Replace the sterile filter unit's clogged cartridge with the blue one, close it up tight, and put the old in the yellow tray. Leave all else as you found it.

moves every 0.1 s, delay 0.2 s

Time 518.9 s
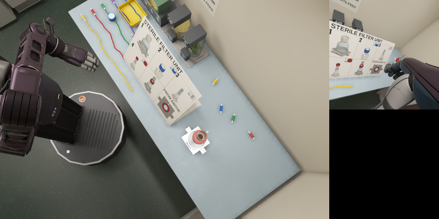C578 R427736339500600500598500480080t513490603i518589604m503590605r489590602l476588586e412667281

hold
R500499500
R500495500e500495500
R500490500e500490500
R500485501e500484501
R500481501e500480501
R500475501e500477500
R500471500e499475498
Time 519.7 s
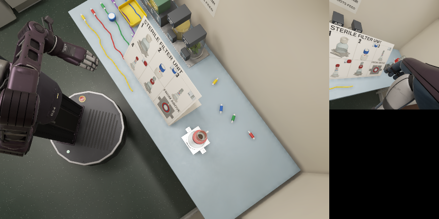C578 R427733339500600500598500480080t513490603i518589604m503590605r489590602l476588586e412664280

R500472500e499476498
R500475500e500477499
R500477500e500477500
R500476500e500476500
R500476500e500476500
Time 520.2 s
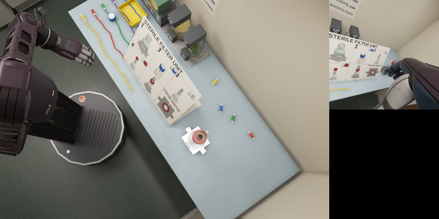C578 R427720339500600500598500480080t513490603i518589604m503590605r489590602l476588586e411653280

R500477501e500476501
R501477501e500476501
R501476501e500476500
R500476500e500477500
R500478500e500477500
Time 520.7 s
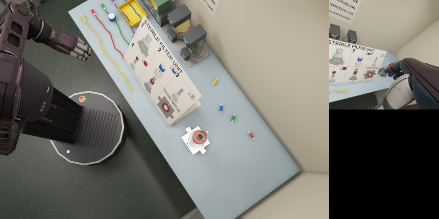C578 R427709339500600500598500480080t513490603i518589604m503590605r489590602l476588586e411641280

R500477500e500477500
R500478500e500477501
R500477500e500477500
R500477500e500477500
R500477501e500477500
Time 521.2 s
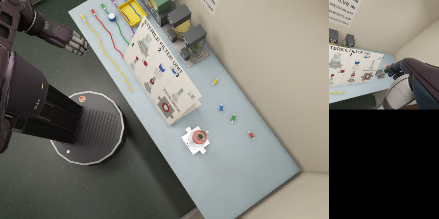C578 R427697339500600500598500480080t513490603i518589604m503590605r489590602l476588586e411630280

R500477501e500477501
R500477501e500477501
R500477500e500477500
R500478500e500477500
R500478500e500477500
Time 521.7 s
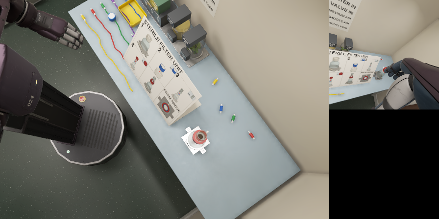C578 R427686339500600500598500480080t513490603i518589604m503590605r489590602l476588586e411619280

R500478500e501477501
R500481500e501477502
R500486501e501480502
R500491501e500488502
hold
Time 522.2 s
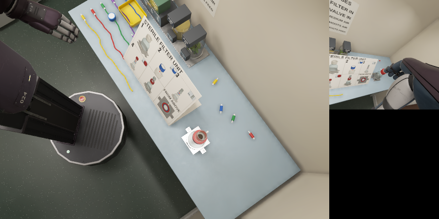C578 R427676339500600500598500480080t513490603i518589604m503590605r489590602l476588586e411608280

hold
hold
hold
hold
B503499501
B510497505
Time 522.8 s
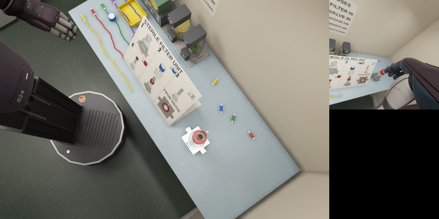C578 R427674339500600500598500480080t513490603i518589604m503590605r489590602l476588586e412605281

B520495510
B530492514
B539490518
R506501498 B547488522
B553486525
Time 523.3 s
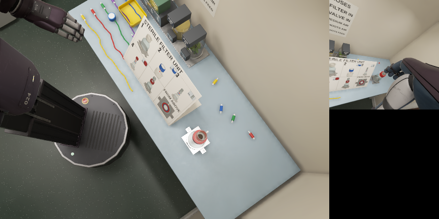C578 R434674337500600500599500483080t513490603i518589604m503590605r489590602l476588586e419605278

R501500500 B558485528
B563484530
B566483531
B567483531
B568483532
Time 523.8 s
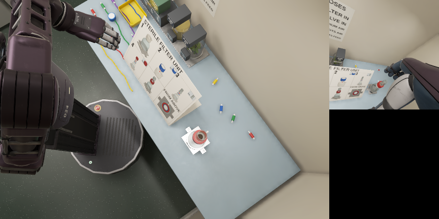C578 R459674331500600500600500493080t513490603i518589604m503590605r489590602l476588586e448605271

B567483532
B563484530
B559485528
B553487525
B547488522
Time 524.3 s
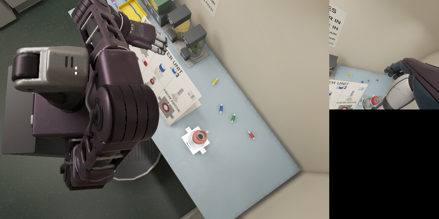C578 R490674326500600500600500504080t513490603i518589604m503590605r489590602l476588586e485605266

B539490519
B530492515
B521494510
B512496505
hold
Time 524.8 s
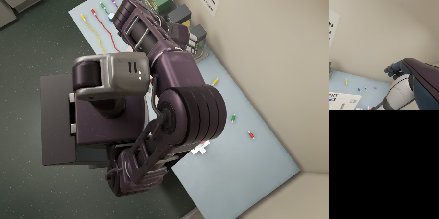C578 R508674326500600500599500511080t513490603i518589604m503590605r489590602l476588586e509605266

hold
hold
hold
hold
hold
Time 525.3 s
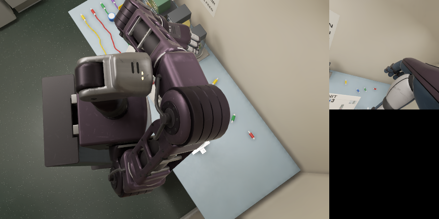C578 R508674326500600500599500512080t513490603i518589604m503590605r489590602l476588586e512605266

hold
hold
hold
hold
R499501501501501502500
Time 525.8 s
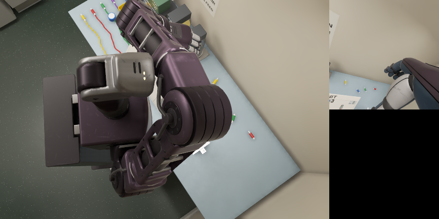C578 R509674326500600500599500512080t513490603i518589604m503590605r489590602l476588586e512605266

R498502502503501505500
R496504504506502509500
R493505505508504513500
R491506506510506517500
R489505507512508522500e528513492
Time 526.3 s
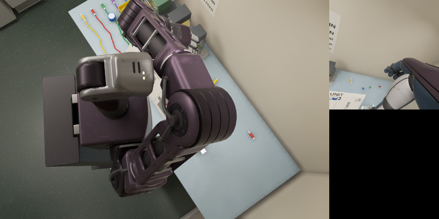C578 R507675327492600505599507510080t513490603i518589604m503590605r489590602l476588586e514606265

R487504509514510526500e534518490
R486502510515512530500e537522488
R485500510516514534500e538526486
R485496510515517539500e540531484
R486491510514520543500e541537482
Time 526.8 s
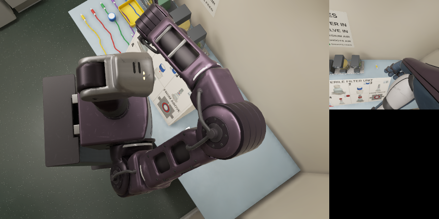C578 R500676332457585530589545501080t513490603i518589604m503590605r489590602l476588586e527612261

R489487510513522547500e541544481
R494482510511524551500e540550479
R500479508509526556500e538557477
R508477506506526559500e534562475
R517477504503527563500e529568474
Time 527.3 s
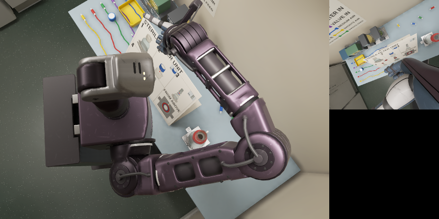C578 R494669338430528566532595494080t513490603i518589604m503590605r489590602l476588586e546631252

R527479502501526566500e522573473
R537483499499525570500e515577469
R546490495497523572500e506579469
R553499491496522574500e498579466
R558510488496519575500e489578466
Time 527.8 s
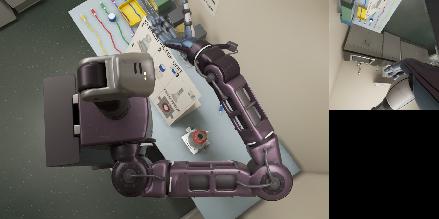C578 R508657339473467590430572505080t513490603i518589604m503590605r489590602l476588586e559662240

R560521484497518575500e481575465
R561534479498516575500
R558546474500516575500
R553557470502516574500e458560464
R545566466504516572500e454550465
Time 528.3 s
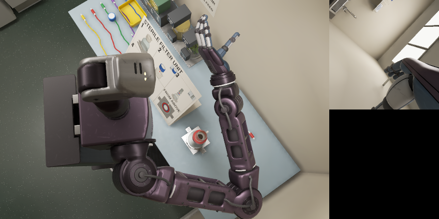C578 R539666331541483590414460531080t513490603i518589604m503590605r489590602l476588586e553698223

R536573462506517569500e451542465
R527578459507518566500e448536466
R517580456507520562500e447529468
R507579455507521557500e448521470
R498578453507522553500e450514472
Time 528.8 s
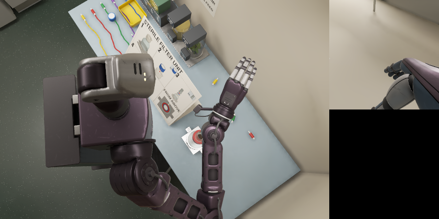C578 R558701312553536577511407535080t513490603i518589604m503590605r489590602l476588586e531722207

R489574453507523548500e452508473
R482567454505523543500e456503476
R478560455504523539500e460499478
R475554458503522534500e465496481
R473547461502521529500e469494483
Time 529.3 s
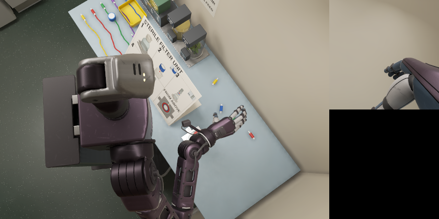C578 R554737289537566566584446507080t513490603i518589604m503590605r489590602l476588586e507728193

R472539464501519525500e473492485
R474531469500517521500e478492487
R477525473499515517500
R480520478499512514500
R484515483499509510500
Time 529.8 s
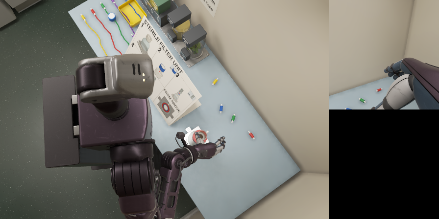C578 R541757270525577559596488475080t513490603i518589604m503590605r489590602l476588586e492725185

R489510489499506507500
R494505495499504504500
R498502499
hold
hold
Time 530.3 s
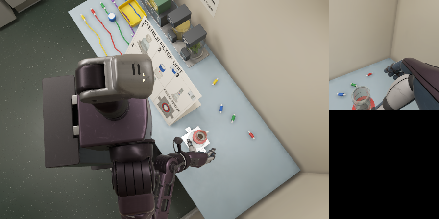C578 R534763263522581555593500463080t513490603i518589604m503590605r489590602l476588586e487723183

hold
hold
R501500502
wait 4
Rr500497501
Ri501500500m501500500r500480500l501490505
Ri502500500r501451484l504464503
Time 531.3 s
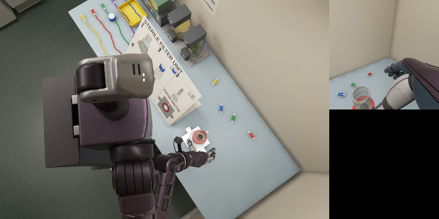C578 R535763264522581555593500463080t513490603i518589604m503590605r489590602l476588586e487724183

Rm502500500r502450462l506447484
Rr502469457l504459461
Rr501491473l502483463
Rl500499480
hold
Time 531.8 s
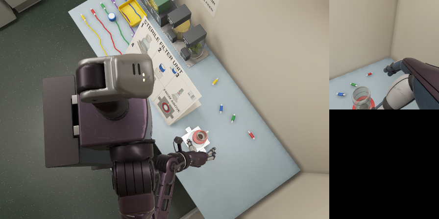C578 R535763264522581555593500463080t513490603i520589604m505590605r491534563l482532562e487724183

R500502503t500505501i500493501m500495500r500501496l500500498
R501510506500502500500
R502521511500506500500t500506501m500495500
R502532515500511500500m500499500
R502537519500515500500t500510502i500496501m500496501r500500499l501500499e473534541
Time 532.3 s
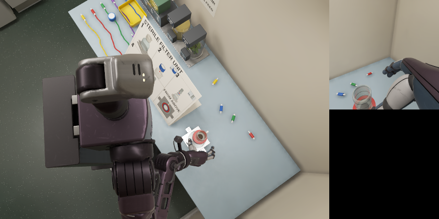C578 R535765265522581555592500462077t513494604i520582605m505585605r491534556l482533550e486725184

R502539520500517500500t500501500i500499500m500499500r501500500l501500500e464534549
R502538518499516500500t500507501i500496501m500496500r500500499l500500499e461529551
R501533514499513500500t500511501i500494501m500494500r500500497l500500498e469521544
R501526510500510500500t500497499i500502499m500500499r499500500l500500501e482513531
R501520506500507500500m500502500r500500501l500500501e492507519
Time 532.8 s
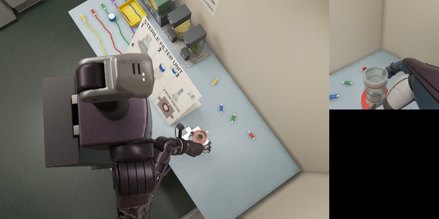C578 R536782273535581548581500441065t513502606i520579606m505581605r492534555l482533550e474739203

R501516502t499491498e497504511
R501508501500502500500t500496499i500502500
R500503501
hold
hold
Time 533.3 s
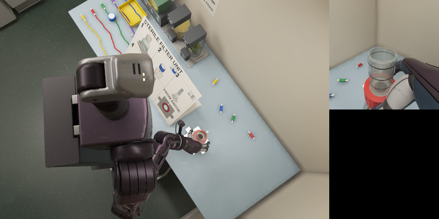C578 R537790274539581545575500434072t513497604i520582605m505582605r492534555l482533550e469743213

Rt500504500i500498500m500498500
Rt500514500i500488500m500488500
hold
Rt500513500i500489500m500488500
Rt500503500i500499500m500499499
Rt501518499i499493500m500493499r500500499l501500499
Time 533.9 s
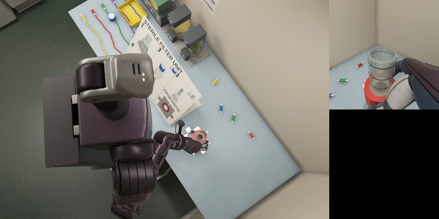C578 R537790274539581545575500434055t513506604i520573605m505574606r492534555l482533550e468743213

Rt502532494i499487499m500487497r500500497l501500498
Rt503538491i499482498m499483496
Rt503536491l501500498
R501500500500495500500t503537490i498480497m500480495r500500498l501500498
R501500499499487500500m500481496r500500498
R502500499499476500500r500500498l500500498
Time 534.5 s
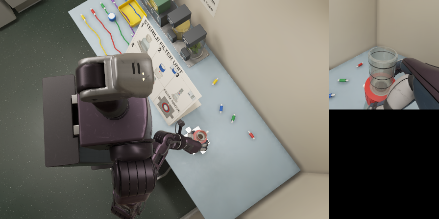C578 R537790274539581545575500434052t513508605i520573605m505573605r492534553l483533548e469743213

R503500499500467500500e533481457
R504500499500461500500r500500498l500500498
R505500500500458501500
R505500501500456501500
R505499502500456500500t501537490i499481498r500501498l500501499
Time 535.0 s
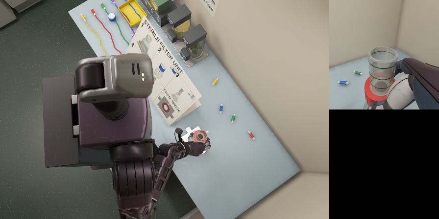C578 R537790274519581556595500469052t514508605i519572605m505572605r492534550l483533545e479737198

R504500502500459500500
R504500502500462500500
R504500503500466500500
R503499503500468500500r499501499l500501499
R503499504500469500500
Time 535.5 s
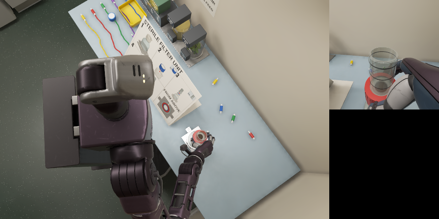C578 R537790274479581555594500535052t513508605i520572605m505572605r492534548l482534544e505723187

R503500504500468500500
R503500504500465500500
R503500505500461500500e556469547
R503499505499458500500e548475554
R502499505499456500500e535485553
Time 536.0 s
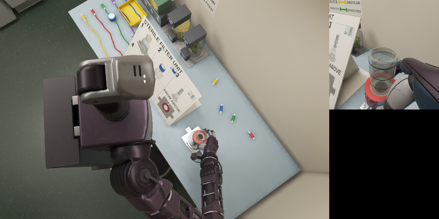C578 R538790274455581538563499577052t513507605i520572605m505572605r491535547l482535543e534707196

R502499506499456500500e523496548
R501499506500456500500e513506543
R500499506500455499500e507513541
R499500506500455499500e503515541
R499500506499456499500e502513546
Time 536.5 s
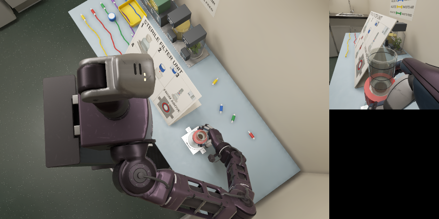C578 R538790275441581500499499600052t513507605i520571605m505572605r491535547l482535543e550702218

R498500506499457500500e500511548
R498499505499457500500e498509549
R497499505500456500500t500538490r500501500
R497500504500455499500
R496500504500456499500
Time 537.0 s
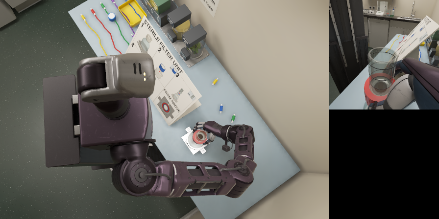C578 R538790275455581461434500575052t513507605i520572605m505572605r491535547l482535543e551708239

R496499504500459500500e494494546
R497499503500464500500e495490542
R497500503500472500500
R498500502500480500500
R499500502500488500500
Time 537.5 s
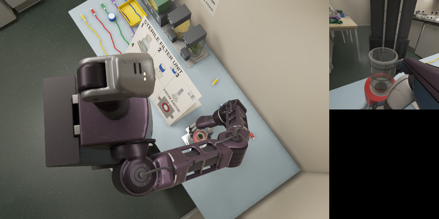C578 R537790275490581442402500517052t513508605i520572605m505572605r491536547l482535543e548707260

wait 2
Rt500534492i498483498m500484497
Rt500516498i499492500m500492499
Rt500499500i500501500m500501500
Rt500497500i500502500m500502500
R499499502t500496500i500504500m500504500
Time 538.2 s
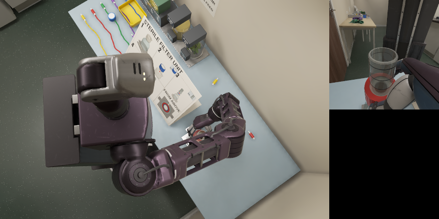C578 R537790275501581441400500499052t513507605i520572605m505572605r491536547l482535543e547706265

Rt500486499i500512500m500512500r500500501l500499502
Rt500490500r500498505l500499504
Rt500495500i500503500m500504500r500499504
R499500500i500497500m500498500
Rt500502500r500498503l501499503
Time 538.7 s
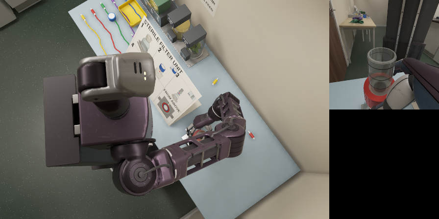C578 R537790276501581441400500499077t513495604i520585606m505584606r491535549l482534544e547705265

Rr500498503
hold
Rr500500501l500500501
Rr500501501l500500501
hold
Rr500501501
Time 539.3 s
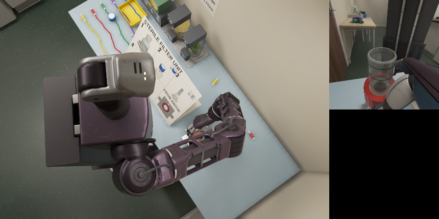C578 R537790276501581441400500499073t513497604i520582606m505582606r492533554l482533549e547705265

hold
R500499501500505500500
R501500500500513500500
R503500500500524500500
R503501498500534500500
R503500498500540500500
R503500498500543500500
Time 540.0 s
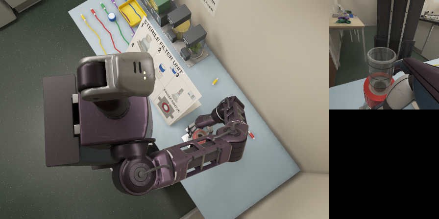C578 R538790276489581443402500519073t513497604i520582606m505582606r492534555l482533550e548706261

R502500498500543500500
R502500498500544500500
R502500497500543500500e502494449
R501499497500544500500
R501499497500543500500
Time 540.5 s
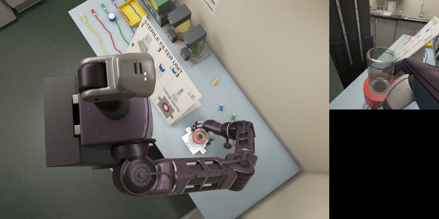C578 R538790275454581463438500579073t513496604i520582606m505582606r492534555l482533550e551706241

R500500497500544500500
R499500496500544500500
R498500496500544499500
R498500496500544499500
R498500497501543499500
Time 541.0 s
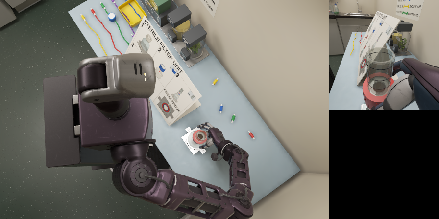C578 R539790275441581503505500600073t513496604i520582606m505582606r492534555l482533550e548704216

R497500498501543500500
R496500498500544500500
R496500498500544500500
R496500498500543500500
R496501498500543499500e437534481
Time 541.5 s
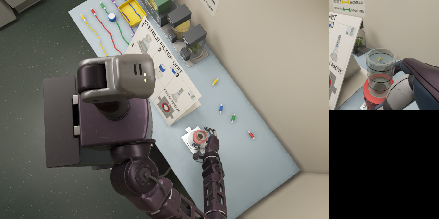C578 R538790274458581541570500571073t513496604i520582606m505582606r492534555l482533550e533708195

R496501499499543499500
R496500500500544499500
R496500502500544499500
R496500502500544499500e458533521
R495500504500543499500e464533530
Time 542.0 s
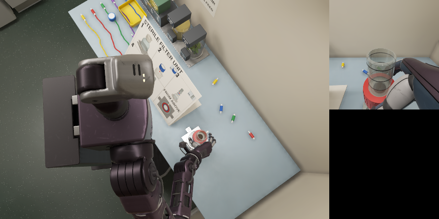C578 R538790274495581558600501508073t513496604i520582606m505582606r492534555l482533550e506723187

R496500504500541499500
R496501505500537499500e462531538
R498501505500529499500e462525536
R498501504500520500500e466518530
R499500503500512500500e477510519
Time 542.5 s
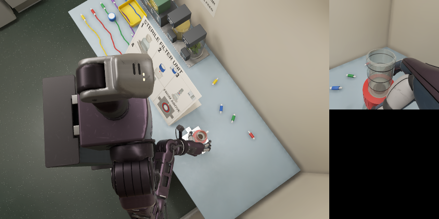C578 R537790274532581549584500446073t513496604i520582606m505582606r492534555l482533550e488738200

hold
hold
hold
hold
hold
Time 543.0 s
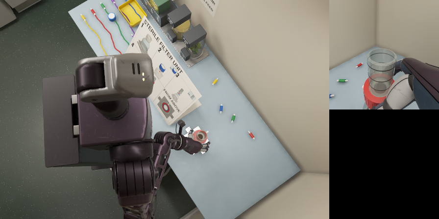C578 R537790274538581544575500434073t513496604i520582606m505582606r492534555l482533550e479742208

Rt500503500i500499500m500498500
Rt500512500i500489500m500489500
Rt500512500m500489500
Rt499510500i500490500m500490500
Rt499499500i500501500m500499500
Rt500507500i499499500m500497499
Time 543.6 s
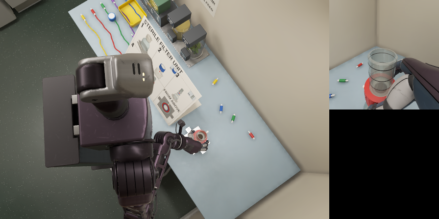C578 R537790274538581544575500434055t513505605i520573606m505573606r492534555l482533550e479742208

Rt501517499i499494500m500493499r500500498l500501498
Rt501525497i499489499m500489498l501500498
Rm500489498r500500498l501500498
R501501500500495500500t501524496i499489499m500487497r500500498l501500498e499497494
R501501499500487500500m500487498r500500498e499493486
R502500499500477500500m500488498r500500498l500500498
R503500499500468500500r500500498l500500498
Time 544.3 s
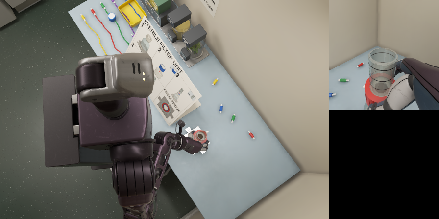C578 R537790274537581546578500437052t513507604i520572605m505572605r492534552l483533547e479742208

R504500499500462500500
R505500500500458500500r500500498l500501498
R505500500500457500500
R505500501500457500500
R505500501500458500500r500501499l500501499e556467485
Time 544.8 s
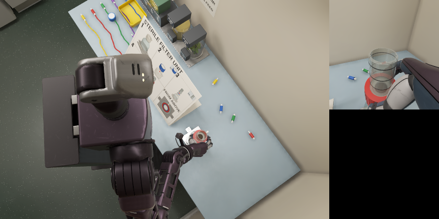C578 R537790274507581558599500488052t514507604i520572605m505572605r492534549l482534544e489733193

R504500502500459500500
R504500502500462501500
R504500503500464501500t499524496r500501499
R504500504500463500500
R504500504499461500500
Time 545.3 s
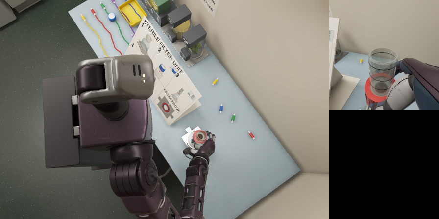C578 R537790274470581551586500551052t514507604i520572605m505572605r492535548l482535543e514718187

R504500504499458500500e559469543
R504500504499457500500e548476548
R503500504499457499500e538484550
R503500504499457499500e529490550
R502499505499457499500e520500547
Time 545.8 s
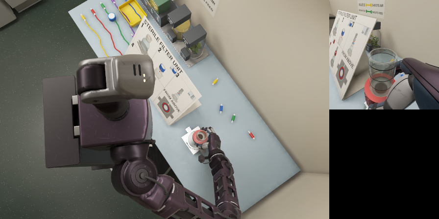C578 R538790275445580523537499593052t513506604i520571605m505571605r492535547l482535543e541704203

R502499505499457500500t499524497i500491499m500490498r499501499e511508544
R501500505499457500500e506512543
R500500505499457500500e503514544
R500500505500457499500
R499500505500457499500
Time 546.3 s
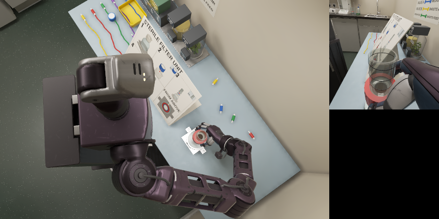C578 R538790275444581482469499595052t514507604i521572605m505572605r491536547l482535543e550704224

R498500505500456499500
R498499505499457500500
R497499504500457500500
R497500504500457500500e492497545
R497500503500460499500e493493543
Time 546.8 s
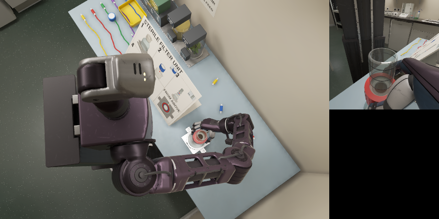C578 R538790275468581450415500553052t514507604i521572605m505572605r491536547l482535543e551708246

R497499503500465499500
R498499502500473500500e495492527
R498500502500480500500i498489500m500487498
R499500502500488500500
hold
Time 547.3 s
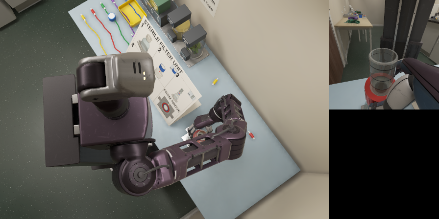C578 R537790275500581442400500500052t514507604i521572605m505573605r491536547l482535543e548705263

hold
Rt499521497m500488498
Rt499509500i500495500m500495500
Rt500499500i500501500m500501500
Rt500497500i500503500m500502500
Rt500496500i500504500m500504500
Rt499488500i499510500m500510500r500500501l500499502
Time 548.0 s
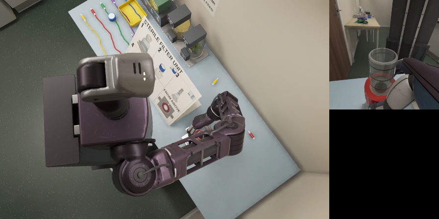C578 R537790275504581442400500493056t514506604i521574605m505574605r491536547l482535543e547705266

Rt499491500r500498505l501498503
R499499500t499496500i500503500m500503500r500499504l500499504
Ri500498500r501498504
Rr500498503l500500501
Rr500499503l500500501
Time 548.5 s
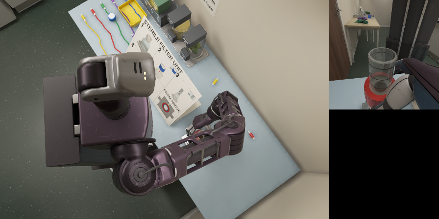C578 R538789276504581442400500493074t513496605i520583606m505583605r491535551l482533546e547705266

R500500501500506500500l500500501
R500500501500513500500l500500501
R501500500500524500500r500500501l501500501
R503500499500533500500l501500501
R504500498500540500500
R504500498500543500500l500500501
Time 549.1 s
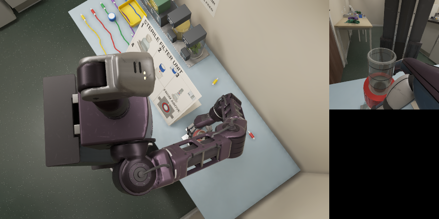C578 R537789276495581442400500508072t513497605i520581606m505582605r492533554l482533548e548705263

R503500498500544500500
R502500498500544500500
R501500497500544500500
R501500497500544500500
R501499497500544500500
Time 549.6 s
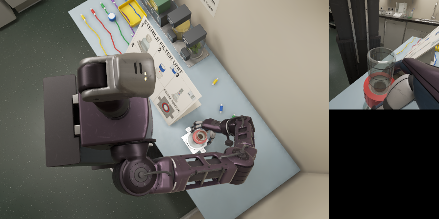C578 R538790275459581458429500570072t513497605i520581606m505582605r492533555l482533549e552706244

R500499497500544500500
R499499496500543500500
R499500496500543500500
R498500497500543500500
R498500497500544500500
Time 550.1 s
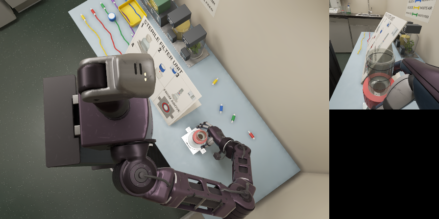C578 R539789275441581496493500600072t513497605i520581606m505582605r492533555l482533549e549704218

R497500498500544499500
R497500498500544499500
R496500498500543499500
R496501498500543500500
R495501498500543500500
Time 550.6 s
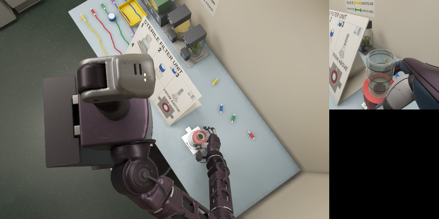C578 R538789275453581535560500580072t513497605i520581606m505582605r492533555l482533549e535707196

R495501498500543499500
R496500499500544499500e443533498
R497500500500544499500e452532509
R497500503500544499500
R496501503500544499500e461535526
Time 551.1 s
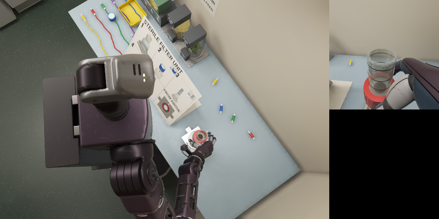C578 R537790274487581557598501521072t513497605i520581606m505582605r492533555l482533549e507722187

R495501504500541499500
R496500504500536499500
R497500505500528499500e467524532
R499500504500520500500e469518527
R499501503500512500500e477511519
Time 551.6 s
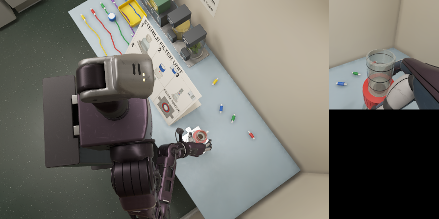C578 R537789273526581552589500455072t513497605i520581606m505582605r492533555l482533549e490736198

hold
hold
hold
hold
Rt500507500i500492500m500492500
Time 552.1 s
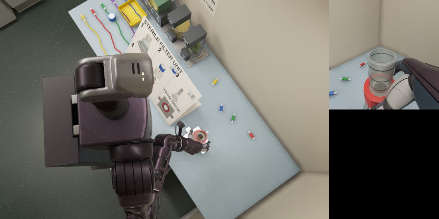C578 R537789274536581547579500439072t513497605i520581606m505582605r492533555l482533549e481741206

Rt500511500i500489500m500488500
Rt500510500i500489500m500488500
Rt500508500i500496500m500495500
Rt500503500i500499500m500498500
Rt500513500i499495500m500494499r500501498l501500499
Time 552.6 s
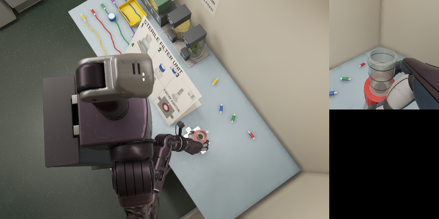C578 R537789274536581547579500439055t513504605i520573606m505573605r492533555l482533549e481741206

Rt501522498i499490499m500490498r500500497l501500498
Rt501522498m500489498
R501500501500498500500t501523497i499488499m500487498r500500498l500500498
R501500500500491500500r500500498l500500498e497495491
R502500500500482500500r500500498
R503500500500470500500r500500498l500500498
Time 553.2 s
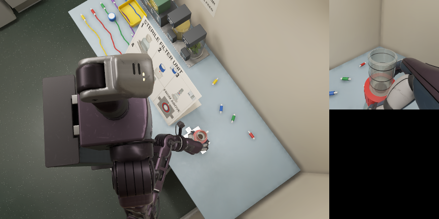C578 R537789274535581547580500440053t513506605i520572605m505572605r492533552l482533547e481741205

R504500500500462500500
R505500500500458500500r500501498l500501498
R505500501500457500500
R504500502500456500500e551467478
R504500502500456500500e559465487
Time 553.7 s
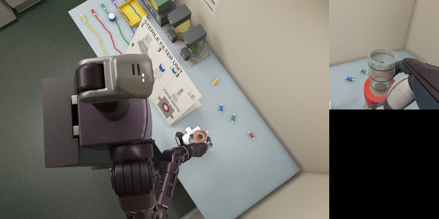C578 R537790274510581558599500483053t513506605i520571605m505571605r492534549l482534544e490732192

R504500503500458500500r500501499l500501499
R504500503500460500500
R503499504500461500500
R503499504500460500500
R503500504500459500500r499501499
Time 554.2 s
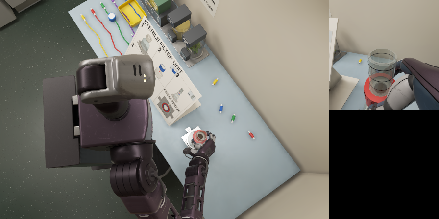C578 R538790274471581551586499551053t513506605i520571605m505571605r492535548l482535543e517716187

R503500505499457500500e554473548
R502499505499455500500e544480552
R501499505499455500500e532490551
R501499506499455500500e521501547
R500500506499455500500e511511544
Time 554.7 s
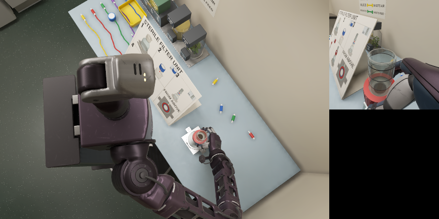C578 R538789275445581522535499594053t514505605i520571605m505571605r491536547l482535543e544703205

R499500505499455500500e509511547
R499500505499455499500e506511549
R498500505499455499500e503509551
R498500505500455499500
R497500505500455500500
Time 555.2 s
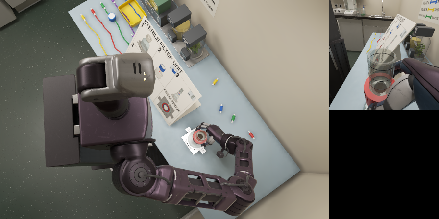C578 R538789275445581479464499593053t513507605i520572605m505572606r491536547l481535543e551705227

R497500505500455500500
R496500504499455499500
R496500503500457499500e495496547
R496500503500460499500e495492544
R497500502500466500500e494491538
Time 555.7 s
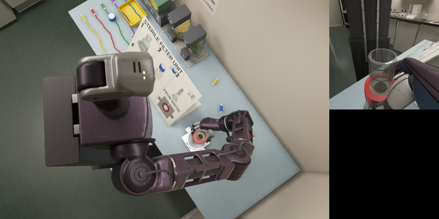C578 R538789275473581448411499546053t513507605i520573605m505573606r491536547l481535543e550708250

R497500502500475500500
R498500502500483500500
hold
R499500502500496500500
hold
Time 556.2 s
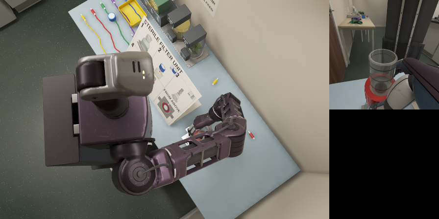C578 R537789275501581441400499498053t512507605i520573605m505573606r491536547l481535543e548704265

hold
Rt502513499i500491500m500490498
Rt500503500i500498500m500498500
Rt500498500i500501500m500501500
Rt500496500i500503500m500503500
Rt500492500i500506500m500505500r500500501l500500501
R498501502t501491500i500508500m501508500r500500503l500498502
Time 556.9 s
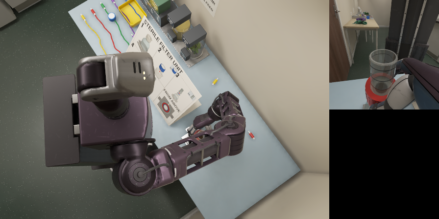C578 R538789275503581441400499495057t511506605i519575605m504576606r491536547l481535543e547704266

Rt501494500i500505500m501506500r501497504l501497503
Ri500501500m501502500r500499505l500499503
Rl500500502
Rr500500503l500500501
R499500501500502499500r500499502l501500501
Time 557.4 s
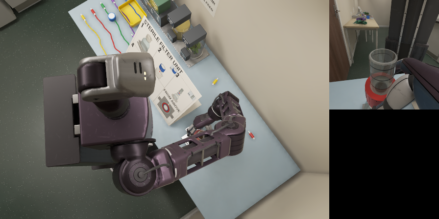C578 R538789275503581441400499495073t512497605i520582605m506583606r492534552l482533546e547704266

R500500501500509499500r500500502l501500501
R501500501500518500500l500500501
R502500500500529500500r500500501l500500501e505509470
R502500499500537500500l500500501
R503500497500542500500l500500501
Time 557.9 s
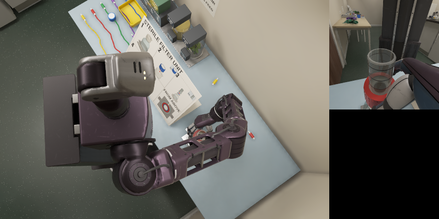C578 R538789276494581441400500510072t512497605i519582605m506582606r491534555l482533548e548705264

R503500497501543500500l500500501
R503500498501543500500
R502500498500544500500
R501500497500544500500l501500501
R501500497500543500500
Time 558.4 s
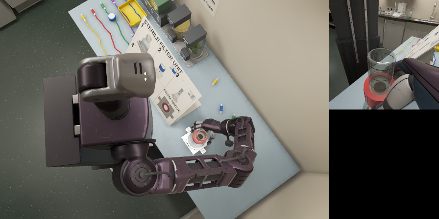C578 R538789275458581459429500571072t512497605i519582605m506582606r491534555l482533549e551707244

R501499497500544500500
R500499497500543500500
R499500496500543500500
R498500496500543500500
R498500497500544499500
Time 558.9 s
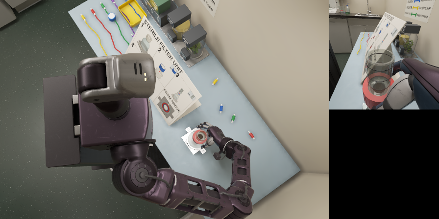C578 R539789275441581496494500600072t512497605i519582605m506582606r492534555l482533550e548705218

R497500497500544499500
R497500498501543499500
R497500498501544500500
R496500498500543500500
R496500498499543500500
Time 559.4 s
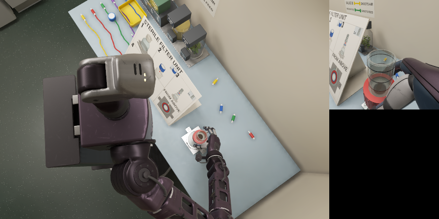C578 R538789274453581536561500579072t512497605i519582605m506582606r492534555l482533550e536707197

R496500498499543500500e450528485
R496501499500543499500e453529494
R496500501501543499500e459531503
R496500502500544499500e463533512
R496500503500544499500e467535521
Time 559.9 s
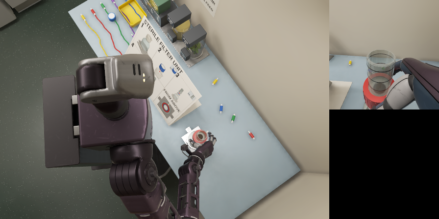C578 R538789274487581557598501521072t512497605i519582605m506582606r492534555l482533550e514718187

R496501503500542499500e469534528
R496501504500538499500e468533531
R497501504500532499500e465530531
R497501504500524500500e466524527
R498501503500516500500e473516521
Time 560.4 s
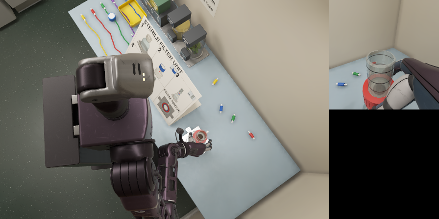C578 R537789274526581553589500455072t512497605i519582605m506582606r492534555l482533550e498733196

R499500502500508500500
hold
hold
R501500502t500501500i500498500m500499500
Rt500511500i500488500m500489500
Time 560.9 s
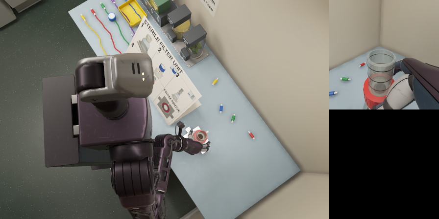C578 R537789274536581547579500439072t512497605i519582605m506582606r492534555l482533550e488740204

hold
Rt500510500i500490500m500489500
Rt500497500i500502500m500499500
Rt501505500i500498500m500498499
Rt501515499i500493499m500494498r500500498l500500498
Rt501524497i499488499m499489497
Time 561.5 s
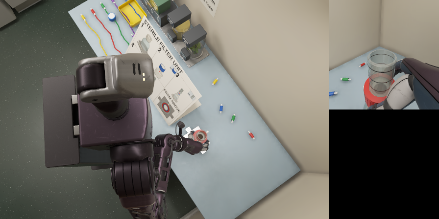C578 R537789274536581547579500439057t512504605i520573606m506573606r492534555l482533550e488740204

Rt501522498m499489498r500500497
R501500500499496500500t502523497i499487499m500487498l501500498e498498495
R502500500499488500500r500500498e497494488
R502500500500478499500r500500498l500500498
R503500500500469500500
R504500500500463500500t500524497r500500498l500500498
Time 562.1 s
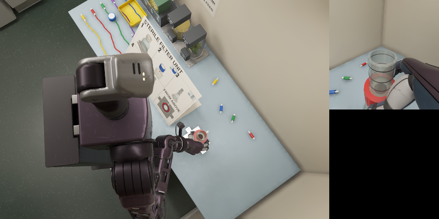C578 R537789274533581548583500444053t513506605i520571605m505571605r492533552l483533547e487739202

R505500501500459500500
R505500501500458500500r500501498l500501498e539468475
R504500502500458500500e544468483
R504500502500458500500
R504500503500459500500
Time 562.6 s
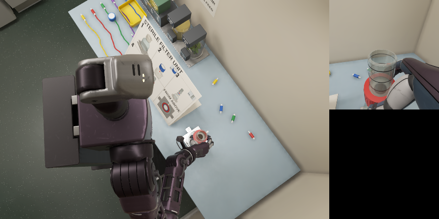C578 R537789274501581559600499500053t513506605i520571605m505571605r492533549l482534544e499727189

R504500504500459500500r500501499l500501499
R504500504500459500500
R503500504500459500500
R503500504500458500500e555473538
R503500505499457500500r500501499e547478543
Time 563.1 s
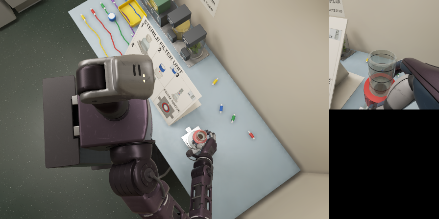C578 R538789274464581546578499563053t513506605i520571605m505571605r492535548l482535543e525712190

R502500504499457500500
R502500505499458500500
R501500505499459500500
R501499504499461499500e516502543
R500500504499466499500t498524497e509506536
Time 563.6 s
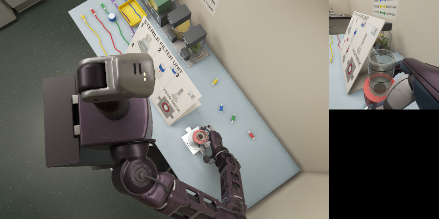C578 R538789275442581513521499598053t513506605i520571605m505571605r492536547l482535543e546703209

R500500503500474499500
R500500503500481500500
R501500502500488500500
hold
hold
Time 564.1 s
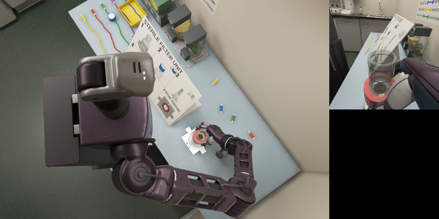C578 R538789275443581484471499596053t512506605i520572605m506572605r492536547l482535543e550704225

Rt499520497i499488499m500489498
R501500501t499509500i500495500m500495500
Rt500499500i500501500m500501500
Rt500497500i500502500m500502500
Rt500495500i500503500m500503500
Rt500491500i500508500m500508500r500499502l500500501
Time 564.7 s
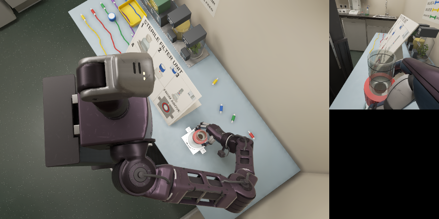C578 R538789275444581480466499594055t513506605i520574605m506574606r492536547l482535543e551704227

Rt500493500i499508500r500498505l501498504
Ri500504500m500504500r500500504l500499503
Rr500499502l500498504
Ri500499500r500500502l500499503
Rl501499503
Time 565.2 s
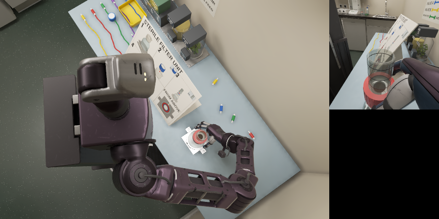C578 R539789275444581481466499594073t512497605i520583605m506582606r492534551l482534546e551704227

R499500501500505500500r500500502
R499500500500512500500r500500502
R499500498500523500500l500500501
R499500497500531499500r500500502
R499500496500537500500
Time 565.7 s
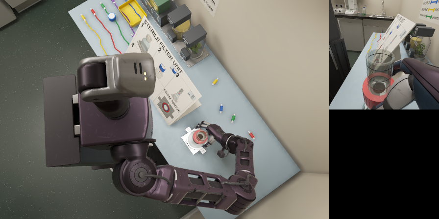C578 R539789275443581484473499596072t512497605i520582605m506582606r492534554l482533549e550704225

R499499497500540500500
R498499497500542500500
R497500498500542500500
R497500498500541500500
R497500498500541500500
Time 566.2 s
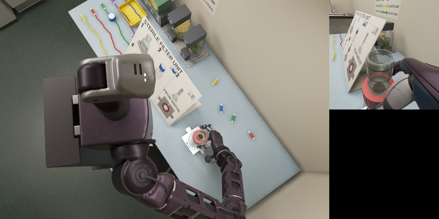C578 R539789275444581518531500595072t512497605i520582605m506582606r492534555l482533550e543704205

R496500498500541499500
R496500498500541499500e445529474
R496500498500541499500e446529483
R497500499500541499500
R497500500500538500500
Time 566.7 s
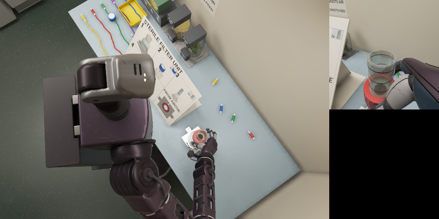C578 R538789274468581549584500555072t512497605i520582605m506582606r492534555l482533550e522713189

R497500501500533500500
R497500502500526499500
R498501502500519499500
R499501502500511500500
hold
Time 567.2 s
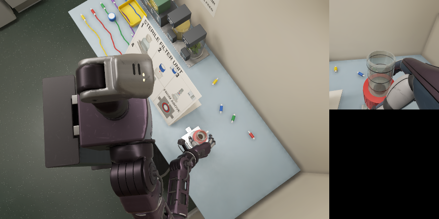C578 R537789274500581559600500500072t512497605i520582605m506582606r492534555l482533550e504725188

hold
hold
Rt500507500i500492500m500493500
Rt500511500i500488500m500489500
Ri500488500m500489500
Rt500504500i500495500m500495500
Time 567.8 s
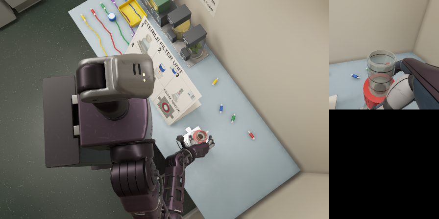C578 R537789274506581558600500490069t513499605i520580605m506580606r492534555l482533550e501727190

Rt500501500i500499500m500499499
Rt501510500i500495500m500496499r500500499l500500499
Rt501519499i499491500m499491499r500500497l501500498
Rt501524498i499489499m499489498
R500500501500498500500i499489499l501500498
R501500501500491500500t502524497i499488499m500489498r500500498l500500498e510492495
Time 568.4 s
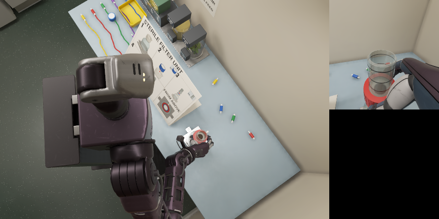C578 R537789274505581558600500490053t512505605i520571606m505571605r492534554l482533549e501727190

R502500501500483500500r500500498l500500498
R503500501500473500500r500500498l500500498
R503500502500465500500
R504500503500460500500t501523497r499500498l500501498
R504499503500459500500
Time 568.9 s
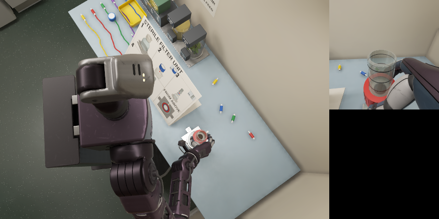C578 R538789274491581558599500516053t513506605i520571605m505571605r492534551l482533546e506723188

R503499504500459500500
R503499504500458500500r500501498l500501499
R503499504500458500500e553473533
R503499504500458500500e545480538
R502499504499458500500e537486541
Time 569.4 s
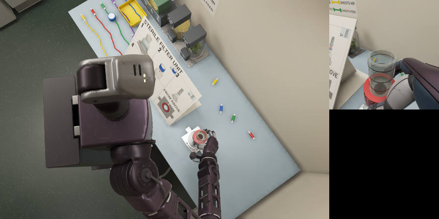C578 R538789274457581540567499574053t513505605i520571605m505571605r491534548l482534544e529710192

R502499504499458500500
R501499505499458500500
R500499505499458500500
R500499505499458500500t499523497i499487499r500501499l500501499
R500499505500458500500e510507548
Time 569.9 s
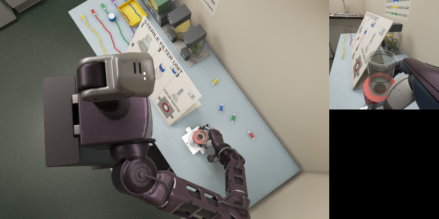C578 R538789275441581504505499600053t513506605i520571605m505571605r492535548l482534543e546704211

R499500505500458499500
R499500504500460499500
R499499504499464499500e500507541
R499500504499470500500
R499500503500478500500t500521497m501487497
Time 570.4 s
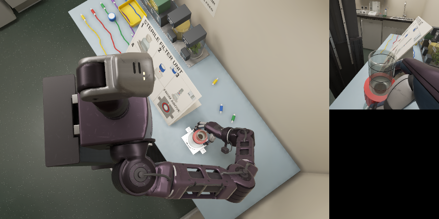C578 R538789275452581467442499581053t512507605i520572606m505572606r492536547l482535542e551706233

R499500502500485500500
R500500502500492499500
hold
hold
R500500501500500500500t501513499i499490499m500491499
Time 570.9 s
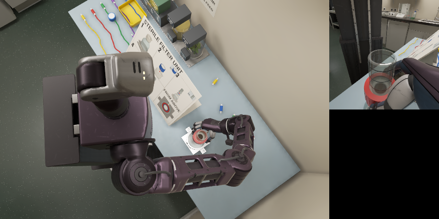C578 R538789275463581454421500562053t512507605i520572606m506573605r492536547l482535542e550708244

Rt500503500i500498500m500498500
Rt500498500i500501500m500501500
Rt500496500i500503500m500503500
Rt500492500i500506500m500505500r500500501l500500501
R499500502t500491500i500508500m500508500r500500503l500499503
Rt501494500r500499503l501498505
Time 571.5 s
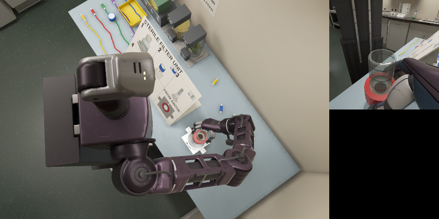C578 R538789275464581454421500561058t512505605i520576605m506576606r492536547l482535542e551708244

Ri500501500m500502500r500498505l500499503
Rr500500503l501498503
Rr500500503l501499503
R499500501500502500500r500500503
R499500500500509500500r500500502
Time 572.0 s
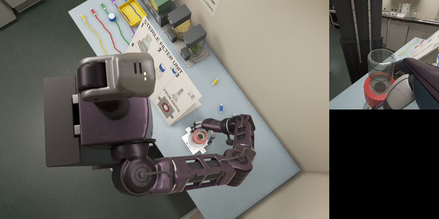C578 R538789275464581454421500561073t513497605i520582606m506582606r492534552l482533547e551708245

R500500499500518500500l500500501
R501500498500528500500r500499501
R501500497500536500500
R501500497500541500500
R500500497500543500500
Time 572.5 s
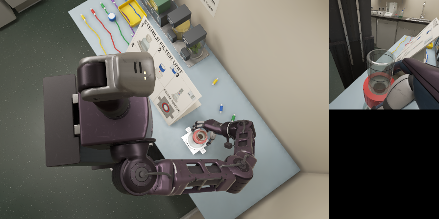C578 R538789275455581462435500576072t513497605i520582606m506582606r492534555l482533550e551707238

R500499497500542500500
R499499497500543500500
R499499497500543499500
R498500496500543499500
R498500497500543500500
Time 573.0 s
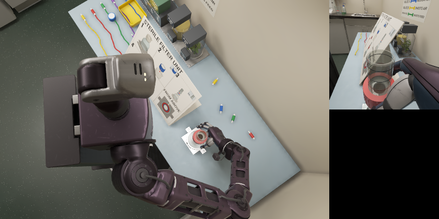C578 R539789275441581499498500600072t513497605i520582606m506582606r492533555l482533550e546706213

R497500497501542500500
R497500498500543500500
R497500498500543499500
R496500498500543500500
R496501498500542499500e453526482
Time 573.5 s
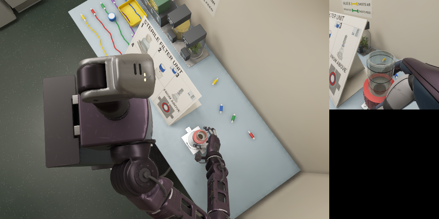C578 R538789274454581538563500577072t513497605i520582606m506582606r492533555l482533550e532708194

R496500499500542499500
R497500501500540499500
R497500501500536500500
R497500502500531500500
R498500502500523499500e485517510
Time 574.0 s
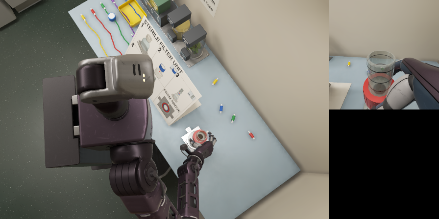C578 R538789274488581558598500520072t513497605i520582606m506582606r492533555l482533550e513719187

R498500502500515499500
R500501502500508499500
R500501501
hold
hold
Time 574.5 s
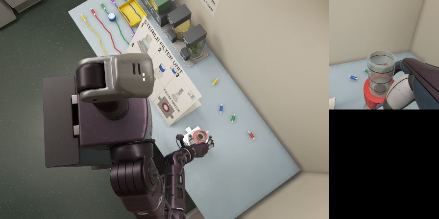C578 R537789274509581558599500485072t513497605i520582606m506582606r492533555l482533550e505727191

Rt500502500i500499500m500499500
Rt500511500i500489500m500489500
Rt500511500
Rt500510500i500490500m500489500
Rt500502500i499503500m500501499
Rt500511500i499499500m499498499r500501498l500501498
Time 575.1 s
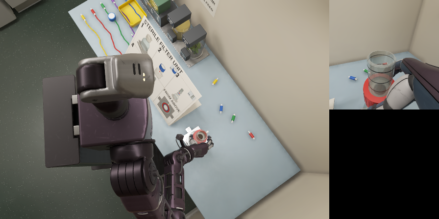C578 R537789274510581558599499484056t513504605i520573606m506574606r492533555l482533550e505727191

Rt501520499i499494500m499494499r500500497l500500498
Rt501522498i499492500m500492499l501500498
R501500501t501523497i499489499m500489498r500500498l501500498
R502500501500495500500m500488498r500500498
R502500501500487500500r500500498l500500498
R503500501500477500500m500489498r500500498l500500498
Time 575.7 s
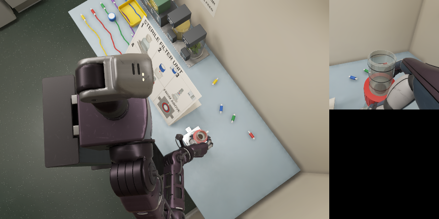C578 R537789274510581558599499485053t512507605i519572606m505572605r492534552l483533547e505727191

R504500501500469501500t501524497r500500498
R504500502499464501500
R504500503499461500500r500501498l500501498e536473498
R504500503500460500500e542473506
R504499504500458500500
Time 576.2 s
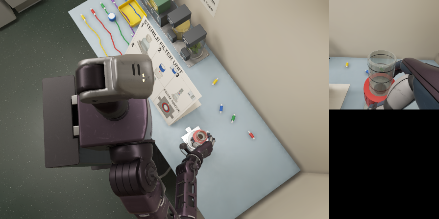C578 R538789274484581556596500528053t513506605i519572605m505572605r492533549l482533545e513719187

R503499504500458500500
R503499504500458500500m500490499r499501499l500501499
R503500505500458501500
R502500505499457500500
R502499505499457500500
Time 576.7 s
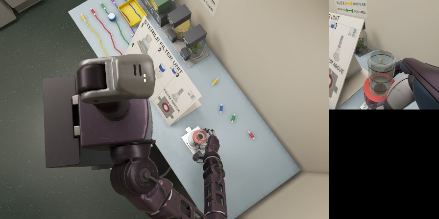C578 R538789274452581534557499582053t513506605i519572605m505572605r492535547l482535543e533708194

R501499505499457500500
R500500505499457500500
R500500505500458500500
R499500505500458500500
R499499505500458500500
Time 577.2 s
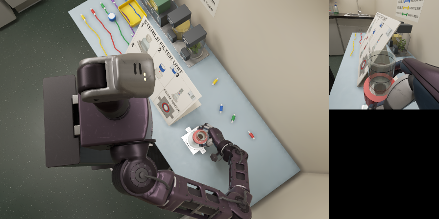C578 R538789275442581495491500600053t513507605i519572605m505572605r491535547l482535543e547705214

R498499504499461499500t499523497r500501500
R498500504499466499500
R498500503499474500500
R498500502500481500500
R499500502500489500500
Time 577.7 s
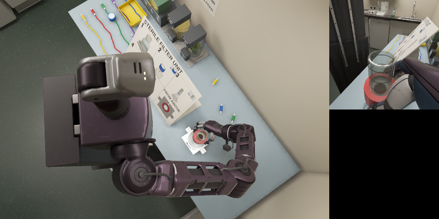C578 R538788275455581462435500576053t512507605i520572605m505572605r491536547l482535542e552706237

hold
hold
Rt501520497i499490500m500490498
Rt500509499i500496500m500495499
Rt500499500i500501500m500501500
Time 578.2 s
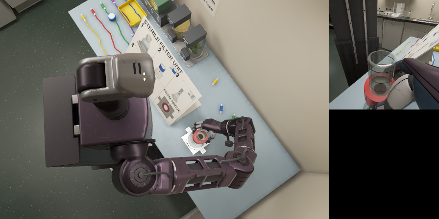C578 R538788275461581456425500566053t512507605i520572605m505572605r491536547l482535542e551706243

Rt500497500i500502500m500502500
Rt500496500i500504500m500504500
Rt500493500i500507500m500507500r500499502l500499501
Ri500505500m500505500r500499503l500498504
Rt500497500r500497504l500499503
Rr500499505l501499505
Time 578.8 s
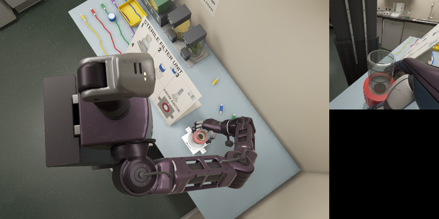C578 R538789275461581456425500567063t512502605i520578605m505578605r491536548l482535543e551706243

hold
Rr500501503l500500503
R499500500500505500500r500500502
R500500499500512500500l500500501
R500500498500523500500
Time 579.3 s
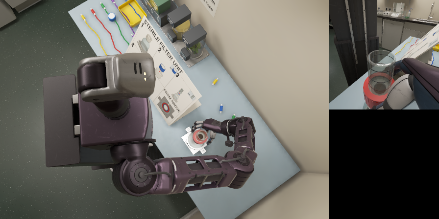C578 R538789275461581456425500567069t512499605i520580605m505580605r492534554l482533549e551706243

R501500498500532500500
R501500497500538500500
R501499497500541500500
R500499497500542500500
R499499497500543500500
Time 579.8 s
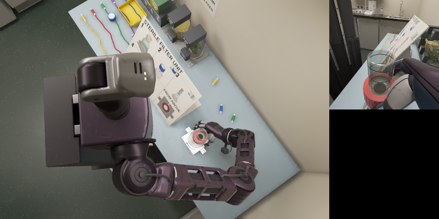C578 R538789275447581475456500590069t512499605i520580605m505580605r492534555l482533550e551706229

R498500497500542500500
R498500497500543500500
R498496497500542499500
R498492497500542499500
R498484497500541499500
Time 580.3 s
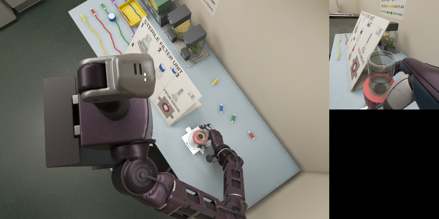C578 R538789275443581515525500597069t512499605i520580605m505580605r492534555l482533550e543705206

R497478498500540500500
R497473499500536500500
R497471499500533500500
R498474500500526500500e481499484
R498480500500519500500e489499491
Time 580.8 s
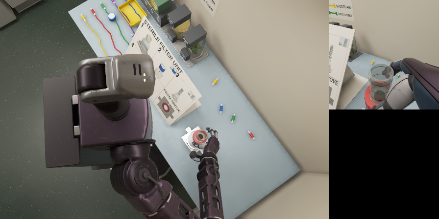C578 R538781274464581546579500561069t512499605i520580605m505580605r492534555l482533550e529704188

R499488501500510499500
R500495501500504499500
hold
hold
hold
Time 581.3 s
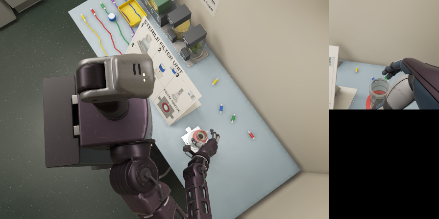C578 R538772274479581554593500537069t512499605i520580605m505580605r492534555l482533550e524704184

hold
hold
R499500501
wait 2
Rt501502500i500498500m500498500
R499500502t501511500i500488500m500488500
Rt500511500
Rt500510500i500489500m500488500
Rt500510500i500488500m500488500
Rt500510500i500488500m500489500
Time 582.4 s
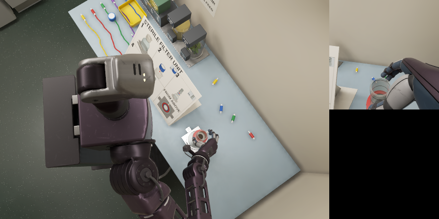C578 R538772274479581554593500537051t513507605i520571606m505571605r492534555l482533550e524704184

Rt500510500i500494500m500495500
Rt500504499i500498499m500498499
Rt501513497i499494498m500494497r500500498l500500499
Rt502521495i498489497m500489496l501500498
Rt502523494r500500497
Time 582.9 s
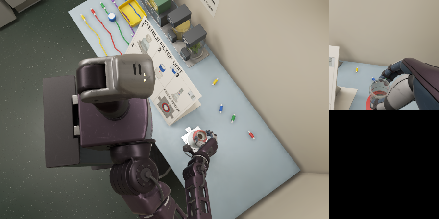C578 R538772274479581554593500537036t513514605i520562606m505562606r492534555l482533550e524704184

R500493501t502524494i499488497m500488496l501501498
R500483501r500500498l501500498
R500477501500502500500r500500498l500500498
R501476503500503500500r500500498l500500498
R510480509500507500500
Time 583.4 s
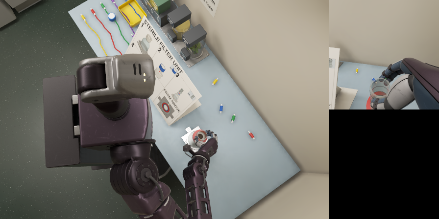C578 R538770274479581554593500537033t513515604i520561605m506561605r492534552l483533547e524702183

R521485516500512500500r500500498l500500498e515501513
R536494520500518500500e520508521
R548503519500522500500e521513526
R554514510500523500500t502523494r500501499l500501499e514516523
R553524498500523500500e507517518
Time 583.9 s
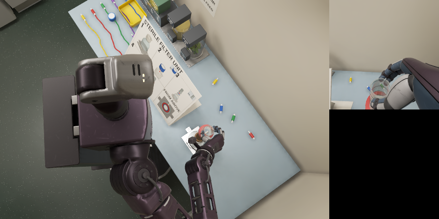C578 R545762278487581557597500522033t513515605i521561605m506561605r492534549l482533544e529701186

R546534487500521500500e499519513
R538542480500519499500e495521511
R529550477500516499500r500501499l500501500e491525511
R522555479500513500500e489528514
R514555483500510500500e488529516
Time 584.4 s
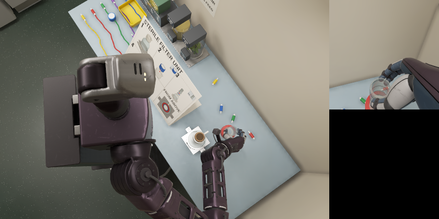C578 R569774277507581558599500487033t513515604i521561605m506561605r492534548l482534543e532709195

R507551488499508500500e486529517
R502541493499505499500e484527515
R500530497499503500500e483523512
R499517499
R499507500500501500500
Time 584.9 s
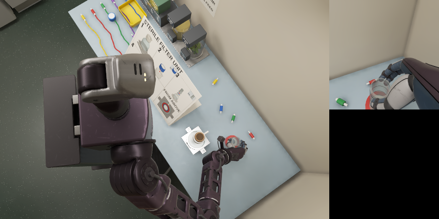C578 R577798270517581557596500472033t513515604i521561605m506561605r492535547l482535543e527722202

hold
hold
hold
hold
R499500500
hold
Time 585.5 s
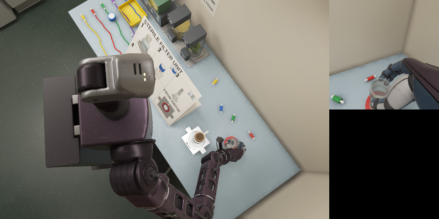C578 R577802269517581556595500470033t513515604i521561605m506561605r492535547l482535543e524726204

hold
R500499500
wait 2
R499506502497500501500
R499512502494500501500
R499515502494500501500
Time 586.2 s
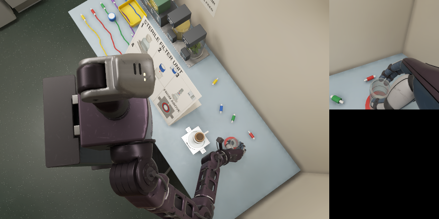C578 R577802269517581556595500470033t513515604i521561605m506561605r492535547l482535543e524726204

R500513501497500501500
R499511501
R499509501
R499506501
hold
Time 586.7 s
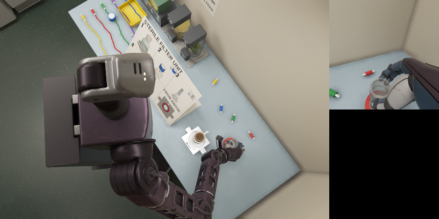C578 R577808269516584551595500470033t513515604i521561605m506561605r492535547l482535543e524728208

hold
hold
Rt501512498i499494499m500494499
Rt499500500i500499500m500499500
Rt500498500i500502500m500502500
Rt500496500i500504500m500504500
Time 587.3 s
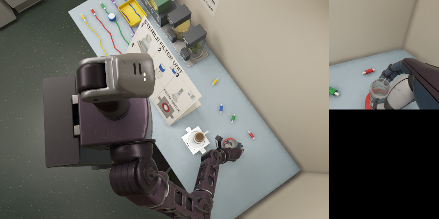C578 R577810269516584551595500470034t513514605i521561605m506562605r492535547l482535543e523729209

Rt500492500i500511500m500511500r500500501l500500501
Rt500486500i499517500m500516500l500500503
Rt500490500i499513500m500512500r500499505l500499503
Rr500499504l501497503
Ri500501500l501498503
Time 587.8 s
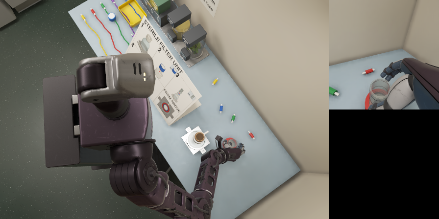C578 R577810269516584551595500470060t513502605i520576606m506575606r492535548l481535545e523729209

Rr500500502l500499503
hold
Rr500500502
R500494501l501500501
R500485501r500500502
R499476501
R497470500e508484483
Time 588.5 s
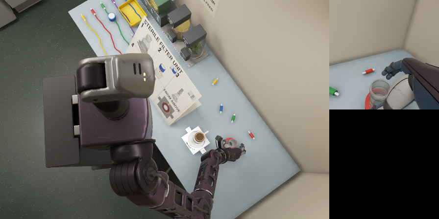C578 R577809269516584551595500470066t513499605i520579605m506578605r492534554l482533549e524729209

R489465501500498500500e505481478
R478461501501496500500e500480474
R465460502501495499500e492483471
R454463501502495499500e487486472
R447468502502494499500e483490475
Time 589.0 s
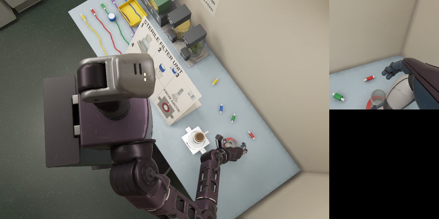C578 R573795269515584552596500472066t513499605i520579605m506578605r492534555l483533550e525722200

R443474502502494500500e481493478
R445480502501494500500e480497482
R449487502501494500500e481500486
R459495502501495500500e484502491
R472502502502496500500
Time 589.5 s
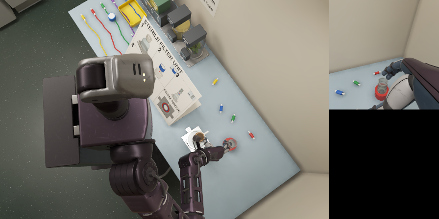C578 R549780269511583555598500481066t513499605i520579605m506578605r492534555l483533550e518717189

R485505502
R494504501
R498502501500499500500
hold
R500500501
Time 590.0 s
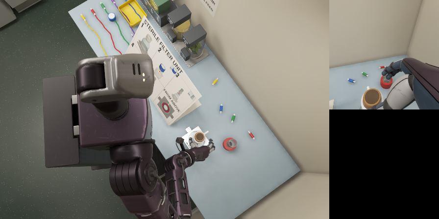C578 R537780270508582557599500486066t513499605i520579605m506578605r492534555l483533550e513718187

hold
hold
hold
R501500501
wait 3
Ri499501500m499499500
Rt500498500i498503500m499489498
Rt500494500i496507500m498470485
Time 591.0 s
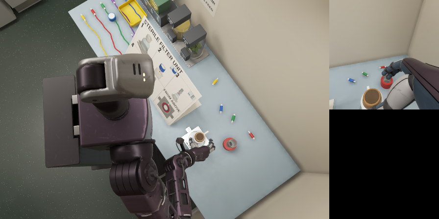C578 R537780270508582557599500487066t513499605i520579605m506578605r492534555l483533550e513718186

Rt500492499i494508499m499464469
Rt500493498i495506498m501472465
Rt500496499m501488476
hold
Rt500499500m500499495
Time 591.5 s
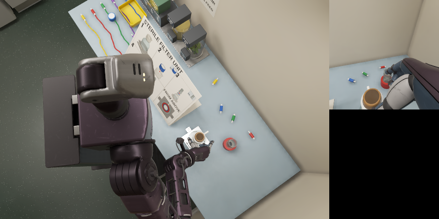C578 R537780270508582557599500487059t513491604i514587605m505538572r492534555l483533550e513718186

Rm500500496
hold
R500503504t500511501i499489500
R501509509
R501515512t500510501i500492500
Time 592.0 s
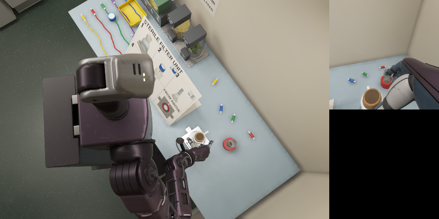C578 R537780270508582557599500487058t513490603i513585605m505537563r492534555l483533550e513718186

R502518511t500508501i500497501m500500499
R501517508t500504500i501500500m501500500
R500515504t500506500i500492500m500500499
R499511502t501513500i501484499m500500497r500500497l500500498
Rt500498500i500502500m500500501r500499500l499500500
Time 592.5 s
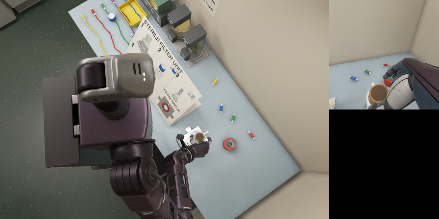C578 R537787274508582557599500487038t513505605i513574606m505537562r492534555l483533550e513723191

Rt500495499m500500501l500500501
R500500501l500500501
hold
Rt500506500i500497499
Rt500514500i500491499
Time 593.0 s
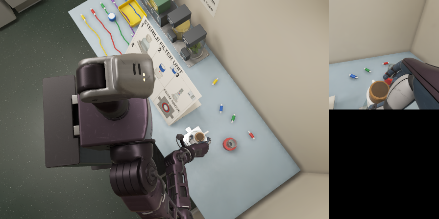C578 R537789274508582557599500487038t513504604i513574606m505537562r492533555l482533550e512724192

Ri500490499
Rt500511500i500488500
Rt500501500i500497500
Rt501507499i501493499m500500498r500501498l500500498
Rt501514497i502487497m500500497r500500497l501500498
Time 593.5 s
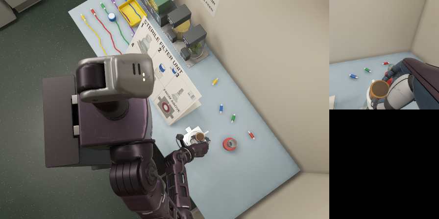C578 R537789274508582557599500487022t513515605i513564605m505537562r492533555l482533550e512724192

Rt501516496i502486497l501500498
R500499501t501519495i502482496m500500497r500500498l501500498
R500492501t501518496r500500498e505496498
R500483501m500500497r500500498l500500498
R497475502500499500500r499500498l500500498
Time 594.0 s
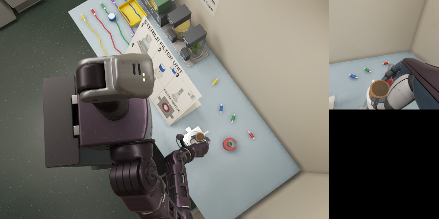C578 R537789274508582557599500487021t513517604i513563605m505537558r492534552l483533547e512724192

R491471502500497500500
R479471504500494500500t502518496m500500498r500500498l500501498
R466473506500492500500e495495493
R455480508500491500500e491501496
R450485509500491500500m500501498r500501499l500501499e487506499
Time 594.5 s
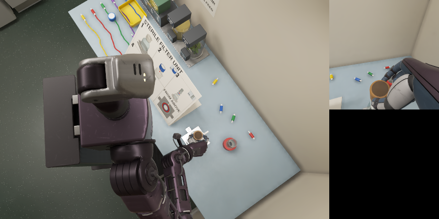C578 R532777275505582557600500492021t513516604i513563605m505537555r492533549l482533544e513720189

R447493510500491500500e482511501
R449498510500491500500e482512503
R454503509500491500500e483512504
R462507507500492500500r499501499l500501499e486510503
R475510505500493500500
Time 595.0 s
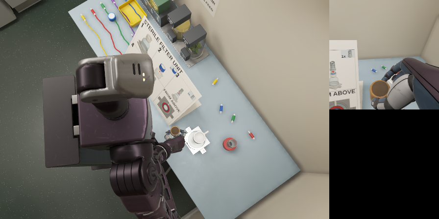C578 R508772279497582557600500507021t513516604i513563605m505538553r492534548l482534543e507724189

R485510503500495501500
R494507502500497501500
R498503501
hold
hold
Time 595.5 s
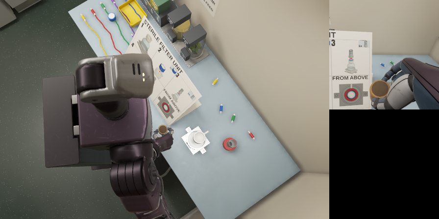C578 R499776280491582557599500515021t513516604i513563605m505538553r491535547l482535542e503727190

B500502502
B500506509
B499513519
B498521530
B497529539
B497535548
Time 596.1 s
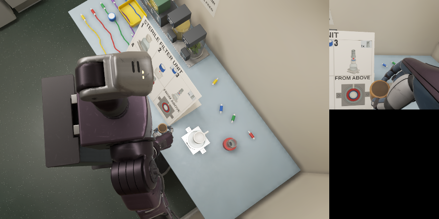C578 R498776283490582557598500518021t513516604i513563605m505538553r491535547l482535542e505727193

B496541556
B496546564
B495550570
Rt503518496r500501500 B494554575
B493557580
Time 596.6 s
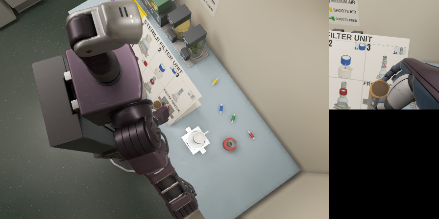C578 R492776309480582554594500535021t513516604i513563605m505538553r491535547l482535542e514727222

B493559581
B492560584
B492561584
B493559583
B493558581
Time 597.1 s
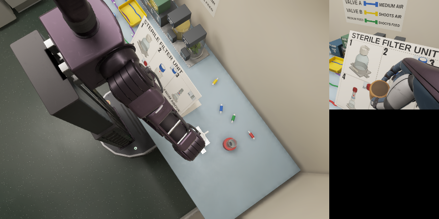C578 R473776345465582546580500560021t514516604i513562605m505538553r491536547l482535542e519727268

B493555577
B494551571
B495547566
B496542559
B497536550
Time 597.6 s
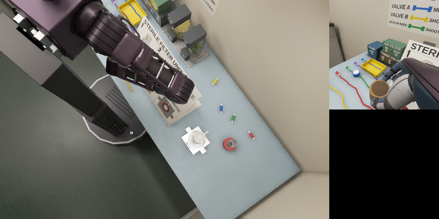C578 R444776374454582534559500580021t514516604i513562605m505538553r491536547l482535542e511727313

B498530541
R500500500 B498523532
B499515521
B499508511
hold
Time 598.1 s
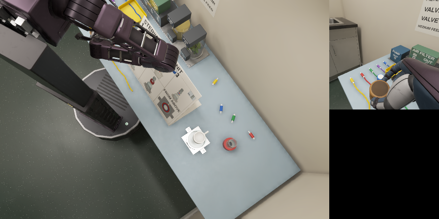C578 R423776388449582525545500589021t514516604i513562605m505538553r491536547l482535542e500727339

hold
hold
hold
hold
hold
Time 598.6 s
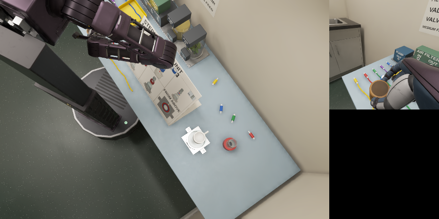C578 R422776388448582525543500590021t514516604i513562605m505538553r491536547l482535542e498727341

hold
hold
R503504507500506500500
R508509515500511500500e492507496
R515516527500517500500e488510495
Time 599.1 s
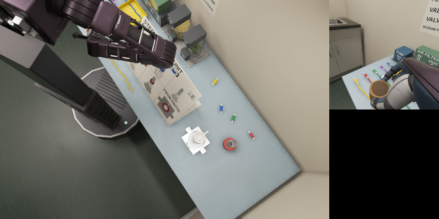C578 R421776388448582525543500590021t514516604i513562605m505538553r491536547l482535542e498727341

R521521536500519500500e486511495
R526526542500520500500t500518496e485512503
R527527544500520499500e486513512
R528528546500520499500e486513519
R527528546500519499500e483515517
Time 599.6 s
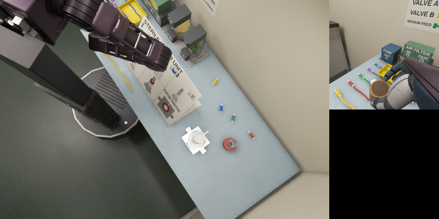C578 R429784401455582537564500577021t514516604i513562605m505538553r491536547l482535542e493731340

R527529546500519500500e479516515
R526529544500519500500
R526529544500519500500
R525530543500519499500
R523529539499518499500
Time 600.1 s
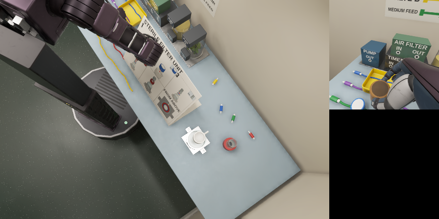C578 R443797423469582549585500553021t513516604i513562605m505538553r491536547l482535542e484738349

R518526531499516500500e476508529
R512521521500513500500e480506524
R507515513500510499500
R503509506500507499500
hold
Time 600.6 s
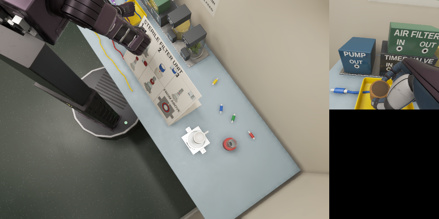C578 R454811440484582555596500528021t513516604i513562605m505538553r491536547l482535542e473743362

Rt503518496i501482496
hold
hold
R503507500
R507514501
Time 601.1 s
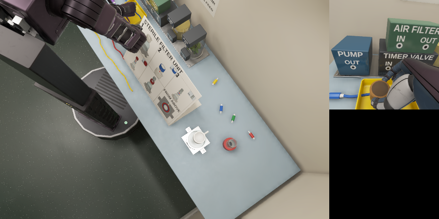C578 R455813442488582556598500521021t514516604i512562605m505538553r491536547l482535542e470744364

R506519501
R503520501t500518496
R500518500
R499514500
R498507500
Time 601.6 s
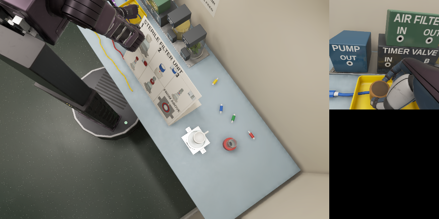C578 R457819442488582556598500522021t514516604i512562605m505538553r491536547l482535542e467745366

R499503500
hold
hold
Rt500514497i502487497
Rt500505499i501495499
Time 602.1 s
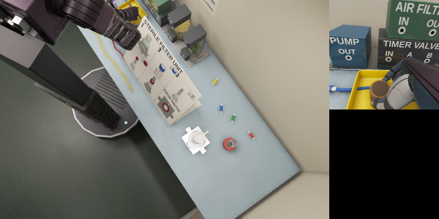C578 R457823442488582556598500522021t514516604i512562605m505538553r491536547l482535542e464745367

Rt500499500i500501500
Rt500497500i499503500
Rt500495500i499505500
Rt499492500i500509500m500499504r500500503l500499503
Rt499494500i500506500m500500505r500499503l501497503
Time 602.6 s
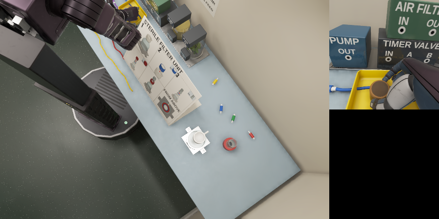C578 R457823442488582556598500522025t514513604i512565605m505538553r491536547l482535542e464745367

Ri501503500m500500505r500498506l500499504
Rm500500505r500499503l501498503
Rm500499504r500500503
Rm500499503r500500502l501499502
hold
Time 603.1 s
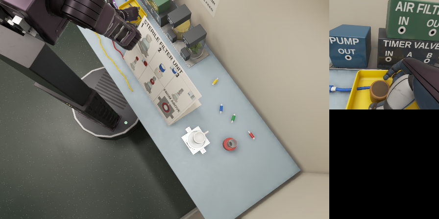C578 R457823442488582556598500522035t513507604i513572605m505537560r492534552l482533547e464745367

R499498500m500500501r500500502
R499491500l500500501
R499484500r500500501
R499479500500498500500
R497477499500495500500l500501501
R489479494501489501500
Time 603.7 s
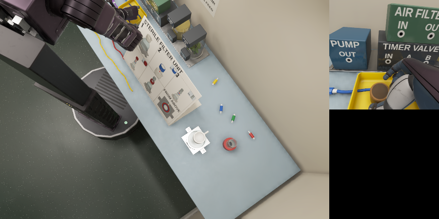C578 R457820442488582556598500522035t513507604i513572605m505537562r492534555l482532549e466745366

R479481489502483501500
R467487483503477501500
R460491479503473501500
R460499479503473502500
R467504483502477502500e508496495
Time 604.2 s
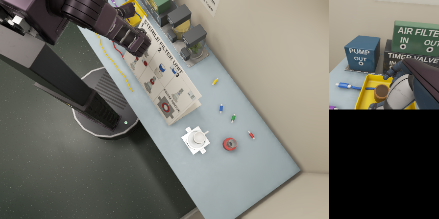C578 R450811438476581554591500541035t513507604i513572605m505537562r492534555l482533550e474743358

R478509490502483502500
R488510495501488501500
R495508498
hold
hold
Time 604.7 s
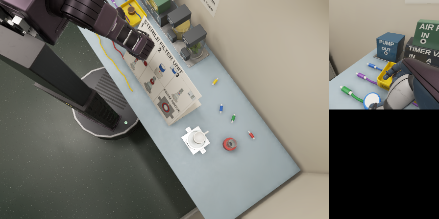C578 R436812431457578545572500569035t513507604i513572605m505537562r492534555l482533550e477742355

hold
R495506505t500498500i500502500
R492513508
R490520510
R492523507
R495520504500500500500
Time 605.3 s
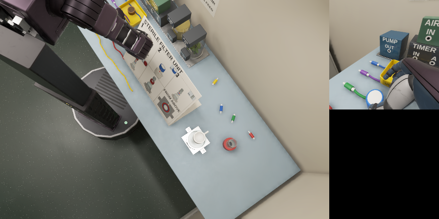C578 R434815432456578544571500571037t513505604i513573605m505537562r492534555l482533550e475743357

R498516501
R499509500
hold
hold
hold
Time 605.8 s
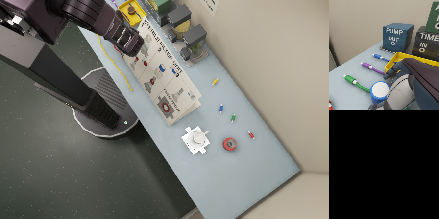C578 R432824434456578545571500571037t513505604i513573605m505537562r492534555l482533550e467745360

Rt500512500i500487500
Rt500513500
Rt500512500i500488500
Rt500504500i500498500
Ri501493499l500500499
Rt501510498i502486497m500500497r500500497l500500498
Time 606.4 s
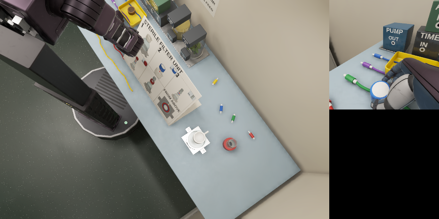C578 R432824434456578544571500571023t513515605i512563606m505537562r492534555l482533550e467745360

Rt501516496i502481495l501500498
Ri502484496l501500498
R499495500t501520496i502482496m500500497r500500498l501501498
R499486500r500500498
R500473498500499500500t502519496m500500497r500500498l500500498
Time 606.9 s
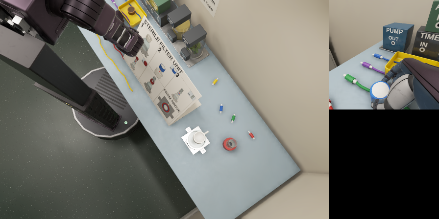C578 R432824434456578544571500571021t513514604i513561605m505537559r492534553l482533548e467745360

R499461494500497500500
R498453486500496500500i502481495m500500498r500500498l500500498
R496449477500495500500e534485479
R495450469500495500500m500500498r500501498l500501498e533483477
R494453463500494500500e529482475
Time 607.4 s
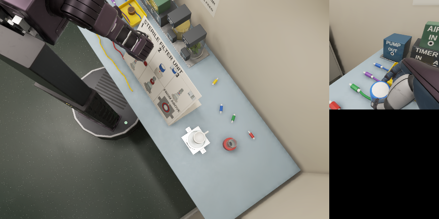C578 R432808430454578543568500573021t513515604i512561605m505537555r492534550l482534545e476742354

R494458459500494500500e524482471
R493462456501494500500t501518496m500501499r500501499l500501499e521482470
R493465454501493500500
R492469452501493501500
R493475453500493501500
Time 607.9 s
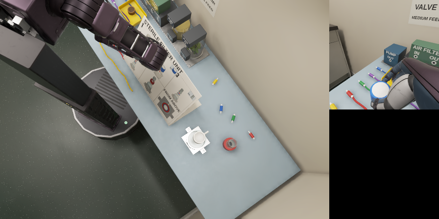C578 R429787411451578538561500579021t513515604i512561605m505537553r492535548l482535543e489734342

R493482457500494500500
R494489466500494500500
R496498477500495500500e507489490
R497502488500496500500
R499503496
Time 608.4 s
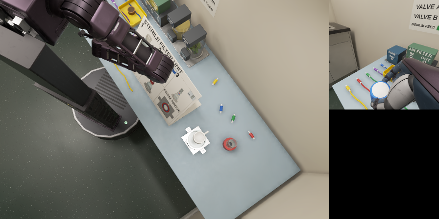C578 R427777391447578533553500585022t513515604i512561605m505538553r492536547l482535543e495726328

hold
Rt500518496
hold
hold
R499500501 B500496495
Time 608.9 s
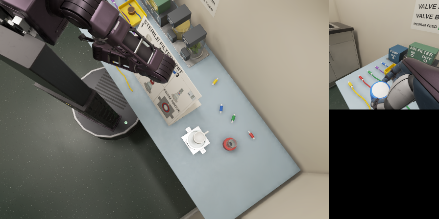C578 R426778389446578532550500586022t513515604i512561605m505538553r492536547l482535543e496724327

B500490486
B500483475
B501476465
B501469456
B500464448
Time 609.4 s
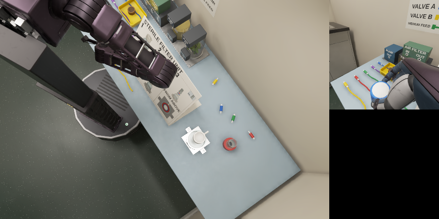C578 R432778385448578534555500584022t512515604i512561605m505538553r492536547l482535543e498724322

B499458440
B499454433
B499449427
B499446422
B499444419
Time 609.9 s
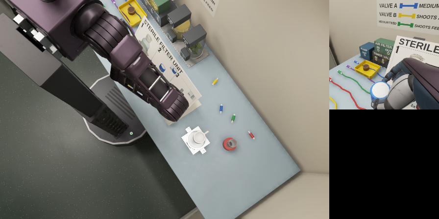C578 R456778368456578544571500570022t512515604i512561605m505538553r492536547l482535543e507724294

B498443416
B498442416
R498500501500500500500 B498442416
B498444419
B498446422
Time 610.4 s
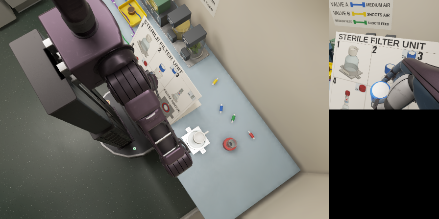C578 R482778334471578555589500546022t512515604i512561605m505538553r492536547l482535543e509724250

B499449427
B500453432
B500458438
B500463446
B500469454
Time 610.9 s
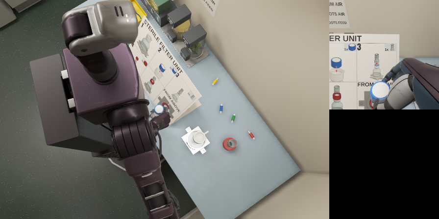C578 R496778299487578561598500521022t512515604i512561605m505538553r492536547l482535543e499724210

B500474463
B500481473
B500489484
hold
hold
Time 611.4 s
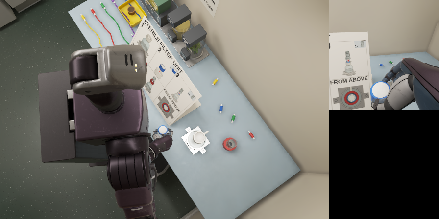C578 R499778279495578563600500507022t512515604i512561605m505538553r492536547l482535543e488724189

hold
hold
hold
R500500499
hold
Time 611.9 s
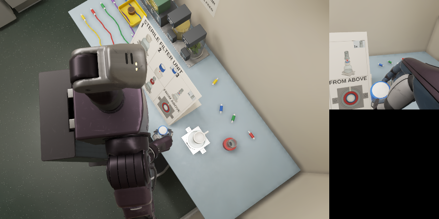C578 R499778280496578563600500507022t512515604i512561605m505538553r492536547l482535543e487724187

hold
hold
hold
Rt500518496
hold
R506499500500503500500
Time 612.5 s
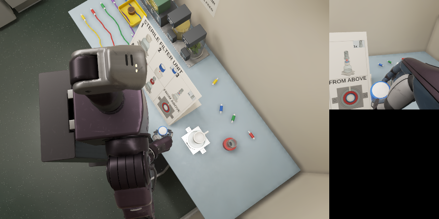C578 R499778279496578563600500507022t512515604i512561605m505538553r492536547l482535543e487724187

R514498497500508500500
R528496494500514500500
R541494490500518500500
R551493487500520500500
R556494486500520500500e516498502
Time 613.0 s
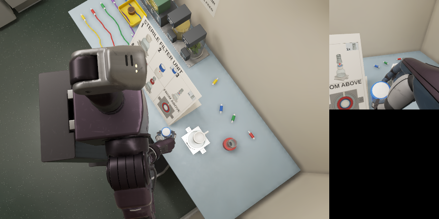C578 R504778278501578563600500498022t511515604i512561605m505538553r492536547l482535543e487724187

R554497487500519500500e517500504
R548501489500518500500e515503506
R536505492499516500500
R523507495499512500500
R511507498499508500500e496507506
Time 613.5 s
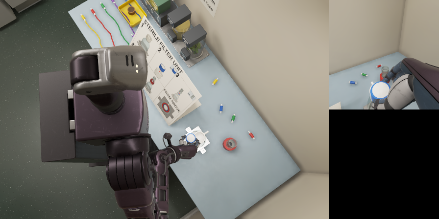C578 R529776271521578560594500467022t511515604i512561605m505538553r492536547l482535543e494724188

hold
hold
R500500501
hold
R501501502
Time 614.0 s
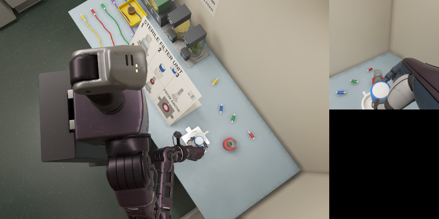C578 R535778269528578556590500456022t511515604i512561605m505538553r492536547l482535543e494727191

R504504507
R506509513
R506514515
R505517512
R503518507
R501518503
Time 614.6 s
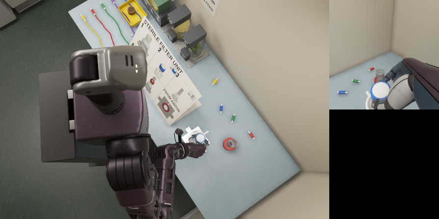C578 R537781273528578556590500456022t511515604i512561605m505538553r492536547l482535543e494730195

R500516500
R500512500
R500507501
hold
hold
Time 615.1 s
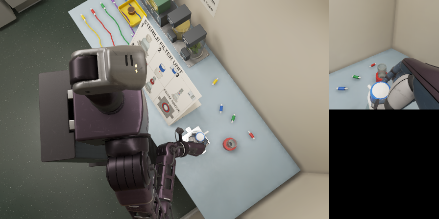C578 R538789274528578556590500456022t511515604i512561605m505538553r492536547l482535543e493733198

R501501501500500500500t501513498i502487497
Rt501504500i501496500
Rt500499500i500501500
Rt500497500i500504500
Rt500495500i500506500
Rt500489500i500513500m500499504r500499504l500500502
Rt500493500i500509500m500500505r500499503l500498504
Rt501497500m500500505r500498503l501497504
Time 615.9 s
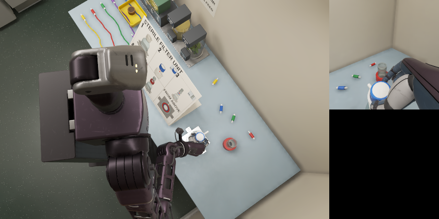C578 R538790274528578556590500456027t512511604i512565606m505538553r492536547l482535543e493733198

Rm500500505r500499504l501499504
Rm500499504l500500503
R500497501
R500490501i501500500r500500502
R501482501m500500501l500500501e505494494
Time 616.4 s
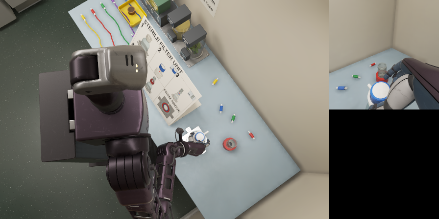C578 R538790274528578556590500456038t512505605i512574606m505537561r492534553l482533548e493733198

R505477500e509492493
R511478498499500500500
R523485495498499501500
R535496493498499501500
R547508490498499501500
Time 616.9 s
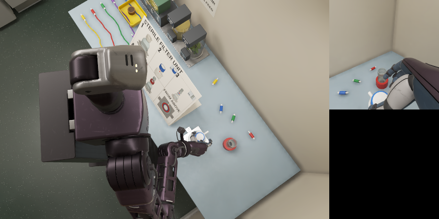C578 R539782274528578556590500456037t513505605i513574606m505536562r492534555l482533550e496730196

R552518488497499501500e524493503
R552524488497499501500e524496508
R548527489497499501500e522499511
R541528491e517502514
R533526492498500501500
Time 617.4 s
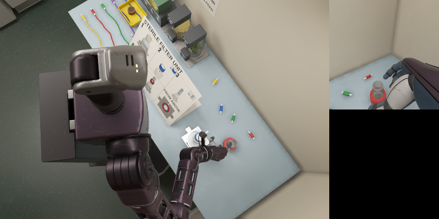C578 R560786268525581553590500457037t513505605i513574606m505536562r492534555l482533550e506727196

R521522495498500501500
R512516497
R504509500
hold
hold
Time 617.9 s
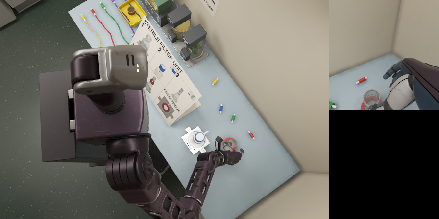C578 R575798265524583551591500458037t513505605i513574606m505536562r492534555l482533550e512729203

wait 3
R499500501
hold
hold
R499501502
R501506507
R503513512
R504520513
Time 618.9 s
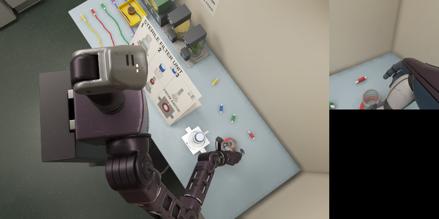C578 R575799265524583551591500458037t513505605i513574606m505536562r492534555l482533550e512729203

R503524511
R502521506
R501516503
R500509501
hold
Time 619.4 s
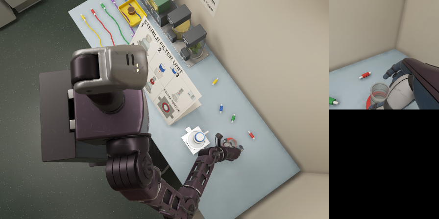C578 R576808269524583551591500458037t513505605i513574606m505536562r492534555l482533550e511734212

hold
hold
Rt500511500i500489500
hold
Rt500510500i500489500
Rt500509500
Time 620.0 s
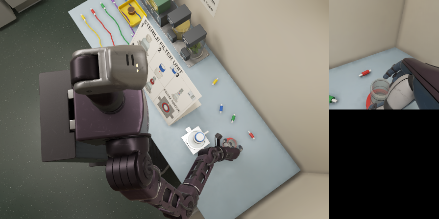C578 R576810269524583551591500458034t513507605i513571606m505536562r492534555l482533550e511735214

Rt500501499i500495499
Rt501510498i501487497m500500498r500501498l501500499
Rt501518496i502479494m500500497r500500497l501500498
Rt502522495i503479494
R499495501t502524494i503478494m500500497r500500498l500500498
R499487501r500500498l500500498e505493490
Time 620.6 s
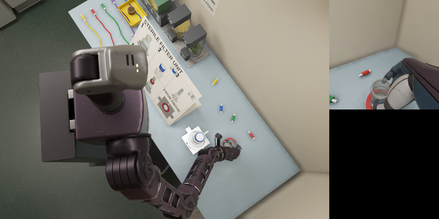C578 R576810269524583551591500458022t513514604i513561605m505536561r492534554l482533549e511735214

R499476501500499500500m500500497r500500498
R499466502500497500500i503477493r500500498l500500498
R497457505500495500500
R494450509500493500500m500500498r500500498l500501498e511477476
R489447514500491500500e512476478
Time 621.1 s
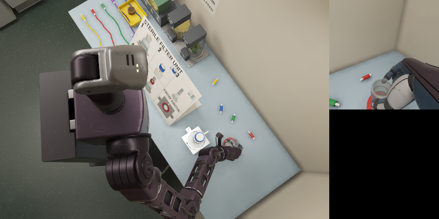C578 R576802269523583551591500459021t513515604i513561605m505536557r492534551l482533546e513732208

R485448518500489500500e511477481
R479451520500487500500m500501498r499501499l500501499e509480484
R474454521500485500500
R468458518500483500500
R462463514500480500500
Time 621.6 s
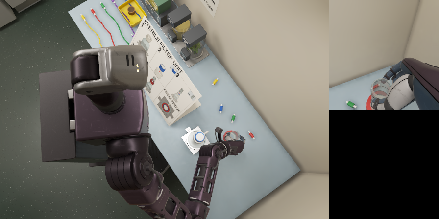C578 R570778276515583554596500473021t512515604i514561605m505537554r492534548l482534544e518722199

R456470507500478500500t503522494r500501499l500500499
R452477498501476500500e492474474
R454486490501477501500
R460494484500480501500
R471501485500484501500
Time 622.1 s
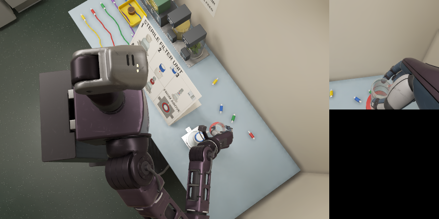C578 R551762281497583556600499506021t513515604i514561605m505537553r491535547l482535543e517712190

R481506488500487500500
R491507494500491500500
R496505498
hold
R500500500
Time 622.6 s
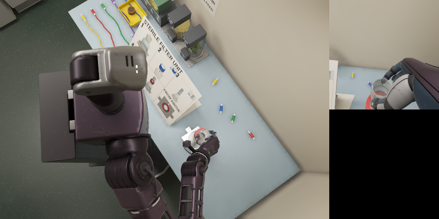C578 R538762274483583553595500531021t513515604i514561605m505537553r491535547l482535543e512704181

hold
hold
hold
hold
hold
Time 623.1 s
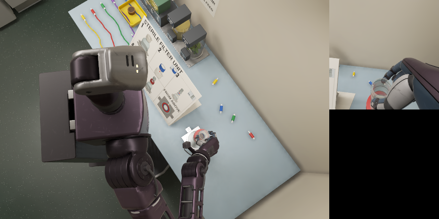C578 R538762274482583553595500532021t513515604i514561605m505537553r491535547l482535543e512704181

R500501502
R499506503499500500500
R499511503497500499500
R499515503
R500516502
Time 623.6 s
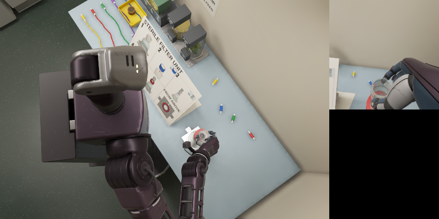C578 R538763274482583553595500532021t513515604i514561605m505537553r491535547l482535543e512704181

R500515501
R500513501
R499511501
R499509501
R500505501
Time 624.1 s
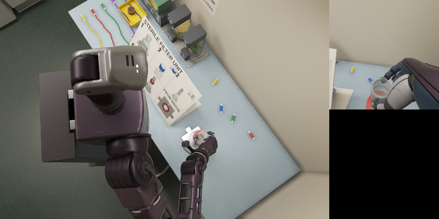C578 R538770274483584551595500532021t513515604i514561605m505537553r491535547l482535543e511708183

hold
hold
hold
Rt501511498i500488497
Rt499500500i500499500
Rt500498500i500502500
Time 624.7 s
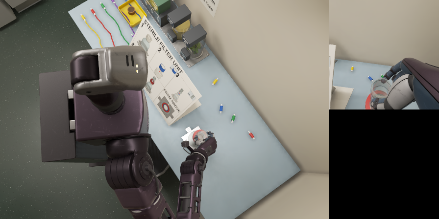C578 R538772275483584551595500532021t513515604i514561605m505537553r491535547l482535543e511710184

Rt500497500i501504500
Rt500491500i500510500m500499502r500500501l500500501
Rt500483500i500518500m500500505r500498503l501498502
Rt500487500i499514500m500499506r500499505l500499503
Rt500493500m500500505l501498503
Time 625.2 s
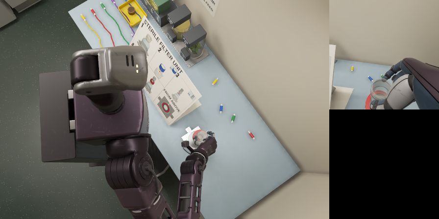C578 R538772275483584551595500532029t513510604i514567605m505537553r491535547l481535543e511710184

Rt500499500m500500504r500500502l500499504
Rm500500503r500500502
Rl500500503
Rr500500502
R500498498r500500502
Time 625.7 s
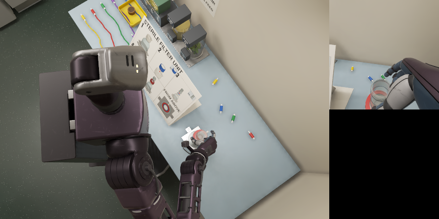C578 R538772275483584551595500532048t513498605i513581606m505536561r492534552l482533548e511710184

R502495494501500501500
R503491491503500501500r500500501
R504488489504500501500
R503488490504500501500
R503489492
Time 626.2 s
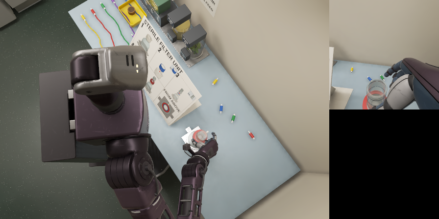C578 R538770272482583553595500532048t513498605i513581605m505536562r492534555l482533550e510707182

R502493495
R501496498501500500500
hold
R500500501
hold
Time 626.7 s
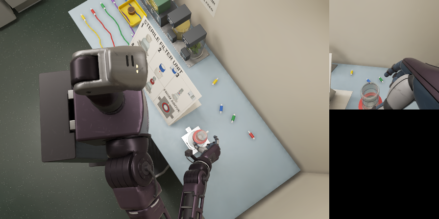C578 R539766269481581556595500532048t513498605i513581606m505536562r492534555l482533550e508702179

hold
Rt500499500i501501500m500500504
Rt500497500i503504500m499504519
Rt500494499i505507499m499523536
Rt500493499i506507499m500544537
Rm501547522
Rm501532506
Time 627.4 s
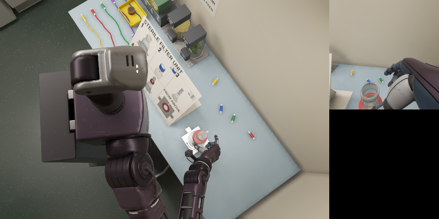C578 R540766269481581556595500532056t513495604i516585605m504541583r492534555l482533550e508702179

Rm501514500
hold
Rm500502500
R500502502t500507501i500495501m500496500
R499510504500498500500i500495501
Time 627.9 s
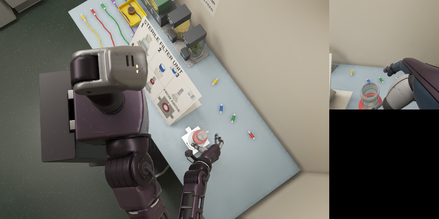C578 R540766269481581556595500532080t513490603i520588605m506589606r492534555l482533550e508703179

R498521507500495500500i500496500m500496500
R497533511499488500500i501501499m500496500e516513515
R498541514499480500500
R499540513500474500500i500503498
R500534511500470500500i500503498
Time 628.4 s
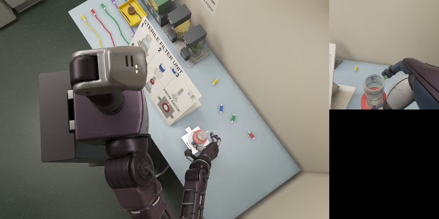C578 R538775271476581554591500541072t513497604i520579607m505583605r492534555l482533550e510706182

R501523508500467500500i500503498
R503515505499465500500t500505501i500506499m500498500
R503507503499462500500t500501500i500505498m500499500
R502502503499460500500i500502498e541483547
R501499504500458500500t500498500i500499499e530491545
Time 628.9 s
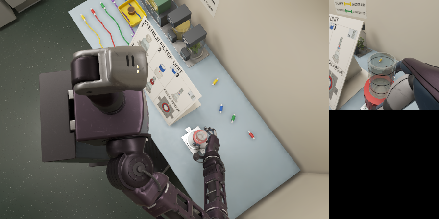C578 R538788275452581535559499581070t513499605i520582607m505581605r492534555l482533550e532704198

R499499504499457500500e520502542
R498499505499457500500e512509539
R498500505499457500500e508513540
R497500505499457500500e507513543
R497500505500458500500
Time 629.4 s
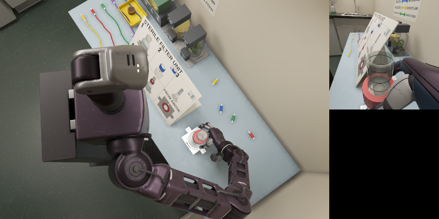C578 R539789275442581496493500600072t513497605i519582605m505581605r492534555l482533550e546701218

R497500505500458500500
R496499504500458500500
R496499504499458500500
R495499503499457500500
R495500503500458500500
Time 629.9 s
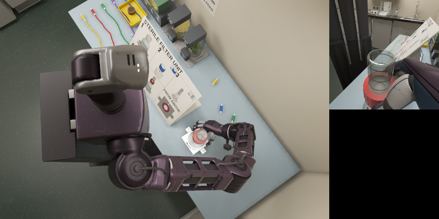C578 R538789275458581460431500572072t513497605i519582605m505581605r492534555l482533550e549706240

R495499503500458500500e495495543
R496499502500462500500e495492540
R496499502499468500500e495491533
R496500501500477500500e496494522
R497500500500484500500e498496513
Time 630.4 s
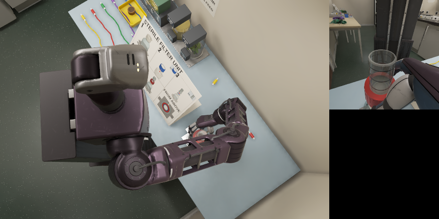C578 R538789276492581442401500513072t513497605i519582605m505581605r492534555l482533550e547705261

R499500500500491499500
R499500500
hold
hold
hold
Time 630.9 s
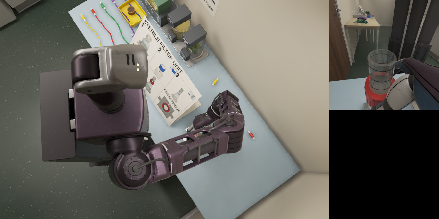C578 R538789276504581442400500493072t513497605i519582605m505581605r492534555l482533550e546703268

hold
hold
R498500500
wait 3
Rt500505500i500494500m500494500
Rt500511500i500488500m500488500
Rt500510500i500488500m500488500
Rt500508500i500495500m500500499
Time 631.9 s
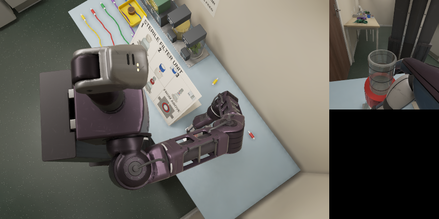C578 R538789276504581441400500494069t513498605i519580605m505580605r492534555l482533550e546703267

R500499500500500500500t500502500i500498500m500498499
Rt501511500i500495500m500494499r500500498l501500498
Rt501519499i499490500m500488499
Rt501520499i499489500r500500497
R500500500500501500500t501521497i499486499m500487498l501500498
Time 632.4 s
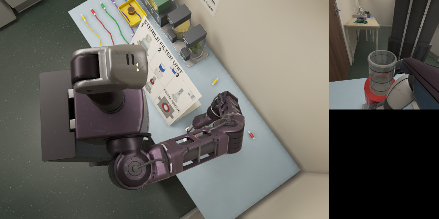C578 R537789275504581442400500494055t512506605i520574605m505574605r492534555l482533549e546703267

R500500500500508500500t502521497m500487498r500500498
R501500500500516500500r500500498l500500498
R502500499500527500500r500500498l500500498
R503500499500535500500
R504500498500540500500i499488499r500500498l500501498
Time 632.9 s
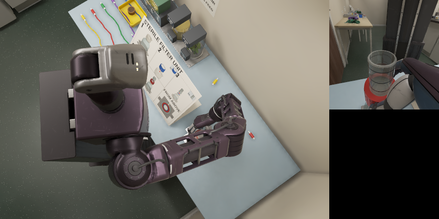C578 R537789276496581442400500507053t512507605i520572605m505572605r492534551l483533546e547703265

R504500498500543500500
R503500497500544500500
R503500497500544500500r500501499l500501499
R502500496500544500500
R502500496500544500500
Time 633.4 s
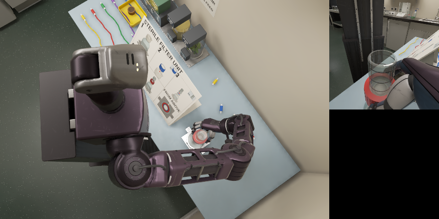C578 R538789275461581456426500567053t512507605i520572605m505572605r492534549l482534544e549705249

R501500496500543500500
R501500496500543500500r500501499
R500499495500544500500
R499499495500544500500
R499500496500544500500
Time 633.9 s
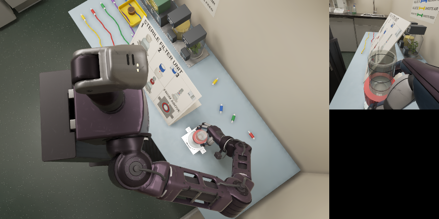C578 R538789275442581492487500599053t513507605i520572605m505572605r492535548l482535543e547703224

R498500496500544500500
R498499496501544500500
R497499497500543500500
R496499498500542500500
R496500498500541500500
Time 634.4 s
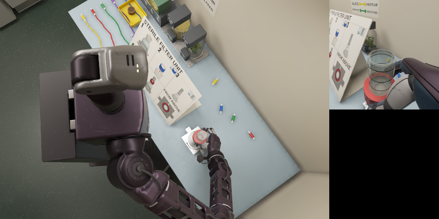C578 R538789274451581533556500583053t513507605i520572605m506572605r492535547l482535543e535704201

R496500498500540500500
R496500498500540500500
R495500499499542500500e441532496
R495500499500543499500e448531505
R495499500500544499500
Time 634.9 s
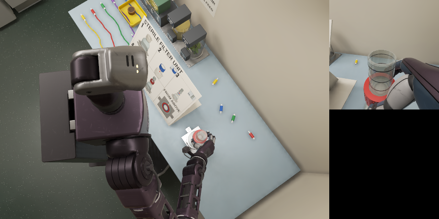C578 R538789274481581556595501532053t513507605i520572605m506572605r492535547l482535543e509717188

R496499501500544499500
R496499501500544500500
R496499502500543500500
R496499502500540500500
R497499502500534500500e460525545
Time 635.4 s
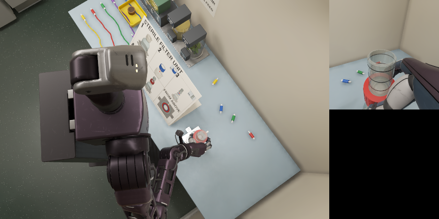C578 R537789274522581554593500462053t513506605i520571605m506571605r492535547l482535543e488732196

R498499502500525500500e462518540
R498500501500517500500e468512532
R499500501500509500500
R499500500500504500500
hold
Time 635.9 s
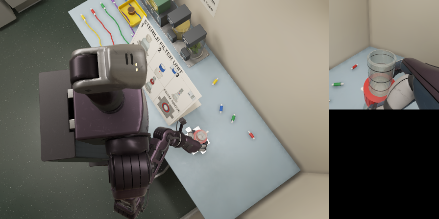C578 R537789274543581539567500426053t513506605i520571605m505571605r492535547l482535543e471743215

hold
Rt501518499i499492500m500492499
Rt500506500i500497500m500497500e497499501
R500499501t500499500i500501500m500501500
Rt500497500i500503500m500503500
Rt500496500i500505500m500505500
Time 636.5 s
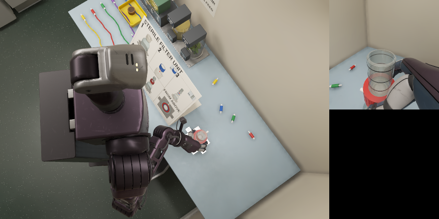C578 R537789274544581538565500424054t513505605i520571605m506571605r492535547l482535543e469744217

Rt500492500i500510500m500510500r500500503l500500502
R500500501t500495500i500507500m500508500r500499503l500499503
Rr500499506l500499505
Rm500501500e496500502
Rr500499504l500499503
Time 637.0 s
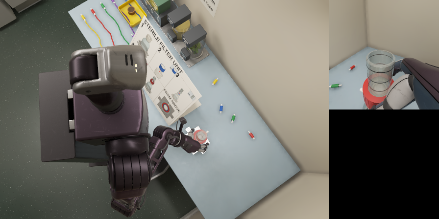C578 R537789274544581539565500424071t513497605i520581606m506581606r492535550l482534545e468743217

R500500501500499500500r500500502l501499502e492500503
R501500500500492500500e490497496
R502500500500483500500
R503500499500472499500
R504500499500464499500
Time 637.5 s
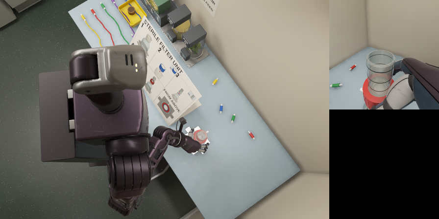C578 R536789274543581540568501427072t513497605i520581605m506582606r492534555l482532550e465743217

R504500499500458500500
R505500500500456500500
R504500501500455500500
R504500501500455500500e563464467
R504500501500456501500
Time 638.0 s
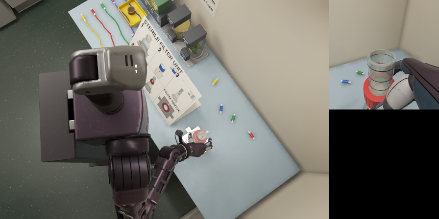C578 R537789274515581557597500475072t513497605i520581605m506582606r492534555l483532550e478734198

R505500500500459501500
R505499500500463501500
R504499501500467500500
R503499502500467500500
R503500502499465500500
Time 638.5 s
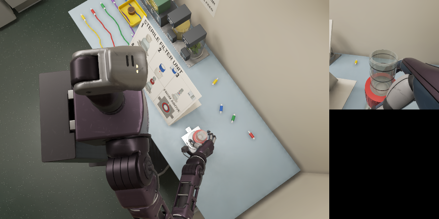C578 R537789274475581554591500542072t513497605i520581605m506582606r492534555l483532550e507718188

R504500502499461500500e565464539
R504500502499458500500
R502500503499456500500
R502499503499455500500e534489551
R501499504498454500500e522501547
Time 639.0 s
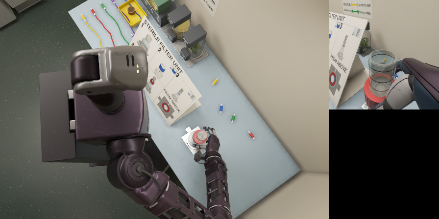C578 R538789274450581532552498586072t513497605i520581605m506582606r492534555l483532550e537703202

R500500505498454500500e512510543
R499501505499455499500e507516542
R498501505499455500500e505514546
R497500504499456500500
R496499505499456500500
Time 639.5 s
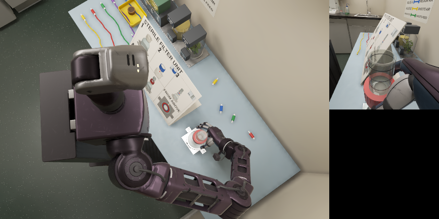C578 R538789275442581489480499598072t513497605i520581605m506582606r492534555l483532550e547704224

R496499505500455500500
R496499504500455500500
R495499503500455500500
R495499502500457500500e496496545
R495500502500460499500e496492542
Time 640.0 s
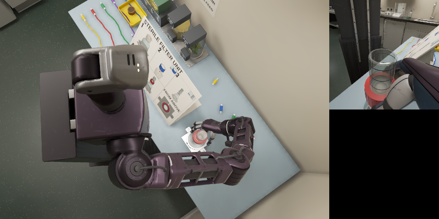C578 R538789275465581453420499559072t513497605i520581605m506582606r492534555l483532550e548707248

R496500502500465499500e496491535
R496499501500474500500e497494524
R497499501499482500500
R498499500499491500500
hold
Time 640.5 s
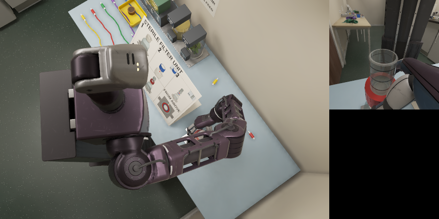C578 R537789275499581442400500502072t513497605i520581605m506582606r492534555l483532550e546704265

hold
hold
Rt500511500i500489500m500489500
hold
Rt500510500i500490500m500489500
Rt499499500i500502500m500500499
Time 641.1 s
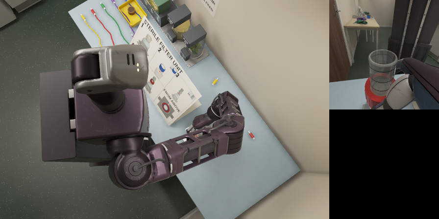C578 R537789275503581441400500494067t513499605i520579606m506579606r492534555l483532550e546704267

Rt500506500i500497500m499497499
Rt501516499i499493500m499492499r500500498l500500498
Rt501523497i499488499m500488498
Rr500500498
R500500501501504500500t501522497i499487499m500486498r500500498l501500498
R501500501501511500500r499500498
R502500501500521500500r499500498l501500498
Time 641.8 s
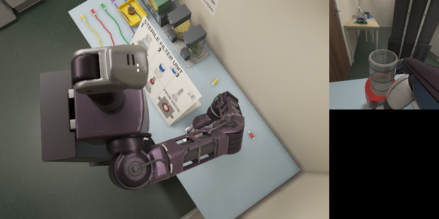C578 R537789275503581441400500494052t513507605i520572605m506573605r492534553l482532548e546704267

R503500501500531500500r500500498l500500498e504507473
R503500500500538500500
R504500499500542500500r500500498l500500498
R504500499500543500500
R504500498500544500500e501503449
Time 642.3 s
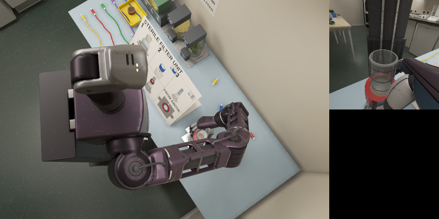C578 R537789275478581446407500537052t513507605i520572605m506573605r492534550l483533545e548706258

R503500498500543500500r500501499l500501499e498502446
R503500497500544500500
R503500497500543500500
R502500497500544500500
R502500496500543500500r500501499l500501500
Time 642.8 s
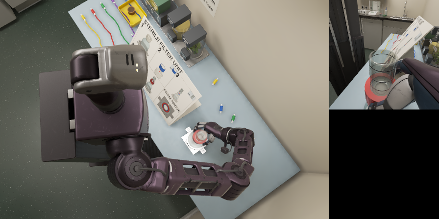C578 R538789275448581473453500588052t513507605i521572605m506573605r492535548l482533543e548706235

R501500496500544500500
R501500496499544500500
R500500496499544500500
R500500496500544500500
R499500496500544499500
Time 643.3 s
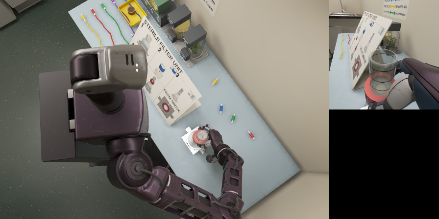C578 R538789274442581513522500598052t514507605i521572605m506572605r492535547l482534543e541705211

R498500497500543499500
R498500497500542500500
R497500497500541500500
R497500497500539500500
R497500497499540500500
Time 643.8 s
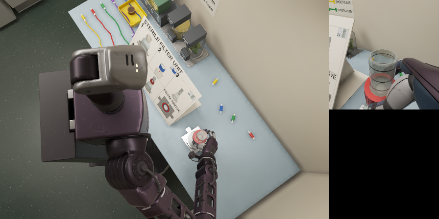C578 R538789274464581547579500561052t514506605i521571605m506572605r492536547l482534543e524709193

R497500498500542500500e453528498
R496500498500544500500
R496500499500544500500
R496500500500544500500
R496500500500543500500t499524497i498489499m500489498r499501499l500501500e469533531
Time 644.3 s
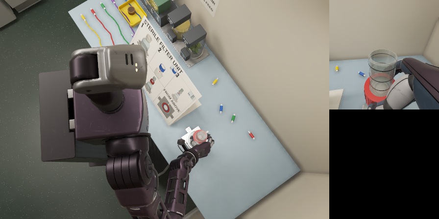C578 R537789274501581559600500498052t514506605i521571605m506572605r492536547l482534543e501723190

R496499501500541500500e468532536
R496499501500536500500e464530539
R497500501500530500500e461525537
R497500501500522500500e466518532
R498500500499514500500
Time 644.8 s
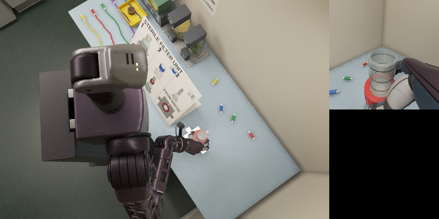C578 R537789274536581547579500438052t513506605i520571605m506571605r491536547l482535543e485738204

hold
hold
hold
Rt500512499i499495500m500495499e494500501
Rt499500500i500501500m500500501
Rt500498500i500502500m500502500e492500502
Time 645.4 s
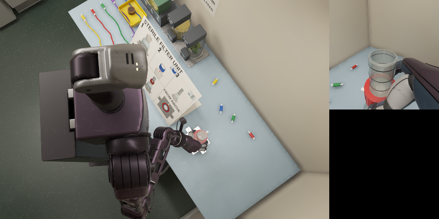C578 R537789274543581540568500426052t513506605i520571605m506571605r491536547l482535543e476743213

Rt499497500i500504500m500504500
R499499501t499493500i500510500m500510500r500500501l500500501
Rt499492500r500498505l501498504
Rt499496500m499505500r500499503l500499503
Rr500499505l501498504
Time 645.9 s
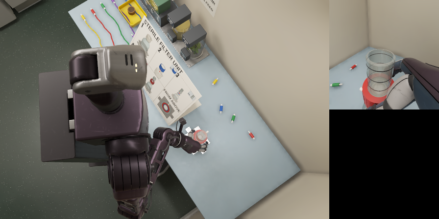C578 R537789273543581539567500426063t513500605i521576606m506576606r491536547l481535543e474743214

Rt500502500i499500500r500500503l500499503
Rr500500502l501499503e495501502
R501500501500496500500r500500502e493499498
R501500501500489500500e493495490
R502500500500479500500l500500501
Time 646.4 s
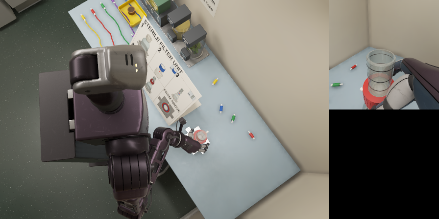C578 R537789274543581539568500426072t513497605i520582605m505581606r491535553l482533549e473743214

R503500499500469500500r500499501
R504500498500461500500
R504500499500458500500
R504500500500457500500
R504500501500456501500
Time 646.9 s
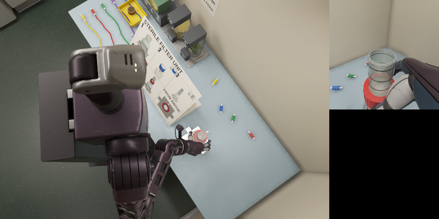C578 R537789274526581552590500456072t513497605i520582606m505581606r491534555l482533550e477737202

R504500501500456501500e556465477
R505499502500457501500e563464486
R505500501500460500500e565464496
R504499502501462500500
R504499502500462500500
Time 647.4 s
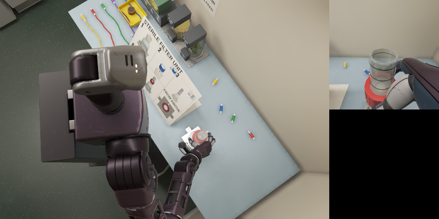C578 R537789274485581556597500526072t513497605i520582606m505581606r491534555l482533550e501722189

R504499503500461501500
R504500502499459500500
R504500502499457500500e554473545
R503500502498455500500
R502500503498456500500e532491548
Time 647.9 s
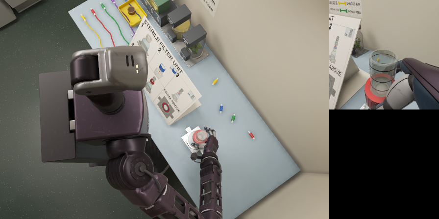C578 R538789275455581538563499578072t513497605i520582606m505581606r491534555l482533550e531706198

R501499504499456500500e521502544
R499500505499456500500e512511541
R499500505499456500500e510511545
R498500505499456500500e507511547
R498500505499456500500e506509550
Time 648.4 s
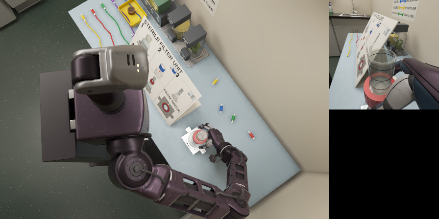C578 R538789274441581498496499600072t513497605i520582606m505581606r491534555l482533550e545703219

R497500505499457500500
R497499504500460500500
R496499504500463500500
R497499503500471500500
R497499502500479499500
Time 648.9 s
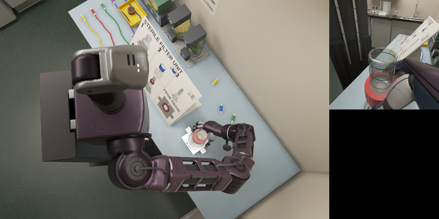C578 R538789275457581460432500573072t513497605i520582606m505581606r491534555l482533550e548707241

R498499501500487499500
hold
hold
hold
Rt500511500i500489500m500489500
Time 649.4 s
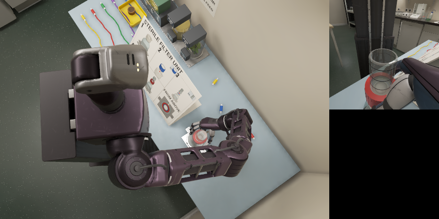C578 R538789275472581449412500547072t513497605i520582606m505581606r491534555l482533550e548707251

hold
Rt500510499i500490499m500489499
Rt500498500i500502500m500500499
Rt500506501i500498501m500497499r500500499l500500499
Rt501516500i500494501m500493499r500500497l501500498
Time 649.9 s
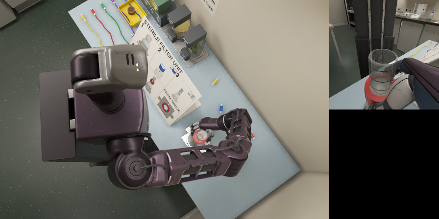C578 R538789275472581449412500547055t513506605i520573605m505574606r491534555l482533550e548707251

Rt501520499i499490500m500489499
Rt501519498i499489499m500487498l501501498
R500500501500504500500i499488499r500500498l501500498
R500500500500511501500r500500498
R501500500500522501500r500500498l500500498
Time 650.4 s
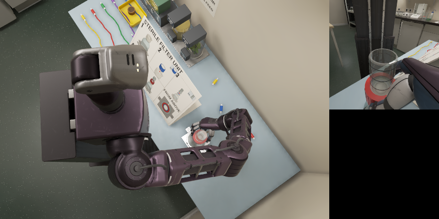C578 R538789275472581449412500548053t513508605i520574606m505574605r491534553l482533548e548707251

R502500499500532500500t501519497i499490499r500500498l500500498
R502500498500538500500
R502500497500542500500t500520497r500501498l500501498
R502499497500544500500
R502499497500544500500
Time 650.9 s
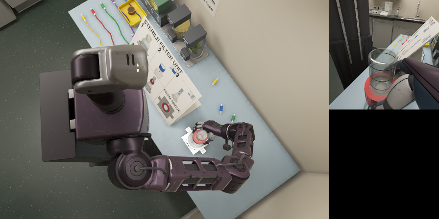C578 R538789275453581465441500581053t514507605i520573605m506573605r492534550l482533545e548707240

R501500496500544500500
R501500496500544500500i499490500r500501499l500501499
R500499496500544500500
R499499496500544500500
R499499496500544500500
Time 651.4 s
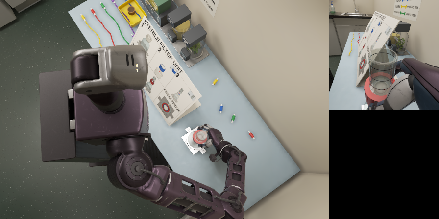C578 R538790274442581505508500600053t513507605i520573605m506573605r492535548l482535543e542706215

R498500497500543500500
R498500498500544500500
R497499498500544500500
R497500498500544500500
R496500498500544500500
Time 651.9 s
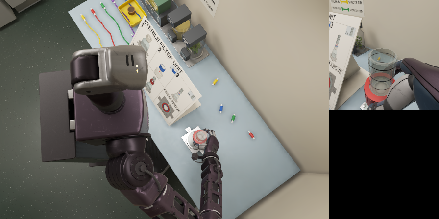C578 R538790274459581542572500570053t513507605i520573605m506573605r492535548l482535543e528708195

R496500498500543500500
R496500499500542500500e455528501
R497500499500539499500e465526509
R497500499500536499500
R497500500500529500500
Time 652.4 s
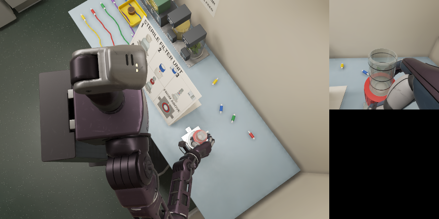C578 R537790274495581558600501507053t513507605i520573606m506573605r492535548l482535543e504721189

R498499500500522500500
R499499500500513500500
R499499500500506500500
hold
hold
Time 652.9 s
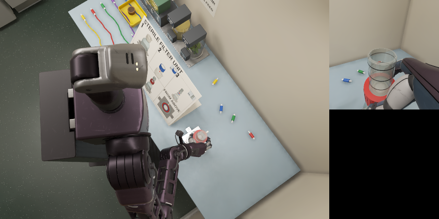C578 R537790274518581556595500469053t514506605i520572606m506572605r492535548l482535543e493730195

Rt499516499i499494500m499492499r500501499
Rt500505500i500498500m500497500r500501500
Rt500499500i500501500m500501500r500499500
Rt500497500i500503500m500503500r500499500
Rt500496500i500505500m500505500
Rt499492500i500508500m500508500r500499503l500499503
Rt499494500
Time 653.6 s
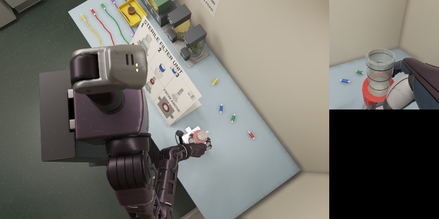C578 R537789273518581556595500468057t514504605i520574606m506574605r492535547l482535543e493730195

Rr500499506l501499505
Rl500500503
Rl500500502
R500500501500499499500m499500500r500500502l500500501
R501500501500493499500r500500502l501499502
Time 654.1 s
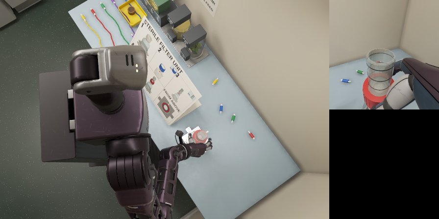C578 R537789273518581556595500469072t513496605i520582606m506581605r492534553l482534548e493730195

R502500501500485500500
R503500501500475500500e522479485
R504501501500467500500
R504501500500462500500
R504500501500459501500
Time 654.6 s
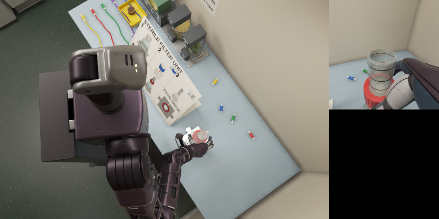C578 R537789274509581558599500486072t513496605i520582606m505581605r492534556l482533550e497727192

R503499502500458501500
R504499503500458500500
R504499503500458500500
R504499503500458500500
R504499503499457500500e550478532
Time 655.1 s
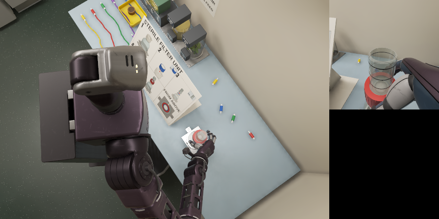C578 R537790274471581552587500549072t513496605i520582606m505581605r492534556l482533550e515714190

R503500504499457500500e542485537
R501500504499457500500
R501499504499458500500
R500499504499458500500
R500499505499458500500
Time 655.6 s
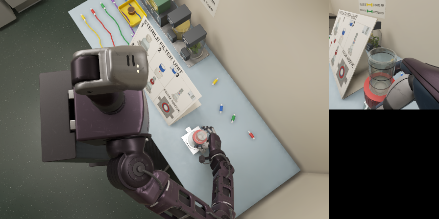C578 R538790274445581522536499593072t513496605i520582606m505581605r492534556l482533550e537705204

R499500506500458500500
R498500506500458500500
R497499505500458500500
R497499504499459500500
R497499504499463500500
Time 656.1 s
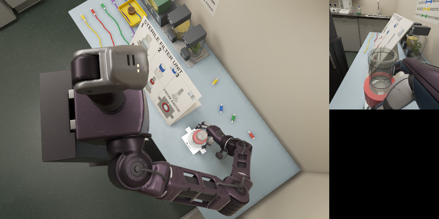C578 R538790275444581482468499595072t513496605i520582606m505581605r492534556l482533550e547706227

R497499503499469500500
R497499502500477500500
R498500501500484500500
R498500501500491500500
hold
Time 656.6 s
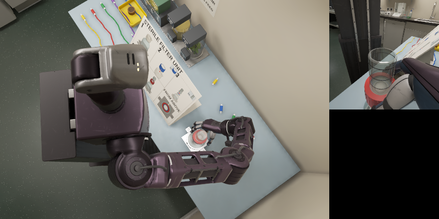C578 R538789275463581455422500563072t513496605i520582606m505581605r492534556l482533550e548707247

hold
Rt500505500i500495500m500494500
Rt500511500i500489500m500488500
Rt500510500i500489500m500488500
Rt500509500i500496500m500499500
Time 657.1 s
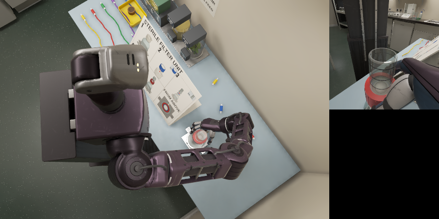C578 R538790275466581452418499557070t513498605i520580606m505580605r492534556l482533550e548707249

Rt500501500i499501500m500499499r500500499
Rt500509500i499497500m500494499r500500498l500500498
Rt501518499i499491500m500489498r500500497
Rt501518499i499490500m500488499
R500500501500501499500t501520497i499487499m500485498r500500498l501500498
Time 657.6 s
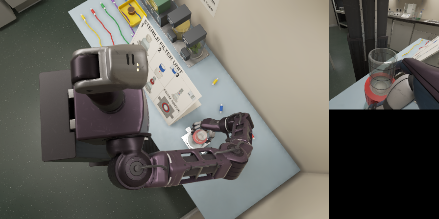C578 R538790275466581452418499557055t513506605i520574606m505574605r492534555l482533549e548707249

R500500500500508499500m500486498r500500498
R501500500500516500500r500500498l501500498
R502500499500527500500t501521497i499489499r500500498l500500498
R502500498500535500500r500500498l500500498
R502500497500541500500
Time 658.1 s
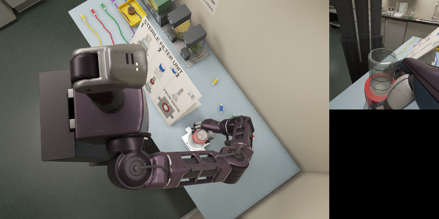C578 R538790275461581457426500567053t513507605i520572605m505572605r492533551l483533546e548707246

R502500496500544500500r500501498l500501499
R502500496500545500500
R501499496499545500500
R500500496499544500500
R500500496500544500500r499501499l500501499
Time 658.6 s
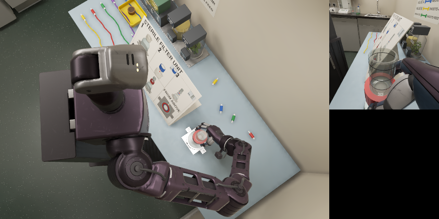C578 R538790275442581490483500599052t513507605i520572605m505572605r492534548l482534544e546706224

R500500496500545500500
R499499496500545500500
R498500497500545500500
R497500497500545500500
R497500497500544500500
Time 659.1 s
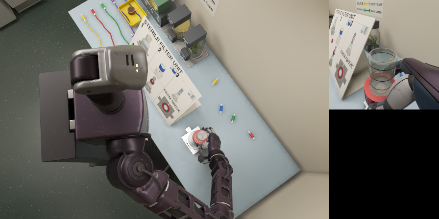C578 R538790274450581530552500586053t513507605i520572605m505572605r491535548l482535543e535706202

R496500498500543500500
R496500498500544500500
R496500498500543500500e446530495
R496500499500543500500e454529504
R496500499500542500500e461529512
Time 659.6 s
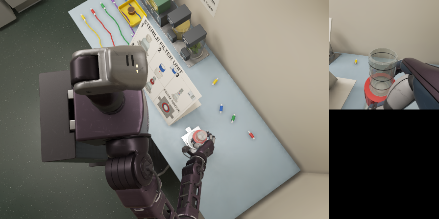C578 R537790274482581556595500531053t513506605i520572605m505572605r491535547l482535543e510717189

R496500500500539500500e467528517
R496500500500534500500
R497500500500526500500
R498500500500518500500
R499499500500509500500
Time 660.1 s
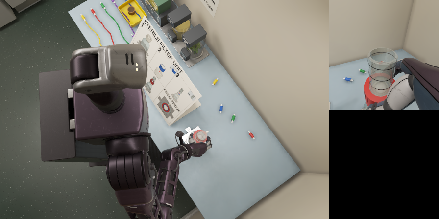C578 R537790274518581556595500470053t514506605i521572605m505572605r491535547l482535543e493730194

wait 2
Rt500517499i499493500m500491499r500501499
Rt500506500i500498500m500497500r500501500
Rt500499500i500501500m500501500r500499500
Rt500497500i500503500m500503500r500499500
Rt500496500i500505500m500505500
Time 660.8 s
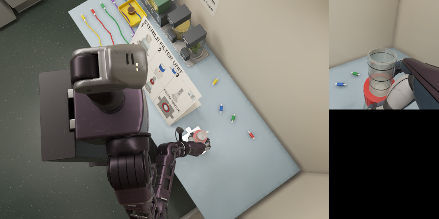C578 R537790274524581553591500458054t514505605i521571605m506571605r491536547l482535543e489734198

Rt499492500i499510500m500509500r500500503l500500502
Rt499494500i499507500r500499503l500499503
Rt499497500r500499506l500499504
Rl500499504
Rt500501500
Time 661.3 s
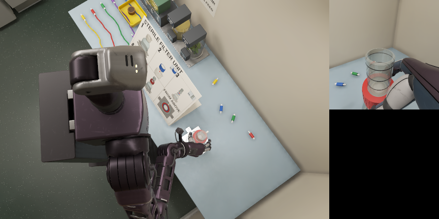C578 R537790273524581553591500458072t513496605i520581605m506580606r492534550l482534545e489733198

R500500501500499500500r500500502
R500500501500493500500l500500501
R501500501500484500500
R503500500500474500500r500500501
R505500500500465500500l501499501e529472478
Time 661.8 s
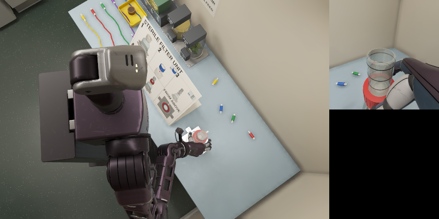C578 R537790274523581554592500461072t513497605i520581605m506581605r492533555l482533549e489733197

R504500500500460500500e536469480
R504500501500458500500e541469486
R504500502500457500500
R504500503500457501500
R504499503500457500500
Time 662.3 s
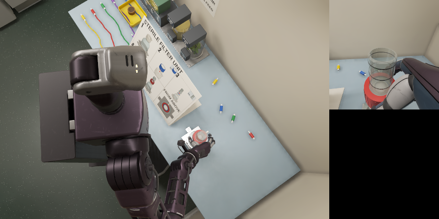C578 R537790274491581558599500515072t513497605i520581605m506582605r492533556l482532550e503721189

R505499503500458500500
R504499503500457500500
R504499503499456500500e550478537
R503500503499456500500e541485541
R501500504499456500500
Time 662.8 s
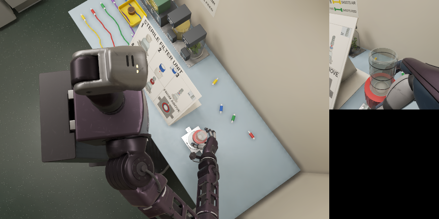C578 R538790274456581540566499575072t513497605i520581605m506582605r492533556l482532550e528708196

R500500505499456500500
R500499505499456500500
R500499505499456500500
R499499505499457500500e512507550
R498500505499457500500e507509549
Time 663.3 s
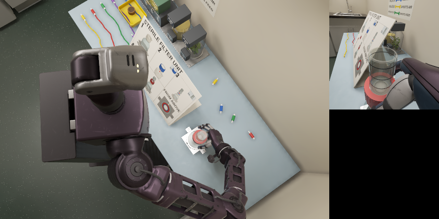C578 R538790274441581501501500600072t513497605i520581605m506582605r492533556l482532550e544704217

R496500505499458500500
R496499504500462500500
R497499504500467500500
R497500503500475500500
R497500502500483500500
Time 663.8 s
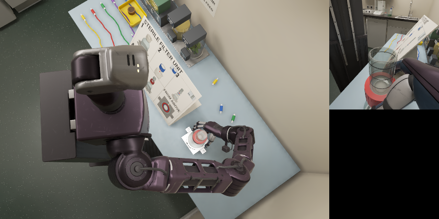C578 R538790275454581463437500578072t513497605i520581605m506582605r492533556l482532550e548707240

R498499501500491500500
hold
hold
hold
R499500501t500511500i500489500m500489500
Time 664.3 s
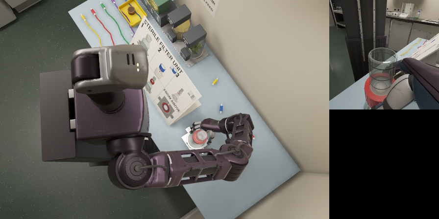C578 R538790275465581453419500559072t513497605i520581605m506582605r492533556l482532550e548707248

hold
Rt500510500i500489500m500489500
Rt500498500i500501500m500500499
Rt500507500i500498500m500497499r500501498l500501499
Rt500517499i499493500m500492499r500500497l500500498
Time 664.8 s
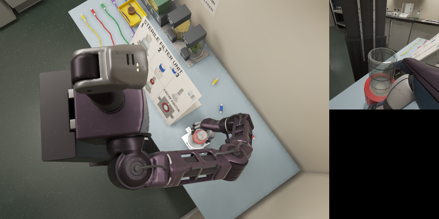C578 R538790275465581453419500559055t513505605i520573606m506573606r492533556l482532550e548707248

Rt501521499i499490500m499489499
Ri499490500r500500498l501500498
R500500501499504500500t501521497i499486499m500486498r500500498l501500498
R500500500499511499500r500500498
R501500499500522499500r500500498l500500498
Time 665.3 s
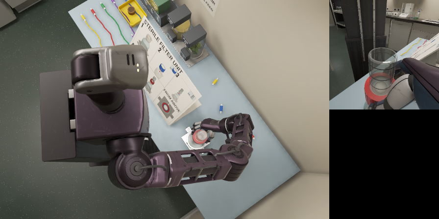C578 R538790275465581453419500559053t513507605i520573606m505573605r492534552l483533548e548707248

R502500498500531500500
R502500497500538500500i499488499r500500498l500500498
R502500496500542500500
R502500496500544500500
R501500496500545500500t502522497r500501499l500501499
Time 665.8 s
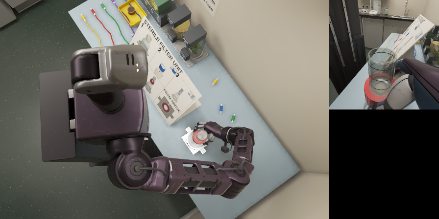C578 R538790275449581471451501587053t513507605i520572605m506573605r492533550l482533545e548707236

R500500496500545500500
R500500496500544500500
R499500496500544500500r500501499l500501499
R498500496500544500500
R498500497500544500500
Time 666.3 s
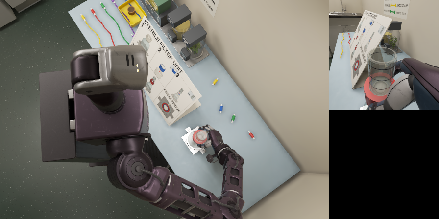C578 R538790274442581512521500598053t513507605i521572605m506572605r492534548l482534544e541705211

R497500497500545500500
R496500498500544500500m499488498r499501499
R496500498500544500500
R496500498500543500500
R496500498500543500500e445530492
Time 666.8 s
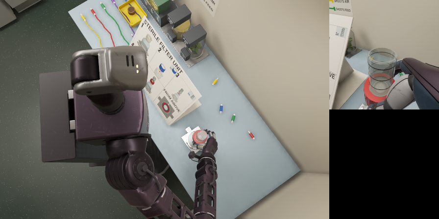C578 R538790274465581547580500560053t513506605i520571605m505572605r492535547l482535543e524710193

R496500499500543500500e452529501
R496500500500543500500e459529510
R496500500500540500500e465529516
R496500500500536500500e472527519
R497500501500530500500e478523519
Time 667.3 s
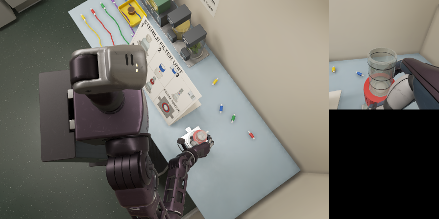C578 R537790274503581559600501494053t513506605i520571605m505572605r491536547l482535543e500724190

R498500501500522500500
R498500501500513500500
hold
hold
hold
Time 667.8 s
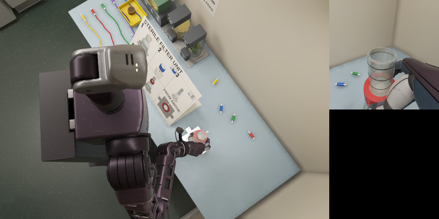C578 R537790274525581553590501457053t513506605i520571605m505572605r491536547l482535543e490733198

Rt501512499i499495500m500494499
Rt499500500i500500501m500499500
Rt500498500i500502500m500502500
Rt500496500i500504500m500504500
R500499501500500500500t500492500i500509499m500510500r500500501l500500501
Rm500508500r500497503l501498502
Rt500496500r500499505l500499504
Ri499501500r500499503l500499503
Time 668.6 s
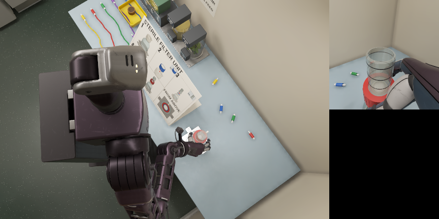C578 R537790273525581553590501456068t513499605i521579605m506579606r491535548l482535543e490734199

Rr500500502
Rr500501503l500500501
R500500501500496500500r500501503l501500501
R501500500500489500500l501500501
R502501500500479500500l500500501
R504501500500469500500r500499501l500500501
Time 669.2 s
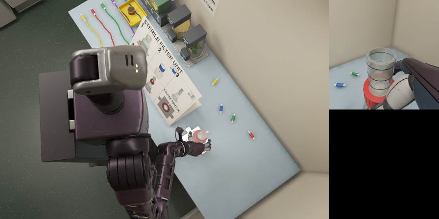C578 R537790274525581554590501457072t513497605i520581605m506582605r491535554l482533547e490734198

R504500500499462500500l500500501e531471478
R504500500499459500500l500500501e536469482
R504500501500458500500e540469489
R504500502500457501500l501500501
R504499503500457501500
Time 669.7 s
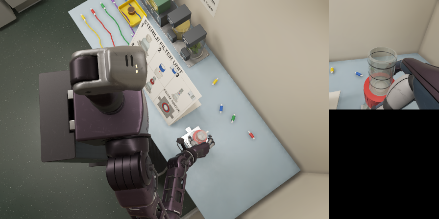C578 R537790274497581558600500505072t513497605i520581605m506582605r492534555l482533549e501723190

R504499503500457500500
R504499503500456500500
R504499503500456500500
R504499503499456500500e546482538
R502500504499456500500
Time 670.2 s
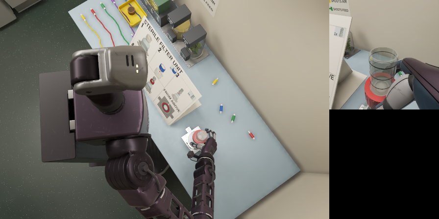C578 R537790274460581543573500568072t513497605i520581605m506582605r492534555l482533550e525710194

R501500504499456500500
R500500505499456500500
R500499505499456500500
R499499505499457500500
R498499505500457500500
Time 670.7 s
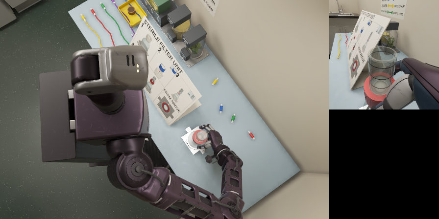C578 R538790274442581506510500599072t513497605i520581605m506582605r492534555l482533550e542705213

R497500505500457500500e506509550
R497499505499460500500
R497499504499464500500
R497499503499471500500
R497500502500479500500
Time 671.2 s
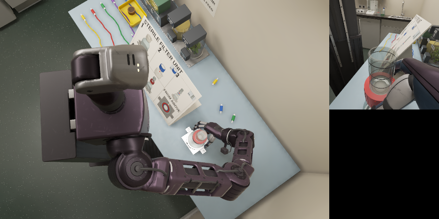C578 R538790275452581467444500583072t513497605i520581605m506582605r492534555l482533550e548707237

R498500501500487500500
R498500501
hold
hold
hold
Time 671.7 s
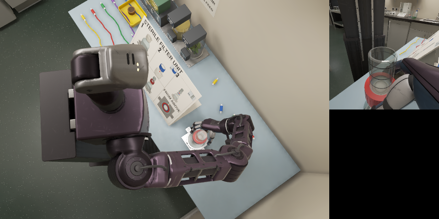C578 R538790275464581453420500560072t513497605i520581605m506582605r492534555l482533550e548708248

Rt500505500i500493500m500494500
Rt500511500i500487500m500488500
Rt499511500i500488500m500488500
Rt499510500i500497501m500488500
Rt500499500i500499500m500499500
Rt501513500i500492500m500494499r500500499l500500499
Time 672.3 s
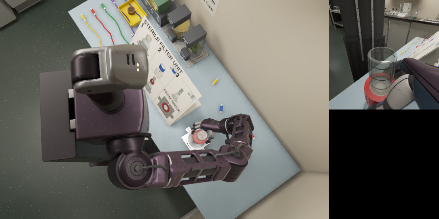C578 R538790275464581453421500561055t513505605i520573605m506573606r492534555l482533550e548708248

Rt502527496i499485498m499487497r500500497l500500498
Rt502536492i499480497m499482495
R500500500500501500500m499482495l501500498
R501500500500508500500t502535491i498480497m500481495r500500498l501500498
R501499500500516500500r500500498
R502499499500528500500r500500498l500500498
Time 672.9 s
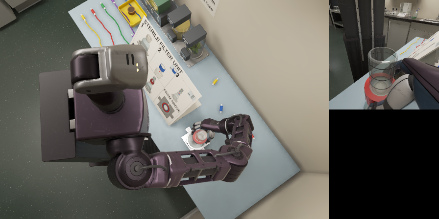C578 R538790275464581453421500561052t513508605i521572605m505572605r492534553l482533547e548708247

R502500498500536500500
R502500497500542500500r500500498l500500498
R502499497500544500500
R501499496500545500500
R501499496500545500500r500501499l500501499
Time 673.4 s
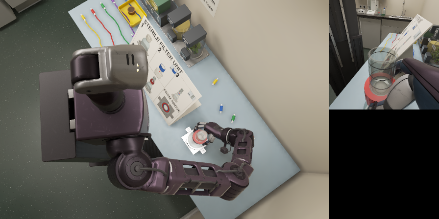C578 R538790275448581473455500589052t513507605i520572605m506572605r492533550l482533545e547707232

R500500496500545500500
R500500496500545500500
R499499496500545500500
R499499497500545500500r500501499l500501499
R498500497500545500500
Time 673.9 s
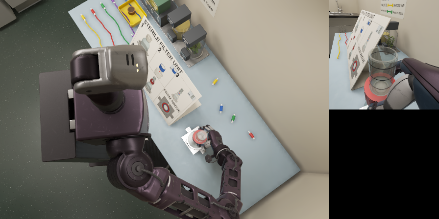C578 R538790274443581515525500597052t513507605i520571605m506572605r492534548l482534543e538706208

R497500497500545500500
R497499498500544500500
R496500498500543500500m499482496r499501499
R497500498500540500500e450526490
R497500497500536500500t506536492
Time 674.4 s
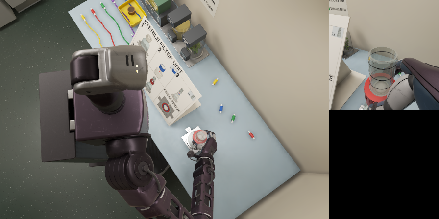C578 R538790274467581549583500555052t513507605i520571605m506571605r492535547l482535542e519712191

R497500499500532499500
R497500499500529499500
R497500499500527499500
R497500499500527500500e481519512
R497500500500527500500t506536491
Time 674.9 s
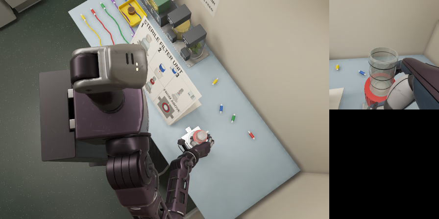C578 R537790274498581559600501502052t512507604i521571605m505572605r491536547l482535542e501723190

R497500500500526499500t508535492
R498500499500522499500
R498500498500518499500t512535492m498480495
R498500498500512499500
Rt513536492i496480497
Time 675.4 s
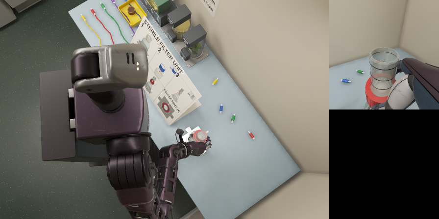C578 R537790275520581555593501464051t507508604i522571605m507573606r491536547l482535542e492732197

hold
R500500501t514536491i495480497
hold
hold
Rt515537491m499482495
R500500502500505500500
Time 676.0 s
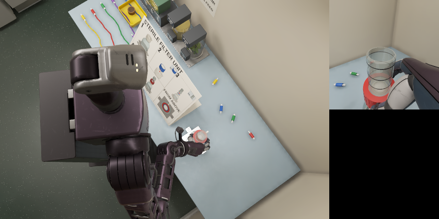C578 R537790274526581553590501456051t509507604i521571605m505571606r491536547l482535542e490734199

R499500502500511500500
R499500503500517500500e484514518
R499500503500521500500t517537491e475518524
R499500504500520500500e473518526
R499500503500517500500t519537490e476515524
R502500505500512499500t518537490m500485496
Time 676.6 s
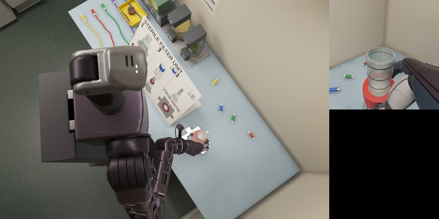C578 R537790273533581548582501443051t508507604i521571605m505571605r491536547l482535542e485738203

hold
hold
hold
Rt511519498i498489499m499492499
R504500506t499500500i500500501m499500500e494503507
Rt500498500i500502500m500502500e493503507
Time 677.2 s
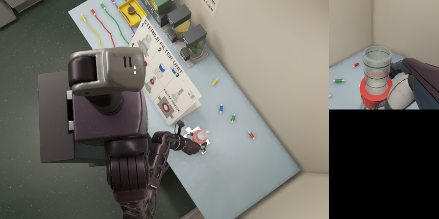C578 R536790273540581542573500431049t509508604i520571605m505569605r491536547l482535542e479741209

Rt502496500i500504500m501504500
Rt504489500i500510500m501510500r500500501l500500501
Rt506483499i500514499m501518500r501497503l500498504
Rt504489500i500508500m500514500r500498505l500499503
Rt502497500m500505500r500499503l501499505
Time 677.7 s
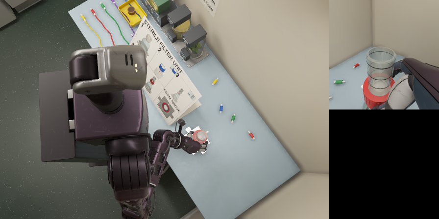C578 R536790274541581542571500430061t508502604i520578606m505575605r491536547l482535543e477742211

Rt501502501r500500502l501499503
Rm500498500r500501503l501499503
hold
Rr500500503e495500501
R500499501l500500501
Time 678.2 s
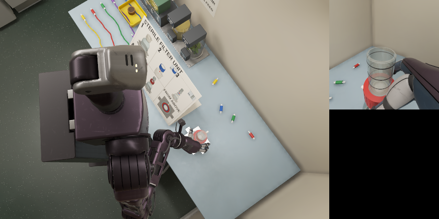C578 R537790274541581542571500430080t512492604i520586605m505586605r492534552l482533548e477742211

Re490501503
R500494501e489501503
R500486501e485501503
R500472501500500501500e481500505
R500459502499500501500e475501510
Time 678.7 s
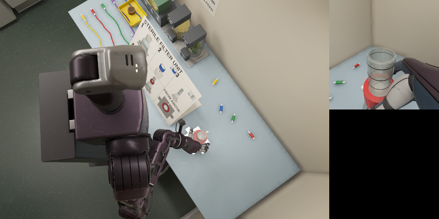C578 R536789274541581542571500430080t512493604i520586605m505586605r492534555l482533550e474742212

R501451501499500501500e472501515
R502450498e475502518
R506455491498500501500e481502515
R512462481e489501509
R519470469e492498503
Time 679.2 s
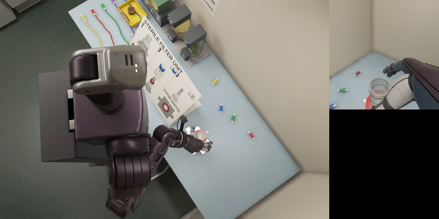C578 R537771274540582541571501430080t512493604i520586605m505586605r492534555l482533550e463743217

R524478459499501501500e494498498
R525486457e496498498
R523492461e498499498
R519496468499500500500e500499497
R514499477
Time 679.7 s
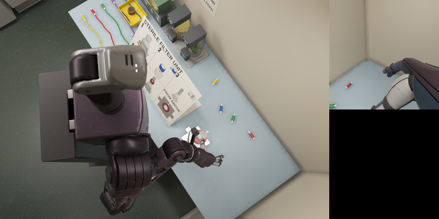C578 R545757258538583540571501430080t512493604i520586605m505586605r492534555l482533550e460742218

R509500486
R504500494
hold
hold
hold
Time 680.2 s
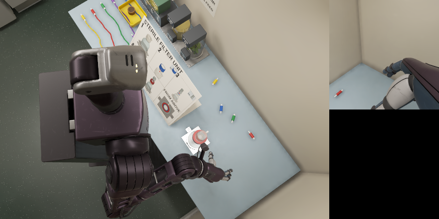C578 R551756247538584539571501430080t512493604i520586605m505586605r492534555l482533550e460742216

hold
R501500501
R502501502
hold
hold
hold
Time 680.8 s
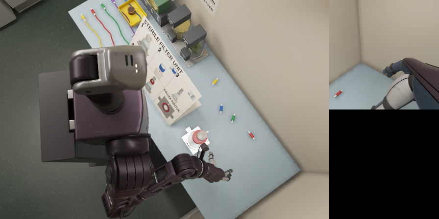C578 R551756248538584539571501430080t512493604i520586605m505586605r492534555l482533550e461742216

hold
hold
hold
hold
hold
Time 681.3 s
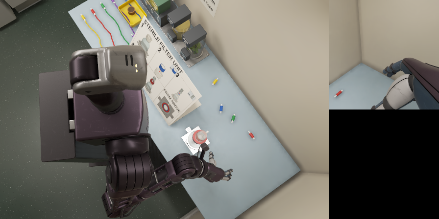C578 R551757248538584539571501430080t512493604i520586605m505586605r492534555l482533550e461742216

hold
hold
hold
hold
hold
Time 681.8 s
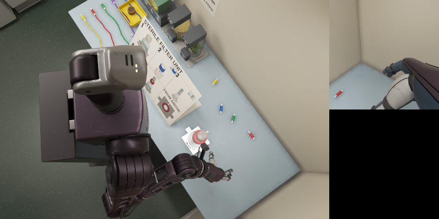C578 R551757248538584539571501430080t512493604i520586605m505586605r492534555l482533550e461742216

done
